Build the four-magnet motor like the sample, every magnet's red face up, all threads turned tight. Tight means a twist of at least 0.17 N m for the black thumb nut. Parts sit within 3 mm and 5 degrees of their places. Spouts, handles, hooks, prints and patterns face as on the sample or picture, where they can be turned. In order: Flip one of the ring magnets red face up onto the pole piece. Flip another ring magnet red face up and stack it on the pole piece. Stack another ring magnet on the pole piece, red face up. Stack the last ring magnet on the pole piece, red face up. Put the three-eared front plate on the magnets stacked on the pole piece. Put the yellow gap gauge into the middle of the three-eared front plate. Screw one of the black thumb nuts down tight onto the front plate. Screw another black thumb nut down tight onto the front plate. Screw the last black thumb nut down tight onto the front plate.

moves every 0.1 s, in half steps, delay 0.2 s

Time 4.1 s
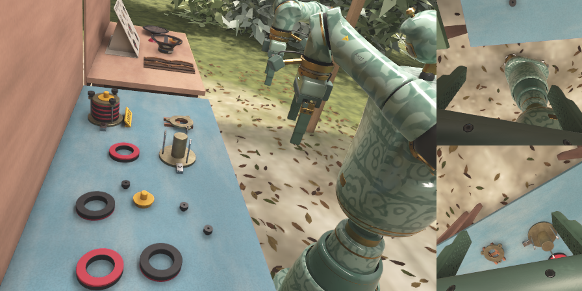C530 R558584519500600501487501401110e607536572 L557577416500600501513499599110e597544359

hold
R502500500 L502500500
B502499501
B504497502
B507496504
B509495505
B511493505
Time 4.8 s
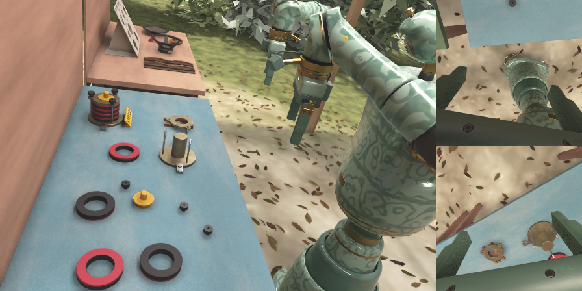C530 R557584519500600501488501401110e606536572 L556577416500600501513499599110e597544359

B512492506
B514491508
B516490509
B518489509
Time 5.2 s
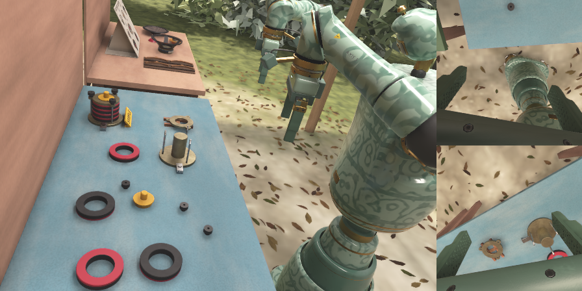C530 R552585521500600501490501401110e600536575 L553577418500600501511499599110e594544362

B520488510
B522487511
R500498500 L500498500 B523486512
B524485513
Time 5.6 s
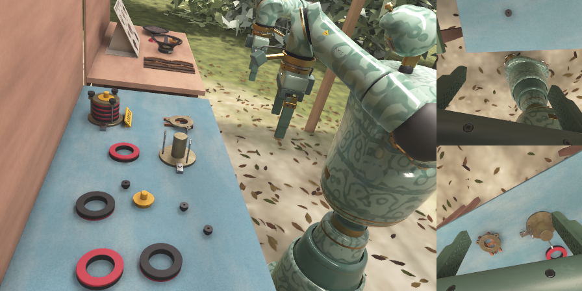C530 R544585523500600501492501400110e591536578 L547577420500600501508499600110e591544365

B525485514
B526484514
B527483514
B528483514
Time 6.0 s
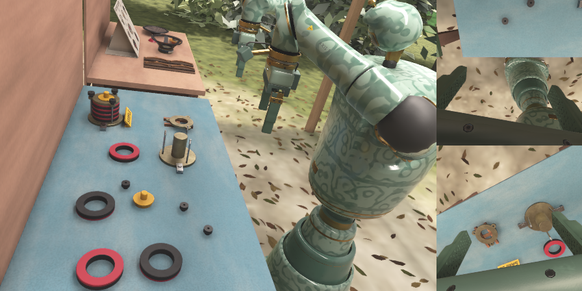C530 R531584526500600501497501400110e574536583 L539577423500600501504499600110e584544371

B529483515
B529483515
B529482516
B529482516
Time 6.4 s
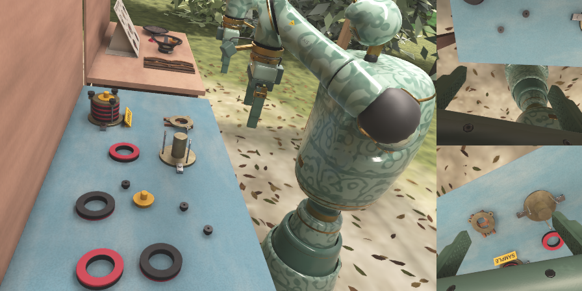C530 R519584529500600501500501400110e562536587 L531577426500600501500499600110e579544374

B530482516
B529482515
B529482515
B528483515
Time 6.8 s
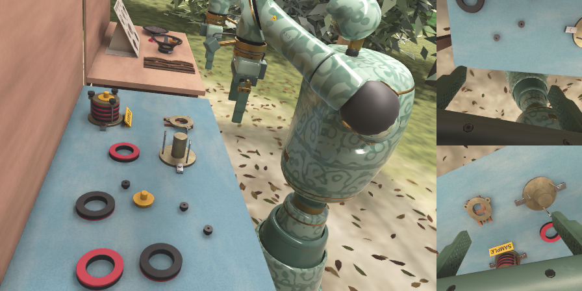C530 R506584531500600501505501400110e546536591 L522577429500600501496499600110e573544379

B528484514
B527484514
B526484513
B525485513
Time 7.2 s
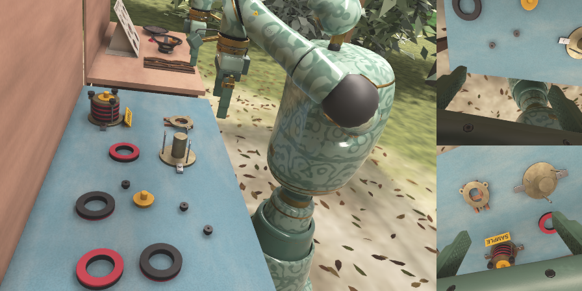C530 R492584532500600501509501400110e530536594 L513577431500600501491499600110e566544384

B523486512
B522486512
B520487511
B519488510
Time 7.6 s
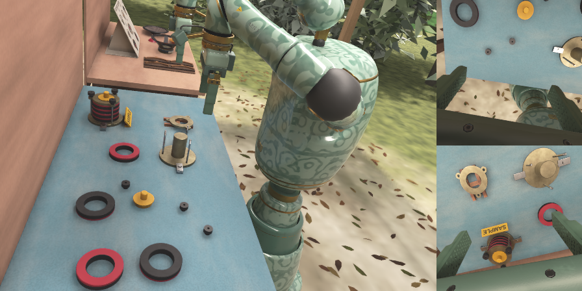C530 R481584533500600501513501401110e516536596 L505577433500600501488499599110e559544387

B517490509
B516491508
B514492507
B511492506
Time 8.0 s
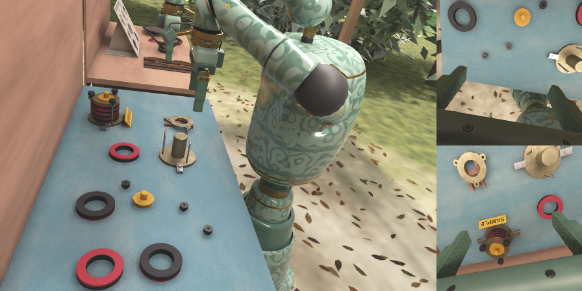C530 R472584533500600501516501401110e505536597 L499577434500600501485499599110e555544390

B509494505
B507495504
B506497503
hold
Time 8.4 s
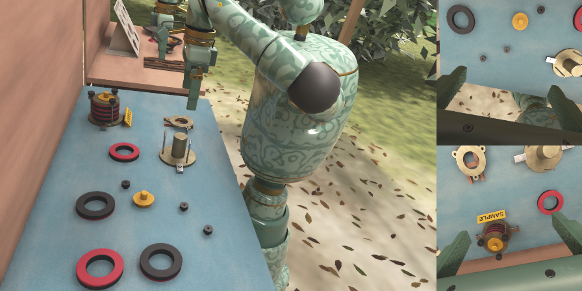C530 R467584533500600501518501402110e497536598 L496577434500600501483499599110e551544392

hold
hold
L486520497
L466548495500498500500
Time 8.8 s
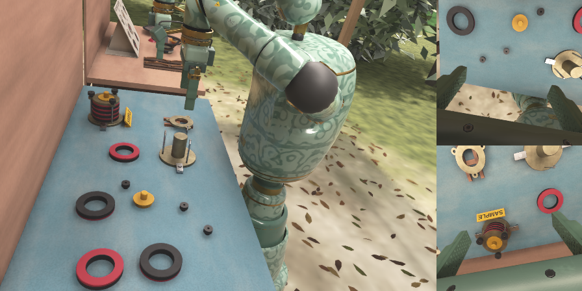C530 R466584533500600501518501402110e496536598 L495577434500600501483499598110e550544392

L449574491
L439586488500496500500
L437590486
L435592488500498502500
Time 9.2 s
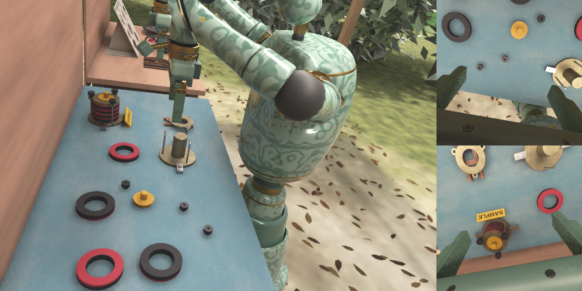C530 R466584533500600501518501402110e496536598 L486591432501600501481499598110e544551393

L435594488
L435596488498498502500
L437596486
L437594488500498502500
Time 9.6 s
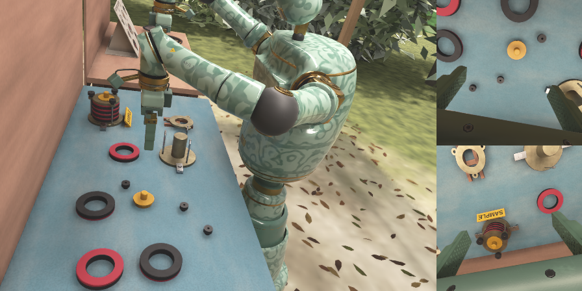C530 R466584533500600501518501402110e496536598 L474608430501600501480499598110e538560395

L437594488
L439596488500498504500
L441600488500496504500
L445596489
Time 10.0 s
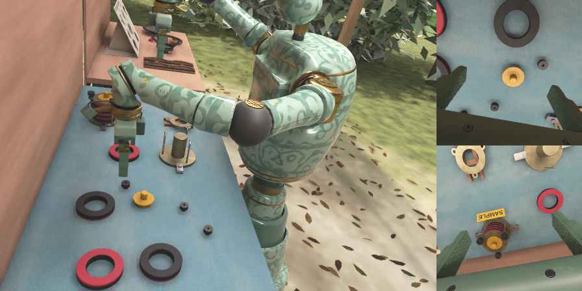C530 R466584533500600501518501402110e496536598 L460628427501600501479500598110e529571400

L461582492498498502500
L476560496
L488532497
hold
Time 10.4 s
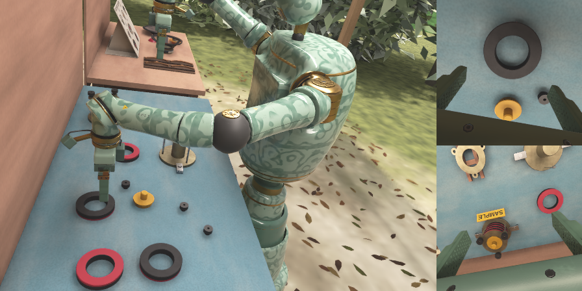C530 R466584533500600501518501402110e496536598 L451647425501600500477500597110e521582409

hold
hold
hold
hold
L500496500
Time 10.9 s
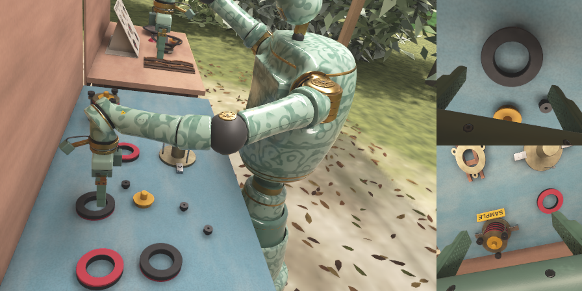C530 R466584533500600501518501402110e496536598 L450650425500600500477500597110e520584411

hold
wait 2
L494514499
L488528499
L482542496
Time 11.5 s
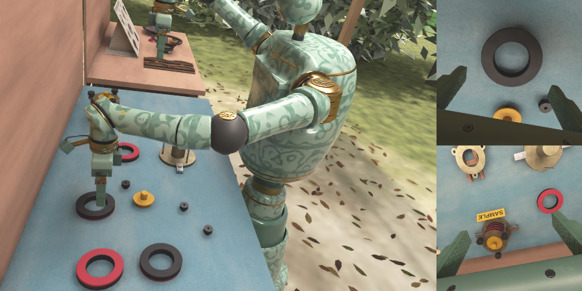C530 R466584533500600501518501402110e496536598 L450649425500600500477500597110e520585412

L482544496
L488542499
L496534500
L500526500
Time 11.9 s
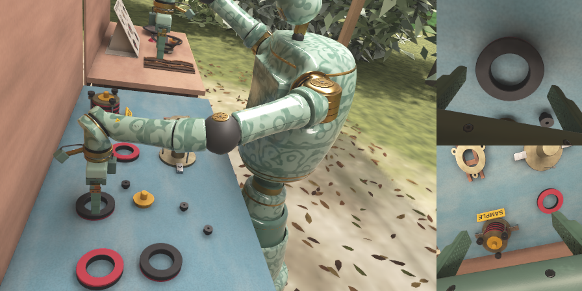C530 R466584533500600501518501402110e496536598 L446657424500600500476500597110e517588417

L500518500
hold
L502502500
hold
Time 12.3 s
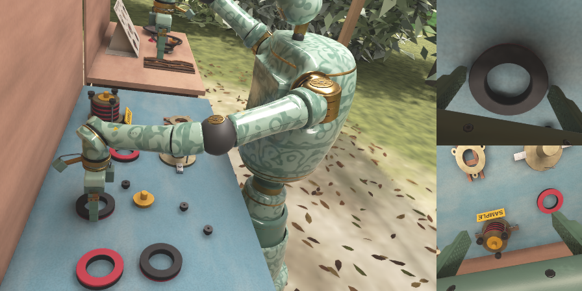C530 R466584533500600501518501402110e496536598 L446663424500600500477500597110e516592420

hold
hold
L500498500500500500478
hold
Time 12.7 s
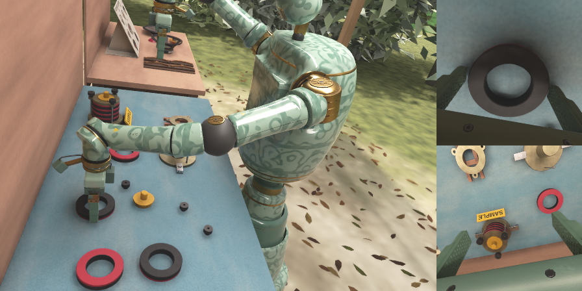C530 R466584533500600501518501402110e496536598 L446663424500600500477500597110e516592420

hold
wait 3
R502498496486512497500 L502476502504500500500
R503496488473524493500 L503452508510500501500
R504494482459536488500 L507426531532500505500
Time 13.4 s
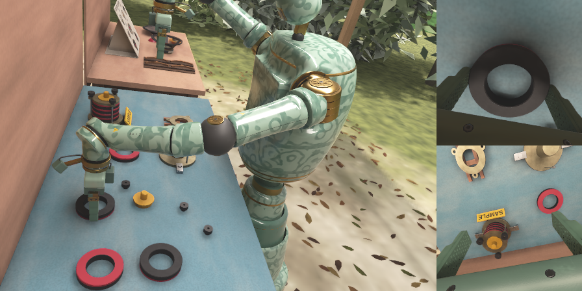C530 R466584533500600500517500401110e496537599 L446663424500600500477500597099e517591420

R506490476451542483500 L514408560551500509500
R507488471448546477500 L523398577561502512500
R505484468448544473500 L530396589563502512500
R505484468449542469500 L531400597561502510500e540500456
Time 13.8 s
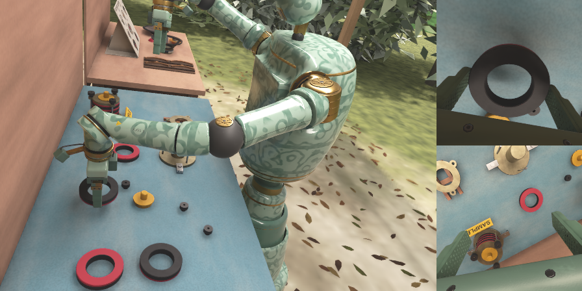C530 R466583529505596474494474404110e495545607 L447651430496598520477480595099e521588412

R505482470449540465500 L531402599559502510500e536502465
R505482470450536459500 L532404602557502512500e533510471
R505482470450534457500 L535404600557502512500e532520477
R505482470452530453500 L535406600559502512500e528528485
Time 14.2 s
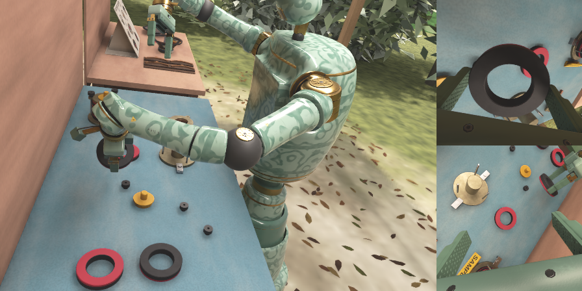C530 R467580522511579439458448426110e496558616 L453630450489580559482440578099e529588402

R505482472452526453500 L533404600559502512500
R502488480462518460500 L535404600559502512500
R501492488471512471500 L535404600561502512500
R503496492483506484500 L537404600563502512500e510570525
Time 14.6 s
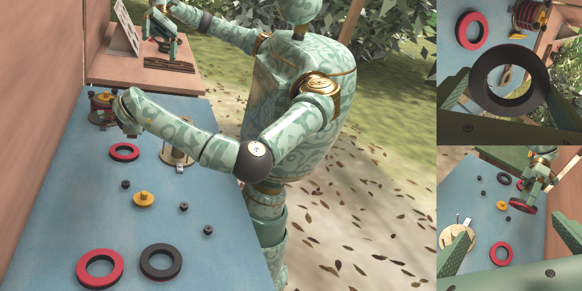C530 R468576516515548414427447457110e497572621 L459611470484550585489413548099e536593398

L535404596565500514500e506594547
L534410588565500514500e505612569
R502498500 L531420573565500514500e507618593
L521442548555500511500e509598589
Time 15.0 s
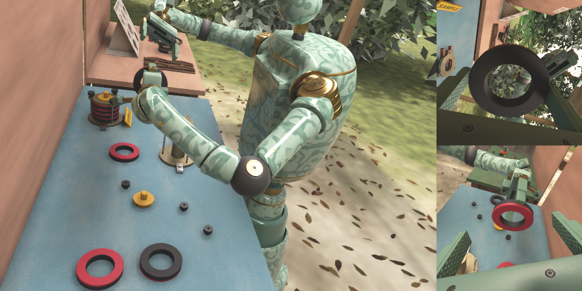C530 R468575514516534407418453468110e499578622 L466592490483508598498400507099e538606403

L512466523539500508500e511570575
L505484507522500504500
L502494502
R502500500
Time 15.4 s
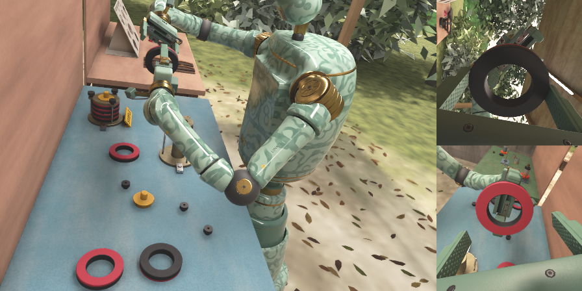C530 R468575515516534407418453468110e498578622 L470580501483469594506405470099e539626420

hold
hold
hold
hold
R504498500
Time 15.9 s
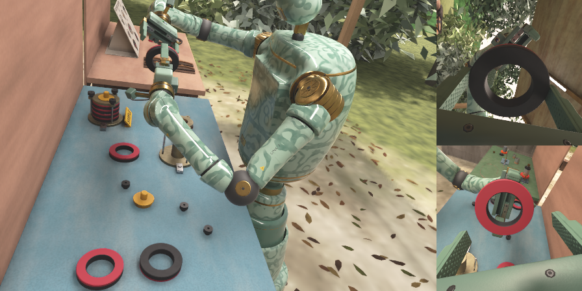C530 R468575514516534407418453468110e498578622 L471579501483466593506406466099e540628422

hold
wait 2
R505504486
R510508475
R518514464
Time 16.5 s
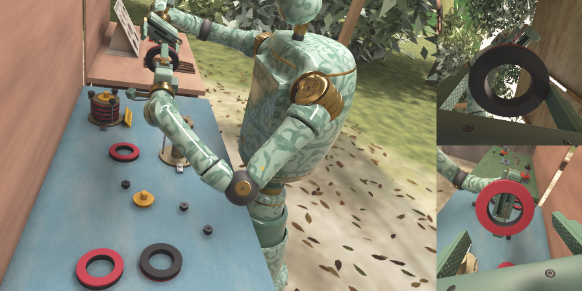C530 R468575514516534407418453468110e498578622 L470579501483466593506406466099e540628422

R518516460
R514514461
R509512467
R506508475
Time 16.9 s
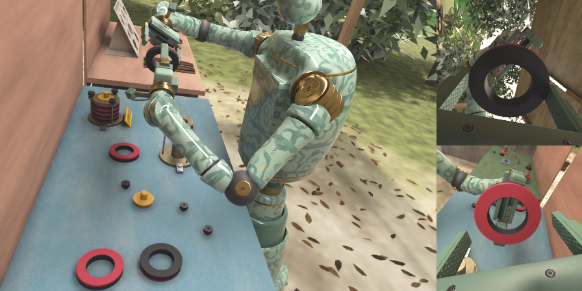C530 R471578508516534407418453468110e496579619 L471579501483466593506406467099e540628422

R504506480
R503502490
R502500496
hold
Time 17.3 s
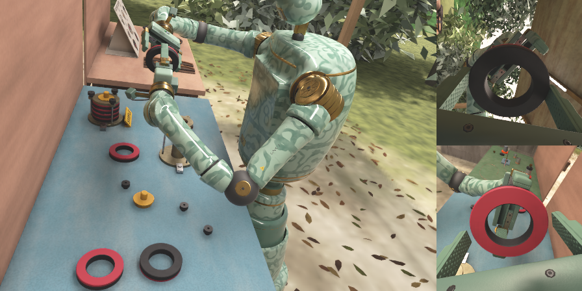C530 R472580502516534407418453468110e494579616 L470579501484466593506406466099e540628422

R502498500500500500478
hold
hold
hold
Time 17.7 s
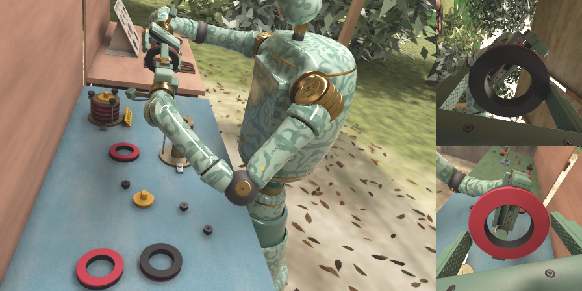C530 R472580501516534407418453468098e494580615 L471579501484466593506406467099e540628422

hold
hold
L502498500500500500511
hold
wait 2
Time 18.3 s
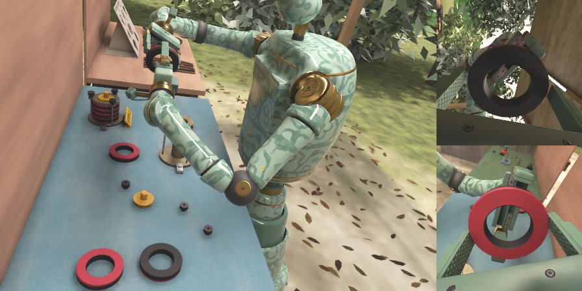C530 R473580501516534408418453468099e494579615 L471579501484466593506406466110e540628422

R499494512e505490511 L503504490
R497488532502500498500e510486519 L507510471
R502496542517506490500 L512526443488500495500e529500469
R512522539542514478500 L518544417467502485500e535470427
R528550523559522470500 L524558400452504477500
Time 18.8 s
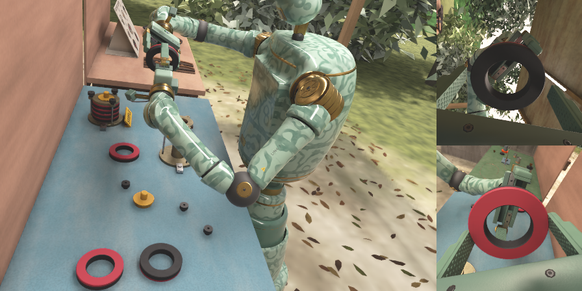C530 R472580504516535408418454468099e495578617 L471580498483466593506406466110e541628421

R540574506565528468500 L527564390446502475500
R547590492567534472500 L529568388446500475500
R551600487567538476500 L529566388448500475500
R554604483564542480500 L529568386450498477500
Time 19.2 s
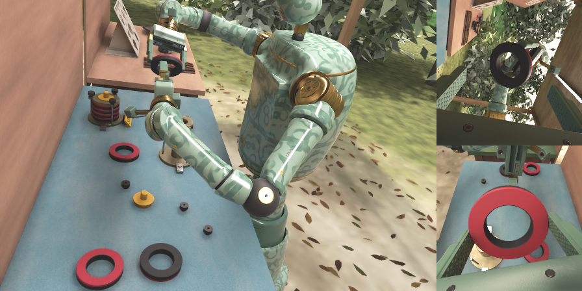C530 R477589510513564424407483469099e495566618 L475591479482496598492400495110e550618403

R554608479564544484500 L529568384452498477500
R552606479563546490500 L529568384452496477500
R546604478561548494500 L529568382452494479500
R538588484552546499500 L529568382450494479500
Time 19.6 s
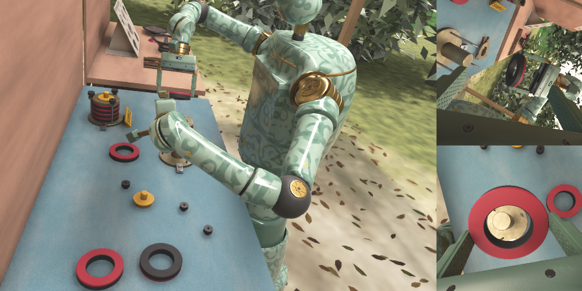C530 R487612506507591459400506496099e489556601 L481605456483534593476408529110e559603389

R525564492540536502500 L529568384450492479500
R512536499526522504500 L529568384450492481500
R506514503512510501500 L529568384450490481500
L529570384447488483500
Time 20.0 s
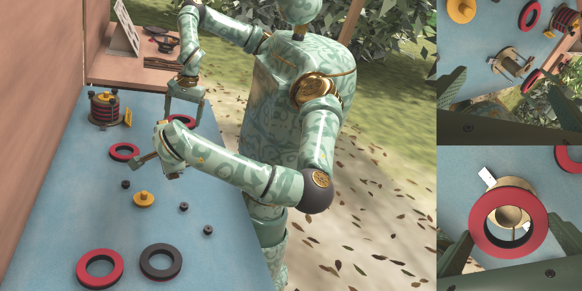C530 R494631503501600495404502529099e486554574 L487620431486565575460427556110e566593384

L529570382443488482500
L529572384441486482500
L527574388437484484500
L521566410441486488500
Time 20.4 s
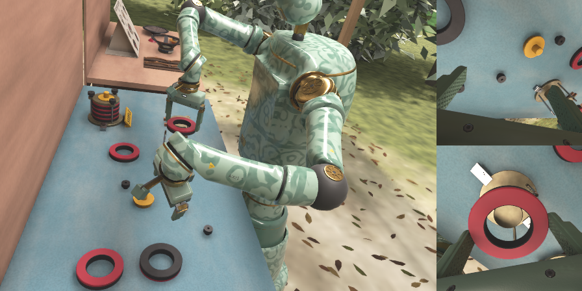C530 R495633503500600500406500534099e486554571 L493634407492589545447458574110e570589382

L514548443453488491500
L507528473468492495500
L501512492
hold
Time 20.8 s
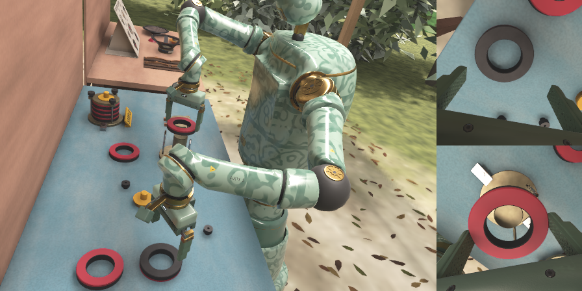C530 R495633503500600500406500533099e486554571 L498648388499600506437494577110e571589382

hold
hold
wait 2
L502502502
hold
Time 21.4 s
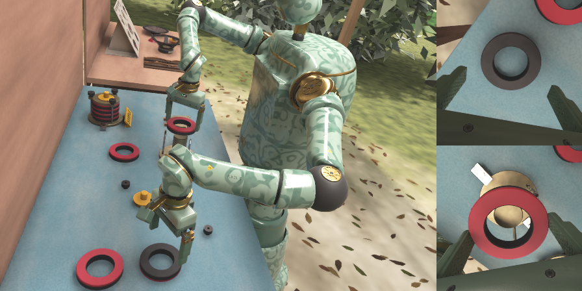C530 R495633503500600500406500533099e486554571 L498649386500600500436500577110e570590382

L502500502
hold
hold
R502502502 L498514498
R504508504 L494530495
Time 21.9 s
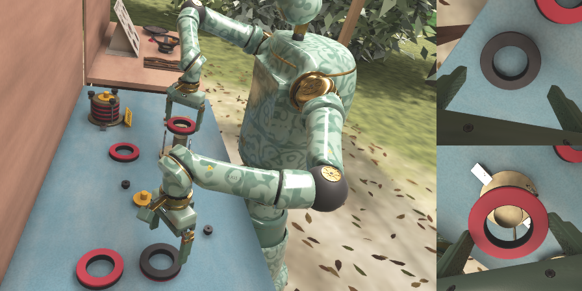C530 R495633503500600500406500533099e486554571 L498650387500600500436500577110e570590382

R504516504 L493542493
R504522502 L491542493
R504528502 L494540495
R502534502 L500532498
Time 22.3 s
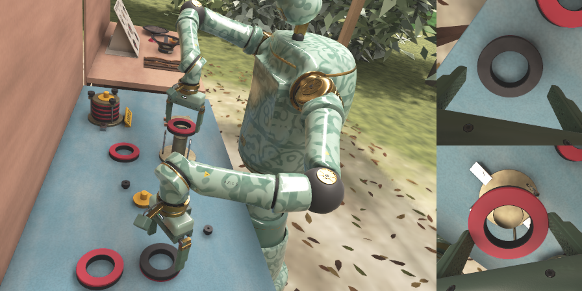C530 R495635504500600500406500534099e486555571 L497655386500600500436500577110e569592383

R502548500 L502524500
R502562500 L502518502
R500568500500500502500
R500566502 L500502500500500500478
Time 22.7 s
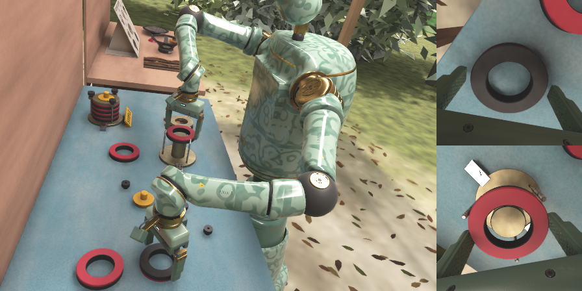C530 R495643504500600500406500533099e485560570 L496662385500600500436500577110e568596384

R502554502
R502540502
R500526500
R502516500
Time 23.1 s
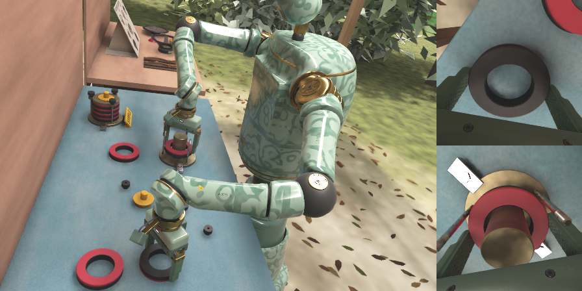C530 R495657504500600500406500534099e484569567 L496664385500600500436500576099e568596384

hold
R502504502
hold
hold
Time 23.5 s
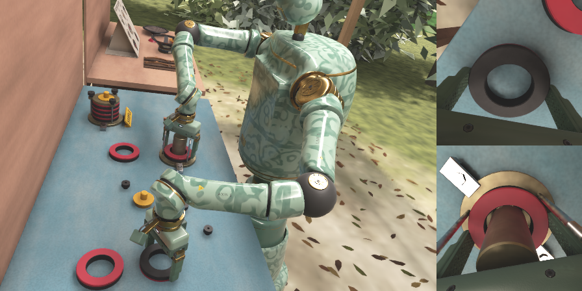C530 R495660504499600500406499533099e484572567 L496664385500600500436500576099e568596384

hold
R500498500500500500500
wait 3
R502500502500500500511
hold
R500498500 L500496502
R500482500 L500480502502500502500
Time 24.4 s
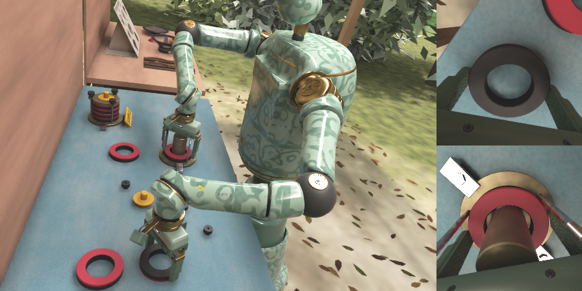C530 R495660504499600500406499533110e484572567 L496664385500600500436500576099e568596384

R502462500500500498500 L499456506508500505500
R502438502 L493424531525502514500
R502420502 L484402567544506526500
R502410502 L477394592553506531500
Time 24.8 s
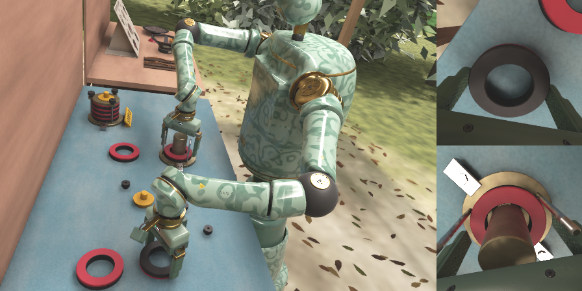C530 R495655504500600500406500534110e484567568 L496659386497600504436495577099e570593383

R502408500498500500500 L476398604553506531500
R492400495483496490500 L473402612551506531500
R479388490466490481500 L473404614549504531500
R463382486452486475500 L473404618549504531500
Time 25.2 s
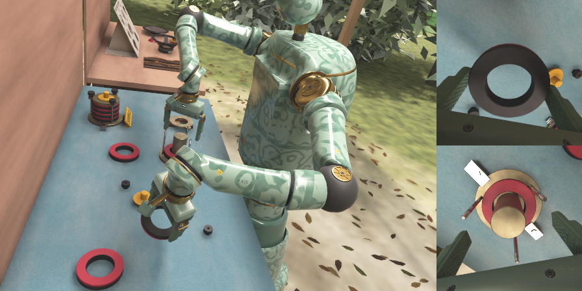C530 R495639504500600500406500533110e485558571 L492641402480591536443459572099e575588381

R451382483448484475500 L475406618547504531500
R444384480446484477500 L475406616547504531500
R440384478444486477500 L475406614549502533500
R436384476442486476500 L475406614549502533500
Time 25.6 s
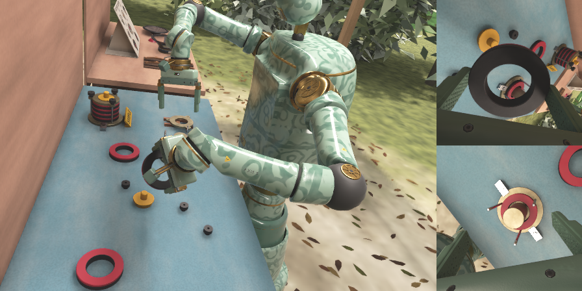C530 R489615501516595472405523521110e486557588 L486622426463568564458427554099e578587381

R436386472438488478500 L477406616549502533500
R439392466436490480500 L477406614551502535500
R445402463434490480500 L477406612553502537500
R465430464441492482500 L477408608554502539500
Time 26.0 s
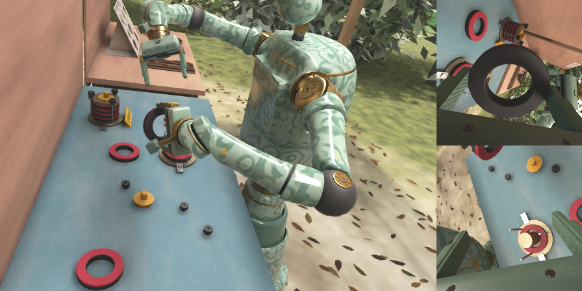C530 R476591496535572440409542498110e486563594 L480603449453534582478406526099e575593382

R485462468455496488500 L480410601558500540500
R496484478473500493500 L489430573551498535500
L496454540540498526500
L500476516525500514500
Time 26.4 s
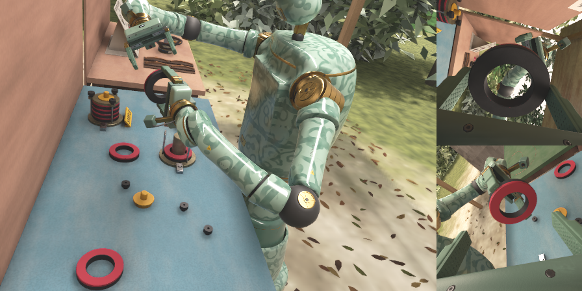C530 R469575488546537419416547473110e484574588 L475583474451482586508402484099e563620398

R502500498500500500500 L501490506511500507500
R502500500
hold
hold
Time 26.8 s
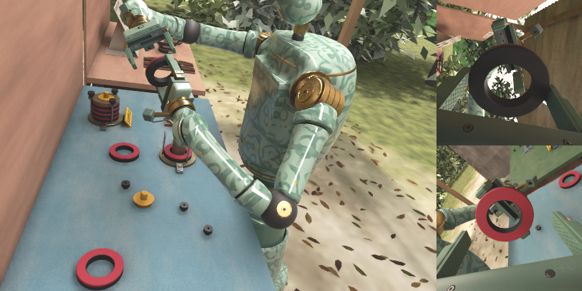C530 R468575487546534418416547472110e484575588 L475580477453466582517406471099e562627406

hold
L502496500
hold
L504496500
hold
L502496500
hold
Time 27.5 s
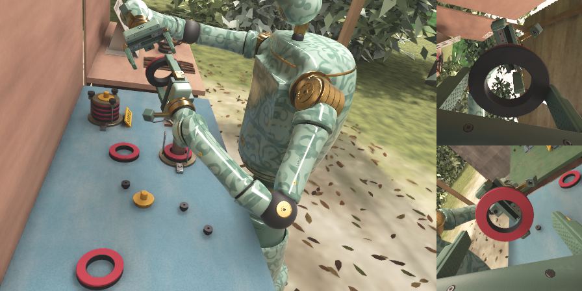C530 R469575487546534418416547472110e484575588 L475580477453466582517406471099e562627405

R506502497
R515504489
R526508478
R533512471
R535514467
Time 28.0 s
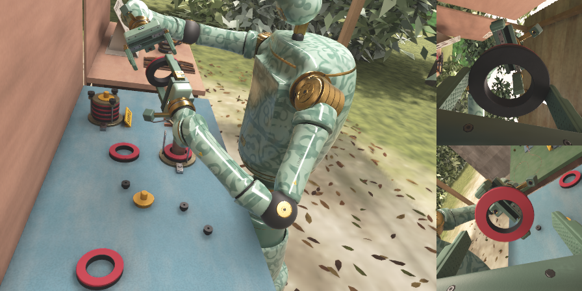C530 R470576486546534418416547472110e484575588 L475580477453466582517406471099e562627405

R529514471
R521510474
R514508479
R511506485
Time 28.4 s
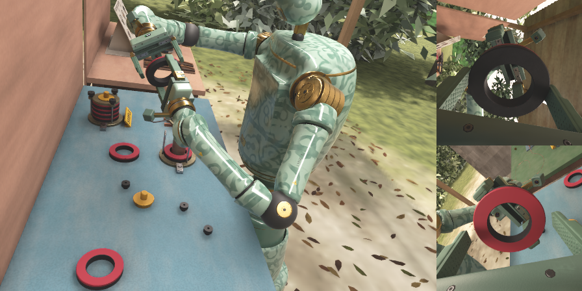C530 R476578480546534418416547472110e484578586 L475580477453466582517406471099e562627405

hold
hold
R502498500500500500478
hold
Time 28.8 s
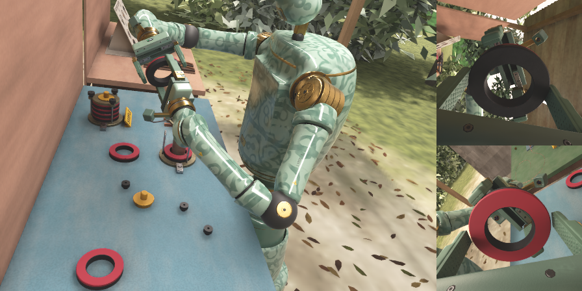C530 R478580477546534418416547472110e484579584 L475580477453466582517406471099e562627405

hold
hold
hold
hold
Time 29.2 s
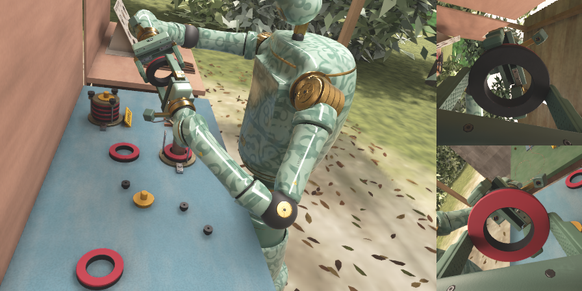C530 R478580476546534418416547472099e484579584 L475579477453466582517406470099e562627405

L500500500500500500511
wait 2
R500496502498500500500
R497492508 L507502495
R488486523 L516508477
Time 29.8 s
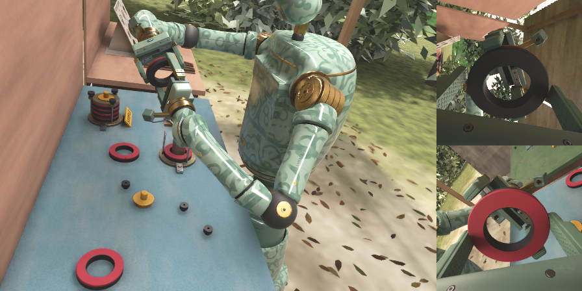C530 R478580476546535419416547472099e484579584 L475580476453466582517406470110e562627405

R486492541510502503500 L522520456493498493500
R493514556533504509500 L520542434476494478500e556448437
R508544561553506515500 L512558417459492462500e559402411
R525572555561508518500 L501570402452490455500e549376410
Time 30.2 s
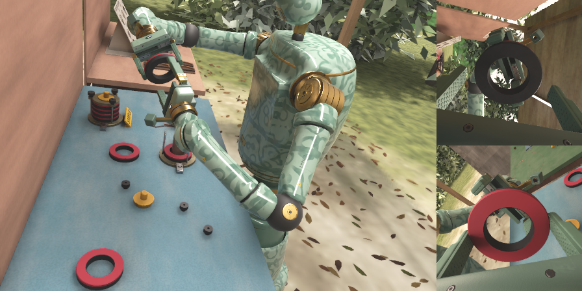C530 R476579481546537419416547474099e484577587 L477582472452468582515405472110e566627403

R540592548561510518500 L492576393450488455500e535372427
R546602543558512520500 L485582388452488455500
R548604539556512522500e504452484 L483582386452486455500
R549604533556512522500e501454466 L483580386452484457500
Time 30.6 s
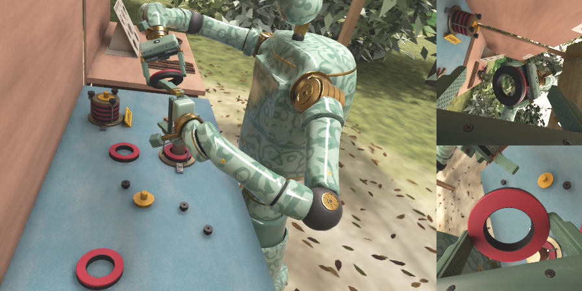C530 R480594492535571439409542498099e486565593 L478596452443510582488401503110e577604386

R549604529554514521500e499462448 L481580384452482457500
R548606527554516523500e497472423 L479580383452482459500
R538596524550514523500e500476414 L479580385452480459500
R524570518540512520500 L481582386452480459500
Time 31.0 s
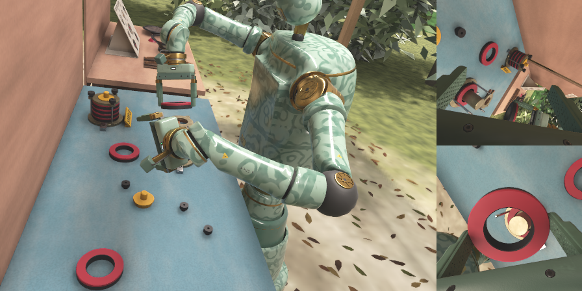C530 R490617499516594470405523521099e486556587 L474613428445553565456416531110e575591382

R513540511527508515500 L481578388450478461500
R507518507 L482582392448478461500
L480578398446478461500
R500496502500500500500 L483576406446478461500
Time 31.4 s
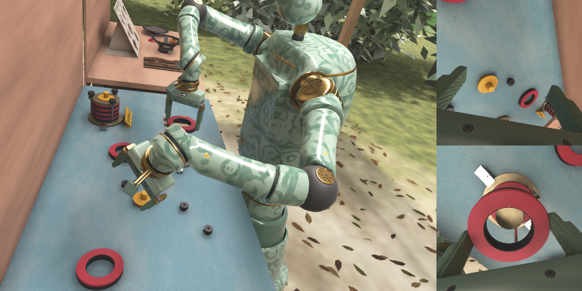C530 R495633503501600499406501533099e486553571 L470630404459584535430446547110e565592384

L487566424447478465500
L495550451456484474500
L498530478469490483500
L498514496485496492500
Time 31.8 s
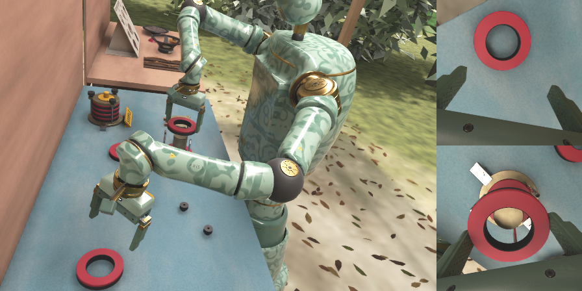C530 R495634504500600500406500533099e486553570 L467645383483598495412487546110e549594390

hold
hold
hold
hold
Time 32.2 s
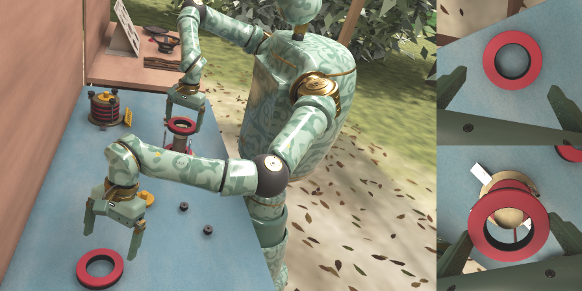C530 R495634504500600500406500533099e486553570 L467650380491598481410500543110e544595393

hold
hold
L500500502
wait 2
L502498502
hold
R502500500 L499508494
R502506502 L495522485
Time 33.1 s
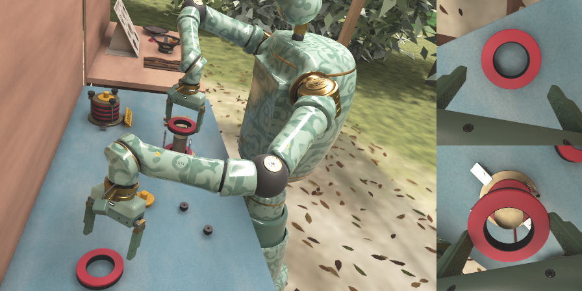C530 R495634503500600500406500533099e486553570 L466650381491598481410500543110e544596393

R502514502 L492536479
R502522502 L490542479
R502532500 L492540483
R502542500 L493532489
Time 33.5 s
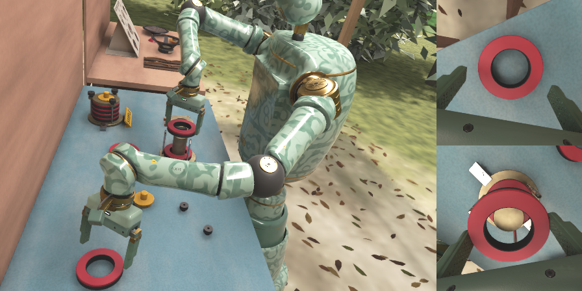C530 R495637504500600500406500533099e486554570 L465655377491598481410500543110e542597395

R502554500 L497524494
R502564502 L500518496
R502558502 L502512498
R502544500 L500504500500500500478
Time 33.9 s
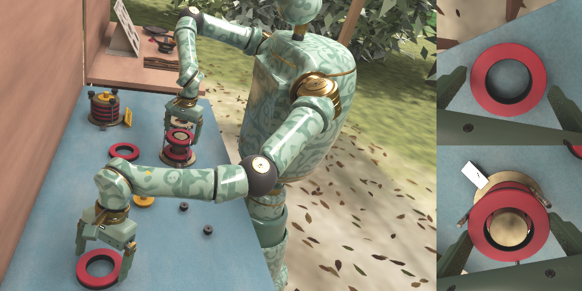C530 R495647504500600500406500533099e485560568 L464662375491598481410500543110e540600398

R502528500
R502516500
hold
R502502502
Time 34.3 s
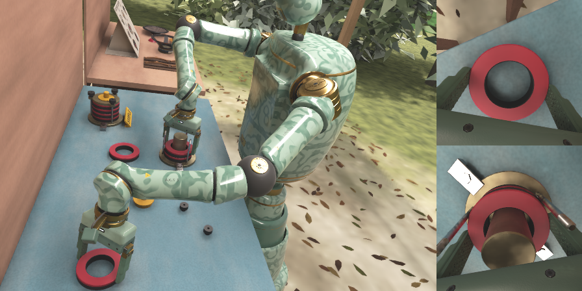C530 R495657504500600500406500534099e484567566 L464663375491598481410500543099e539600398

R502502502
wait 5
L502496498
hold
hold
hold
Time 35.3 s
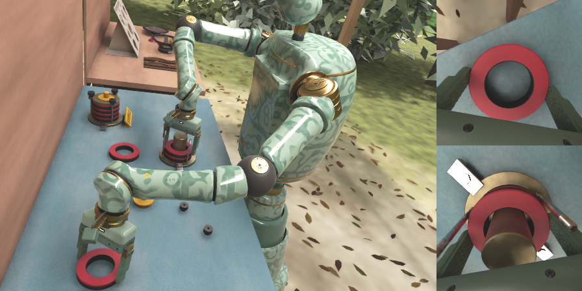C530 R495657504500600500406500533099e484567566 L464663375491598481410500543099e539600398

R500496502500500500500
hold
hold
R502496500
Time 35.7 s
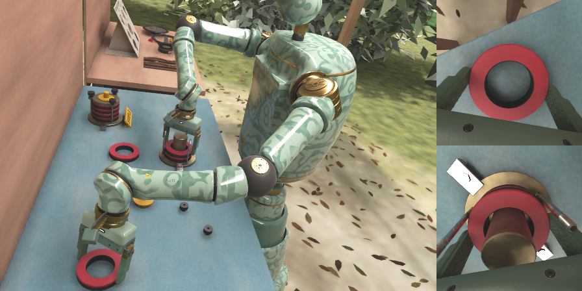C530 R495657504500600500406500533099e484567566 L464663375491598481410500543099e539600398

hold
R502500500500500500511
hold
hold
hold
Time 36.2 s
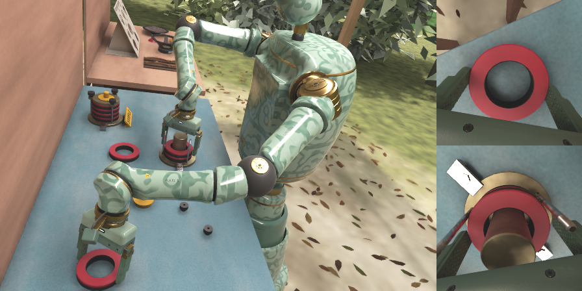C530 R495657504500600500406500534110e484567566 L464663375491598481410500543099e539600398

R502488500 L500484502
R502472500 L502462504500502500500
R502450500498500500500 L507442527500510500500
R502430502 L516430562500522500500
R502416504 L523434595502528498500
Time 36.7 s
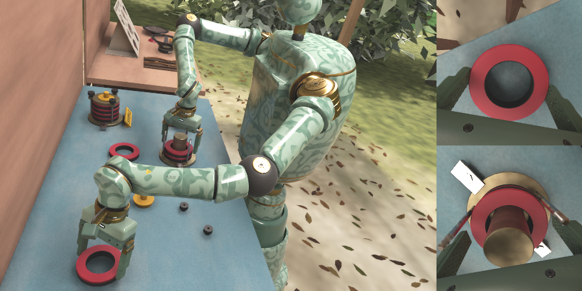C530 R495653503500600500406500533110e484566566 L464659375491598481410500544099e540599397

R501410506 L527444611502526498500
R494416525 L529458617502524498500
R482430561 L529464619502524498500
R473446592 L530466621502522498500
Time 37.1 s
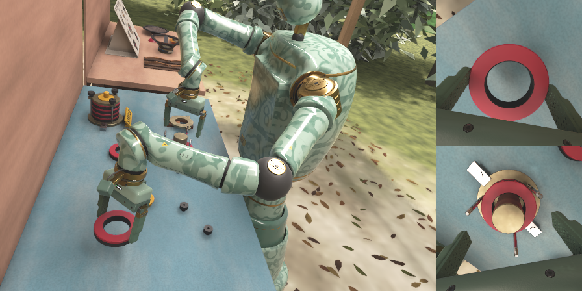C530 R495636504500600499406500533110e486556570 L468647395488598484420500559099e546596392

R470462608 L530466623502522500500
R469474614 L530470621502522500500
R469482616 L530472621502520498500
R469486616 L530474623502520498500
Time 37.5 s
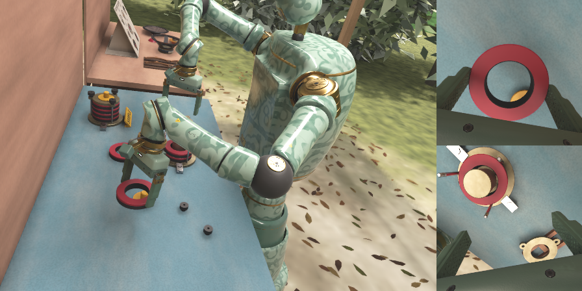C530 R489626523500600499406500533110e489548589 L474640419486598486430500572099e546595392

R469490618 L530476623500520500500
R469494618 L530478623500522500500
R467496617e556504586 L530478623502522500500
R472498606 L530480621502522500500
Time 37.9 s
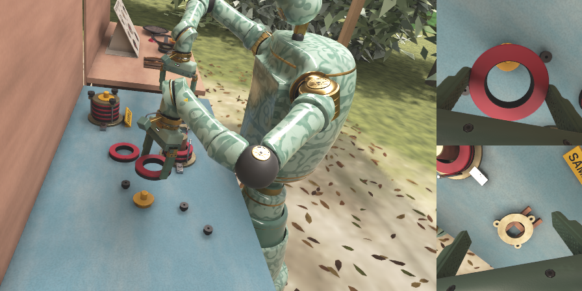C530 R483623547500600499406500533110e497547612 L481636444485598488441500581099e538593396

R478500582 L530482621500522500500
R487500553 L530484621500522500500e435490572
R494500525e509510513 L530486621500522500500e438494580
Re502506504 L530490621502524502500
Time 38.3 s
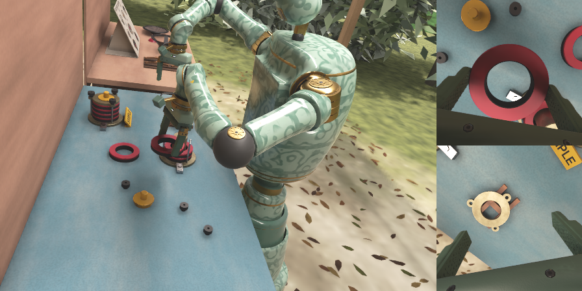C530 R478622566500600499406500533110e508549628 L487632470483598491455500589099e525590407

L530494621502526502500
R502500500502500500500 L526500607500526502500
L520510580500526502500
L513512548502520502500
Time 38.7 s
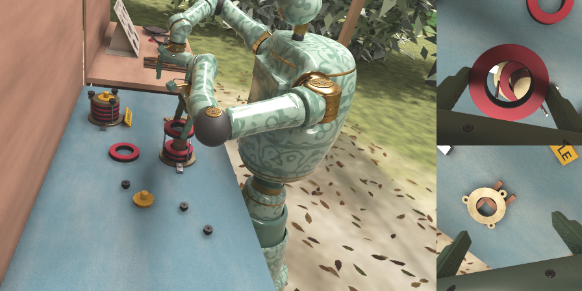C530 R477622567500600499406500533110e509550630 L493631495481598494471500596099e513589424

L506506519e500520516
L502500504500502500500
L500498500
hold
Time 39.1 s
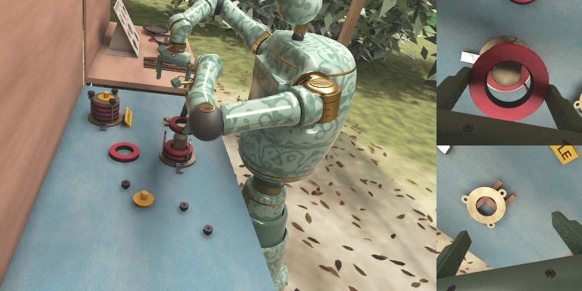C530 R477622567500600500406500533110e509549630 L495633503479598496482500598099e510592434

hold
hold
L500498498
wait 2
L502498500
hold
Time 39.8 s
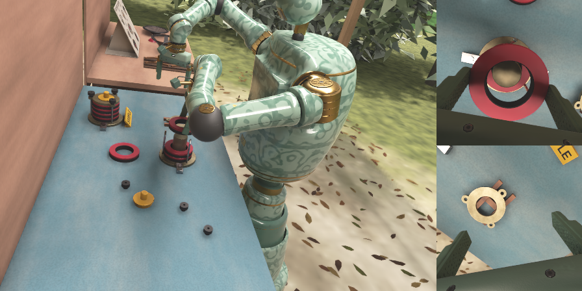C530 R477622567500600500406500533110e509549630 L494634503480598496482500598099e510592434

hold
L500502498
L498506496
L497514494
L496518496
L500524498
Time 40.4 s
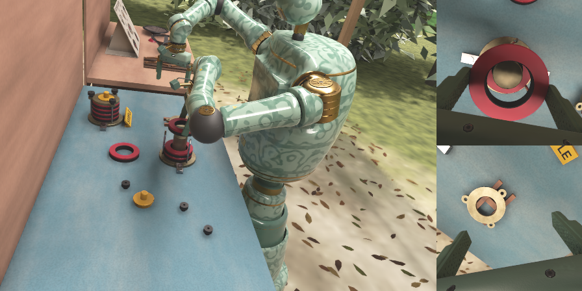C530 R477622567500600500406500533110e509549630 L494635503480598496482500598099e511594433

L502530500
L502544500
L502554500e522556502
L502550500e522552502
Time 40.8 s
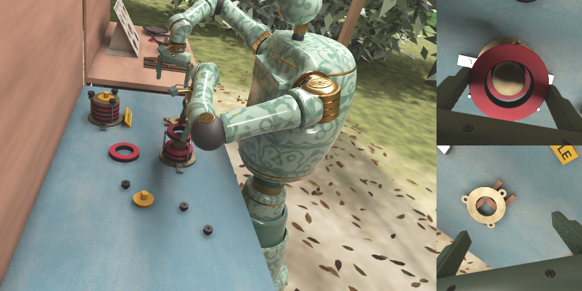C530 R477622567500600500406500533110e509549630 L494641502480598496482500598099e512597433

L502536500
L502522500
L502512500
hold
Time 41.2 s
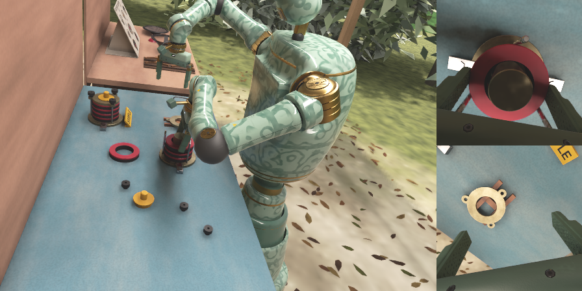C530 R477622567500600500406500533110e509549630 L494652502480598496482500598099e517608434

hold
L500498500500500500500
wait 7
L502498500500500500511
hold
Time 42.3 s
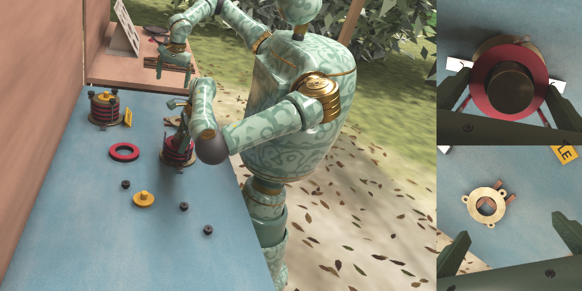C530 R477622567500600500406500533110e509550630 L494652502480598495482501598099e517608434

L500500500
L500490500
L502472500502500500500
L502448500
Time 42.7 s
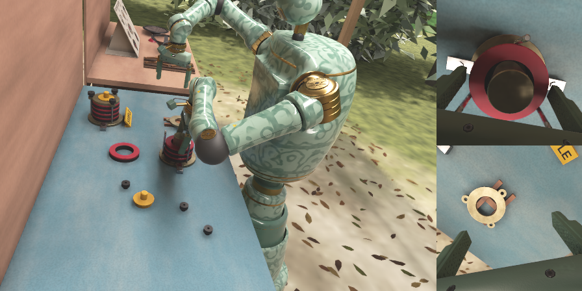C530 R477622567500600500406500533110e509549630 L494652502479598495482501598110e517608434

L500430498
L486426497500500496500e478440500
L463436492501498492500e484452500
L433462487501496488500e491478505
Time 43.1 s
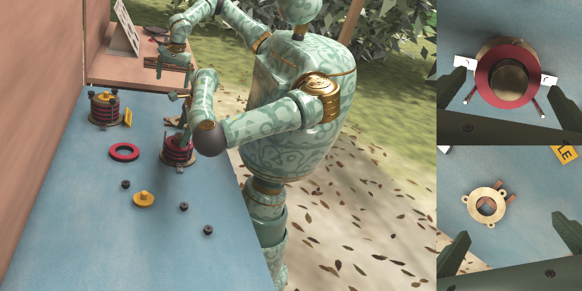C530 R477622567500600500406500533110e509550630 L494642502479598496482500598110e513600433

R500500500 L409494483503494488500e497506512
L397520480503494488500e500526522
L396534478503494488500e501532532
L398542478503496490500e498530544
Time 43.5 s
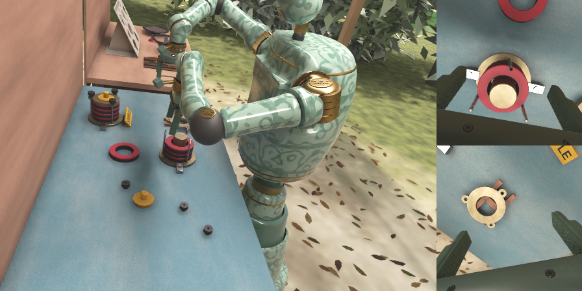C530 R477623567500600500406500533110e509549630 L481634500487599497480500598110e511595434

L402550478501496490500e497522556
L419552482501496492500
L445548489501496494500
L471534493500498496500
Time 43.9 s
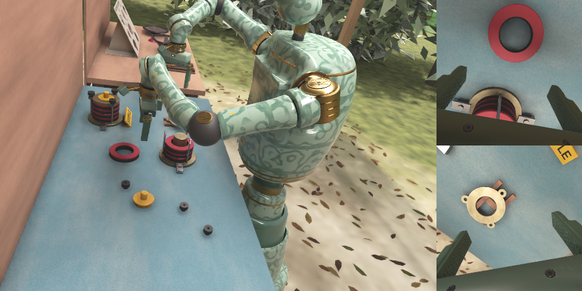C530 R477623567500600500406500533110e509550630 L460642496496600499476500597110e510600443

L490516497
L498504498
hold
hold
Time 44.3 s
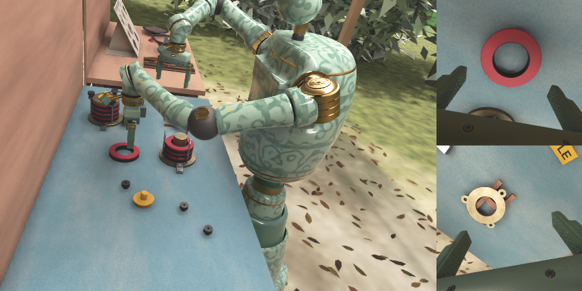C530 R477623567500600500406500533110e509549630 L452649494501600500475500597110e510601451

L498510498
L492524497
L486536497
L484544496
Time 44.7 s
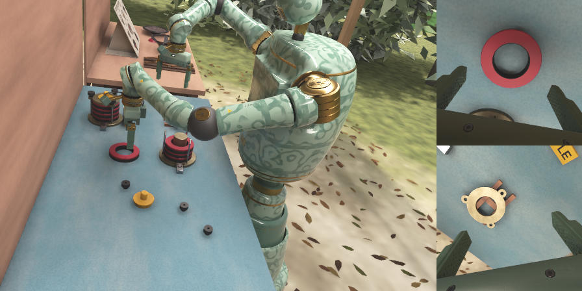C530 R477623567500600500406500533110e509549630 L452650494500600500475500597110e510601450

L488544497
L494538497
L498528500
L500522500
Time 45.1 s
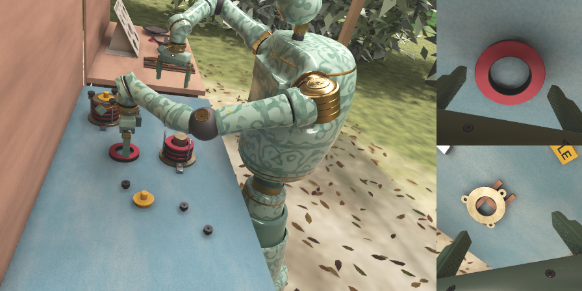C530 R477623567500600500406500533110e509549630 L449659493501600500474500597110e510603454

L500512500
L502504500
hold
hold
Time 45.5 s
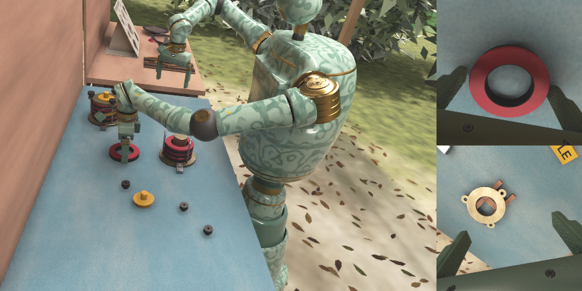C530 R477623567500600500406500533110e509549630 L449664493500600500474500597110e511605456

L500498500500500500478
hold
hold
hold
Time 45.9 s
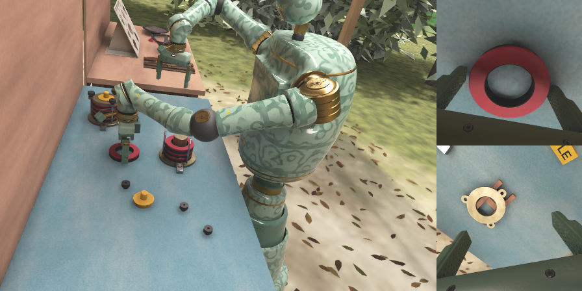C530 R477623567500600500406500533110e509549630 L449664493500600500474500597101e511605456

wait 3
L500494500
L502476500
L504450500
L512418501
L524392504
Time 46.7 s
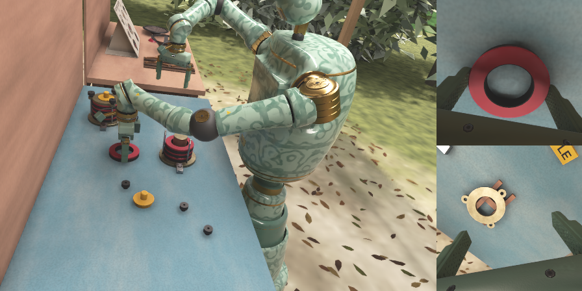C530 R477623567500600500406500533110e509549630 L449663493500600500474500597099e511604456

L541384508500502500500
L559394514500504500500
L579410518500504500500
L593424519500504498500
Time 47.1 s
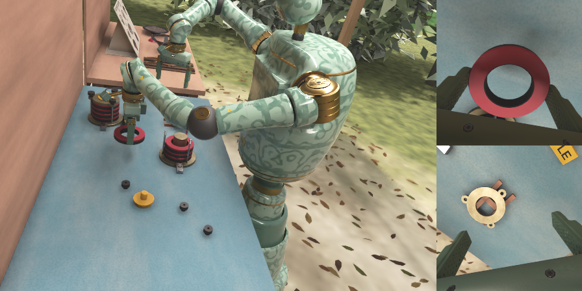C530 R477623567500600500406500533110e509549630 L453643494500600500475500597099e509599448

L605442520500504498500
L612460523500506498500
L616490523500506498500e505486472
L610516523500506496500e508510483
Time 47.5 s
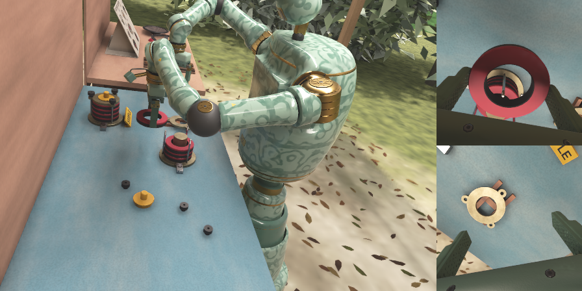C530 R477623567500600500406500533110e509549630 L474627498499600500478500598099e509589436

L579538516
L543542508500502498500
L518530504
hold
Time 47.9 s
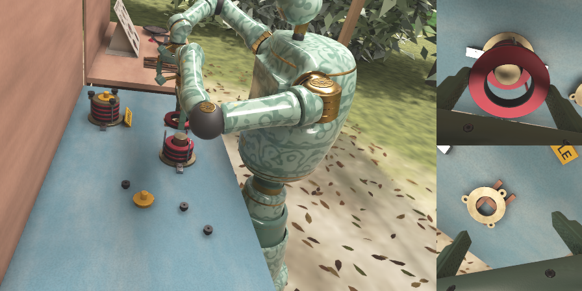C530 R477622567500600500406500533110e509549630 L492630502500600500481500598099e510591434

hold
hold
L500502500
L498508500
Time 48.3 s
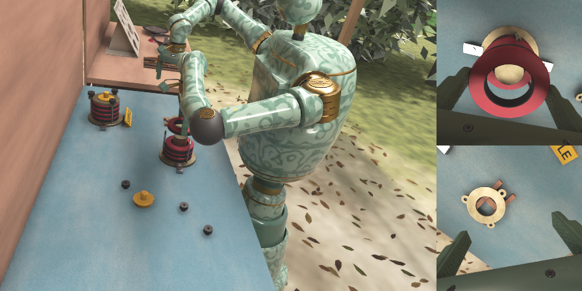C530 R477623567500600500406500533110e509549630 L494634502500600500482500598099e511594434

L500516500
L502522500
L502532500e512536503
L500538500
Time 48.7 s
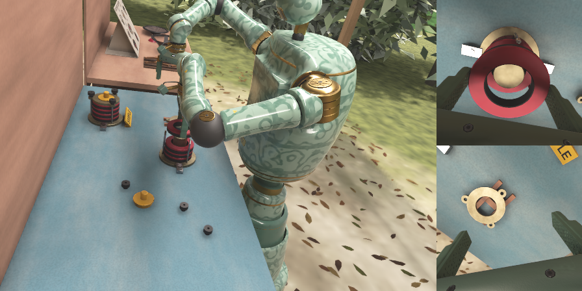C530 R477623567500600500406500533110e509549630 L493637502500600500482500598099e512596434

L502538500
L502532500
L502522500
L500512500
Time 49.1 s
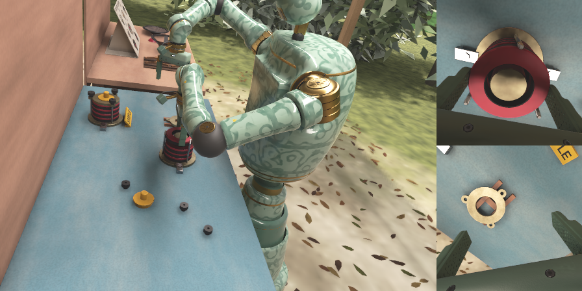C530 R477623567500600500406500533110e509549630 L494645502500600500482500598099e514603435

L502504500
hold
hold
L500496500
hold
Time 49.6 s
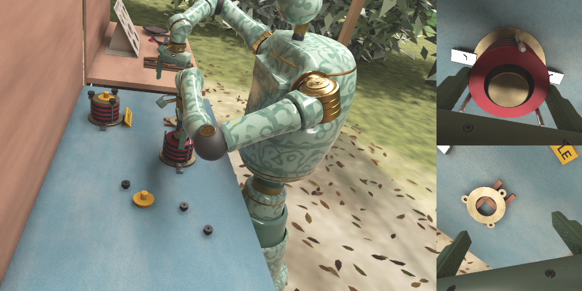C530 R477623567500600500406500533110e509549630 L494648503500600500482500598099e515606435

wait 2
L500500500500500500511
hold
L502498500
R512518497500502500500 L502486500
R531544493500506500500 L502466498
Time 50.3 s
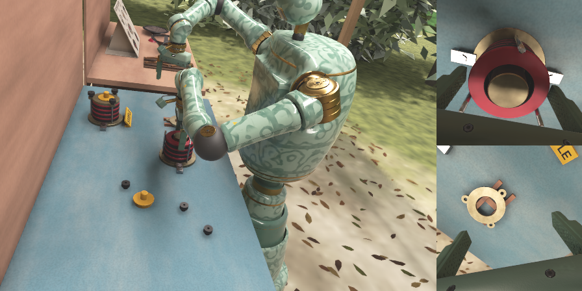C530 R477622567500600500406500533110e509549630 L493648503500600500482500598110e515606435

R549574489500508500500 L501442494
R562594484500508500500e482558500 L497422490500498500460e481436486
R556592485500506500500 L490428459500494500460e495444463
R539574490500504500500 L482450420500488500460e516462433
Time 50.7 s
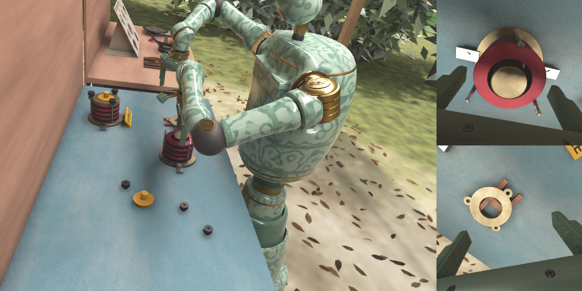C530 R482631566500600500407500537110e507553630 L494641502500600500482500598110e513600434

R521544494 L476476391500486500477e534484415
R510518497 L473496381500488500500e546500416
L473510383498488500500e552510423
L473516385498488500500e555516433
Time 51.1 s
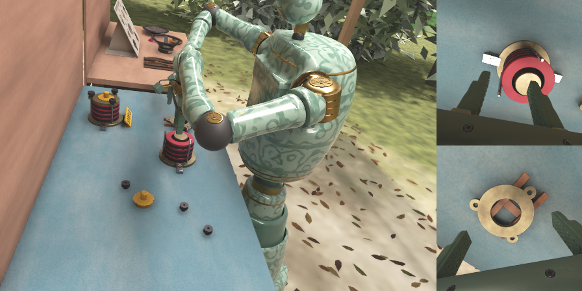C530 R491647564500600500408500540110e504562628 L490630488500600500475500597050e515592422

R500498500 L473524385498488500500e556520441
L473528385500488500500e555522449
R500498500500502500500 L475536387500488500500e554526459
L476542391498488500500e549528469
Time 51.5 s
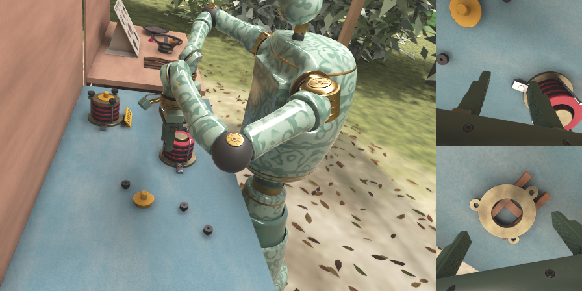C530 R491647564500600500408500540110e504563628 L484633464500600500467500594050e527595407

L480546412498488500500
L487546443498490500500
L493532471
L497512490
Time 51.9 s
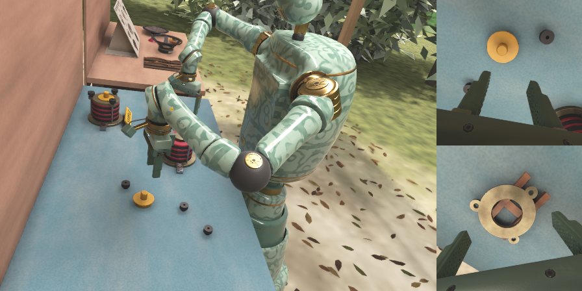C530 R491647564500600500409500540110e504563629 L479643440500600500458500591050e538601400

L500500498
hold
hold
hold
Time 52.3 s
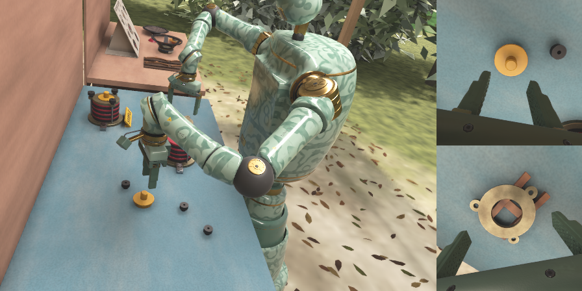C530 R491647564500600500409500540110e504563629 L478646438500600500457500590050e539602400

hold
L500500504
hold
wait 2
R504514500 L502498500
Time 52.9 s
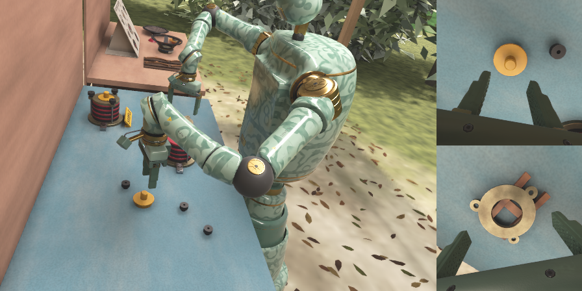C530 R491647564500600500408500540110e504563629 L478646438500600500457500590050e539602400

R506532501500498500500
R506544501e492530495
R506546499e496540502
R506542501
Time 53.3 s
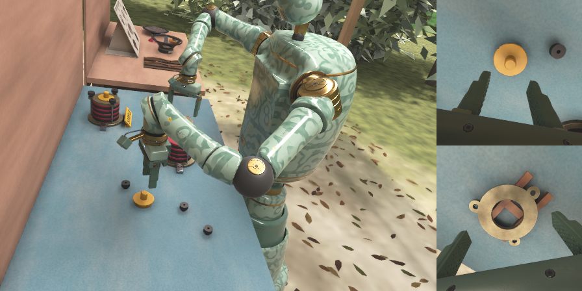C530 R492650564500600500408500540110e503565628 L478646438500600500457500590050e539602400

R504534500
R500524500
R500518500
hold
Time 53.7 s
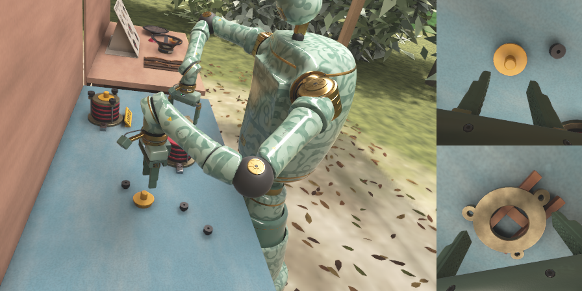C530 R493659564500600500408500540110e502571627 L478646438500600500457500590050e539602400

R502502500
hold
R502500500500500500478
hold
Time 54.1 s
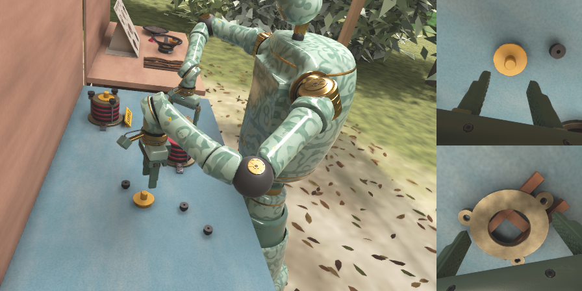C530 R492661564500600500408500540110e502573627 L478646438500600500457500590050e539602400

hold
hold
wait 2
R500474500
R501444494
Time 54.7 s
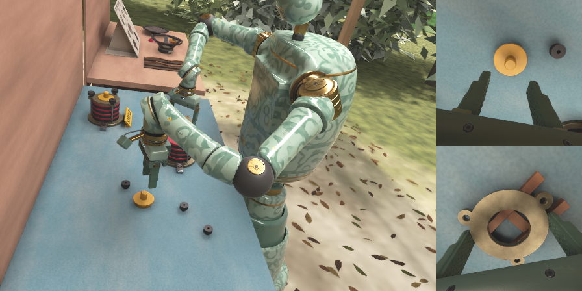C530 R492661564500600500408500540098e502573627 L478646438500600500457500590050e539602400

R501412470
R503394446500498500500
R502396418500496500500
R504410398
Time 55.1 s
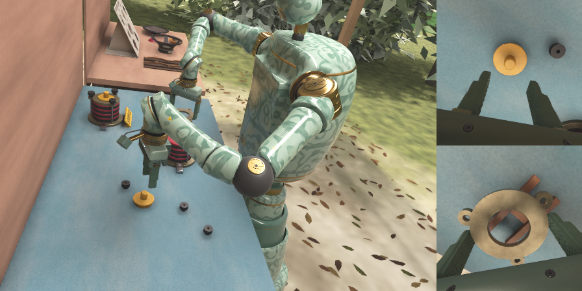C530 R493646559500600500408500539098e501565625 L478646438500600499457501590050e539602400

R505428384498496500500e449458401
R506440376e453466387
R508454372498496500500e459474380
R509468370
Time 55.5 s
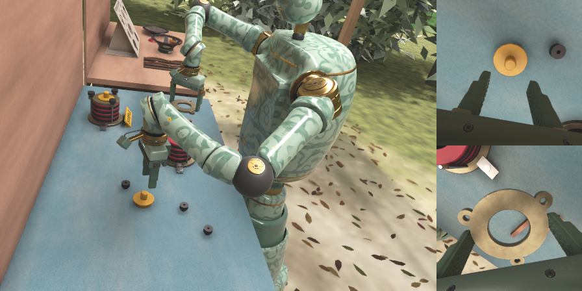C530 R493632539500600500407500537098e493558612 L478646438500600499457501590050e539602400

R507488368498496502500
R508512376
R505532410498498502500
R501544450498498500500
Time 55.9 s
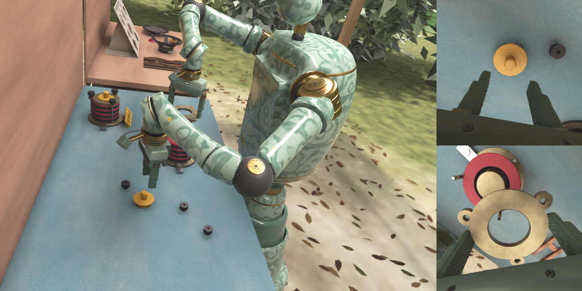C530 R495627513500600501406500535098e486555585 L478646438500600499457501590050e539602400

R500534482
hold
hold
hold
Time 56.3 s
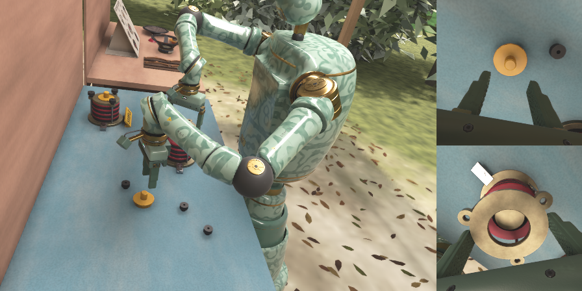C530 R495635503501600500406501534098e485560572 L478646438500600500457501590050e539602400

hold
R500502502
R500506502
R500510500
R500510500
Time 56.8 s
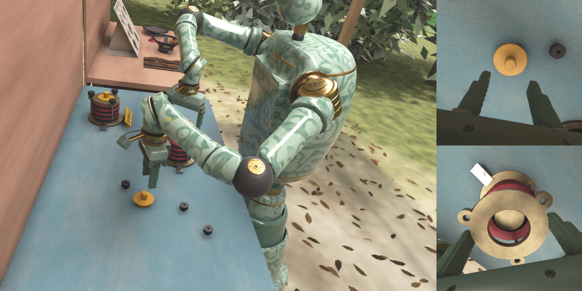C530 R495635503500600500406500534098e485561572 L478646438500600500457500590050e539602400

R502510500
R502508502
R502508502
R500508500
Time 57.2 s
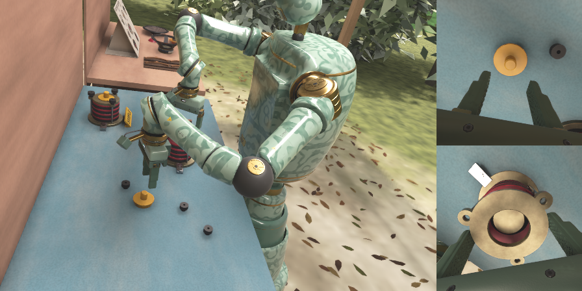C530 R495638503500600500406501534098e484563572 L478646438500600500457500590050e539602400

R500510500
R500510500
R502510500
R502510500
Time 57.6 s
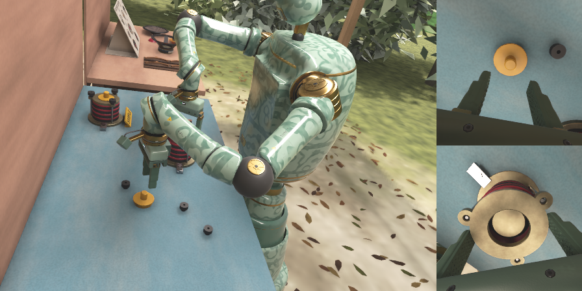C530 R495640503500600500406500534099e484564572 L478646438500600500457500590050e539602400

R502508500
R500508500
R500508502
R502510502
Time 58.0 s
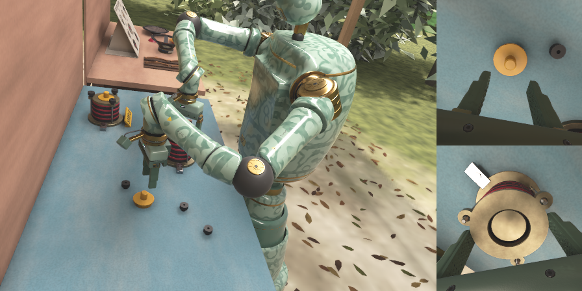C530 R495642503501600500406501534099e484565571 L478646438500600500457500590050e539602400

R502506502
hold
R500504500500500500500
hold
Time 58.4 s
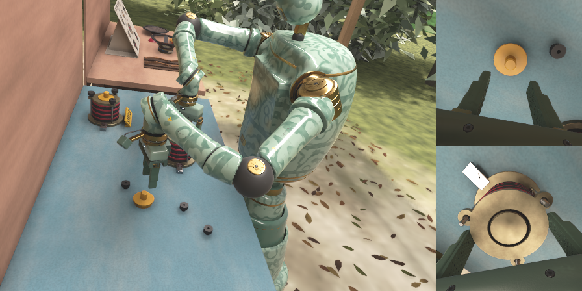C530 R495644503500600500406500534099e484566571 L478646438500600500457500590050e539602400

hold
R500498500
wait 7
R500500500500500500511
hold
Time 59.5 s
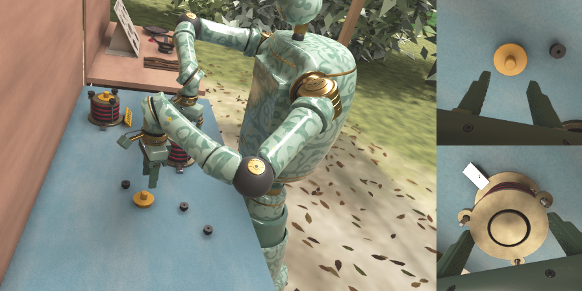C530 R495644503500600500406500533099e484566571 L478646438500600500457500590050e539602400

hold
hold
R502494500 L500502500
R504478502 L496514498
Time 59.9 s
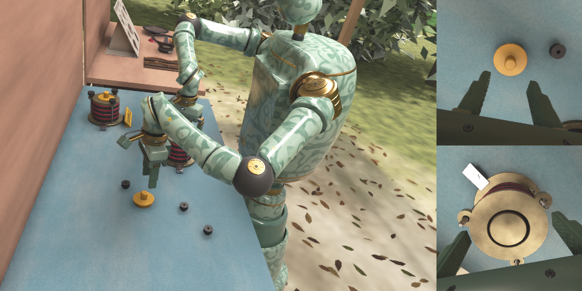C530 R495644503500600500406500533110e484566571 L478646438500600500457500590050e539602400

R497458508 L490528495
R474436524 L488540495
R450426543 L490544495
R430438564 L494540497
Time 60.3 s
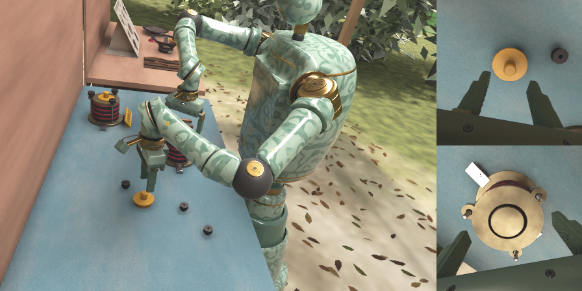C530 R494638504500600500406500533110e484564572 L477650437500600500457500590050e539604401

R416456574 L498532500
R408470582 L500524500
R408478582 L500516500
R408484583 L502508500
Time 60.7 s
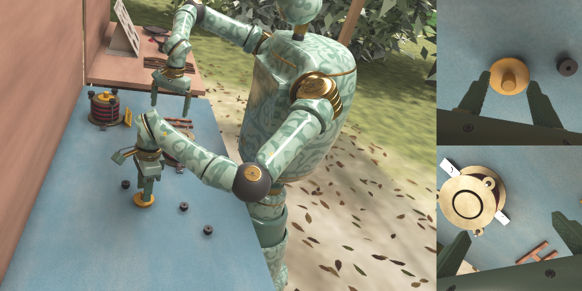C530 R479627517500600499406500533110e486556585 L476658437500600500457501590050e539608403

R408486583 L502502500500500500462
R408488583
R412492580 L500498500
R427496565
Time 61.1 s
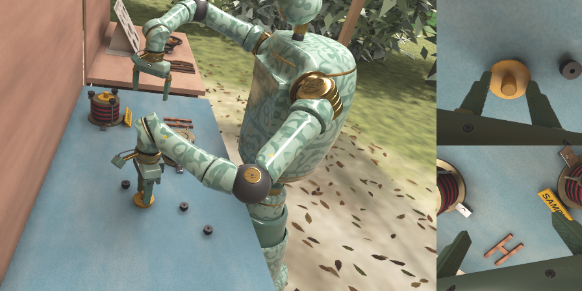C530 R459623534500600499406500533110e489554598 L476660437500600500457500590032e540610403

R449498545
R474498522 L502498500500500502492
hold
hold
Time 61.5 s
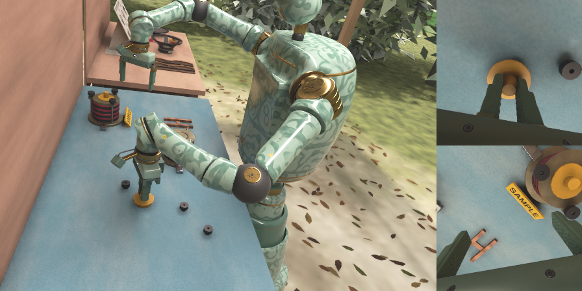C530 R445622546500600499406501533110e490555602 L476660437500600500457500590019e540610403

hold
L500478500
L501454506
L509428529500504500500
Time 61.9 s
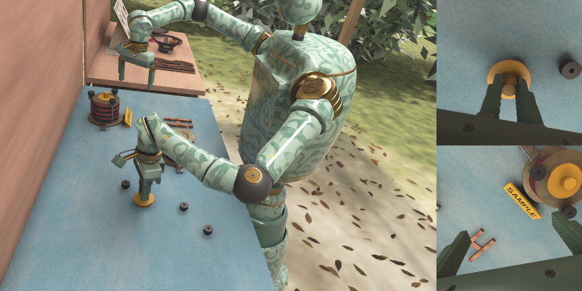C530 R445622546500600500406500533110e490555602 L476660437500600500457500590019e540610403

L517416558500510498500
L522418581500512498500e461460510
L525428593500512498500e456462520
L529438599500510500500e451462527
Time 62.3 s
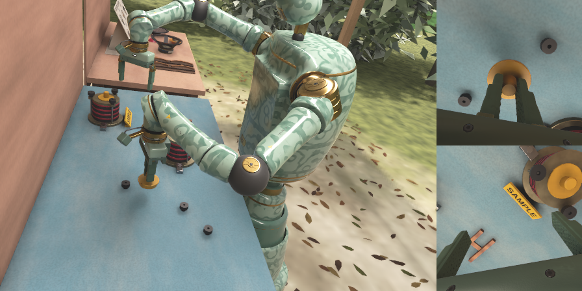C530 R445622546500600500406500533110e490555602 L478645444499600499460500592019e536603402

L530442603502510500500e448458535
L532450608502510498500e445460545
L530454609502510498500e445460553
L531462612500512500500e444466565
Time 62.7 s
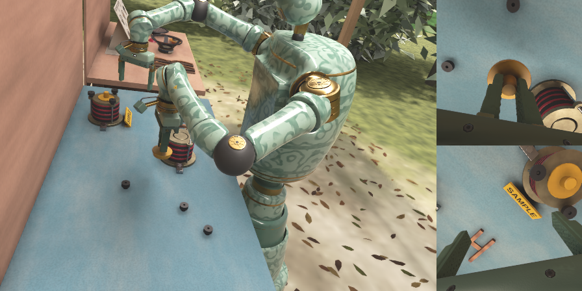C530 R445622546500600500406500533110e490555602 L484631468500600500468500595019e524593409

L531470612500512500500e447472573
L531486614500512500500e452484582
L530502607502512498500e462498583
L523524579502510500500e480520562
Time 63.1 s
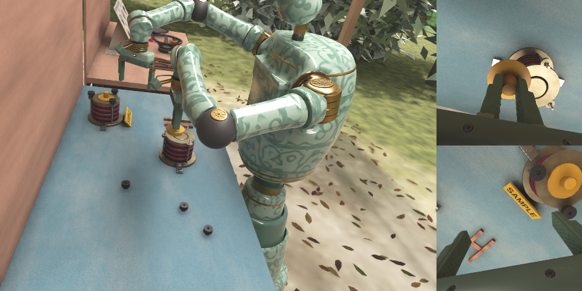C530 R445622546500600500406500533110e490555602 L490625491500600499476501597019e513586425

L514540546502508500500e495538536
L506544517e505542515
L502536504e508536503
L502520500
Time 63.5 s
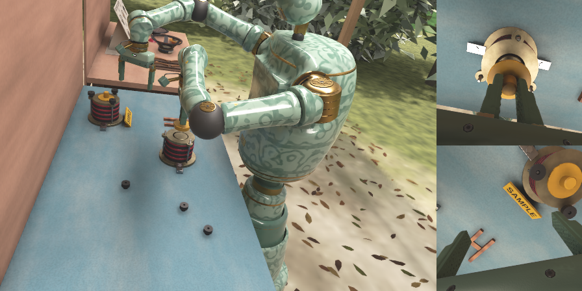C530 R445623546500600500406500533110e490555602 L494632503500600500482500598019e510592434

hold
hold
hold
hold
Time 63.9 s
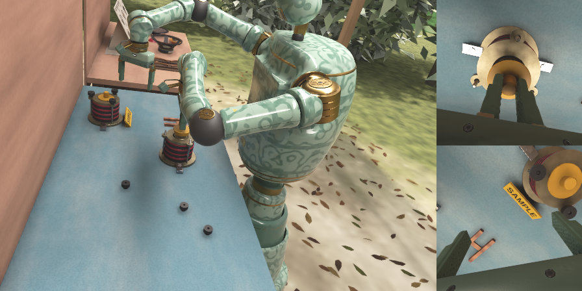C530 R445622546500600500406500533110e490555602 L494635503500600500482500598019e511595434

hold
L500500498
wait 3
L502500500
L502506500
L502510500
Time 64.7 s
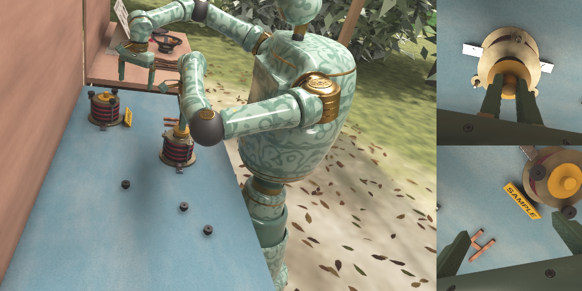C530 R445622546500600500406500533110e490555602 L494635502500600500482500598019e511595434

L500510500
L500510500
L502512500
L502512500
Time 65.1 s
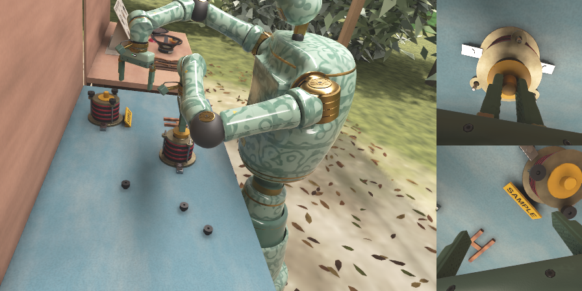C530 R445622546500600500406500533110e490555602 L494637502500600500482500598019e511596434

L502510500
L502510500
L502512500
L502512500
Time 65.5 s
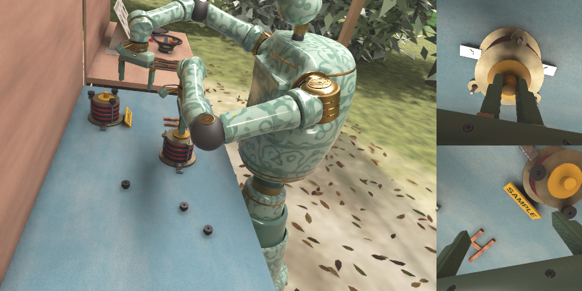C530 R445622546500600500406500533110e490555602 L494639502500600500482500598019e512598434

hold
hold
L500500500
hold
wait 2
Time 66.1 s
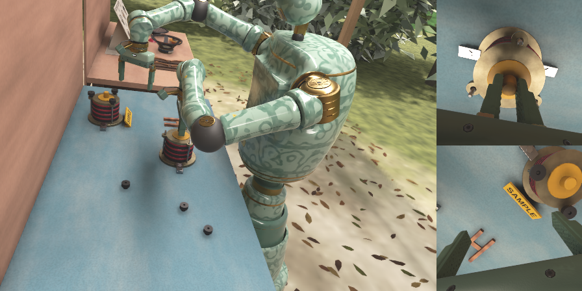C530 R445622546500600500406500533110e490555602 L494641502500600500482500598019e512599434

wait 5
L500500500500500500527
hold
hold
L502498500
L502486500
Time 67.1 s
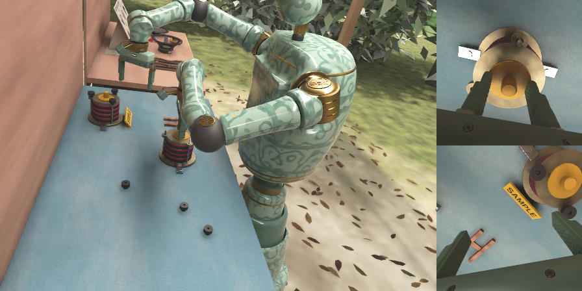C530 R445622546500600500406500533110e490555602 L493641502500600500482500598046e512599434

L502468498
L510454477500492500505
L524452438500480500500e512456435
R502498500 L535464405500472500500e533466407
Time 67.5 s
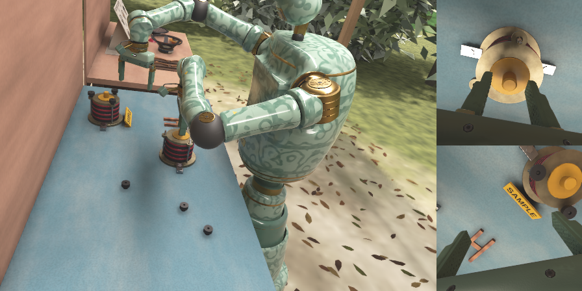C530 R445622546500600500406500533110e490555602 L494637502500600500481500598046e512597434

L543482390500472500500e552480395
L545500386500474498500e569492394
L545510384500476498500e585500394
L543514384500476498500e596502403
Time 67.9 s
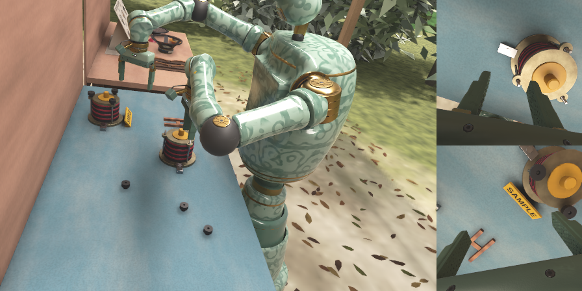C530 R445622546500600500406500533110e490555602 L501631483499600500464500593051e518590417

L543518384498478500500e607504410
L545522384498478500500e618502419
L545524386498478498500e626498428
L543528386498478498500
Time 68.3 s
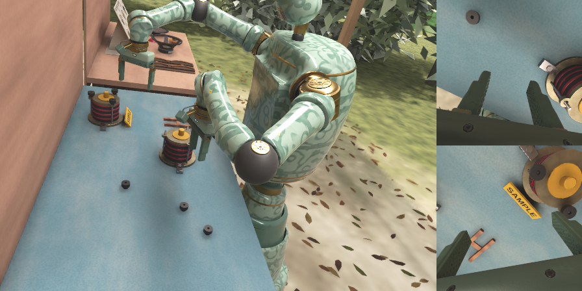C530 R445622547500600500406500533110e490555602 L510634459499600500449499586051e537590396

L543532388498478500500
L543536390500476500500
L543540392500476500500
L535542407498476500500
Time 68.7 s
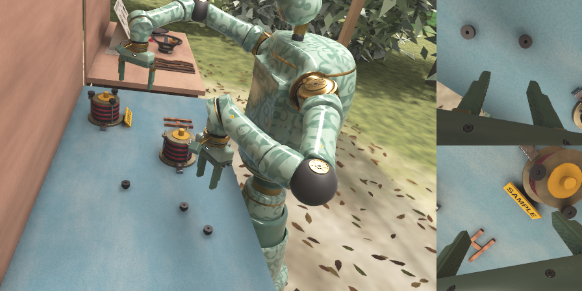C530 R445622547500600500406500533110e490555602 L518640435500600500436500577051e564588383

L525542432498478500500
L514532461500484500500
hold
L502502498
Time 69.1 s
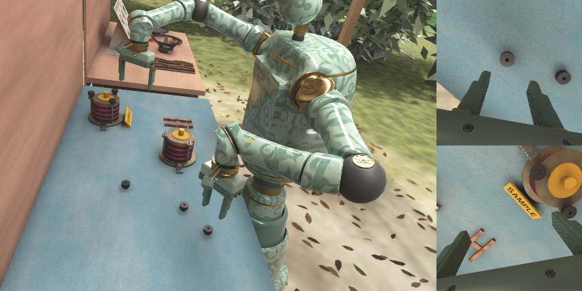C530 R445622547500600500406500533110e490555602 L525649418500600500424500565051e584579380

hold
hold
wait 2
L500500502
hold
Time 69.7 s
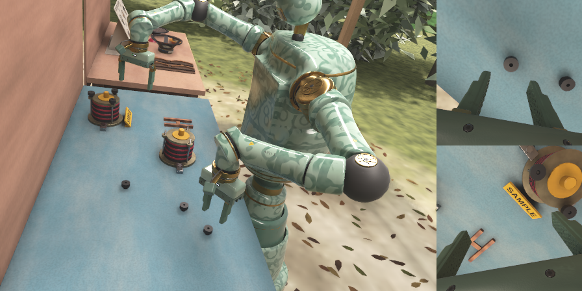C530 R445622547500600500406500533110e490555602 L525650417500600500423500564051e585578379

hold
hold
L498512498
L496528496
L495538491
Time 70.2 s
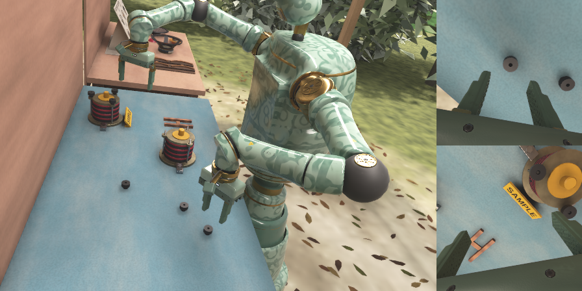C530 R445622547500600500406500533110e490555602 L525650417500600500423500564051e585579380

L495540491
L496536496
L500530500
L500522500
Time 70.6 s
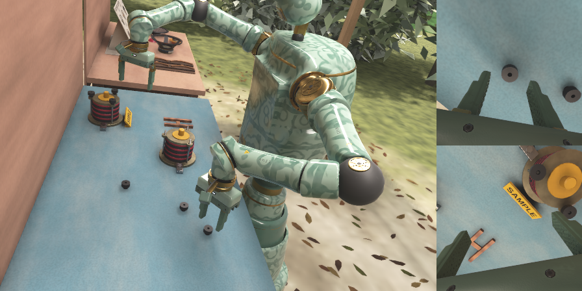C530 R445622547500600500406500533110e490555602 L524657415500600500423500563051e584581380

L500518500
hold
hold
hold
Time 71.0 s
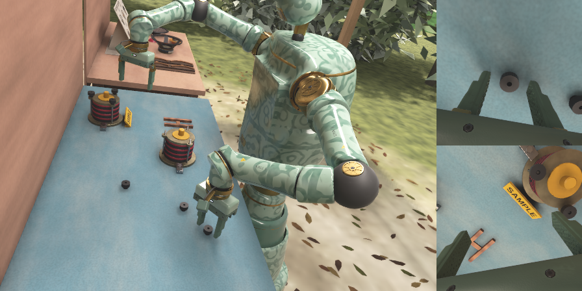C530 R445622547500600500406500533110e490555602 L524663415500600500423500564051e582584380

L502498500500500500469
hold
L500500500
L500500500
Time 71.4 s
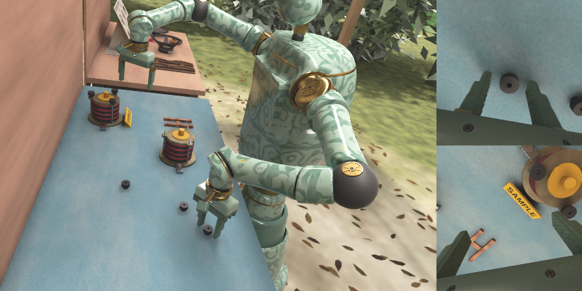C530 R445622547500600500406500533110e490555602 L524663415500600500423500564032e582584380

hold
L500500500500500500494
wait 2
L500476502500498500500
L499450508500496500500
L490430539500488500500
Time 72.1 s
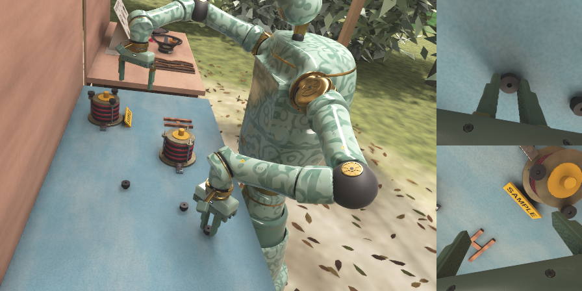C530 R445622547500600500406500533110e490555602 L524663415500600500423500563024e582584380

L481424573500482500500
L472430598500480500500
L470440608500480500500
L467450613500480500500
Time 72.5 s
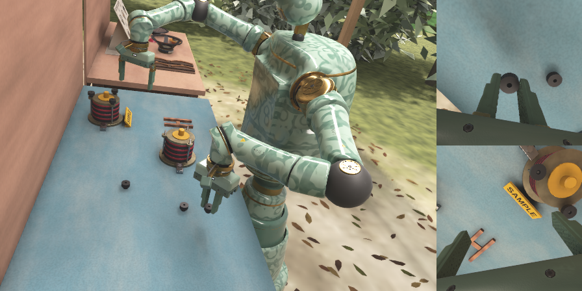C530 R445622547500600500406500533110e490555602 L521648425499600500417500556024e579584380

L469456614500482500500
L475468596500486500500e388490539
L481478574502488500500e411438530
L486482561502490500500e423390527
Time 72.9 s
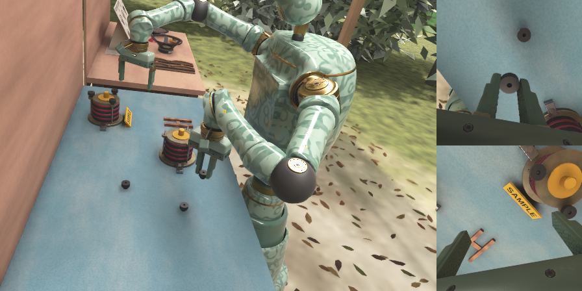C530 R445622547500600500406500533110e490555602 L514638449500600500411500545024e556591386

L486482559502490500500e426362539
L483482569502490498500e421338569
L478482580502488498500e424328599
L473482590502484500500e433340630
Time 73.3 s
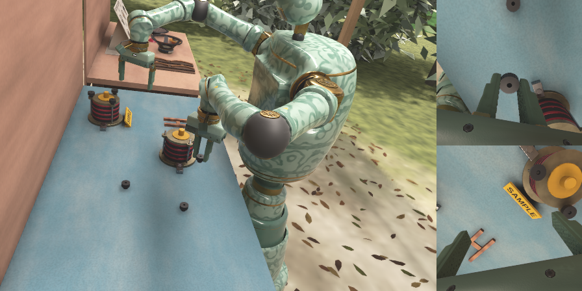C530 R445622546500600500406500533110e490555602 L511635462500600499407500538024e537572394

L470484604502480500500e444362661
L470490608502478500500e460392667
L475504590502480500500e476432642
L484514561502484502500e488462601
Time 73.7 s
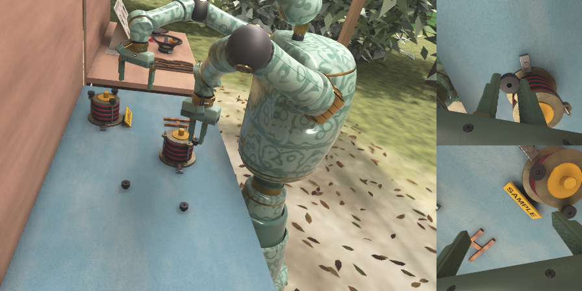C530 R445622547500600500406500533110e490555602 L505632481501600499404501526024e523539420

L493512529e493488550
Le499496514
hold
hold
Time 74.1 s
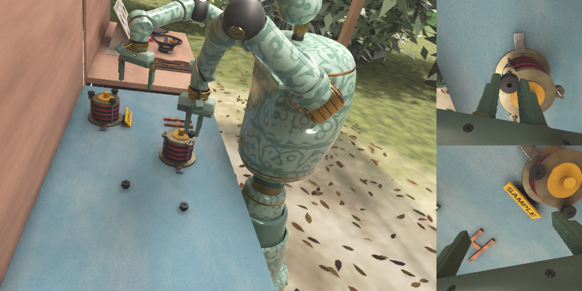C530 R445622547500600500406500533110e490555602 L502634492500600499401500517024e519529442

L502500502
L502504504
L501506506
L502510504
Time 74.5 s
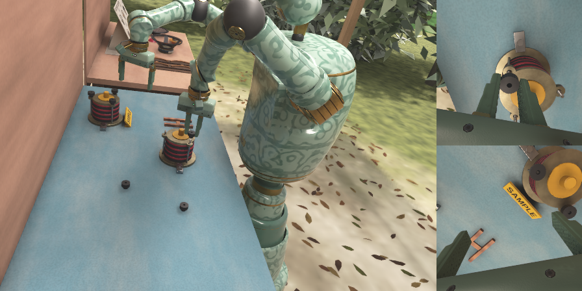C530 R445622547500600500406500533110e490555602 L502634492500600500402500517024e519529443

L502510502
L502512500e497500508
L500510500e497500510
L500510500e497502508
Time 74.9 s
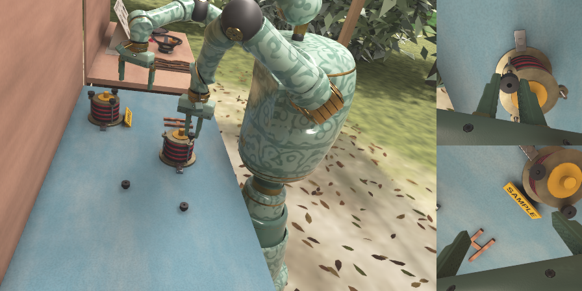C530 R445622547500600500406500533110e490555602 L502636493500600500402500517024e518530444

L500512500e495506508
L500512500e495506508
L502510500e497502508
L502506500e497502506
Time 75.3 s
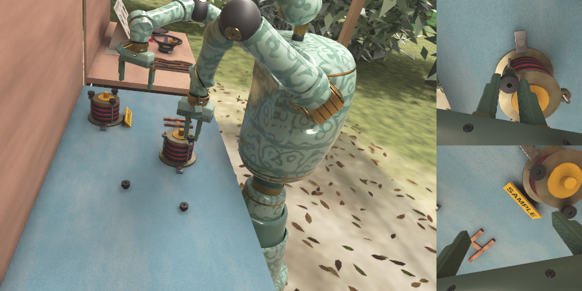C530 R445622547500600500406500533110e490555602 L502638493500600500402500517024e517531446

Le498504504
hold
hold
L500504502500548498500
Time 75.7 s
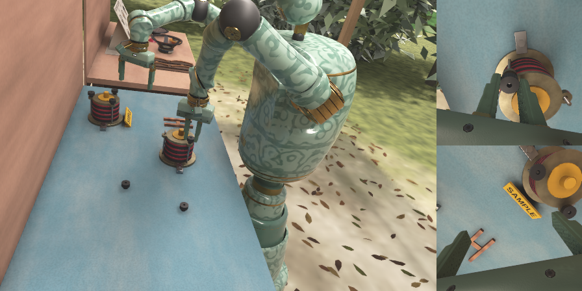C530 R445622547500600500406500533110e490555602 L502639493500600500402500517024e517531446

L500504502502598498500
L500504502502624498500
L500504502502626498500
L500504502500626498500
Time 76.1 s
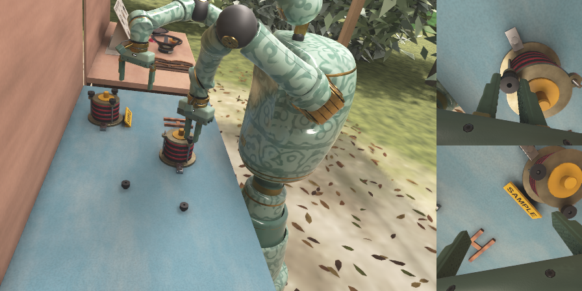C530 R445622546500600500406500533110e490555602 L502639493500600500418500558024e516534443

L500504504500626498500
L500504504500626498500
L498504504500626498500
L498504504500626500500
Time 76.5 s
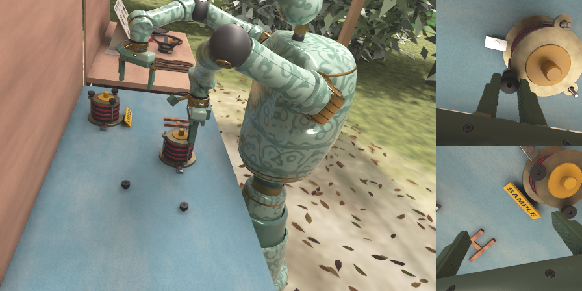C530 R445622546500600500406500533110e490555602 L503639492500600500494500600024e514543434

L497504506502626500500
L497504506502626500500
L497504506502626500500
L499504506502626498500
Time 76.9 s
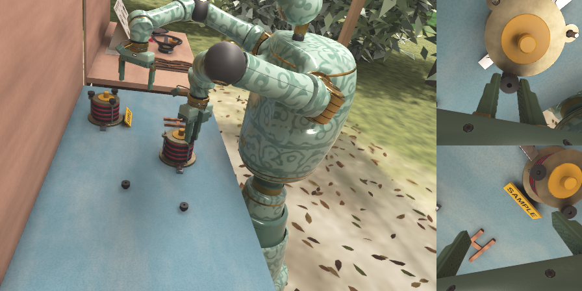C530 R445622546500600500406500533110e490555602 L502639492500600499574500567024e513551429

L499502508500626498500
L499502508500626498500
L499502508502624498500
L499502508502624498500
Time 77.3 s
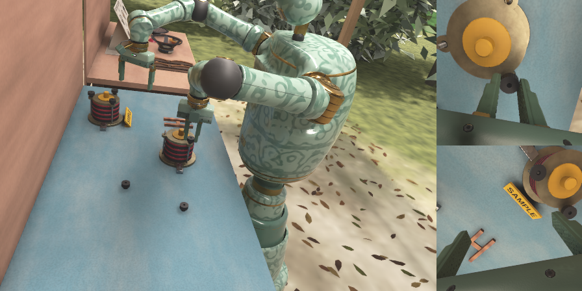C530 R445622546500600500406500533110e490555602 L502639492500600499596500473024e512561425

R500500502 L499502508502626498500
L501502508502626498500
L501502506500626498500
L501502506500626498500
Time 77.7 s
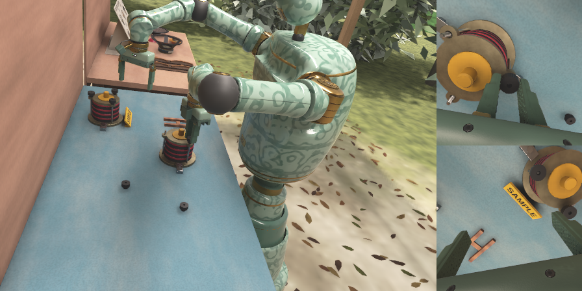C530 R445622546500600500406500533110e490555602 L502639492499600500539500408024e512569423

L501502506500626498500
L501502506500626498500
L499502506500610500510
L499502506500526500508
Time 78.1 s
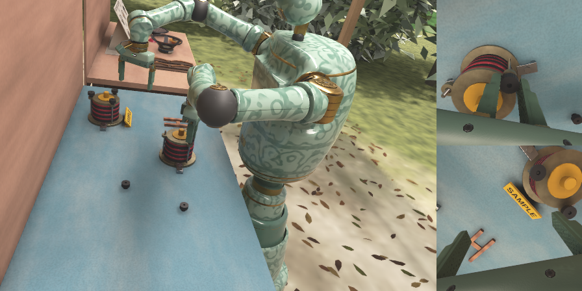C530 R445622546500600500406500533110e490555602 L502639492500600500463500407024e513574422

L502502504500436500500
L502498500502386500500e498474504
L502498498502376500500
L502500498500374500500
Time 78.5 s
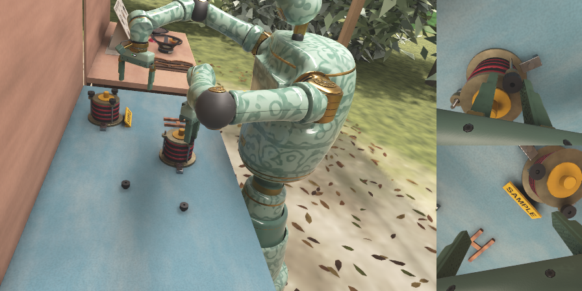C530 R445622547500600500406500534110e490555602 L502640493500600499462499407032e512576422

L500498500500376500500
L500498502500376500500
L500498500500376500500
L502500498500376500500
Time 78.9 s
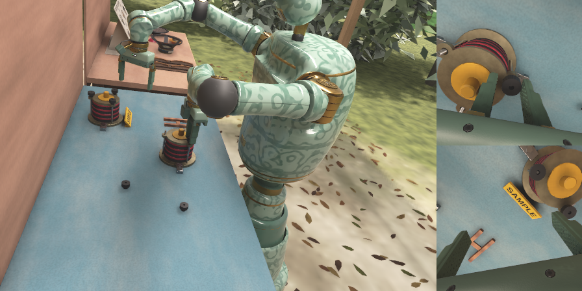C530 R445622547500600500406500533110e490555602 L502640493500600500549500413032e512569423

L502498500500376500500
L502498500500376500500
L502500500500376500500
L502500500500376500500
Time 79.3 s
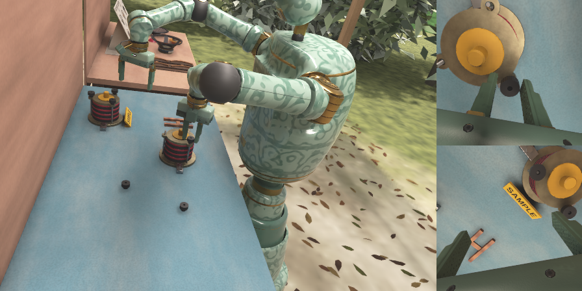C530 R445622547500600500406500533110e490555602 L502640493500600500599500484032e512561425

L500498500500376500500
L500498500500376500500
L502498500500376500500
L502500500500376500500
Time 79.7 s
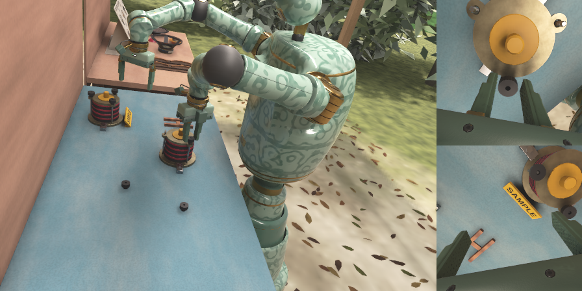C530 R445622547500600500406500533110e490555602 L502640493500600500574500567032e512553429

L502500498500376500500
L502498500500376500500
L502498500500374500500
L500498500500376500500
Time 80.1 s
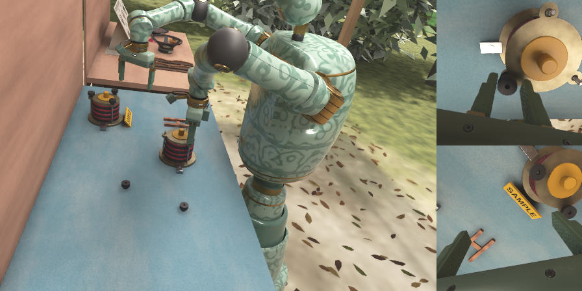C530 R445622547500600500406500533110e490555602 L502640493500600500494500600032e513545434

L500498498500376500500
L502498500500376500500
L502500500498384500500
L500500500498426502500
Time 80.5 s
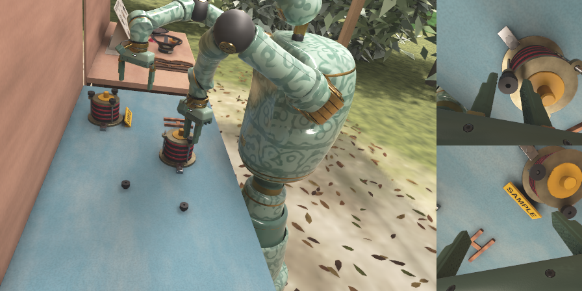C530 R445622547500600500406500533110e490555602 L502640493500600500418500558032e515537440

L500498500500472502500
hold
hold
L502500500500500500500
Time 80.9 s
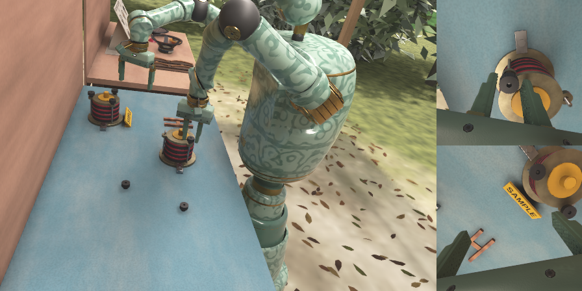C530 R445622547500600500406500533110e490555602 L502640493500600500401500517032e517531447

hold
L502500500500528500488
L500498500500576500500
L500500500500610500500
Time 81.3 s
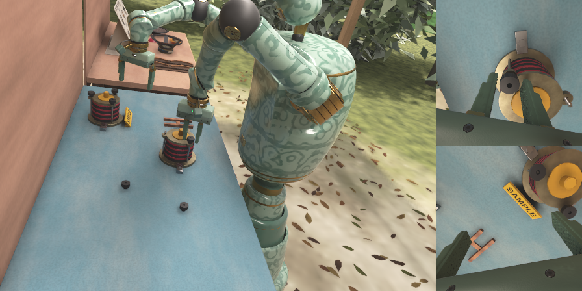C530 R445622547500600500406500533110e490555602 L502640493500600500402500518032e517531447

L500500500500622498500
L498500500500624498500
L498500502502624500494
L496500502502624500500
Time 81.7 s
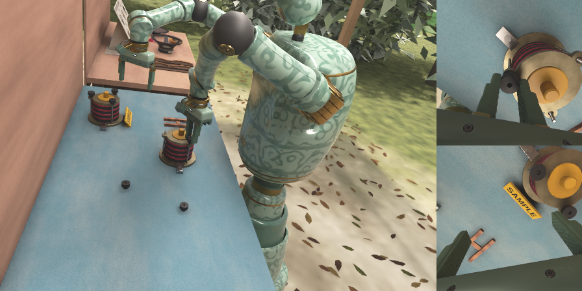C530 R445622546500600500406500533110e490555602 L503640493500600500442500582024e515537440

L496500504502626500500
L496500504502626500500
L495500506502624500500
L495500506502624500500
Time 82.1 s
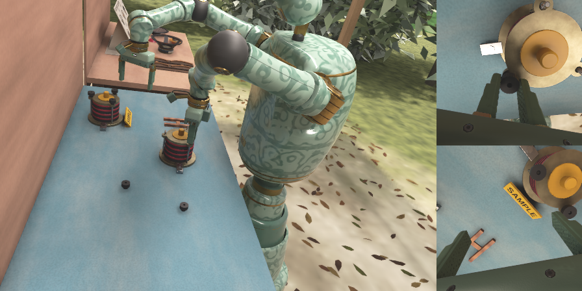C530 R445622546500600500406500533110e490555602 L503640492500600499528501596024e513546433

L497500508502624500500
L497500508502624498500
L497500508502624498500
L499500510502626498500
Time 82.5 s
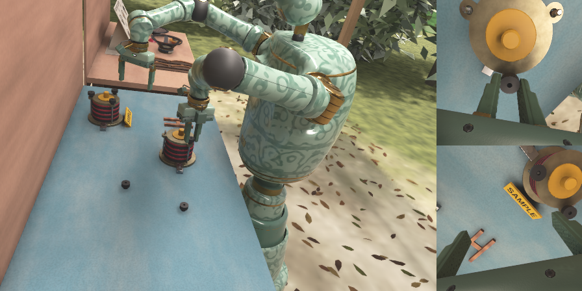C530 R445622546500600500406500533110e490555602 L503640492500600499592501538024e512554428

L499500510502626498500
L499500510502624498500
L501500510502624498500
L501500508500624498500
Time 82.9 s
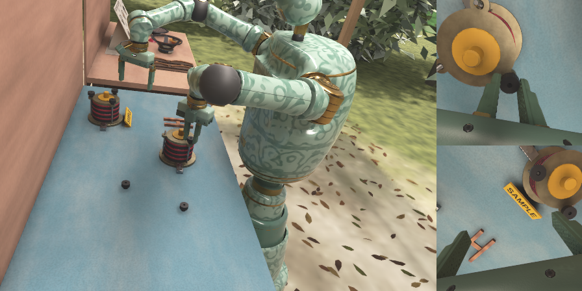C530 R445622546500600500406500533110e490555602 L502640492500600499587500452024e512562425

L501500508500624498500
L503500508500624498500
L503498508500626498500
L503498506500626498500
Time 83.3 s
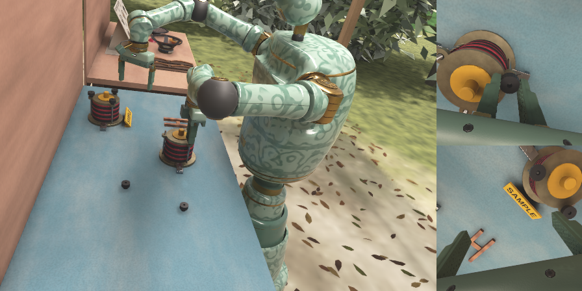C530 R445622546500600500406500533110e490555602 L502640492500600499517500402024e512570423

L503498506500624498500e504544496
L502498504500570500510
L502498504502476500509
L502500502502406500500
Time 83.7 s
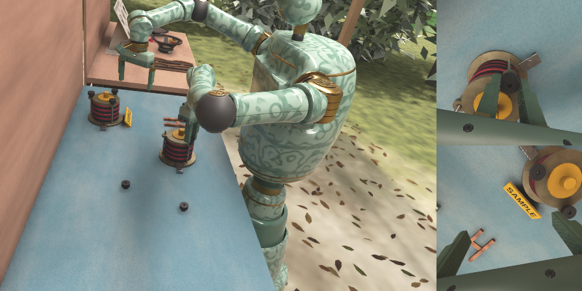C530 R445622547500600500406500533110e490555602 L502640493500600499436499423024e513577422

L502500502500380500500
L502500500500376500500
L502498500500374500500
L502498500500376500500
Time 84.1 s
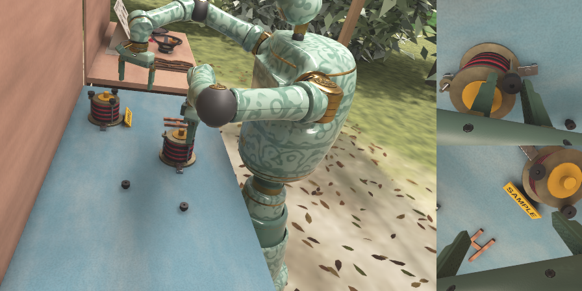C530 R445622547500600500406500533110e490555602 L502640493500600500495500400033e512574422

L502500500500376500500
L502500500500376500500
L502498500500376500500
L500498500500376500500
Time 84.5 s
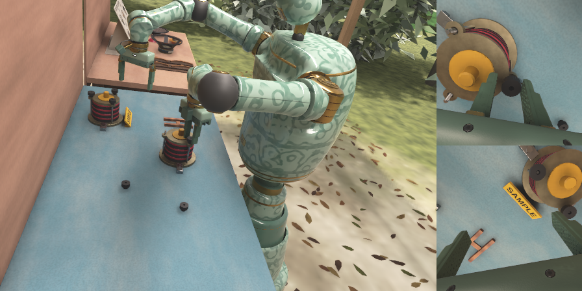C530 R445622547500600500406500533110e490555602 L502640493500600500575500434033e512566424

L500498500500376500500
L502498498500376500500
L502500498500374500500
L502500500500374500500
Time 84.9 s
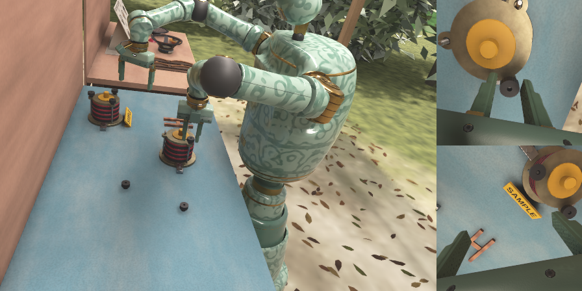C530 R445622547500600500406500533110e490555602 L502640493500600500599500517033e512559427

L502498500500376500500
L502498500500376500500
L502500500500376500500
L500500500500376500500
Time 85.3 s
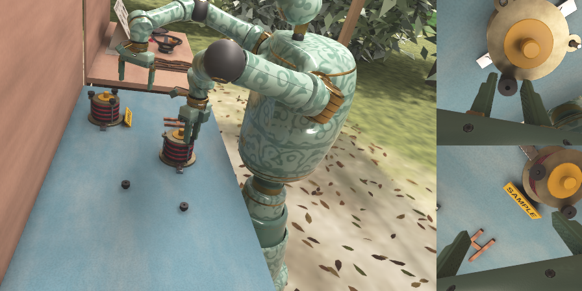C530 R445622547500600500406500533110e490555602 L502640493500600500548500588033e512551430

L500498500500376500500
L502498500500376500500
L502498498498376500500
L502498498498376500500
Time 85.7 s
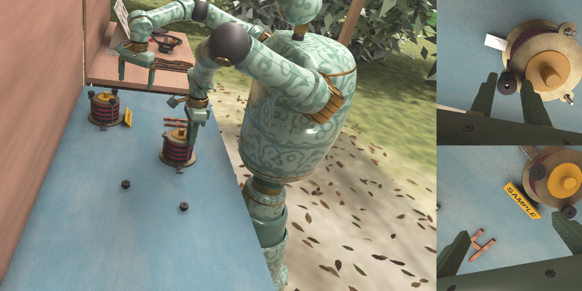C530 R445622547500600500406500533110e490555602 L502640493500600500461500592033e513543436

L502498500500376502500
L502500500500402502500
L500500500500450500500
hold
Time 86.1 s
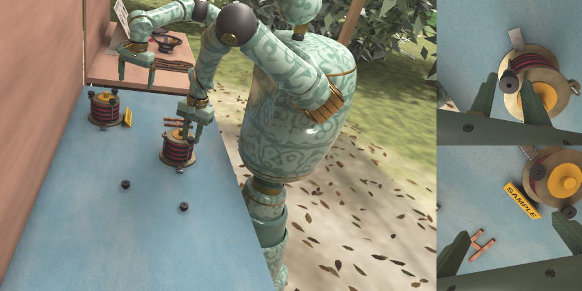C530 R445622547500600500406500533110e490555602 L502640493500600500404500529033e516534444

hold
hold
L502498500
hold
L504498498
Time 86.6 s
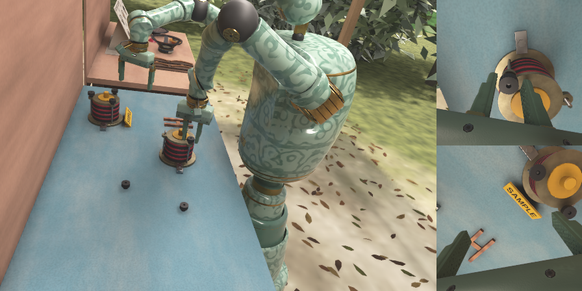C530 R445622547500600500406500533110e490555602 L502640493500600500401500517033e517532446

hold
hold
hold
L500498500500550500487
L500500500500600500500
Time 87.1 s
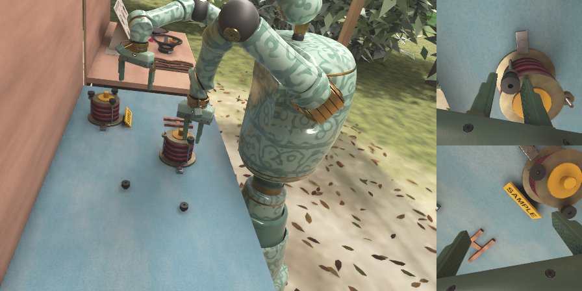C530 R445622547500600500406500533110e490555602 L503640493500600500401500517033e517531446

L502500500500622500500
L502500500500624500500
L500500500500624500494
L500500502500624500500
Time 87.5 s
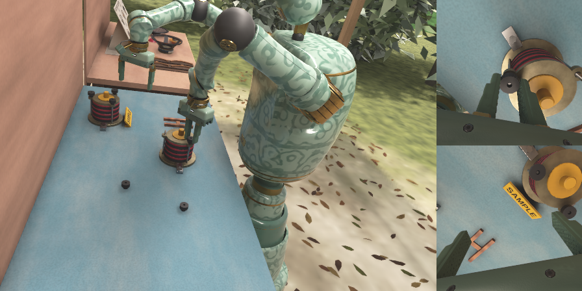C530 R445622547500600500406500533110e490555602 L503640493500600500426500567024e515537440

L500500502500624498500
L500500504500624498500
L500500504500624498500
L500500504502626500500
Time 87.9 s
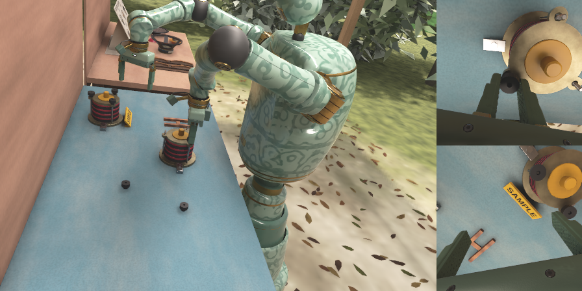C530 R445622546500600500406500533110e490555602 L503640492500600500506500600024e513545433

L499500506502626500500
L499500506502624498500
L499500506502624498500
L501500508502624498500
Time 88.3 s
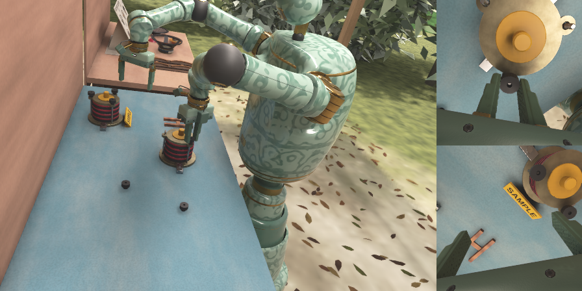C530 R445622546500600500406500533110e490555602 L503640492500600499582501558024e512553428

L501500508502624498500
L501500508500624498500
L503500508500624498500
L503500508500624498500
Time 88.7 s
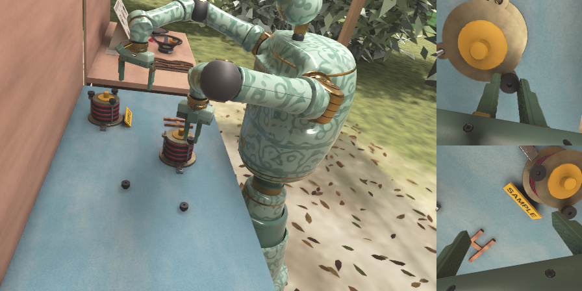C530 R445622546500600500406500533110e490555602 L502640492499600499596500473024e512561425

L503500506500624498500
L503500506500626498500
L505500507500626498500
L505500507498624498500
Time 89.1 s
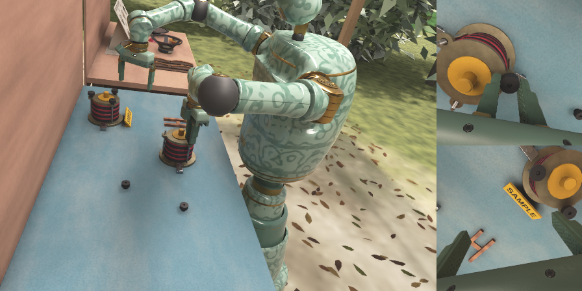C530 R445622546500600500406500533110e490555602 L502640492499600500539500408024e512568423

L506500505498624498500
L504500504498608498510
L504500504500526498508e500514502
L504500502500434500500
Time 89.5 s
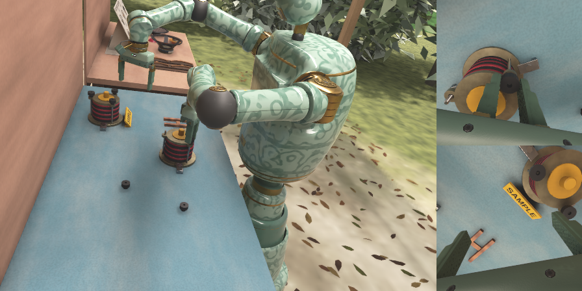C530 R445622546500600500406500533110e490555602 L502640492499600500452500412024e513576421

L502500500500386500500
L502500500500376500500
L500498500500376500500
L500498498500374500500
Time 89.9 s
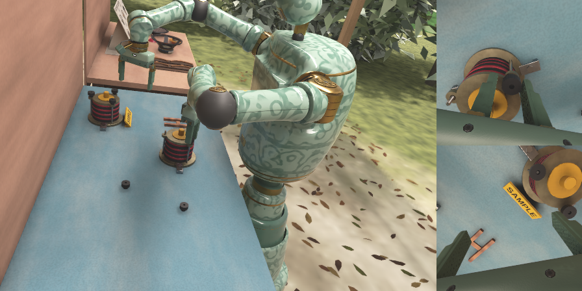C530 R445622547500600500406500533110e490555602 L503640493500600500484500401032e512573422

L502498498500374500500
L502500500500376500500
L502498502500376500500
L500498500500376500500
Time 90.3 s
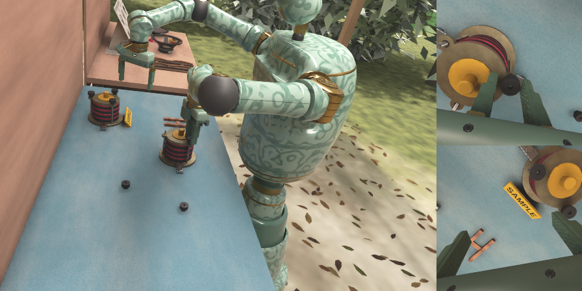C530 R445622547500600500406500533110e490555602 L503640493500600500567500426032e512565424

L500498500500376500500
L502500500500376500500
L502500500500376500500
L502500500500376500500
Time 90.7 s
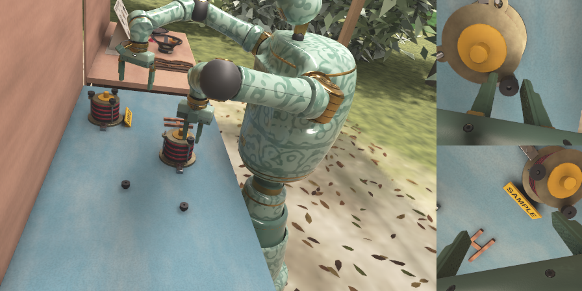C530 R445622547500600500406500533110e490555602 L502640493500600500600500495032e512559426

L502498498500376500500
L502498498500376500500
L502498500500376500500
L500498500500376500500
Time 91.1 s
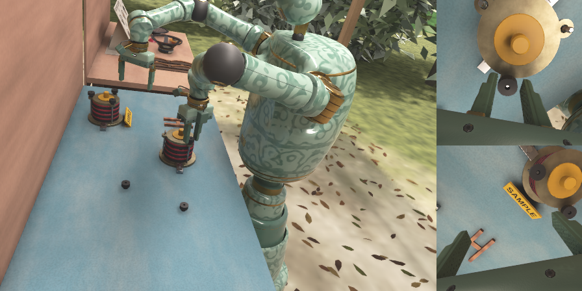C530 R445622547500600500406500533110e490555602 L502640493500600500566500575032e512551430

L500498500500376500500
L500500500500376500500
L502500500500376500500
L502498500500376500500
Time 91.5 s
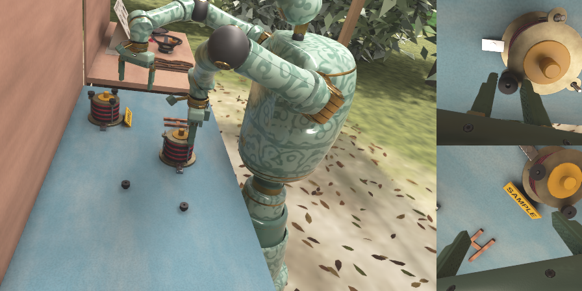C530 R445622547500600500406500533110e490555602 L502640493500600500483500599032e513543435

L502498500500376500500
L502498500500384500500
L500498498498426502500
L500498498498472502500
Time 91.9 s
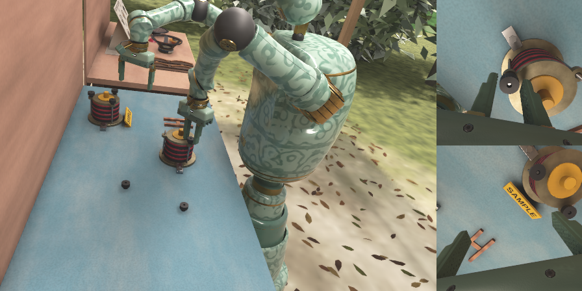C530 R445622547500600500406500533110e490555602 L502640493500600500412500548032e516535443

L502500500500496500500
hold
L500500500500508500488
L502498500500550500500
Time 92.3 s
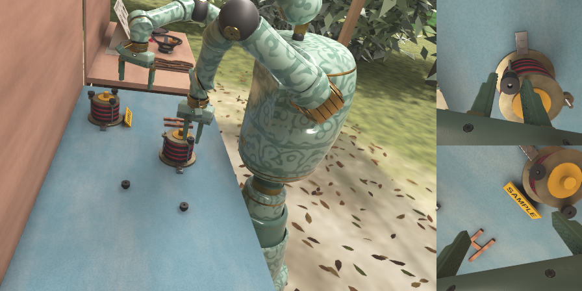C530 R445622547500600500406500533110e490555602 L502640493500600500401500517032e517531447

L502498500500596500500
L502498500500620498500
L502498502500626498500
L502498502502624498494
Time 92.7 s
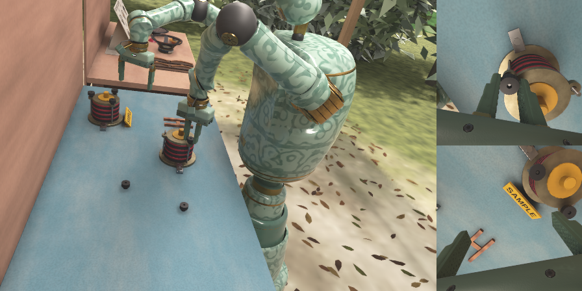C530 R445623547500600500406500533110e490555602 L502640493500600500413500548024e516534443

L502498502502624498500
L502498502500624498500
L502498504500624498500
L502498504500624498500
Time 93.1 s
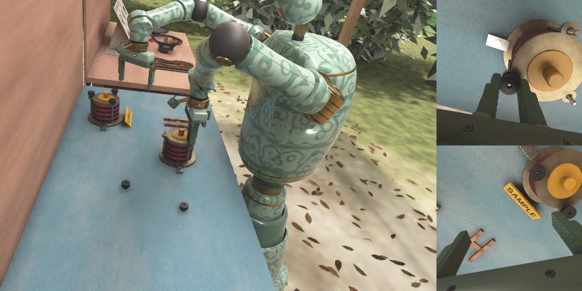C530 R445622546500600500406500533110e490555602 L502640492500600500484500599024e513543435

L502498504500624498500
L502498504500624498500
L502498504500624498500
L501498506502624498500
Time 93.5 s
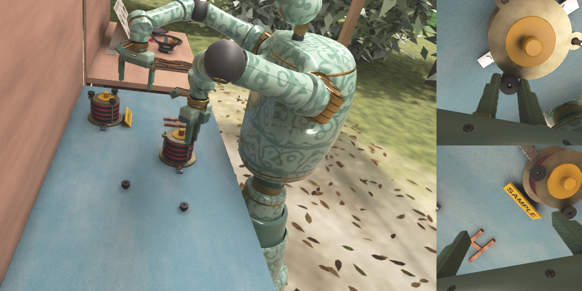C530 R445622546500600500406500533110e490555602 L502640492500600499567501575024e512552429

L501498506502624498500
L501498506502626498500
L501498506500626498500
L501498506500624498500
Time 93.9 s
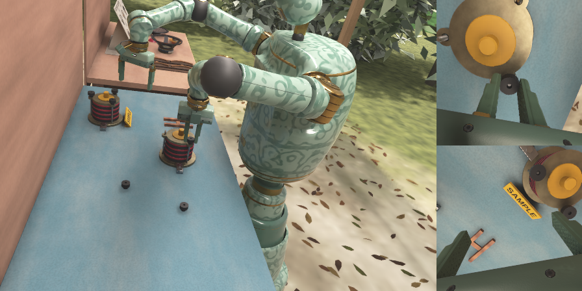C530 R445622546500600500406500533110e490555602 L502640492499600499599500484024e512561425

L503498506500624498500
L503498506500624498500
L503498506500624498500
L503498506500624498500
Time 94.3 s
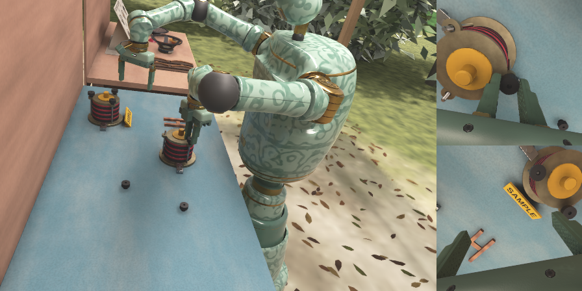C530 R445622546500600500406500533110e490555602 L502641492499600500558500419024e512567423

L503498506498624498500
L504498504498624498500
L504498504500608498510
L504498504500526500508
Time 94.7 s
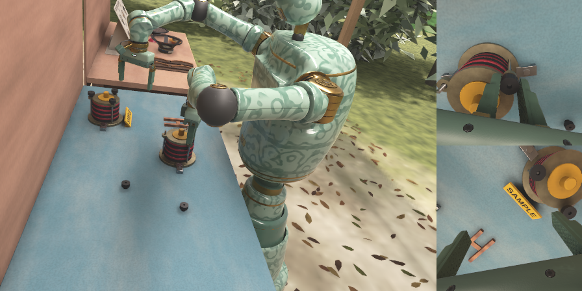C530 R445622546500600500406500533110e490555602 L502641492499600500473500404024e513574422

L502500502500434500500
L500500500500386500500
L500500500500376500500
L502500500500376500500
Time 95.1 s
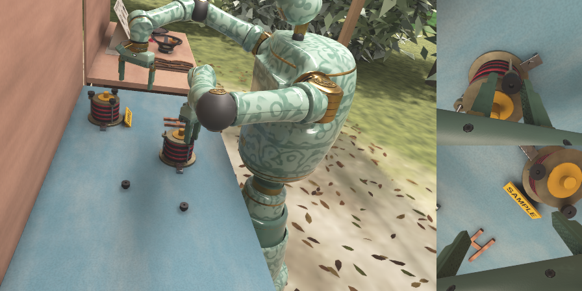C530 R445622547500600500406500533110e490555602 L502641493500600500463500407032e513574422

L502498500500376500500
L502498500500376498500
L502498500500374500500
L502500500500374500500
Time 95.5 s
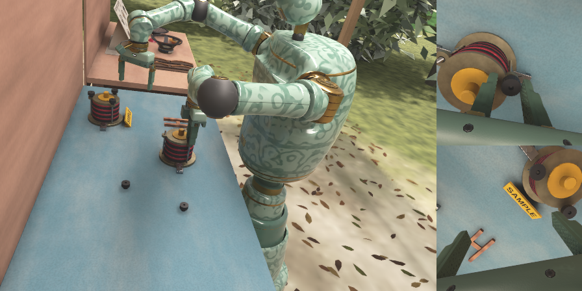C530 R445622547500600500406500533110e490555602 L502641493500600500539500408032e512568423

L502500500500376500500
L502498500500376500500
L502498500500376500500
L502498500500376500500
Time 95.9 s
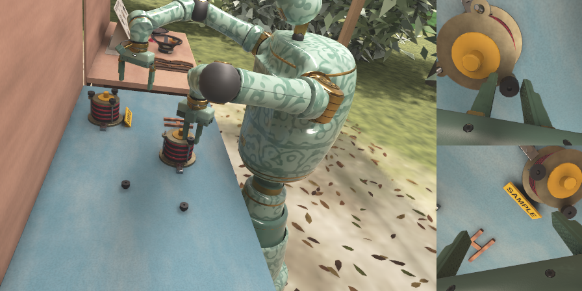C530 R445622547500600500406500533110e490555602 L502641493500600500596500473032e512561426

L500498498500376500500
L500498498500376500500
L502500500500376500500
L502500500500376500500e504466520
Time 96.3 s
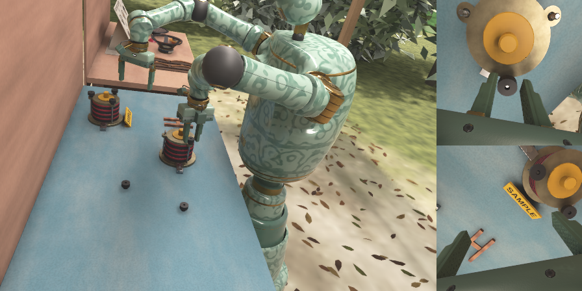C530 R445622547500600500406500533110e490555602 L502641493500600500574500567032e512551430

L502498500500376500500
L502498500500376500500
L500498500500376500500
L502500500500376500500
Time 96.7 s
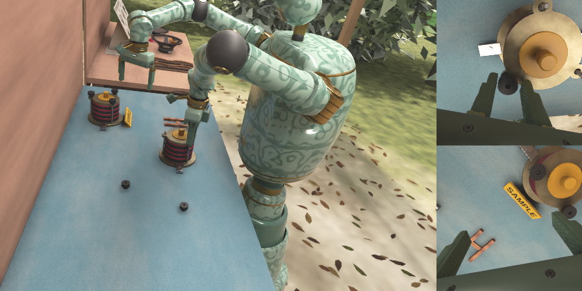C530 R445623547500600500406500533110e490555602 L503641493500600500505500600032e513545434

L502498500500376500500
L502498498498376500500
L500498498498384500500
L500498500500426502500
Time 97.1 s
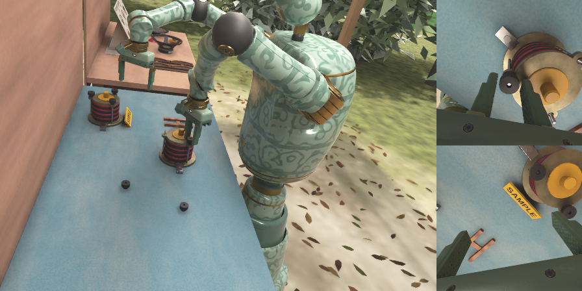C530 R445622547500600500406500533110e490555602 L503641493500600500425500567032e515537441

L500498500500472502500
L500500500500496500500
L500500500
hold
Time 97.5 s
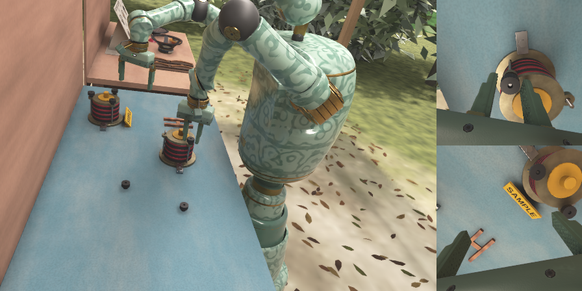C530 R445622547500600500406500533110e490555602 L502640493500600500401500517032e517531447

L502498500500508500481
L502498500500546500500
L504500500500588500500
L502500500500612500500
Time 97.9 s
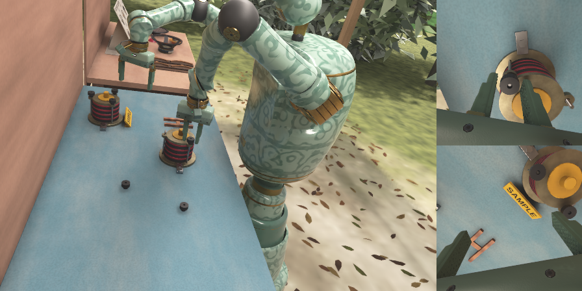C530 R445622547500600500406500533110e490555602 L502641493500600500402500519024e517531447

L502500502500616500500
L502500502500616500500
L502500502500616498500
L502500502500616498500
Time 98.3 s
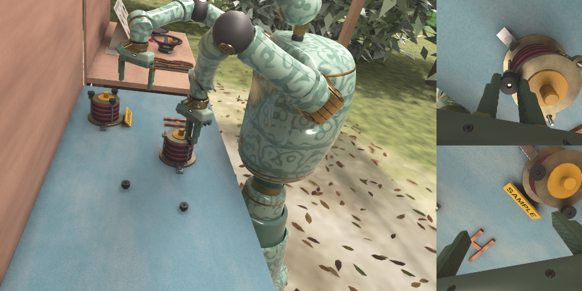C530 R445622547500600500406500533110e490555602 L502641493500600500438500579023e514538439

L502500502500616498500
L500500504500614498500
L500500504500614498500
L502500504500616498500
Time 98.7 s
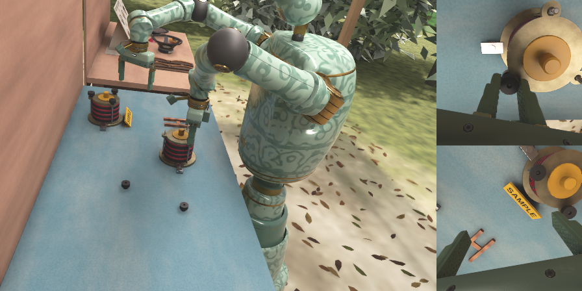C530 R445622546500600500406500533110e490555602 L503641492499600500517500599023e513546433

L502500504500616498500
L501500506500616498500
L501500506500614498500
L501500506500614498500
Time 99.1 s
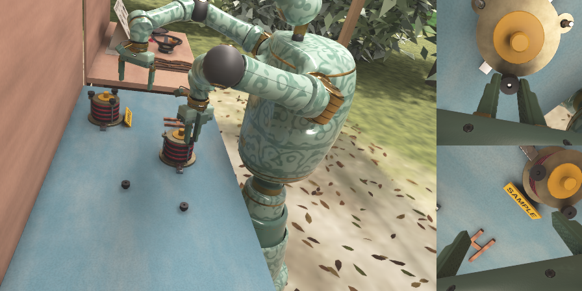C530 R445622546500600500406500533110e490555602 L502641492499600500584500554023e512554428

L501500506500616498500
L501500506500616500500
L501500506500616500500
L503500506500616498500
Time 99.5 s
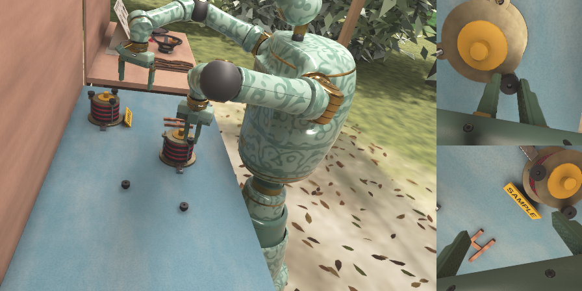C530 R445622546500600500406500533110e490555602 L502641492500600500597500475023e512561425

L503500506500616500500
L503500506500614500500
L503500506498614500500
L503500506498616500500
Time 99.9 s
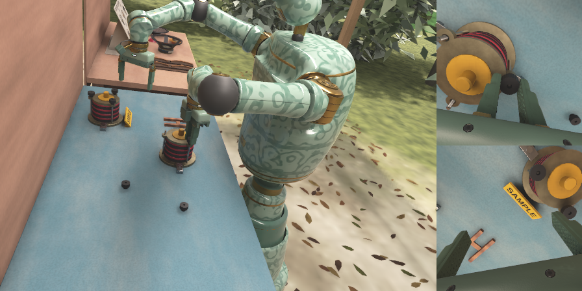C530 R445622546500600500406500533110e490555602 L502641492500600500546500411023e512568423

L504500504498616500500
L504500504498616500500
L504500504498614500500
L504500504498608500500
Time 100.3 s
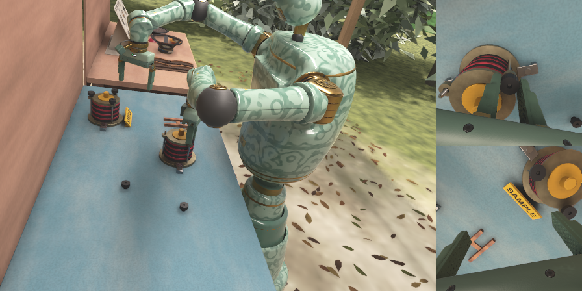C530 R445622546500600500406500533110e490555602 L502641492500600501466500406023e513575421

L502500504498598500500
L502500504498580500500e502528504
L502500504500562500500
L502500504500536500500
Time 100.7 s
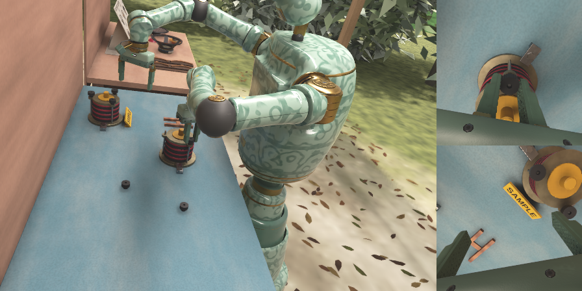C530 R445622546500600500406500533110e490555602 L502641492500600500411500455023e513581421

L502500504500516500500
hold
hold
L500500500500500500500
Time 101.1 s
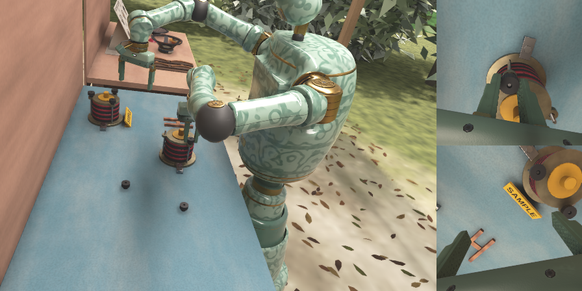C530 R445622547500600500406500533110e490555602 L502641493500600500402500481023e514583421

hold
hold
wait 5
L500500500500500500517
hold
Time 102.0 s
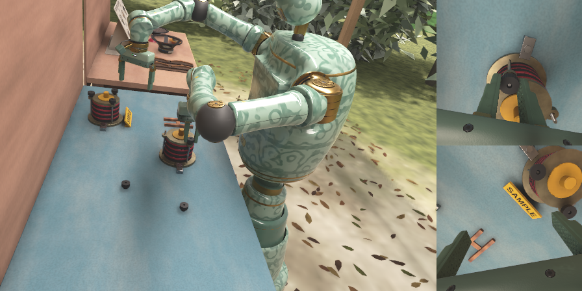C530 R445622547500600500406500533110e490555602 L502641493500600500402500482023e514584421

hold
L502486500
L504464502500500500510
L500456500500474502500
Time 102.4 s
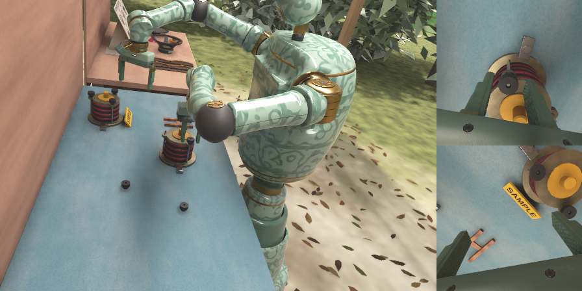C530 R445622547500600500406500533110e490555602 L502641492500600500402500482040e514584421

L495462493500434502500
L487474485500404500500
L482482480500396500500
L478490476500396500500
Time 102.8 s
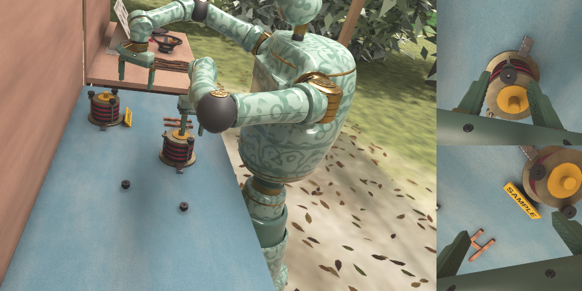C530 R445622547500600500406500533110e490555602 L502634492500600500408500461050e513576421

L475494471500396500500
L471498469500396500500
L469502469500394500500
L469504467500396502500
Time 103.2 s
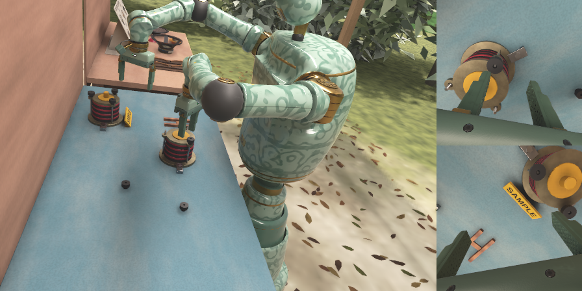C530 R445622547500600500406500533110e490555602 L497631487500600500459500409050e515567418

L469506465500396502500
L469508465500396500500
L467508465500396500500
L467510465500396500500
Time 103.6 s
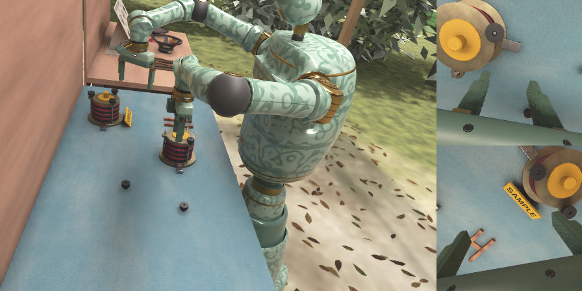C530 R445622547500600500406500533110e490555602 L491632480500600500533500406050e518563415

L467512465500396502500
L467514465498396500500
L467514463498396500500
L467516465500396500500
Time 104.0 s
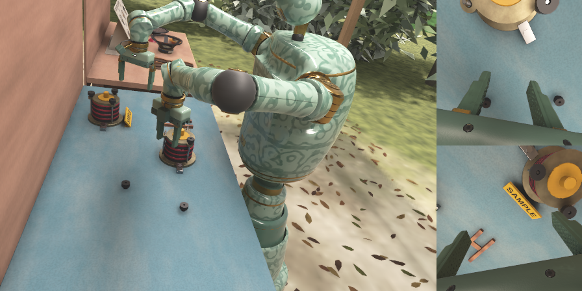C530 R445622547500600500406500533110e490555602 L483634473500600500589500455050e519560413

L467518465500396502500e502486502
L467518465498396502500e497484510
L469518467498396500500e497490508
L471520469500396500500e495494510
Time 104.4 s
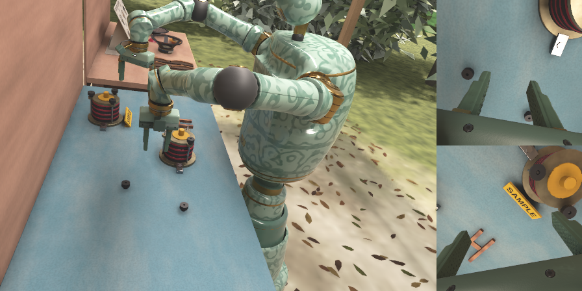C530 R445622547500600500406500533110e490555602 L476638465500600500596500528050e520558413

L471520469500396502500e495498508
L471520469500396502500e496512502
L475524471500396502500e494524499
L476524474500396502500e496520500
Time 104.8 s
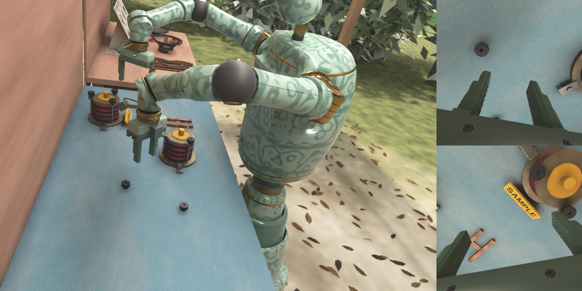C530 R445622547500600500406500533110e490555602 L469642459500600500550500586050e519556415

L480524478500396500500e496524500
L487522485500408500500e494524501
L493518491498428500500
L498512496498456502500
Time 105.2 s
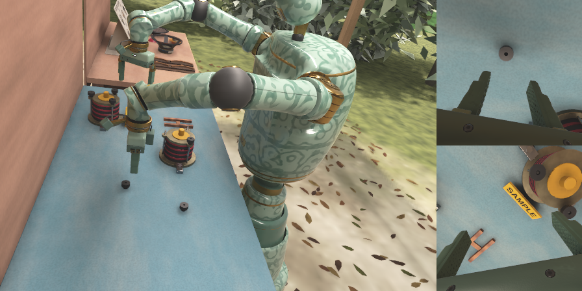C530 R445622547500600500406500533110e490555602 L464647453500600500478500597050e518561415

L500504500500482502500
L502500500
hold
hold
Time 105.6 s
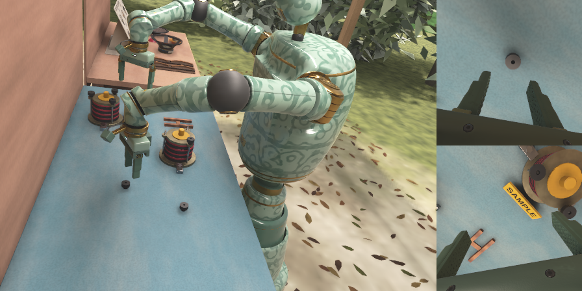C530 R445622547500600500406500533110e490555602 L463650452500600500445500583050e517562416

hold
hold
L500498500
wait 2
L500502500
L494512497
L488526495
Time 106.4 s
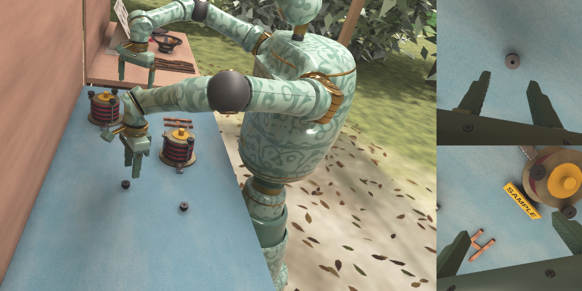C530 R445622547500600500406500533110e490555602 L463650452500600500445500584050e517562416

L485536492
L485538492
L490534495
L496530498
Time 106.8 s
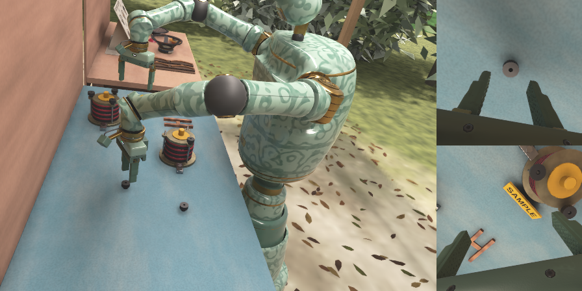C530 R445622547500600500406500533110e490555602 L461655451500600500445500584050e516566417

L500524500
L502516500
L502508500
hold
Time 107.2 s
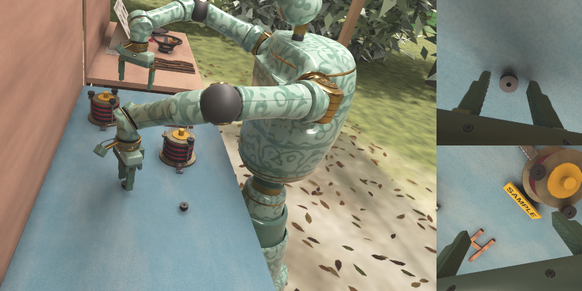C530 R445622547500600500406500533110e490555602 L459662450500600500445500584050e514571419

hold
L502500500500500500469
hold
hold
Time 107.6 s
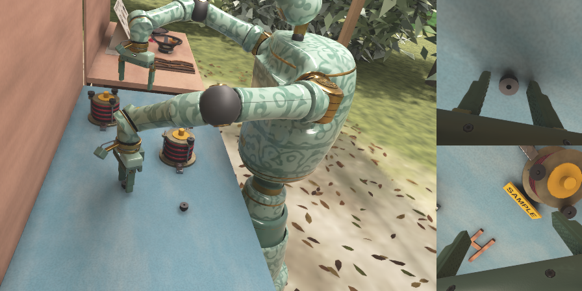C530 R445622547500600500406500533110e490555602 L460663450500600500445500584038e514572419

L500498500
hold
L500498500500500500494
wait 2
L502474502500498500500
L505446509500492500500
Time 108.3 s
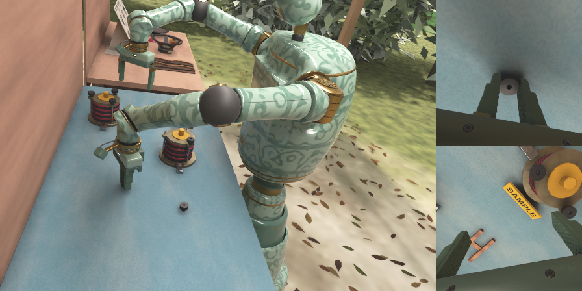C530 R445622547500600500406500533110e490555602 L459663450500600500445500584023e514572419

L516422538500476500500e504454496
L529414569500462500500
L539418592500456500500
L544428605500456500500
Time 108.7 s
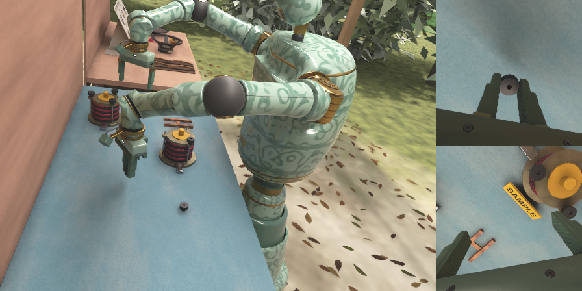C530 R445622546500600500406500533110e490555602 L461651455500600500436500577023e515566418

L548440611500458498500
L547448613500458498500
L549458617500454500500
L549468615500452500500
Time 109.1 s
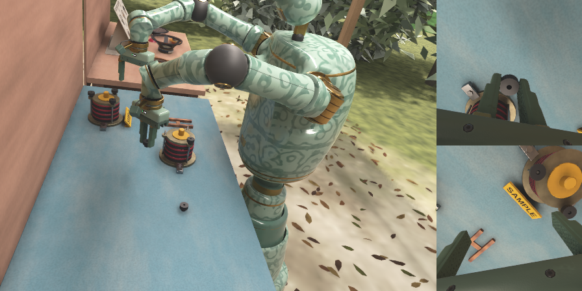C530 R445622547500600500406500533110e490555602 L470637477500600500415500553023e514552426

L539488592500456500500
L528506563502462500500
L515512532502478500500
hold
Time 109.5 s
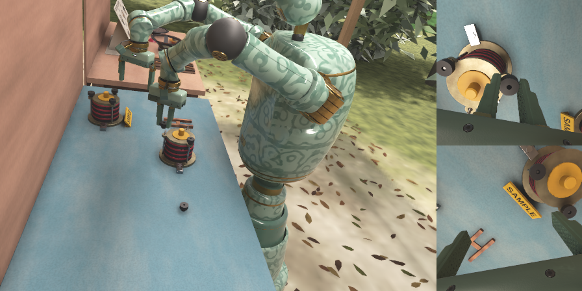C530 R445622547500600500406500533110e490555602 L480633499500600499402500521023e512542445

L500500500500498500500
hold
L500498500500500500500
hold
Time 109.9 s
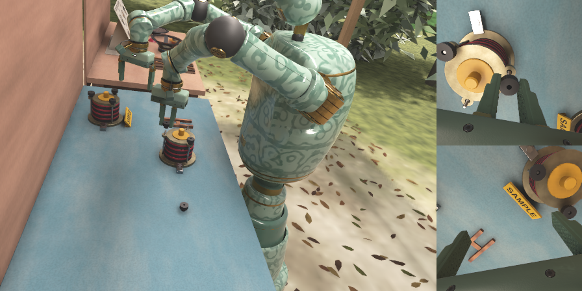C530 R445622547500600500406500533110e490555602 L480634500500600500401500517023e511542447

L502504500
L502508500
L502510500
L502510500
L502512500
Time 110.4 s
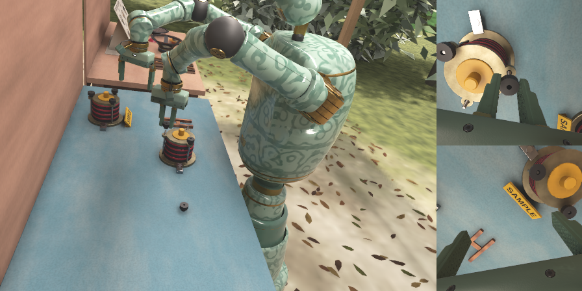C530 R445622547500600500406500533110e490555602 L480635500500600500401500517023e511542447

L502512500
L500510500
L500510500
L502510500
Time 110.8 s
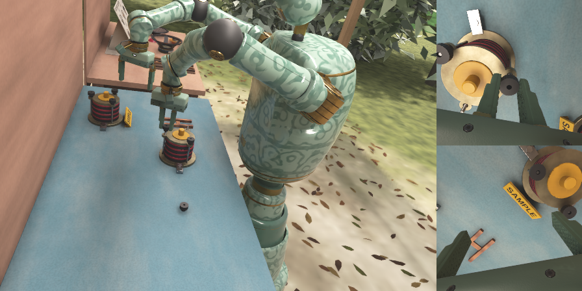C530 R445622547500600500406500533110e490555602 L480637500500600500401500517023e510544447

L502510500
hold
hold
L502500500500508500500
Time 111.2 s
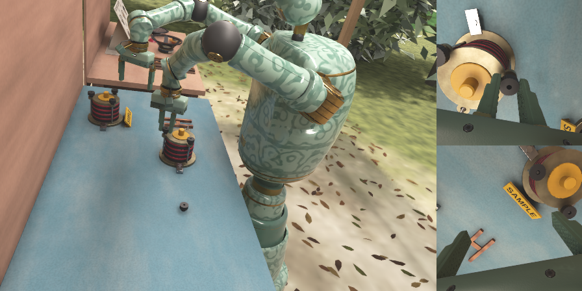C530 R445622547500600500406500533110e490555602 L480639500500600500401500517023e510545448

L502500502500550500500
L502500502502596500500
L502500502502620498500
L502500502500624498500
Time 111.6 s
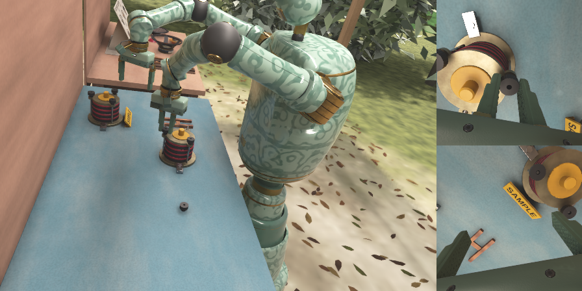C530 R445622547500600500406500533110e490555602 L480640500500600499405500530023e509546446

L502500502500624498500
L502500502500626498500
L502500502500626498500
L502500502500626498500
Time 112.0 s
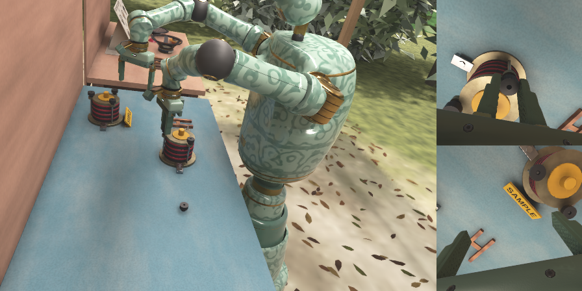C530 R445622546500600500406500533110e490555602 L480640500500600500461500592023e508555440

L500500502500624498500
L500500502500624498500
L500500502500626500500
L500498502500626500500
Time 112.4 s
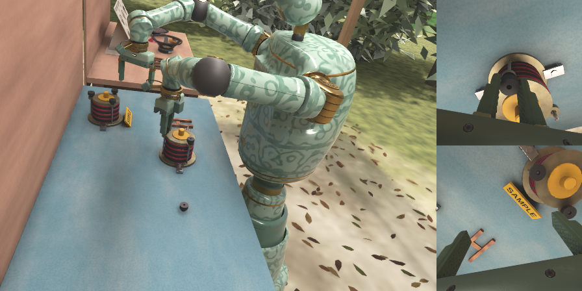C530 R445622546500600500406500533110e490555602 L480640500500600500548500588023e507564436

L500498502500626500500
L500498502500624500500
L500498502500624500500
L500498502498624500500
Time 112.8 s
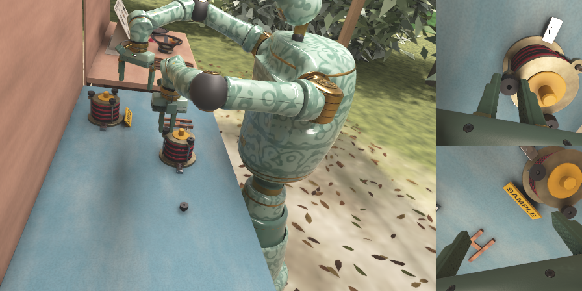C530 R445622547500600500406500533110e490555602 L480640500500600500599500517023e508572434

L500498502498624500500
L500498504500626500500
L500498504500626500500
L500498504498624500500
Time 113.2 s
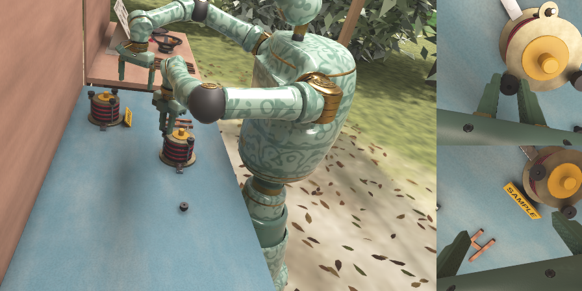C530 R445622546500600500406500533110e490555602 L481640500500600500575500434023e508579433

L498498504498624500500
L498498504498624500500
L498498504500624500500
L498496504500608500510
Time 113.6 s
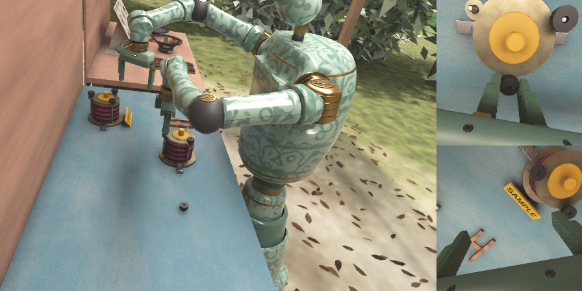C530 R445622546500600500406500533110e490555602 L481640500500600500495500400023e509586434

L498496504500526500509
L498498504500436500500
L502500500500386500500
L502498498500376500500e496470496
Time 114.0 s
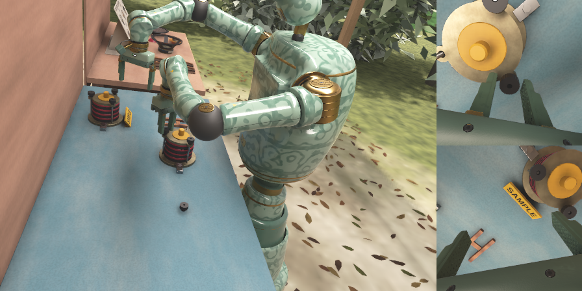C530 R445622547500600500406500533110e490555602 L480640500500600500438500422033e510591434

L502498500500376500500
L502500500500376500500
L502500500500376500500
L502498500500376500500
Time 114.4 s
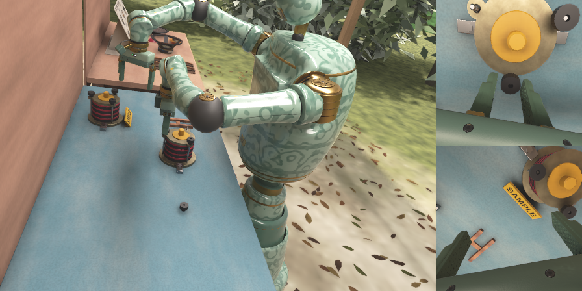C530 R445622547500600500406500533110e490555602 L480640501500600500517500401032e509584434

L502498500500376500500
L502498500500374500500
L500500500500376500500
L500500500500376500500
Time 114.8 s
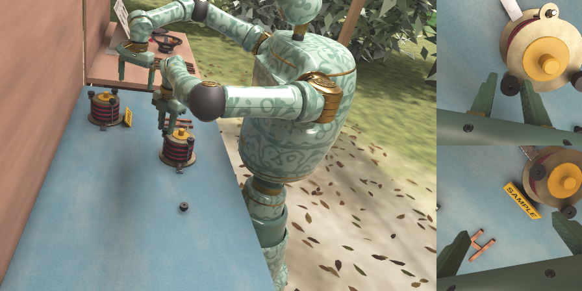C530 R445622547500600500406500533110e490555602 L480640501500600500588500452032e508577434

L502498498500376500500
L502498498500376500500
L502498500500376500500
L500498500500376500500
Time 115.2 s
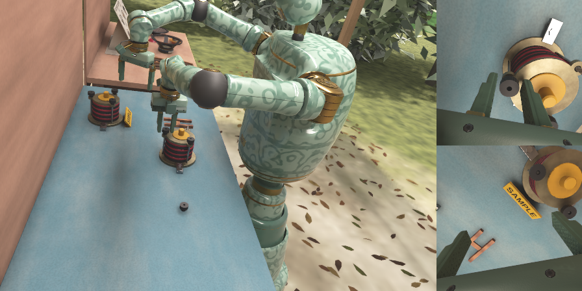C530 R445622547500600500406500533110e490555602 L480640501500600500587500549032e507567436

L502498500500376500500
L502498500500376500500
L502498500500376500500
L500500500500376502500
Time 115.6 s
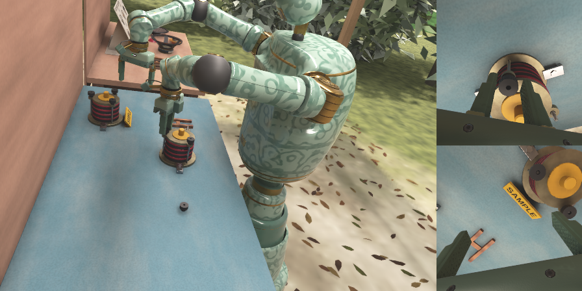C530 R445622547500600500406500533110e490555602 L480640501500600500527500596032e507561438

L502500498500376500500
L502498498500376500500
L502498500500376500500
L502498500500384500500
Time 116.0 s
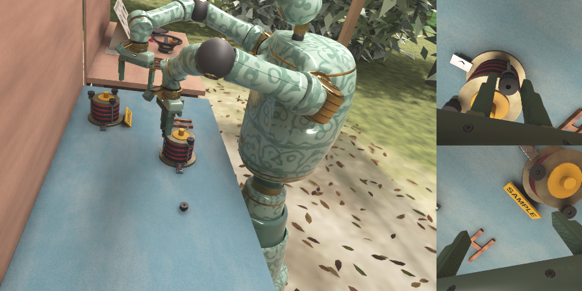C530 R445622547500600500406500533110e490555602 L480640501500600500442500581032e508552442

L500498500500426500500
L500500500500472500500
hold
hold
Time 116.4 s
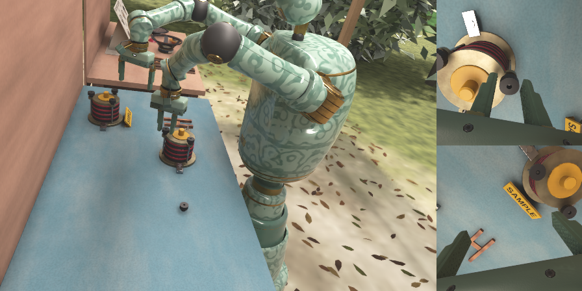C530 R445622547500600500406500533110e490555602 L480640501500600500402500519032e510545447

L502498500500550500487
L502498500500600500500
L500500500500622500500
L500500500500624500500
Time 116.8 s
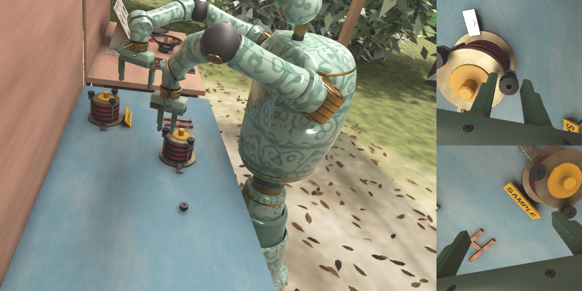C530 R445622547500600500406500533110e490555602 L480640501500600500404500529024e509546446

L500500500500624500494
L500498502500624500500
L500498502500624500500
L500498502500624500500
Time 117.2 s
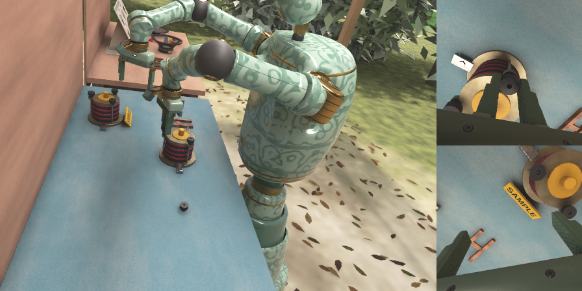C530 R445622547500600500406500533110e490555602 L481640500500600500462500593024e508555440

L500498502500624498500
L500498502500624498500
L500498504500626500500
L500498504500626500500
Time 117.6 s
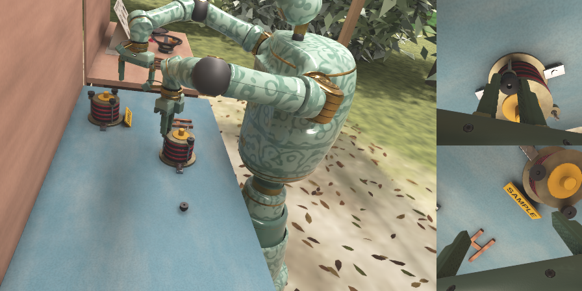C530 R445622546500600500406500533110e490555602 L481640500500600500548500588024e507564436

L500498504500624498500
L500498504500624498500
L500498504500624498500
L500498504500624498500
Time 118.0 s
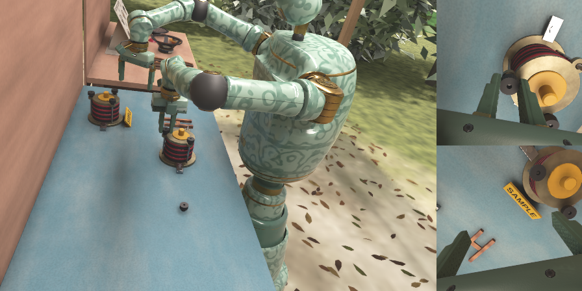C530 R445622546500600500406500533110e490555602 L481640500500600500599500516024e508572434

L500498504500624498500
L500498504500624498500
L500498504500624498500
L500498504500624500500
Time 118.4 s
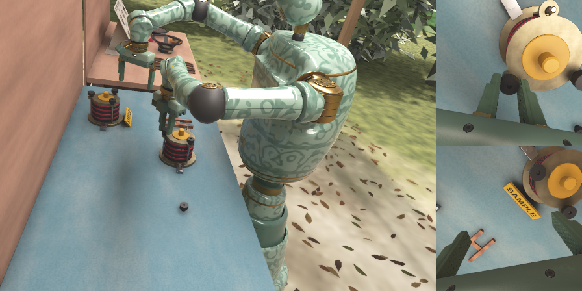C530 R445622546500600500406500533110e490555602 L480640500500600500575500433024e508579433

L500498504500624500500
L500498504500624500500
L500498504500624500500
L500498504500608500510
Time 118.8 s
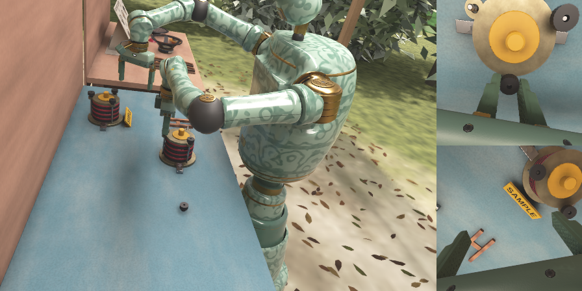C530 R445622547500600500406500533110e490555602 L480640500500600500495500400024e509586434

L500498504500526500509
L500498502500436500500
L500498502500386500500e494472499
L500498502500374500500
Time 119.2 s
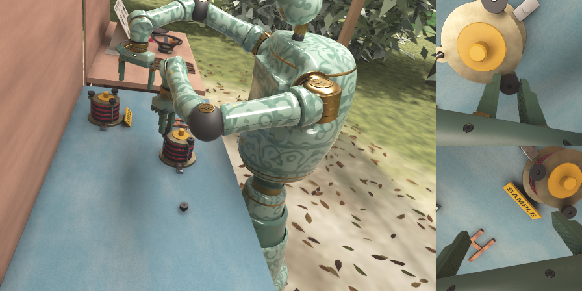C530 R445622546500600500406500533110e490555602 L480640500500600500437500422024e510591434

L502498502500372500500
L502498500500374500500
L502500500500376500500
L502500500500376500500
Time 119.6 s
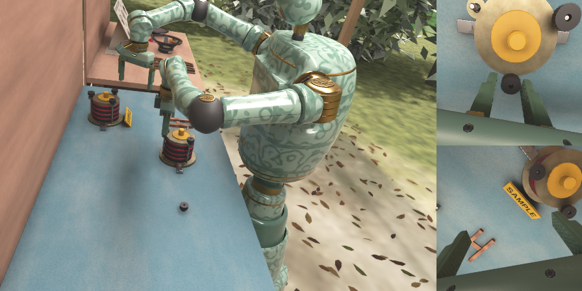C530 R445622547500600500406500533110e490555602 L480640501500600500517500402033e509585434

L502500500500376500500
L502498500500376500500
L502498500500376500500
L502498500500376500500
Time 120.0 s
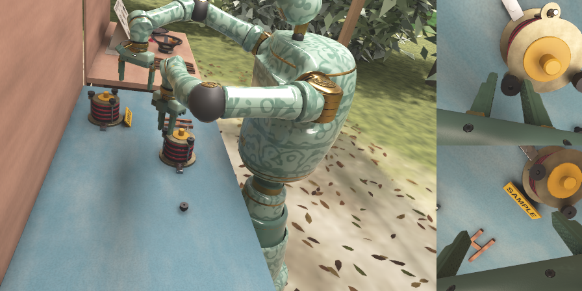C530 R445622547500600500406500533110e490555602 L480640501500600500593500462033e508575434

L502498500500376500500
L502498500500376500500
L500498498500376500500
L500500498500376500500
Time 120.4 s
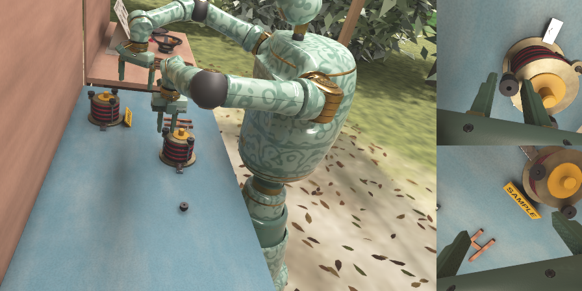C530 R445622547500600500406500533110e490555602 L480640501500600500592500539033e507569435

L502500500502376500500
L502498500500376500500
L502498500500376500500
L502498500500376500500
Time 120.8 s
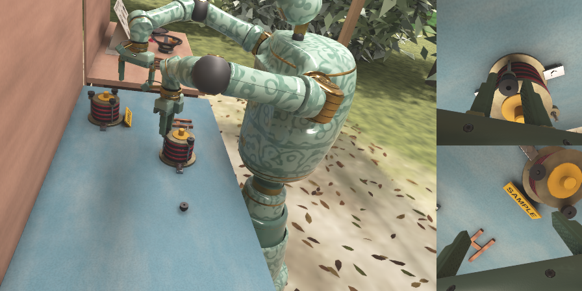C530 R445622547500600500406500533110e490555602 L480640501500600500527500596033e507561438

L502500500500376502500
L502498500500376502500
L502498500500376500500
L500498500500384500500
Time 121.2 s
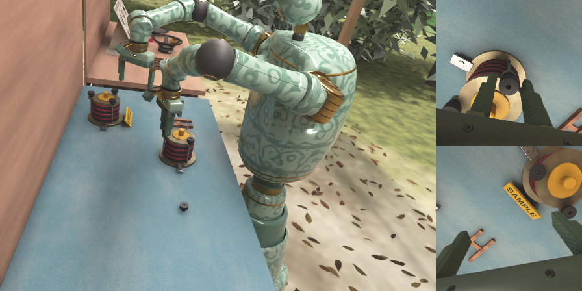C530 R445622547500600500406500533110e490555602 L480640501500600500442500581033e508553442

L500498498500426500500
L500498498500472500500
L502500498500496500500
hold
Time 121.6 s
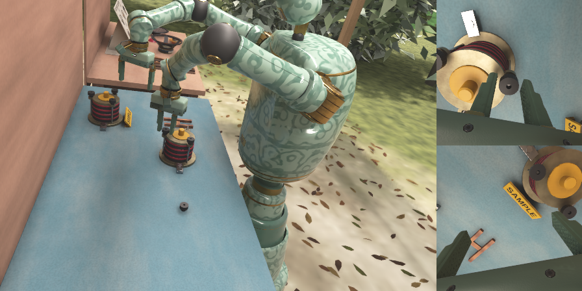C530 R445622547500600500406500533110e490555602 L480640501500600500402500519033e510546447

hold
L502498502500550500487
L500498502500600500500
L500500500500622500500
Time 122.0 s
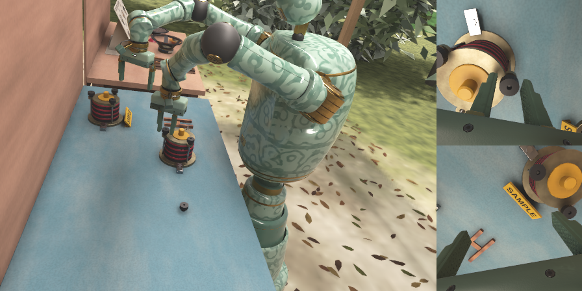C530 R445622547500600500406500533110e490555602 L480640500500600500401500517033e510546447

L500500500502624500500
L500500500500626500494
L500500502500626500500
L500500502500624498500
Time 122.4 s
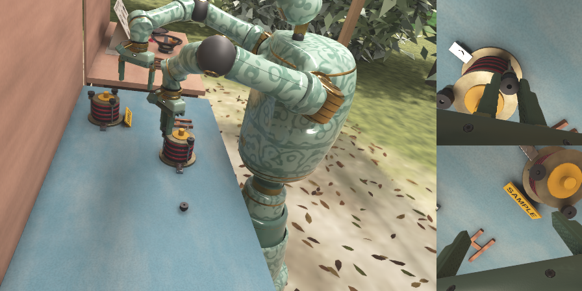C530 R445622547500600500406500533110e490555602 L481640500500600500452500588023e508556440

L500500502500624498500
L500500502500624498500
L500500502500624500500
L500500504500624500500
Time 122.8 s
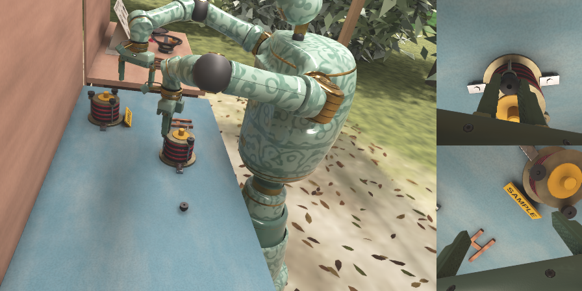C530 R445622546500600500406500533110e490555602 L481640500500600500528500596023e508562437

L500500504500624498500
L500498504500624498500
L500498504500624500500
L500498504500624500500
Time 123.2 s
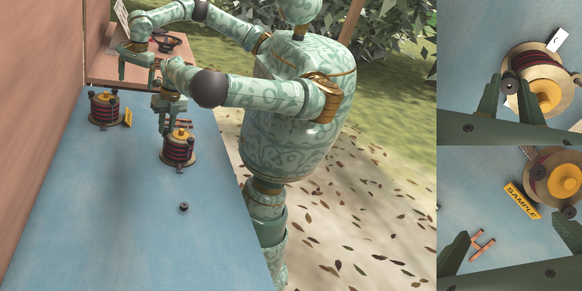C530 R445622546500600500406500533110e490555602 L481640500500600500592500538023e507570435

L500498504500624498500
L500498504500624498500
L500498504500624500500
L500498504500626500500
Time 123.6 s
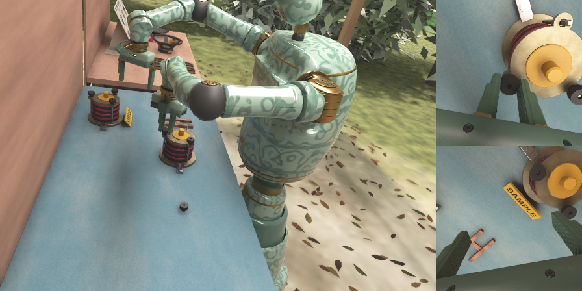C530 R445622546500600500406500533110e490555602 L480640500500600500588500452023e508578434

L500498504500626500500
L500498504500624500500
L500498504498624500500
L500498504498624500500
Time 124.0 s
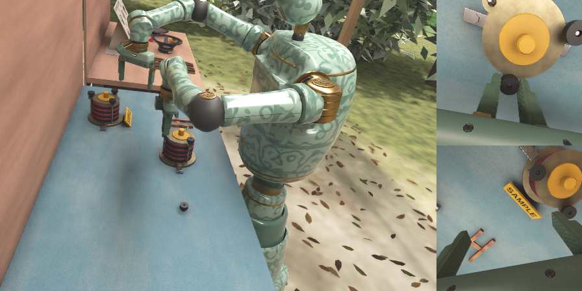C530 R445622546500600500406500533110e490555602 L480640500500600500517500401023e509585433

L500498504498608500510e505534509
L500498504500526500509
L500498502500436500500
L502500500500386500500
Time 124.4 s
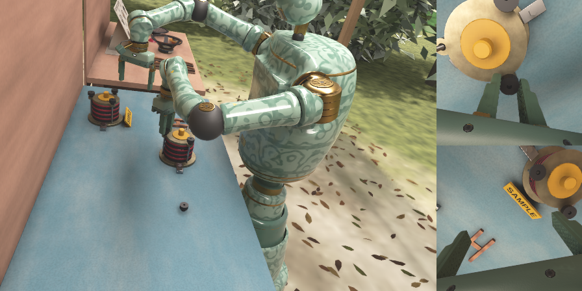C530 R445622547500600500406500533110e490555602 L480640500500600500437500422030e510592434

L502500500500374500500
L502498500500374500500
L502498500500376500500
L502498500500376500500
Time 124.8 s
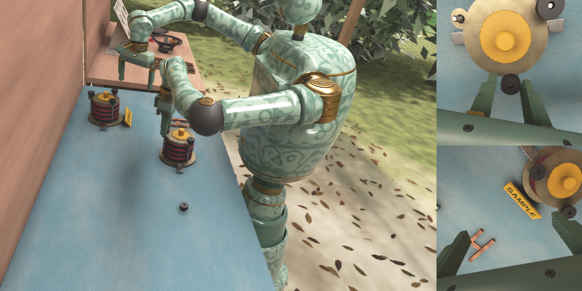C530 R445622547500600500406500533110e490555602 L480641501500600500495500400032e509587434

L502500500500376500500
L502500500500376500500
L502500500500376500500
L502498500500376500500
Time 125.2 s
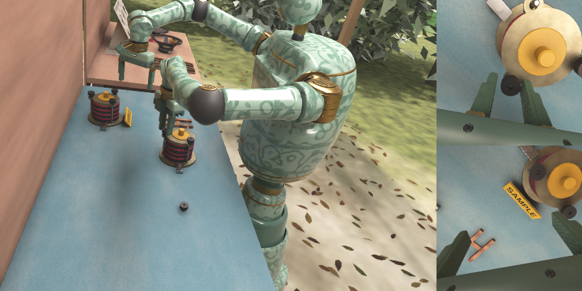C530 R445622547500600500406500533110e490555602 L480640501500600500575500434032e508579434

L500498500500376500500
L500498498502376500500
L502498498502376500500
L502498500500376500500
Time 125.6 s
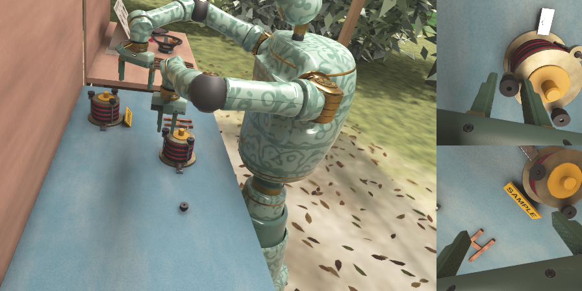C530 R445622547500600500406500533110e490555602 L480641501500600500596500528032e507569435

L502498500500376500500
L502498500500376500500
L502500500500376500500
L500500500500376500500
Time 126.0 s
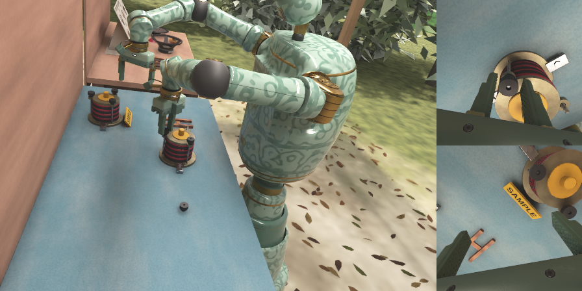C530 R445622547500600500406500533110e490555602 L480640501500600500538500592032e507561438

L502498500500376500500
L502498498500376500500
L502498498500376500500
L500498500500376500500
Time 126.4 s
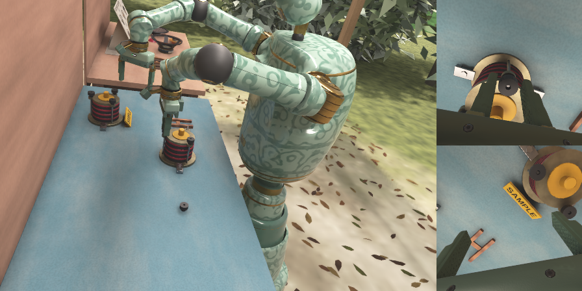C530 R445622547500600500406500533110e490555602 L480641501500600500462500592032e508555441

L500498500500384502500
L500500500500424502500
L502500500500470500500
hold
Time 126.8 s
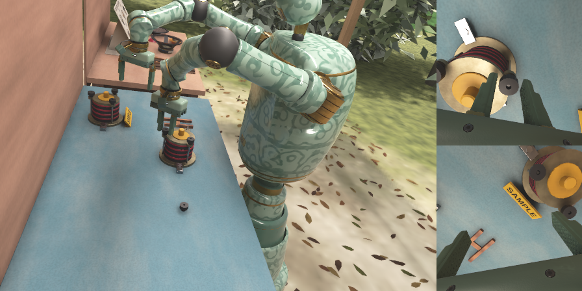C530 R445622547500600500406500533110e490555602 L480640501500600500404500530032e509547446

hold
L502498500500552500487
L502498500500600500500
L500498500500624500500
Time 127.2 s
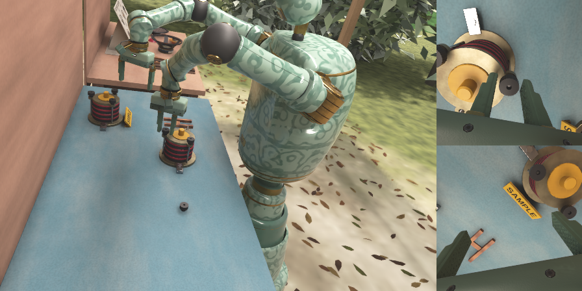C530 R445622547500600500406500533110e490555602 L480641501500600500402500520029e509547446

L500498500500624500500
L500498502500624500494
L500498502500624500500
L500498502500624498500
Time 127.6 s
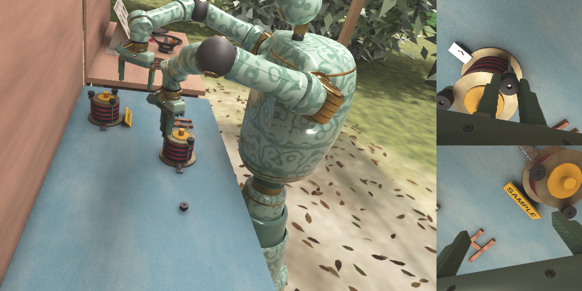C530 R445622547500600500406500533110e490555602 L480641500500600500443500582024e508554442

L500498502500624498500
L500498502500624500500
L500498502500624500500
L500498504500624500500
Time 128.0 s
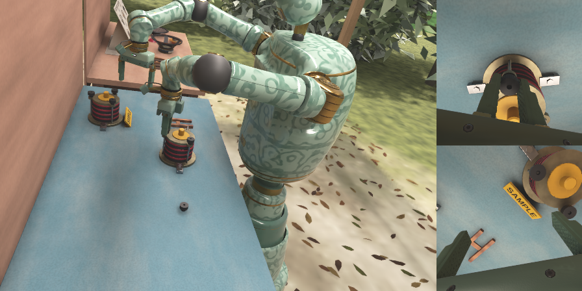C530 R445622546500600500406500533110e490555602 L481641500500600500528500596024e507562437

L500498504500624500500
L500498504500624498500
L500498504500626498500
L500498504500626500500
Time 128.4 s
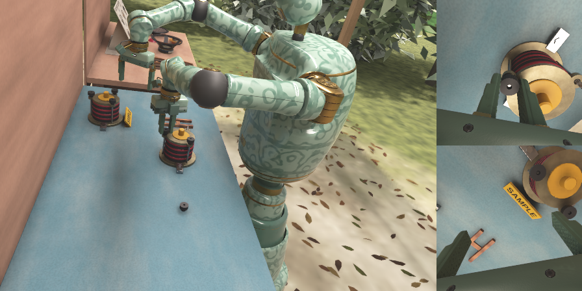C530 R445622546500600500406500533110e490555602 L481641500500600500592500539024e507570435

L500498504500624498500
L500498504500624498500
L500498504500624498500
L500498504500624500500
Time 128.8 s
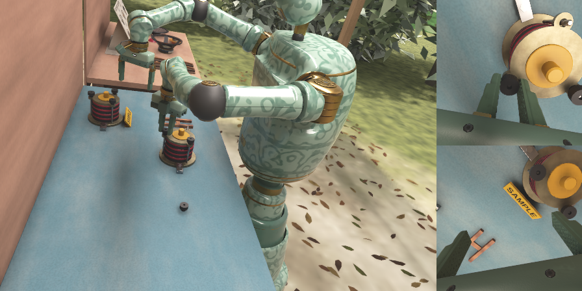C530 R445622546500600500406500533110e490555602 L480641500500600500587500452024e508578434

L500498504500624500500
L500498504500624500500
L500498504500624500500
L500498504500624500500e505538509
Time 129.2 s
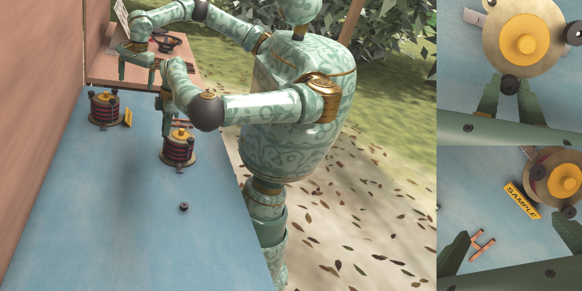C530 R445622546500600500406500533110e490555602 L480641500500600500517500401023e509585433

L500498504500608500510
L500498504500526500509
L502500502500436500500
L502500500500386500500
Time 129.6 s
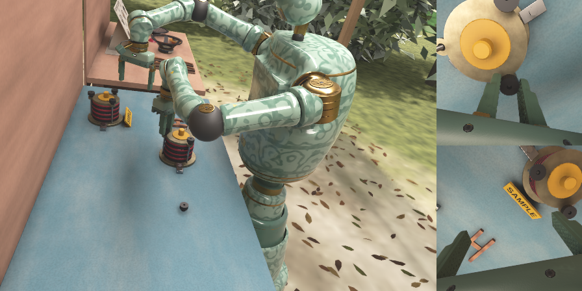C530 R445622547500600500406500533110e490555602 L480641500500600500437500422033e510592434

L502498500500376500500
L502498500500376500500
L502498500500376500500
L502498500502374500500e496472500
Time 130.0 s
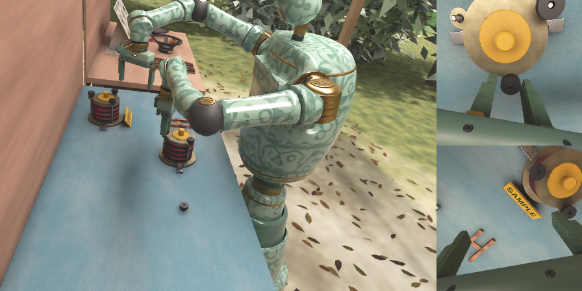C530 R445622547500600500406500533110e490555602 L480641501500600500495500400032e509587434

L502500500502374500500
L502500500500376500500
L500498500500376500500
L502498500500376500500
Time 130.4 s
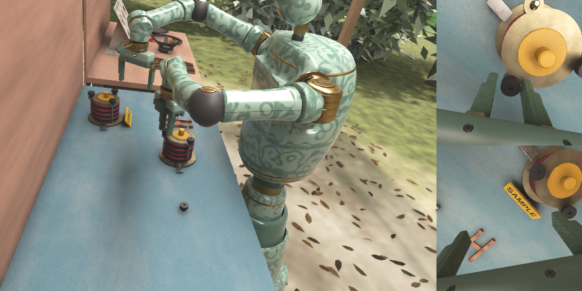C530 R445622547500600500406500533110e490555602 L480641501500600500582500443032e508578434

L502498498500376500500
L502498498500376500500
L500500500500376500500
L502500500500376500500
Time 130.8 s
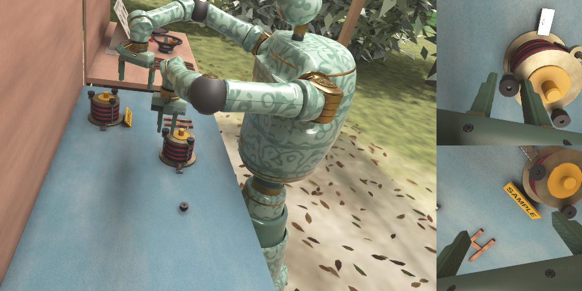C530 R445622547500600500406500533110e490555602 L480641501500600500598500517032e507572435

L502498500500376500500
L502498500500376500500
L502498500500376500500
L500498500500376500500
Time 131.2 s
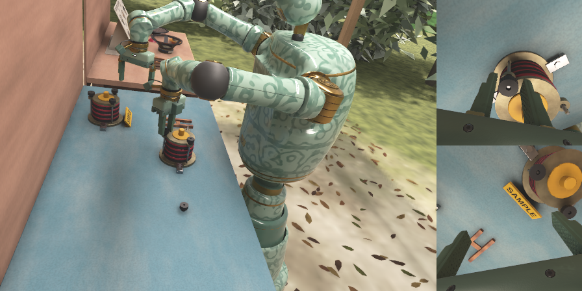C530 R445622547500600500406500533110e490555602 L480641501500600500548500588032e507564437

L502498500500376500500
L502500498500376502500
L502500498500376502500
L502498500500376500500
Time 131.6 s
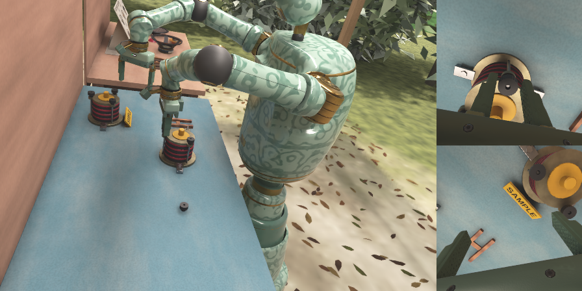C530 R445622547500600500406500533110e490555602 L480641501501600500461500592032e508556441

L500498500500384500500
L500498500500426500500
hold
L502500500500496500500
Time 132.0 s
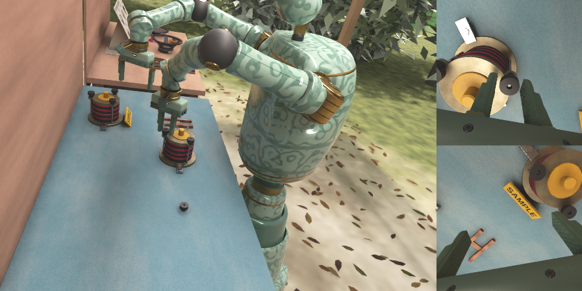C530 R445622547500600500406500533110e490555602 L480641501500600500404500529032e509548446

L502500500
hold
L502498500500510500481
L500498500500550500500
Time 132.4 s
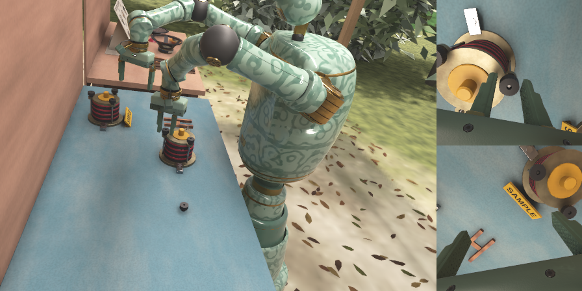C530 R445622547500600500406500533110e490555602 L480641501500600500401500517032e509547447

L500500500502594500500
L500500500502620500500
L500500500500624500500
L500500500502624500500
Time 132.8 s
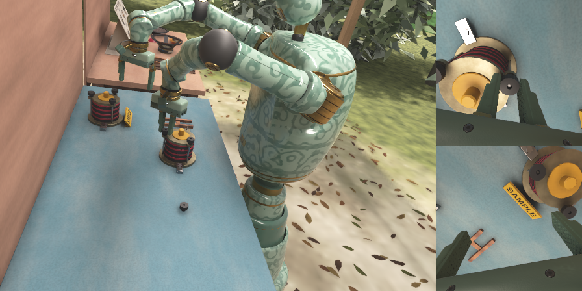C530 R445622547500600500406500533110e490555602 L480641501500600500413500549024e509550444

L500500502502624500500
L500500502500624500500
L500498502500624498500
L500498502500624498500
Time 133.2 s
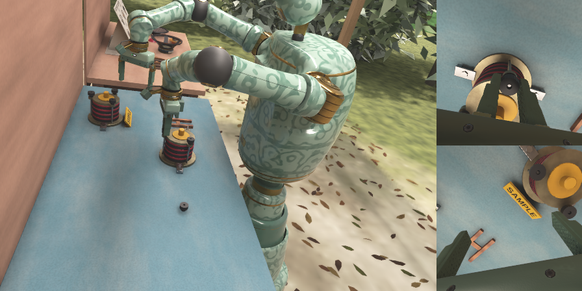C530 R445622547500600500406500533110e490555602 L481641500500600500483500599024e508559439

L500498502500624498500
L500498504500624498500
L500498504500624498500
L500498504500624498500
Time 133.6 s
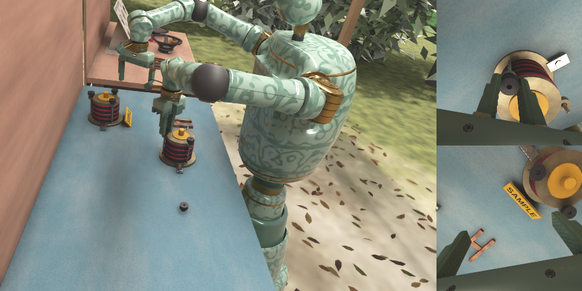C530 R445622546500600500406500533110e490555602 L481641500500600500566500575024e507567436

L500498504500624498500
L500498504500624498500
L500498504500624498500
L500498504500624498500
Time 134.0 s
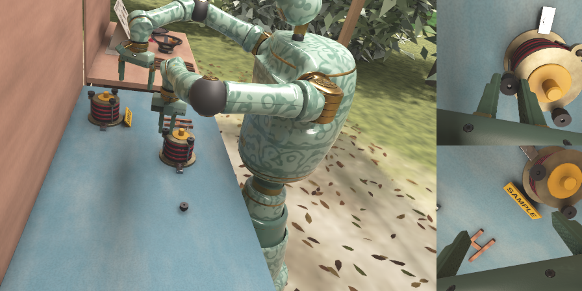C530 R445622546500600500406500533110e490555602 L480641500500600500600500495024e508575434

L500498504498626498500
L500498504498626500500
L500498504498624500500
L500498504498624500500
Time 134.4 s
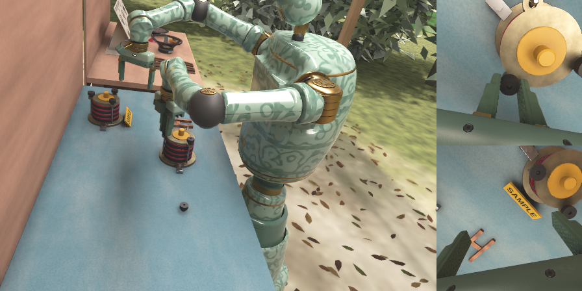C530 R445622546500600500406500533110e490555602 L480641500500600501559501419024e509582433

L500498504498624500500
L500498504498626500500
L500498504498624502500
L500498504498612502500e505532511
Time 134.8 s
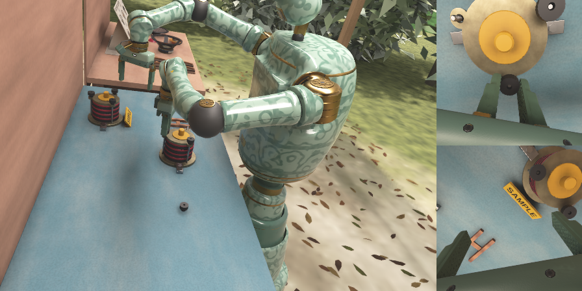C530 R445622546500600500406500533110e490555602 L480641500500600501474501403024e510589434

L500498502498598502500
L500498502498568502500
L500498502498540502500
L500498502498526504500
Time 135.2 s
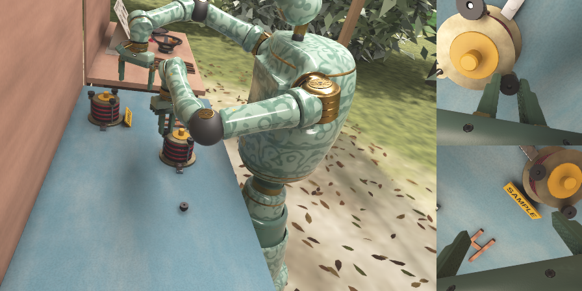C530 R445622547500600500406500533110e490555602 L481641500501600501414501450024e511596435

L500498502500522504500
L500498502500522502500
L500500500500496500500
hold
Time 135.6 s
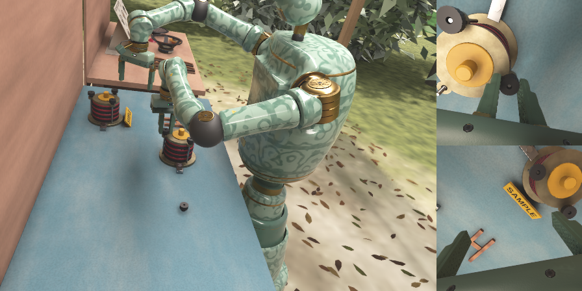C530 R445622547500600500406500533110e490555602 L481641500501600500405501468024e511597435

hold
hold
hold
L500500500500496500517
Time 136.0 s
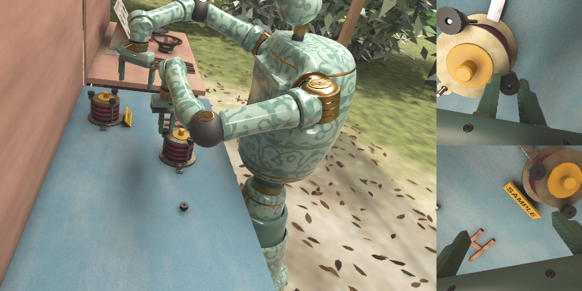C530 R445622547500600500406500533110e490555602 L481641500501600500405501468024e511597435

hold
hold
hold
L502490500
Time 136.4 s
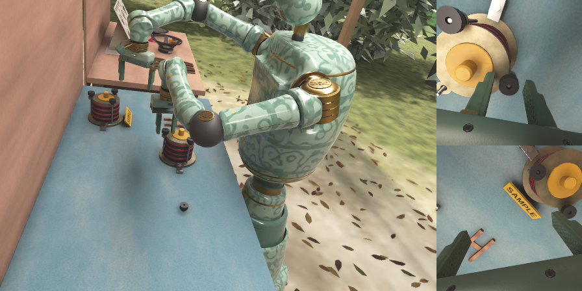C530 R445622547500600500406500533110e490555602 L480641500501600500406501467041e511597435

L502470500
L502456498500482500510
L507456491500444500500
L510466481498410500500
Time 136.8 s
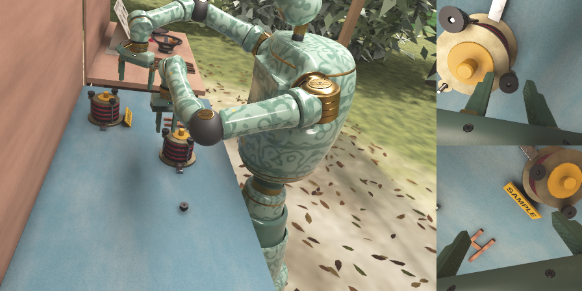C530 R445622547500600500406500533110e490555602 L480639500501600500406501466041e510595435

L513476471498396500500
L516484463500394500500
L520490458500394500500
L521494454500394500500
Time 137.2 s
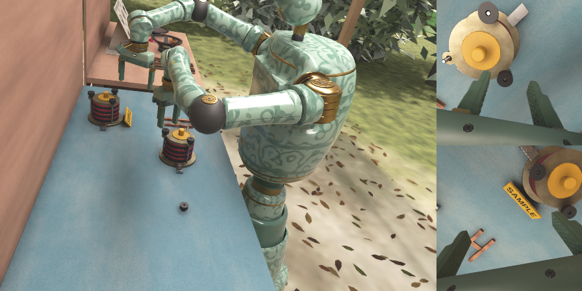C530 R445622547500600500406500533110e490555602 L482631496501600500445501417051e510581428

L523498452498394500500
L523500450498394500500
L523504448500394500500e529476453
L523506446500394500500e530480455
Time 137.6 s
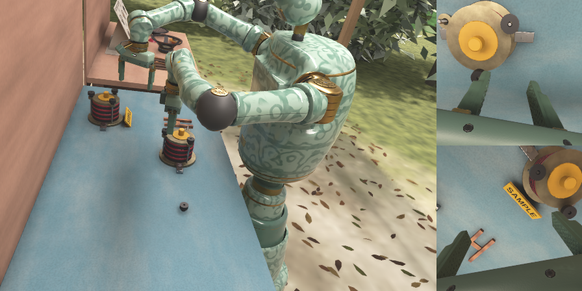C530 R445622547500600500406500533110e490555602 L486630487501600500509500400051e513575420

L525508444500392500500
L525510444498394500500
L525512446498394498500
L525512446500394498500
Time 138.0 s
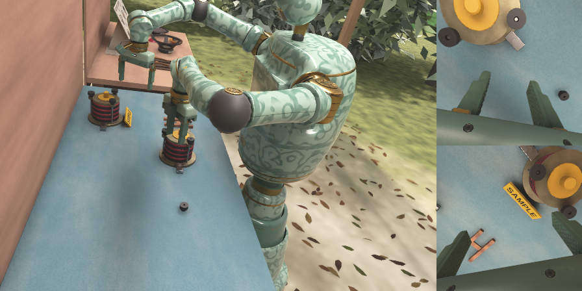C530 R445622547500600500406500533110e490555602 L491632476500600501576500435051e520570410

L525514444500394500500
L525516444500394500500
L525516446498394500500
L523518446498394500500
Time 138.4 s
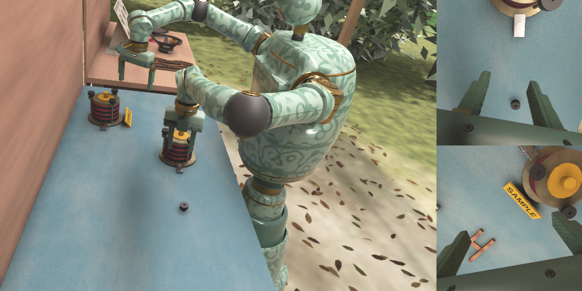C530 R445622547500600500406500533110e490555602 L496635465500600500600500506051e528566401

L523518448500394500500
L525520448500394500500
L523522450500394500500
L521522454500394500500
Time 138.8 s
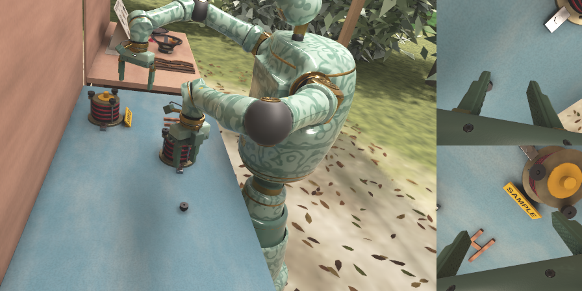C530 R445622547500600500406500533110e490555602 L501639453500600500568500573051e538565394

L520524456500394500500
L518524460498394500500
L517526466498394500500
L513526473500402500500
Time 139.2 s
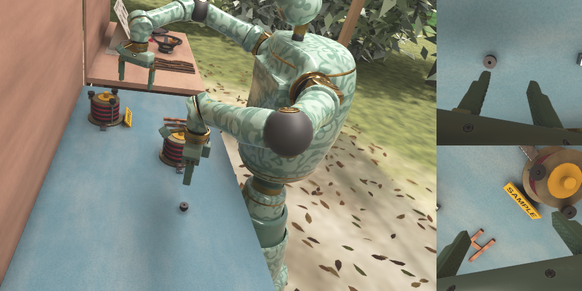C530 R445622547500600500406500533110e490555602 L505644443500600500498500600051e547566388

L508522485500422500500
L505516492500448500500
L502506498500474500500
hold
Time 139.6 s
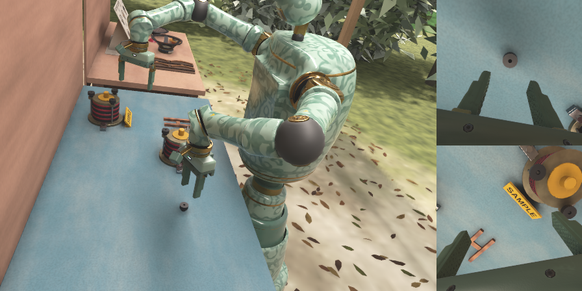C530 R445622547500600500406500533110e490555602 L508649437500600500435500576051e551568386

hold
hold
L494512495
L491528493500502502500
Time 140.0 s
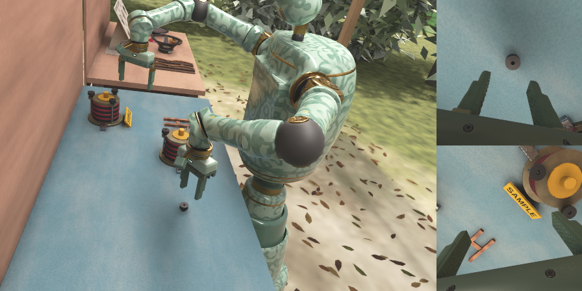C530 R445622547500600500406500533110e490555602 L508650437500600500427500568051e552568386

L489538491
L489540493500502500500
L492536495
L496530498
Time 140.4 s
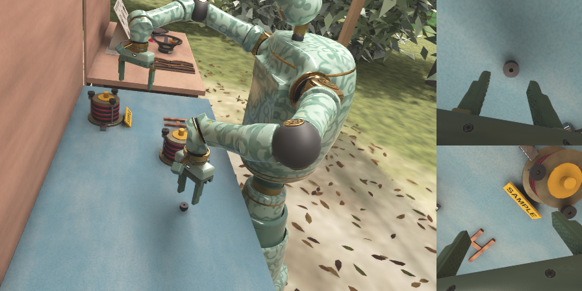C530 R445622547500600500406500533110e490555602 L506655436500600500427500568051e550571386

L500524500
L502518500
hold
hold
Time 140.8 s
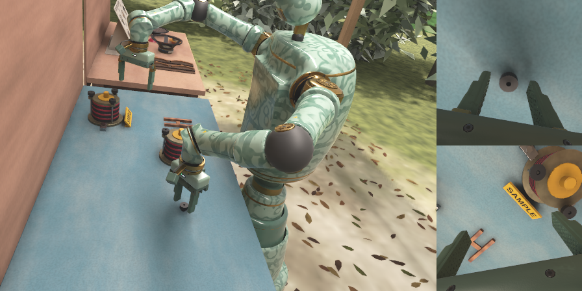C530 R445622547500600500406500533110e490555602 L505662435500600500428500569051e548574387

hold
L502500500500500500469
hold
hold
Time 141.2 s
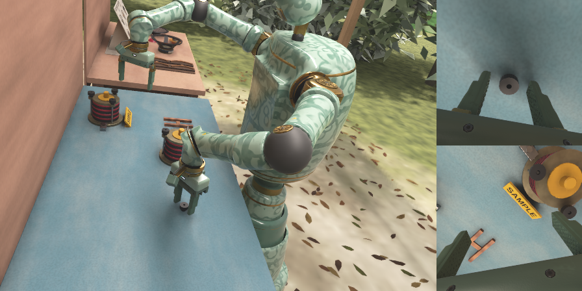C530 R445622547500600500406500533110e490555602 L505663435500600500428500569044e548575387

hold
hold
L500498500500500500494
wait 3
L500478502e502484498
L501454506e504472498
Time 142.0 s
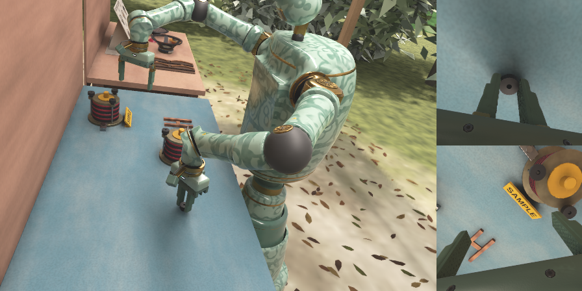C530 R445622547500600500406500533110e490555602 L505663435500600500428500569024e548575387

L499432532
L496422562500498500500
L492424586
L491434596500498500500
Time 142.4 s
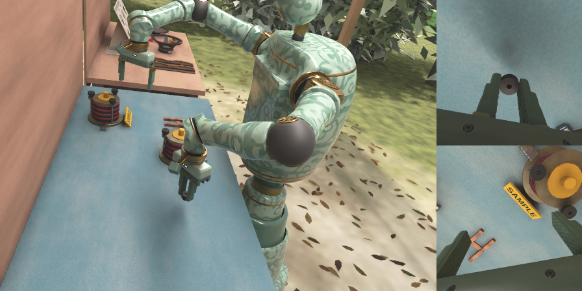C530 R445622546500600500406500533110e490555602 L505653439500600500427500569024e548570387

L492442602500498500500
L492448604500498500500
L492452608500498500500
L491456610502496500500
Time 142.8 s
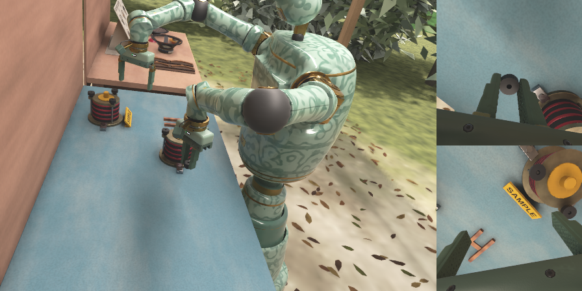C530 R445622547500600500406500533110e490555602 L503639459499600499426500568024e535560397

L491462612
L491466612502498500500
L491472614
L491478616502498500500
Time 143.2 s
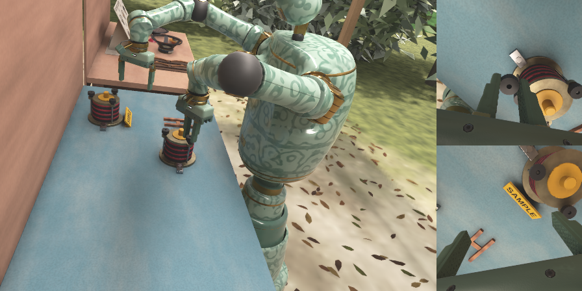C530 R445622547500600500406500533110e490555602 L501631482500600499425500566024e520551415

L489492615502496500500
L489508609
L492528580
L496538546502498502500
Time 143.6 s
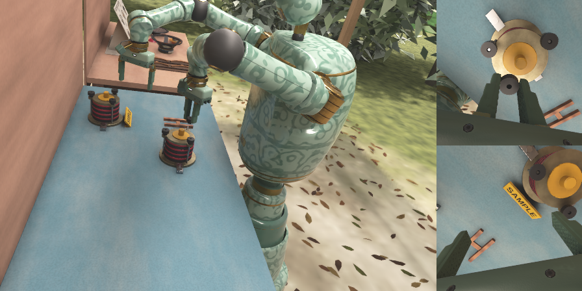C530 R445622547500600500406500533110e490555602 L499628509500600499423501564024e510547443

L498528518
L500510504
hold
hold
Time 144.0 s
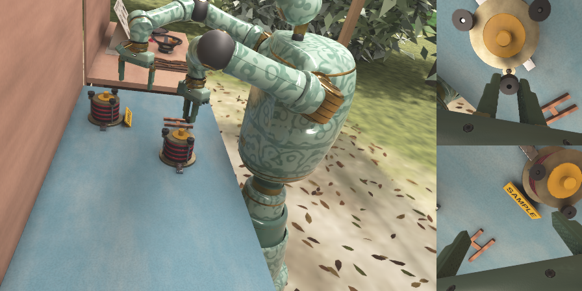C530 R445622547500600500406500533110e490555602 L498633516500600500423500564024e508551449

hold
hold
hold
L500500498
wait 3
L502500500
L502506500
L504510500
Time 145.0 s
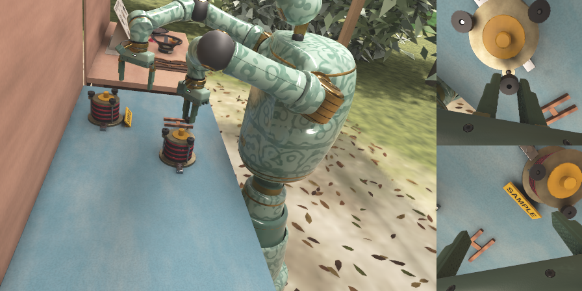C530 R445622547500600500406500533110e490555602 L498633515499600500423499564024e508551449

L504510500
L502510500
L502512500
L502512500
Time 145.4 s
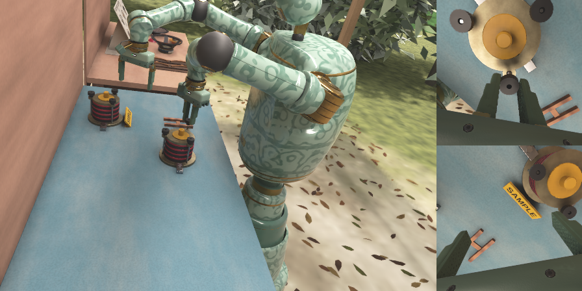C530 R445622547500600500406500533110e490555602 L498635515499600500423500564024e507552449

L502512500
L500512500
L500510500
L502508500
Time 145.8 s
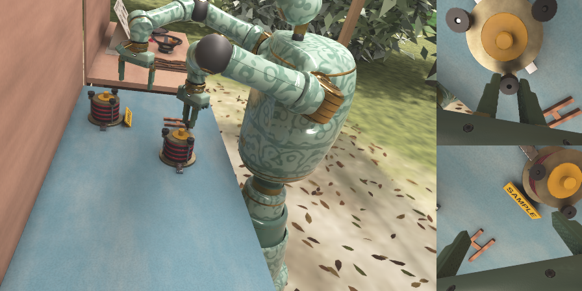C530 R445622547500600500406500533110e490555602 L498638515499600500423499564024e507554449

L502506500
hold
hold
L502502500500550500500e495528487
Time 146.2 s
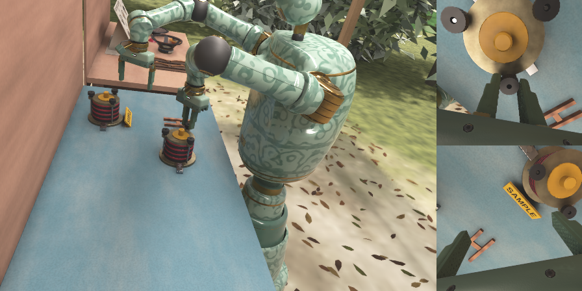C530 R445622547500600500406500533110e490555602 L498639515499600500423499564024e507555450

L502502500500600500500
L502502500500624500500
L502502500500626500500
L502502500498626500500
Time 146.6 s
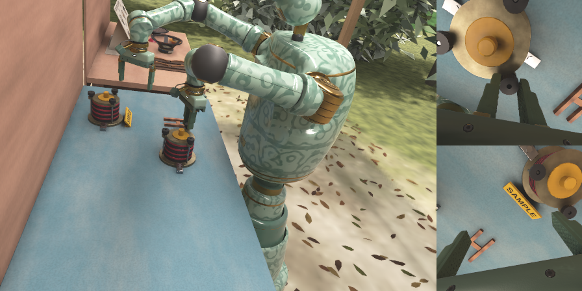C530 R445623547500600500406500533110e490555602 L498639515499600500458500591024e506559448

L502502500498626500500e497548490
L502500500498626500500
L502500500498626500500
L500500500498626500500
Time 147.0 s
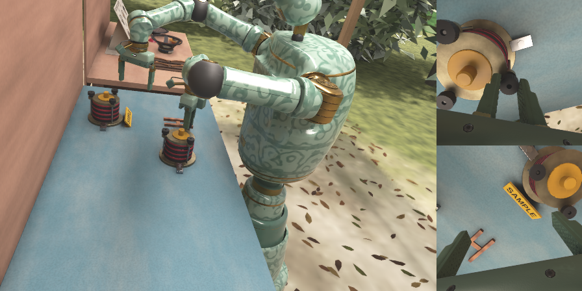C530 R445623547500600500406500533110e490555602 L498639515500600501545500589024e505568445

L500500500498624500500e502546496
L500500500498624502500
L500500500500624502500
L500500500500624502500
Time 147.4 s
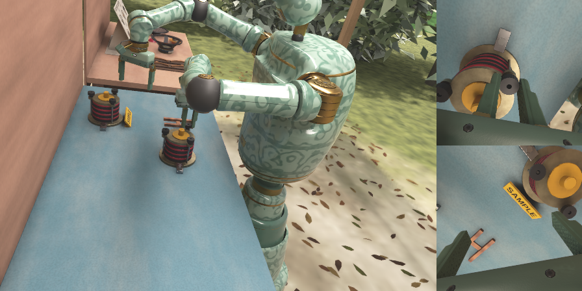C530 R445622547500600500406500533110e490555602 L498640515500600500598500521024e505577443

L500500500500624502500e506542501
L500500500500624502500
L500500500500624502500e508544503
L500500500500624502500
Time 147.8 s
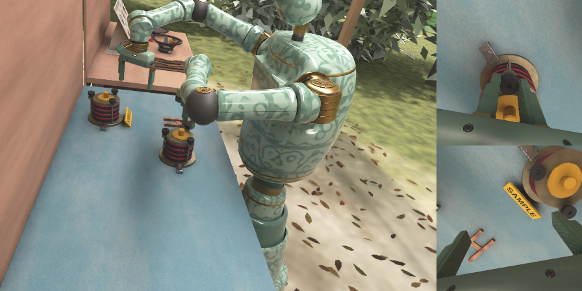C530 R445622547500600500406500533110e490555602 L498640515501600500577500436024e506585443

L500500502500624502500e511544507
L500498502500624502500
L500498502500624502500e513544509
L498498502500624502500
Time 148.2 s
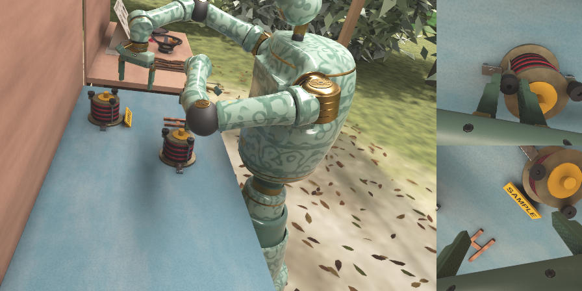C530 R445622547500600500406500533110e490555602 L499640515500600500499500400024e508594444

L498498502500624502500
L498498502500624502500
L500498502500608502510
L500498502500526502508
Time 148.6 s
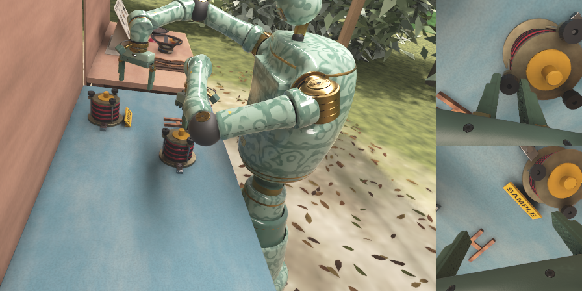C530 R445622546500600500406500533110e490555602 L499640515500600500421500439024e511602446

L500498502500434500500
L500500500500386500500
L500500500502376500500
L502498500502376500500
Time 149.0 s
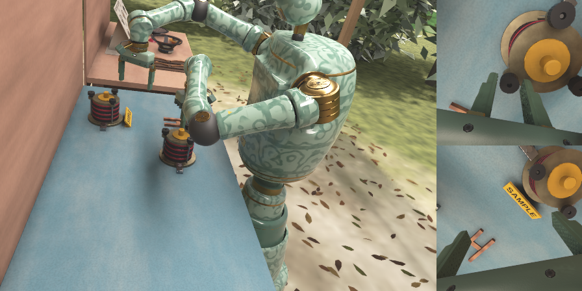C530 R445622547500600500406500533110e490555602 L498640515500600500421500438032e511602446

L502498500502374500500e489462491
L502498500500376500500
L502500498500376500500
L500498500500376500500e492458497
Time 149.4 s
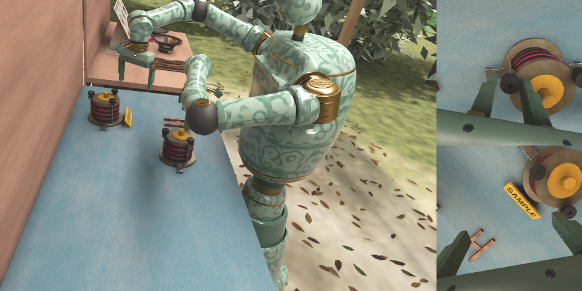C530 R445623547500600500406500533110e490555602 L498640515500600500499500400032e508593444

L502498500502376500500
L502498500502376500500
L500500498500376500500e496464500
L500500500500376498500
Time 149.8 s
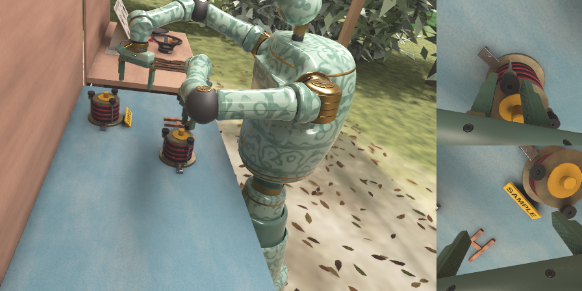C530 R445622547500600500406500533110e490555602 L498640515499600500577501437032e506584443

L502498500502376500500
L502498500500376500500
L502498500500376500500
L502500500500376500500e499464506
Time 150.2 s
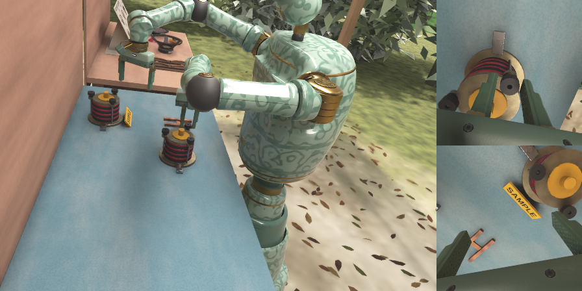C530 R445622547500600500406500533110e490555602 L498640515499600500598501521032e505576444

L502500498502376500500
L500498498502376500500
L500498500500376500500
L502498500500376500500
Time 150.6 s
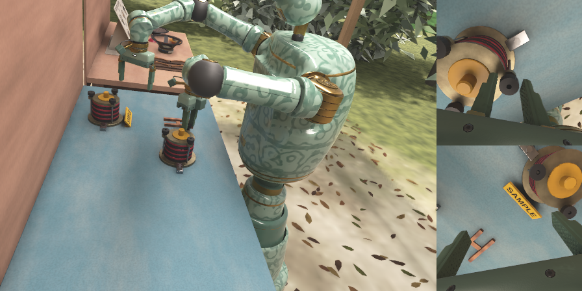C530 R445622547500600500406500533110e490555602 L498640515500600500545500590032e505568445

L502500500500376500500
L502498498502376500500
L500498500502384500500
L502498500500426500500e503482508
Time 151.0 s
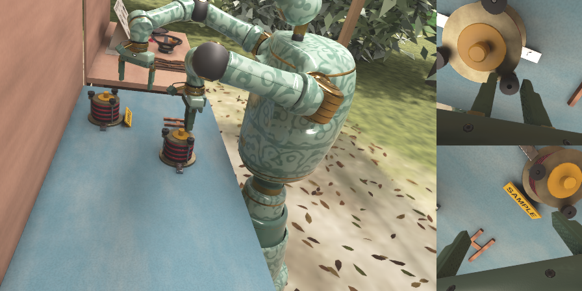C530 R445622547500600500406500533110e490555602 L498640515500600500448500586032e506556450

L500500500500472500500
L500500500500496500500
hold
L504498500500508500488
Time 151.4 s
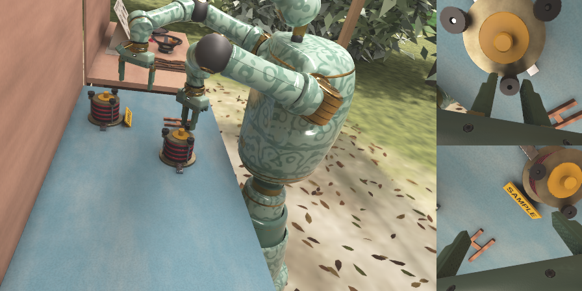C530 R445623547500600500406500533110e490556602 L498640515500600500423500564032e507553451

L502500500500550500500
L502500500500596500500
L502500500500620500500
L502500500500626500494
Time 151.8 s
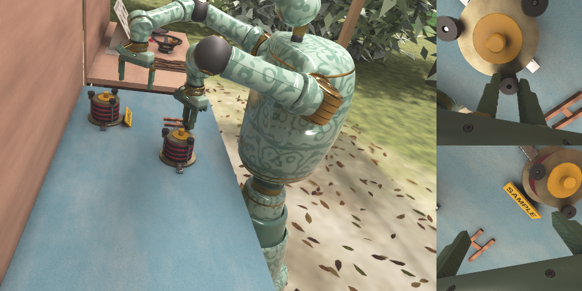C530 R445622547500600500406500533110e490555602 L498640515500600500439500580024e507555450

L502500500500626500500
L502500500500624500500
L502500500500624500500
L502500500500624500500
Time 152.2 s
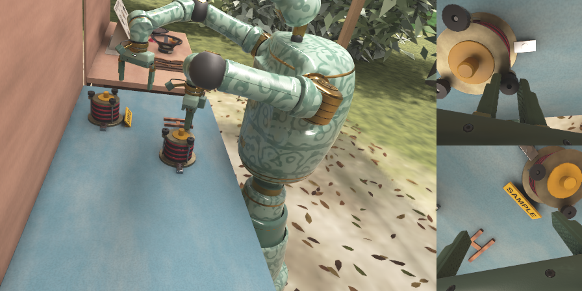C530 R445622547500600500406500533110e490555602 L498640515500600500525500597024e505563446

L500500500498624500500e501546492
L500500500498624500500
L500500500500624500500
L500500500500624500500
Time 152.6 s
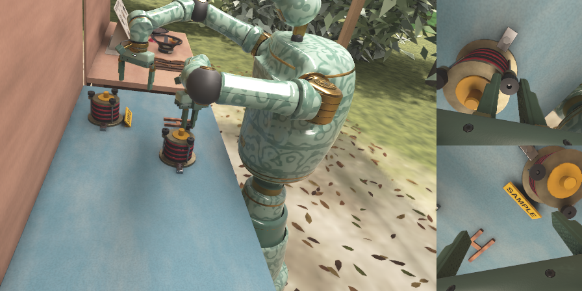C530 R445622547500600500406500533110e490555602 L498640515500600500595500531024e505574444

L500500500500624502500e504542498
L500500500500624502500
L500500500500624500500e506544501
L500498500500624502500
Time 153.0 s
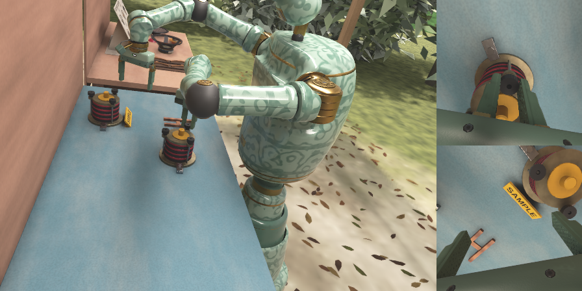C530 R445622547500600500406500533110e490555602 L498640515500600500584500445024e506583443

L500498500500624502500
L500498500500624502500e510542505
L500498502500624502500
L500498502500624502500
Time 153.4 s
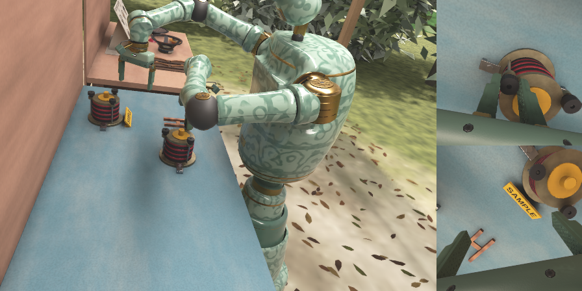C530 R445622547500600500406500533110e490555602 L499640515500600500521500402024e507589443

L500498502500624502500e511542509
L500498502500624502500
L500498502500624502500e513542513
L500498502500608502510
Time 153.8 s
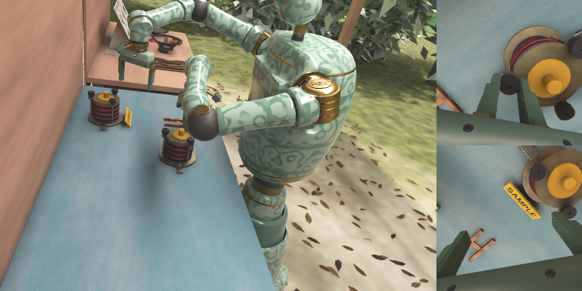C530 R445623547500600500406500533110e490555602 L499640515500600500437500423024e509598445

L500498502500526502508
L500500502500434502500e492480495
L500500500500386500500
L502500498502376500500
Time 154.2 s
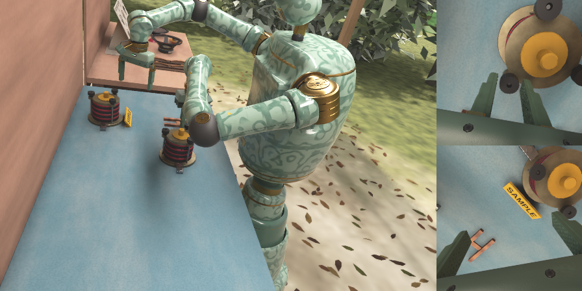C530 R445622547500600500406500533110e490555602 L498640515500600500410500457032e511603446

L502498498502376500500e489460491
L502498500500376500500
L502498500500376500500
L500500500502376500500e492462495
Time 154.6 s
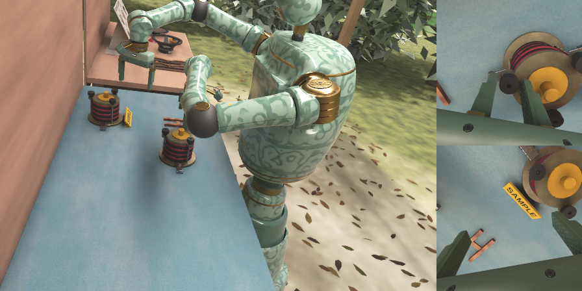C530 R445622547500600500406500533110e490555602 L498640515500600500477500403032e508595444

L502500500502376500500
L502498500502376500500
L500498500500376500500e494462499
L500498500500376498500
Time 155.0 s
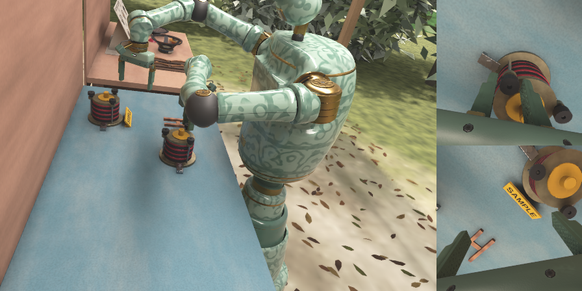C530 R445622547500600500406500533110e490555602 L498640515499600500561500421032e507587443

L502500500502376498500
L502498500502376500500
L502498498500376500500e498462504
L502498500500376500500
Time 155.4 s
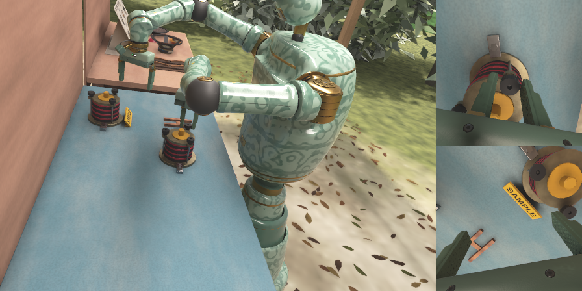C530 R445622547500600500406500533110e490555602 L498640515500600500600500499032e505578444

L502500500500376500500
L502500500500376500500
L500498498502376500500
L500498500502376500500
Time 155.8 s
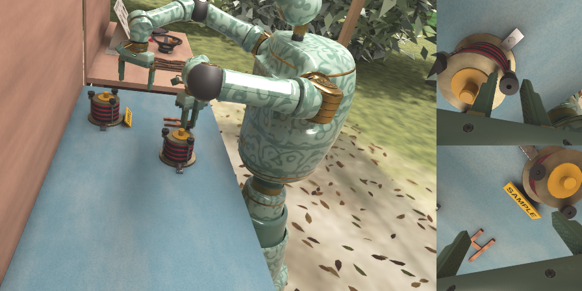C530 R445622547500600500406500533110e490555602 L498640515500600500564501577032e505570445

L502498500500376500500e503466512
L502498500500376500500
L502500500502376500500
L500500498502384500500
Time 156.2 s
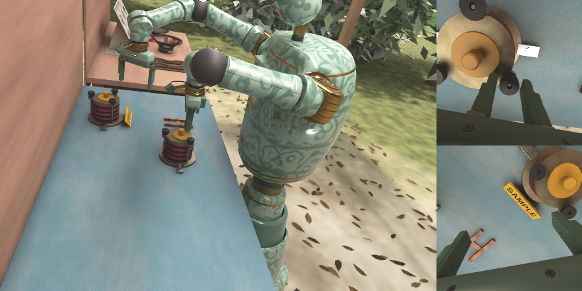C530 R445622547500600500406500533110e490555602 L498640515500600500469500595032e506559448

L500498498500424500500
hold
hold
L502500500
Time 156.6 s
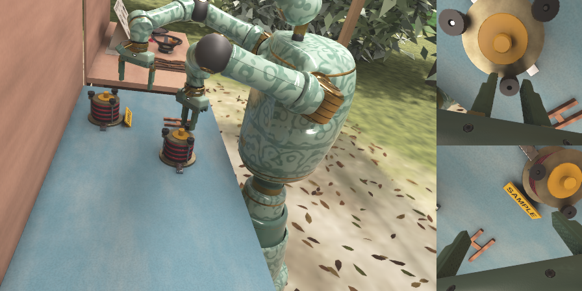C530 R445622547500600500406500533110e490555602 L498640515500600500423500564032e507553451

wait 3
L502500502
hold
hold
L502498500
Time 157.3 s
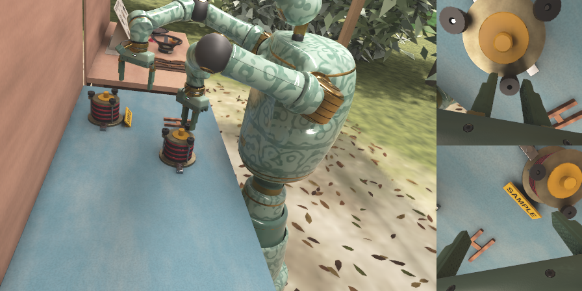C530 R445622547500600500406500533110e490555602 L498640515500600500423500564032e507553451

hold
L502498500500526500488
L500500500500574500500
L502500500500610500500
L502500500500622500500
L502500500500626500494
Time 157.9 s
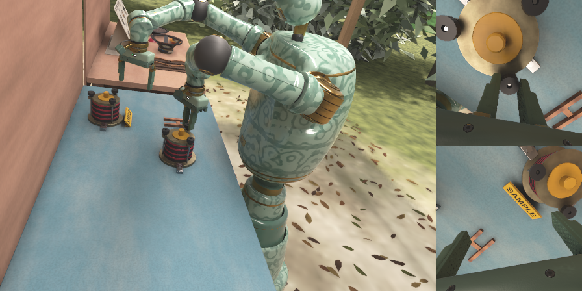C530 R445622547500600500406500533110e490555602 L498640516500600500440500580024e506555450

L502500500500626500500
L502500500498624500500e497550488
L502500502498624500500
L502500502498624500500
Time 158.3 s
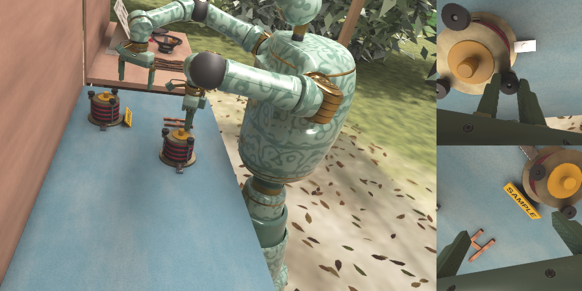C530 R445622547500600500406500533110e490555602 L498640515500600500525500597023e505564446

L502500502498624500500
L502500502498624500500
L502500502498624500500e502544496
L502500502500624500500
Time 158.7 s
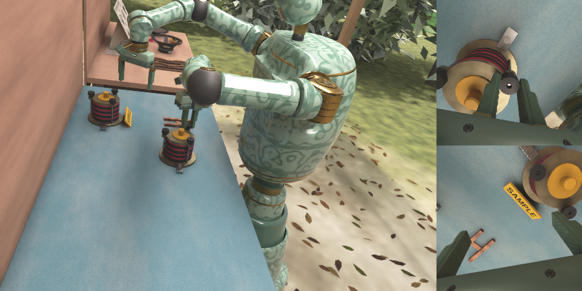C530 R445622546500600500406500533110e490555602 L498640515500600500591500542023e505573444

L502500502500624500500
L502500502500624500500
L502500502500624500500e506544503
L502500502500624500500
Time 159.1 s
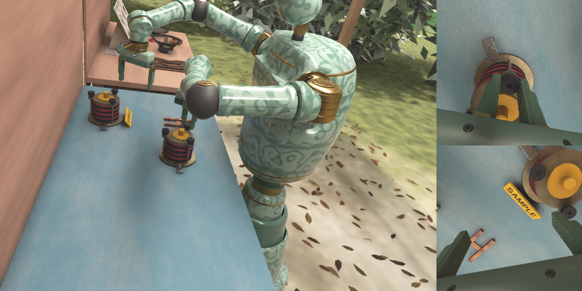C530 R445622547500600500406500533110e490555602 L498640515500600500589500455023e506582443

L502500502500626500500
L502500502500626500500e509542507
L502498502500624502500
L502498502500624502500e511544509
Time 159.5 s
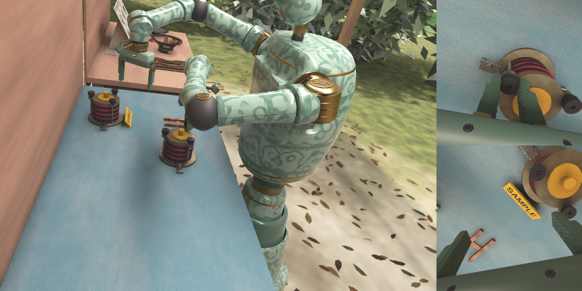C530 R445622547500600500406500533110e490555602 L498640515500600500521500402023e507590443

L502498502498624502500
L502498502498624502500
L502498502498624500500e515542513
L502498502500572500510
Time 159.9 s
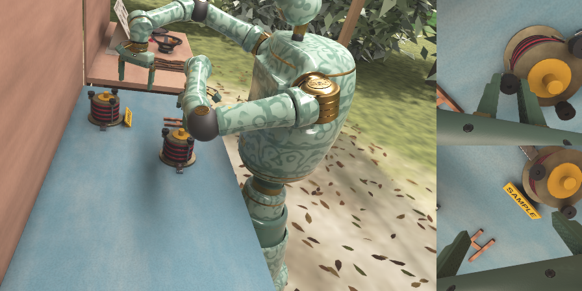C530 R445623547500600500406500533110e490555602 L498640515500600500437500423023e509599445

L502498502500476502509
L502500500500404500500
L500500500500378500500
L500500500502376500500e489462491
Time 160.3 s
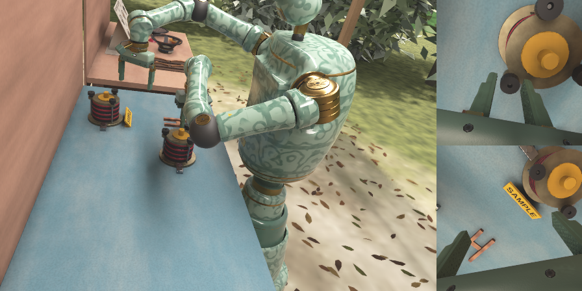C530 R445622547500600500406500533110e490555602 L499640516500600500415500447032e510601446

L502498500502376500500
L502498498502376500500
L500498500500376500500e490462495
L500500500500376498500
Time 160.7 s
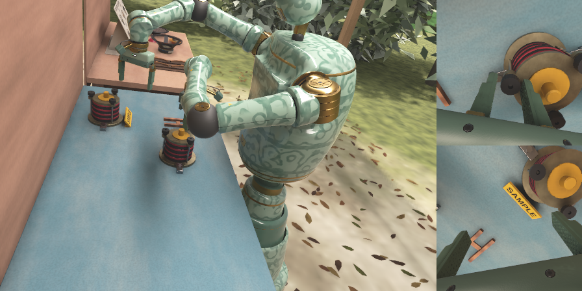C530 R445622547500600500406500533110e490555602 L499640516500600500477500403032e508594444

L502500500500376498500
L502498498500376500500
L502498500500376500500e494464499
L502498500502376500500
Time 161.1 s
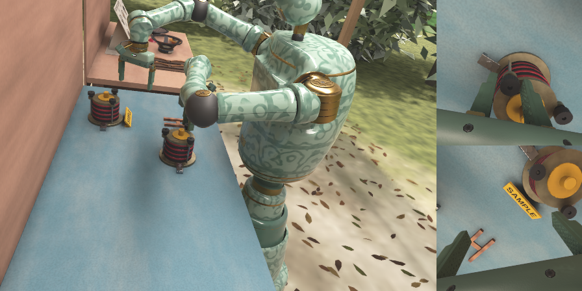C530 R445622547500600500406500533110e490555602 L498640515500600500561500421032e506586444

L502500500502376500500
L500498500500376500500
L502498500500376500500
L502498500500376500500e499464506
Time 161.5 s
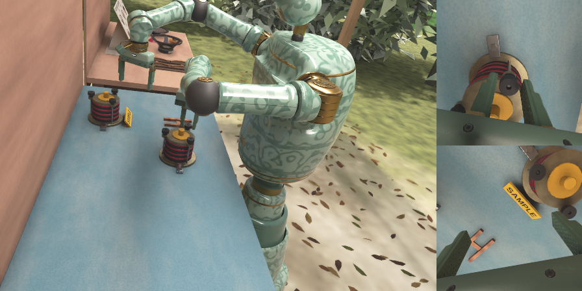C530 R445622547500600500406500533110e490555602 L498640515500600500600500499032e505578444

L502500498502376500500
L500500498502376500500
L500498500500376500500
L502498500500376498500
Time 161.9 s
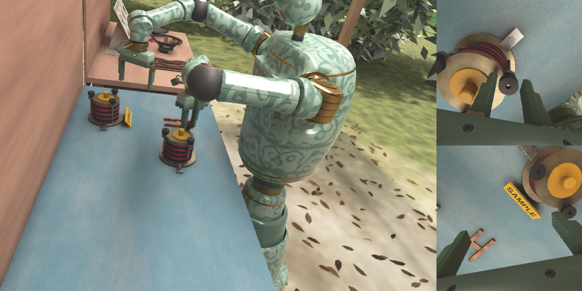C530 R445622547500600500406500533110e490555602 L499640516499600500564500577032e505569445

L502500500500376500500
L502500498500376500500
L502498500502376500500e506460517
L500498500502402500500
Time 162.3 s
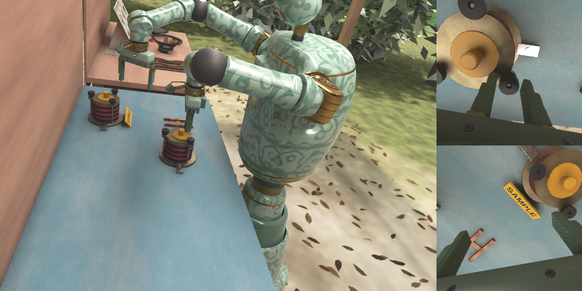C530 R445622547500600500406500533110e490555602 L499641515500600500468500595032e506557449

L500498500500450500500
hold
hold
hold
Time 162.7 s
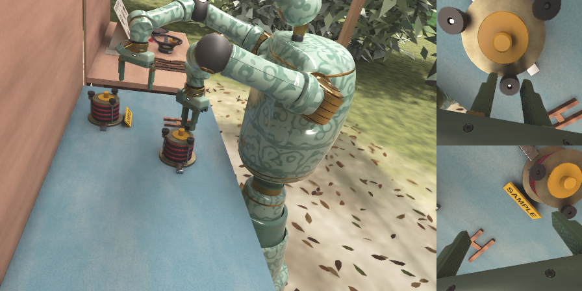C530 R445622547500600500406500533110e490555602 L498640516500600500423500564032e507553451

L502500500500550500487
L502500500500600500500
L502500500500622500500
L500500500500624500500
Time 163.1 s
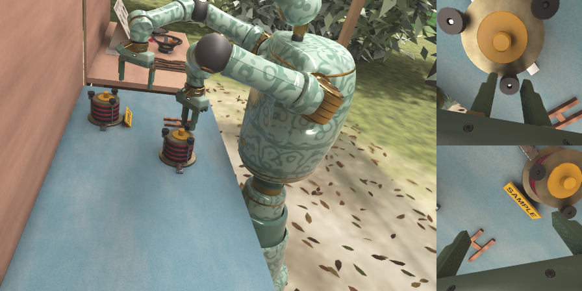C530 R445622547500600500406500533110e490555602 L498640516500600500431500573024e507554451

L500500500500626500494e496550482
L500500500500624500500
L500500502500624500500
L500500502500624500500
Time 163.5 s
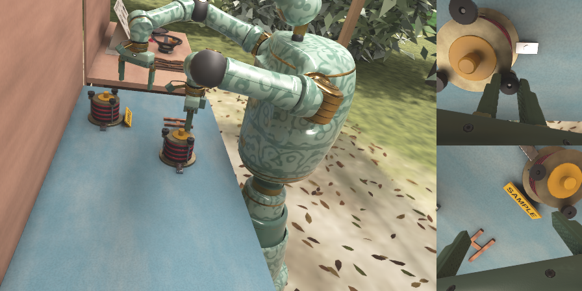C530 R445622547500600500406500533110e490555602 L499640515500600500513500599024e505563447

L500500502500624500500e499546492
L502500502500624500500
L502500502500624500500
L502498504500624500500e504542498
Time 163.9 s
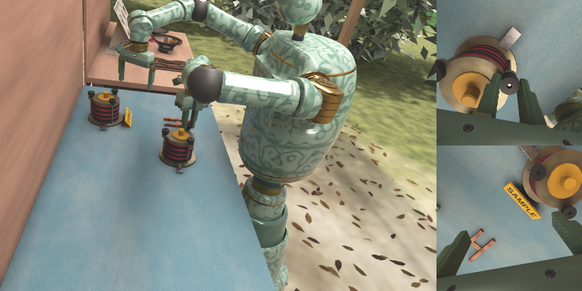C530 R445622546500600500406500533110e490555602 L498640515500600500586500552024e505572444

L502498504500624500500
L502498504500626500500
L502498504500624500500e506542503
L502498504500624500500
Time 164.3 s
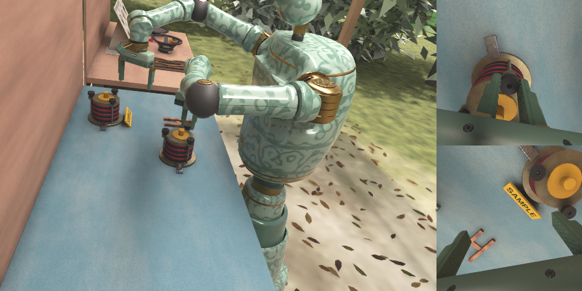C530 R445622546500600500406500533110e490555602 L498641515500600500594500466024e506581443

L502498502500624500500
L504498502498624502500e507542507
L504498502498624502500
L504498502500626500500
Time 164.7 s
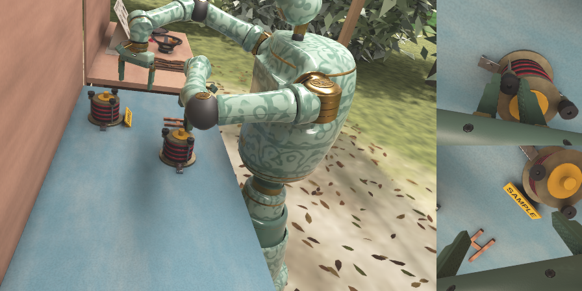C530 R445622547500600500406500533110e490555602 L498641515500600500532500405024e507589443

L504498502498626500500
L502498502498624500500e513540513
L502498502498624500500
L502498502500608500510
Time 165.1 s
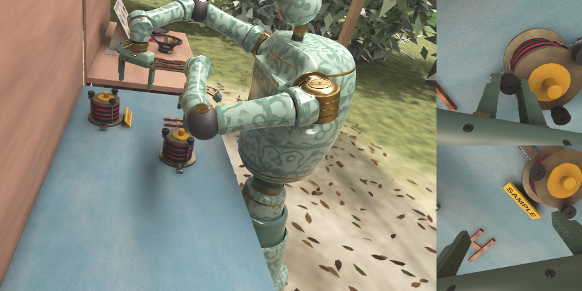C530 R445622547500600500406500533110e490555602 L498641515500600500445500416024e509598444

L502498502500526500509
L502498500500434500500e492482495
L500500500500384500500
L502500500502376500500
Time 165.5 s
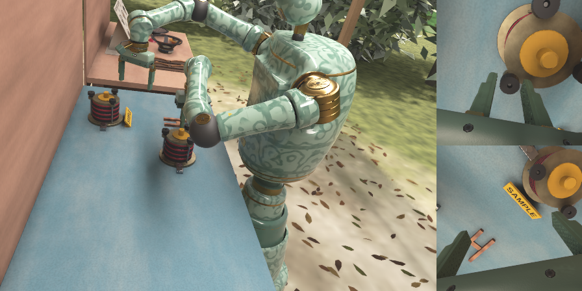C530 R445622547500600500406500533110e490555602 L499641516500600500407500464033e511603446

L502498498502376500500e489460491
L502498498500376500500
L500500500500376500500
L500500500500376500500e490462497
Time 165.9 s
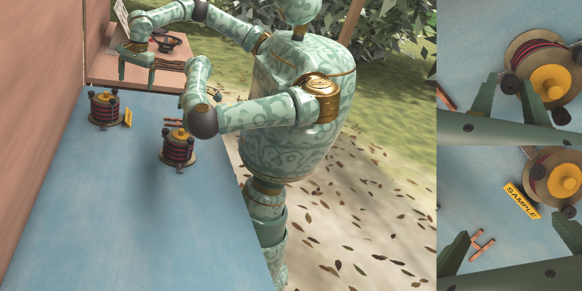C530 R445622547500600500406500533110e490555602 L499641515500600500466500406033e509596444

L500498500500376500500
L502498500502376500500
L502498500502376500500e494460499
L502498500500376500500
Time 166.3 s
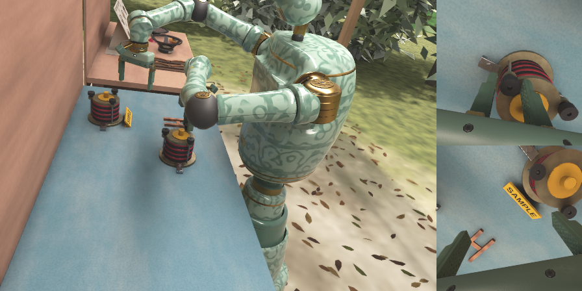C530 R445623547500600500406500533110e490555602 L498641515500600500552500415033e506587444

L502498500500376500500
L500500500500376500500e498464502
L502500500502376500500
L502498498502376500500
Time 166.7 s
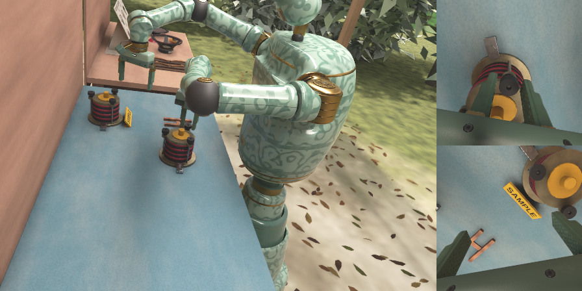C530 R445622547500600500406500533110e490555602 L498641516499600500600501499033e505576444

L502498498500376500500
L500498500500376498500
L500500500502376500500e501464508
L502500500502376500500
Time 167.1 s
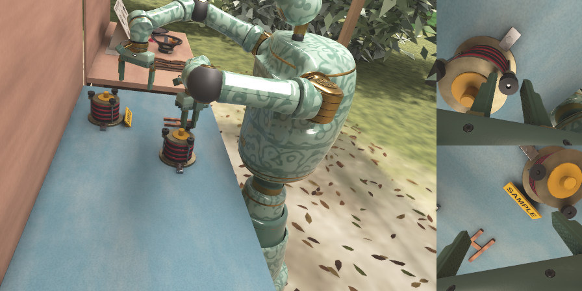C530 R445622547500600500406500533110e490555602 L499641515499600500572501570033e505570445

L502498500500376500500
L502498500500376500500
L502498500500376500500
L502498498500384500500
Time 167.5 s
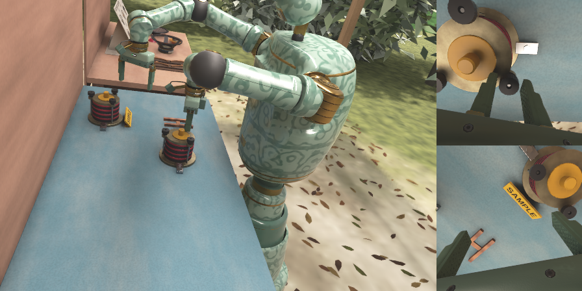C530 R445622546500600500406500533110e490555602 L498641515500600500491500600033e505561448

L500498498502426500500
L500500500502472500500
L500500500500496500500
hold
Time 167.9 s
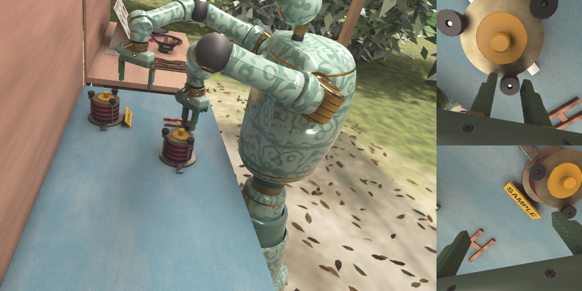C530 R445622547500600500406500533110e490555602 L499641516500600500424500566033e507553451

L502498500500508500481e498508496
L502500500500548500500e495524487
L502500500500594500500
L502500500500618500500
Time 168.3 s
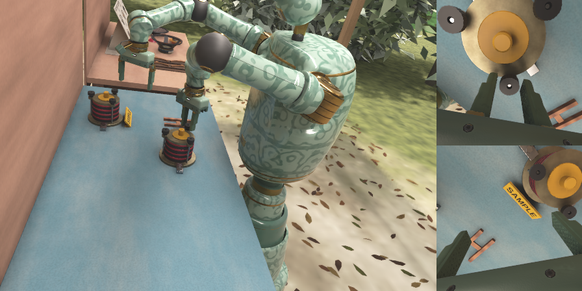C530 R445622547500600500406500533110e490555602 L498641516500600500424500565024e507553451

L502500500500622500500
L502500500500622500500
L502500500500622500500e497546486
L502500502500622500500
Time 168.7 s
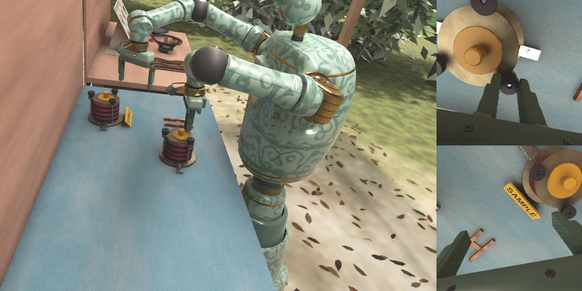C530 R445622547500600500406500533110e490555602 L498641515500600500489500599023e505561447

L502500502500622500500
L502500502500622500500e499544494
L502500502498622500500
L502500502498622500500
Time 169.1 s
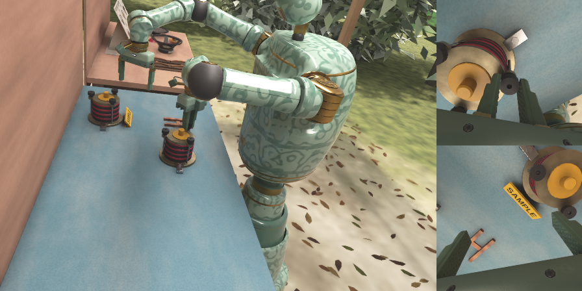C530 R445622546500600500406500533110e490555602 L498641515500600500569500572023e505570445

L502500502500620502500
L502500502500620502500e504544498
L502500502500622502500
L502500502500622502500
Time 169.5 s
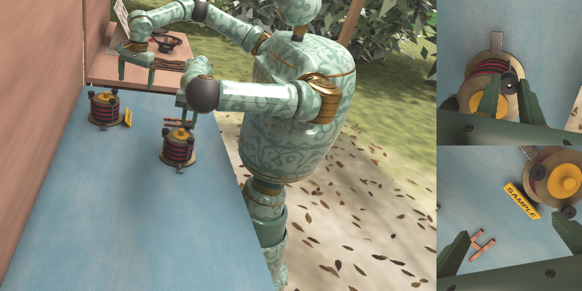C530 R445622546500600500406500533110e490555602 L498641515500600500600500493023e505578443

L502500504500622502500e508542503
L502500502500622502500
L502500502500622502500
L502500502500620502500e507542507
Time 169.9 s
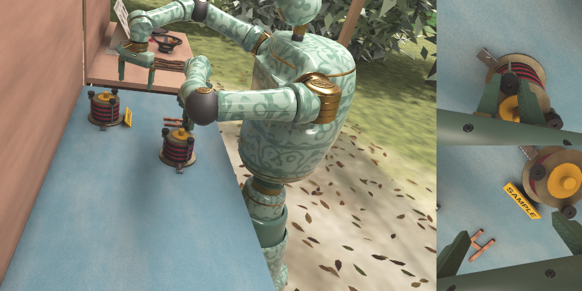C530 R445622547500600500406500533110e490555602 L498641515500600500558500419023e506587443

L502500502500620502500
L502498502500622502500e511542509
L502498502500622502500
L502498502500622502500e513542511
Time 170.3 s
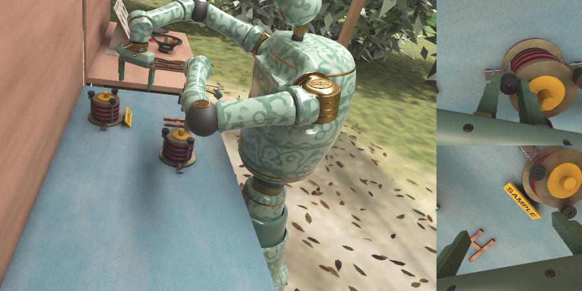C530 R445623547500600500406500533110e490555602 L498641515500600500476500403023e508595444

L502498502500622502500
L502498502500612502500
L502498502500596502500e513532511
L502498502500568502500
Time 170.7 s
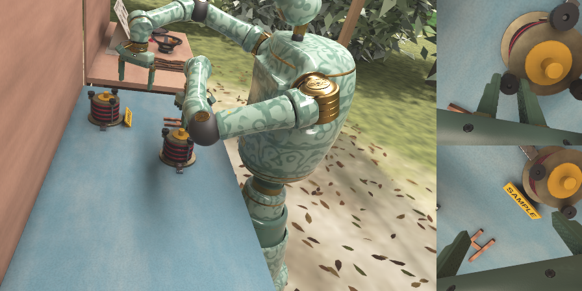C530 R445623547500600500406500533110e490555602 L498641515500600500410500456023e511603446

L500498502500540502500
L502498500500496500500
hold
hold
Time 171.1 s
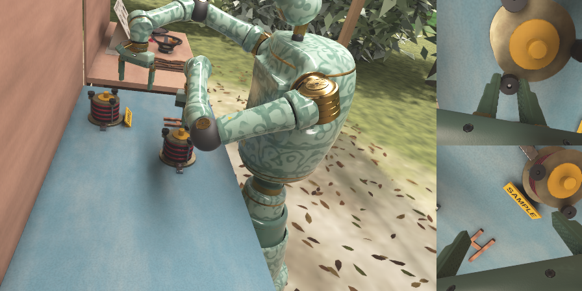C530 R445622546500600500406500533110e490555602 L499641515501600500400501502023e512607447

hold
hold
L502498500500496500517
hold
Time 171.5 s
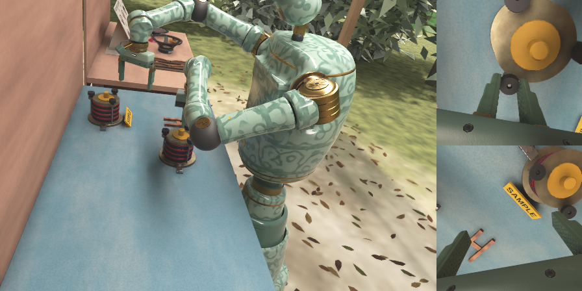C530 R445622547500600500406500533110e490555602 L499641515500600500400500497023e512606447

hold
L500500500
L500498500
L502482500
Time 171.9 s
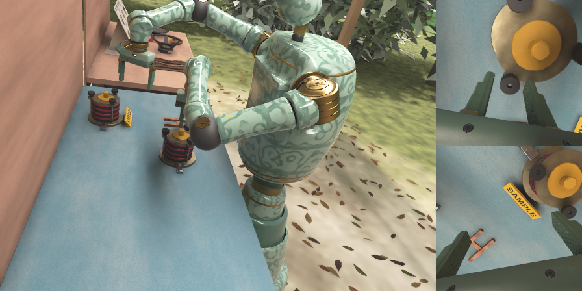C530 R445622547500600500406500533110e490555602 L499641515500600500400500496040e512606447

L502460496
L501440472
L500430442
L498438413
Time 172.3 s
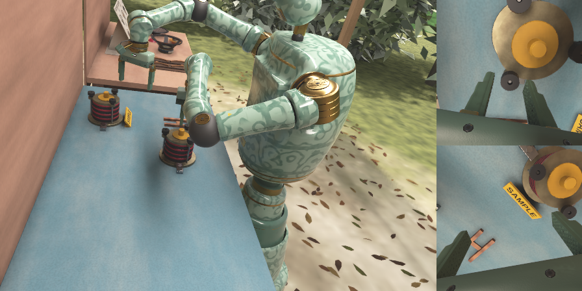C530 R445622547500600500406500533110e490555602 L499637515500600500400500495040e510602447

L498452397e518448401
L499466387
L499472385
L499478383
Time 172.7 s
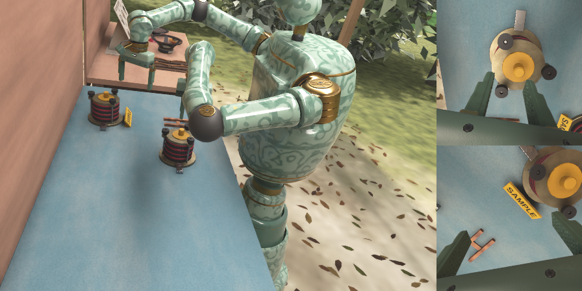C530 R445622547500600500406500533110e490555602 L498625500500600500400500495040e511591431

L499480383498500500500
L499484383
L501486386
L499490403e560504441
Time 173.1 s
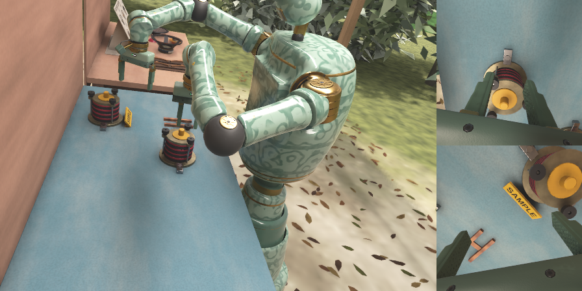C530 R445622547500600500406500533110e490555602 L498620476500600501400500495040e521587411

L501494428
L500498460
L500498484
hold
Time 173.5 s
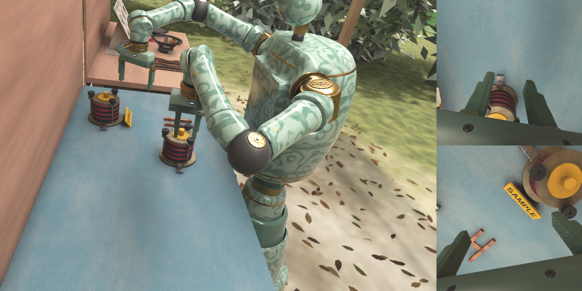C530 R445622546500600500406500533110e490555602 L498618456500600501400500495040e533587398

hold
hold
hold
hold
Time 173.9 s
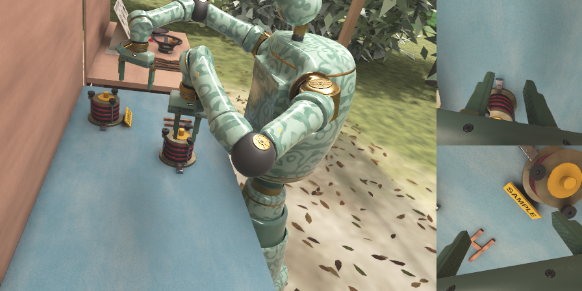C530 R445622547500600500406500533110e490555602 L497617454500600500400500495040e535587397

hold
hold
hold
hold
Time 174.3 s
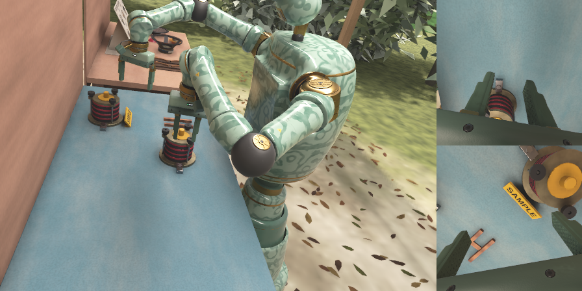C530 R445622547500600500406500533110e490555602 L497617454500600500400500495040e535587397

hold
hold
hold
hold
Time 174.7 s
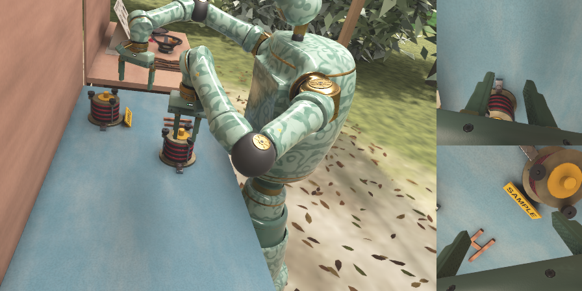C530 R445622547500600500406500533110e490555602 L497617454500600500400500495040e535587397

done
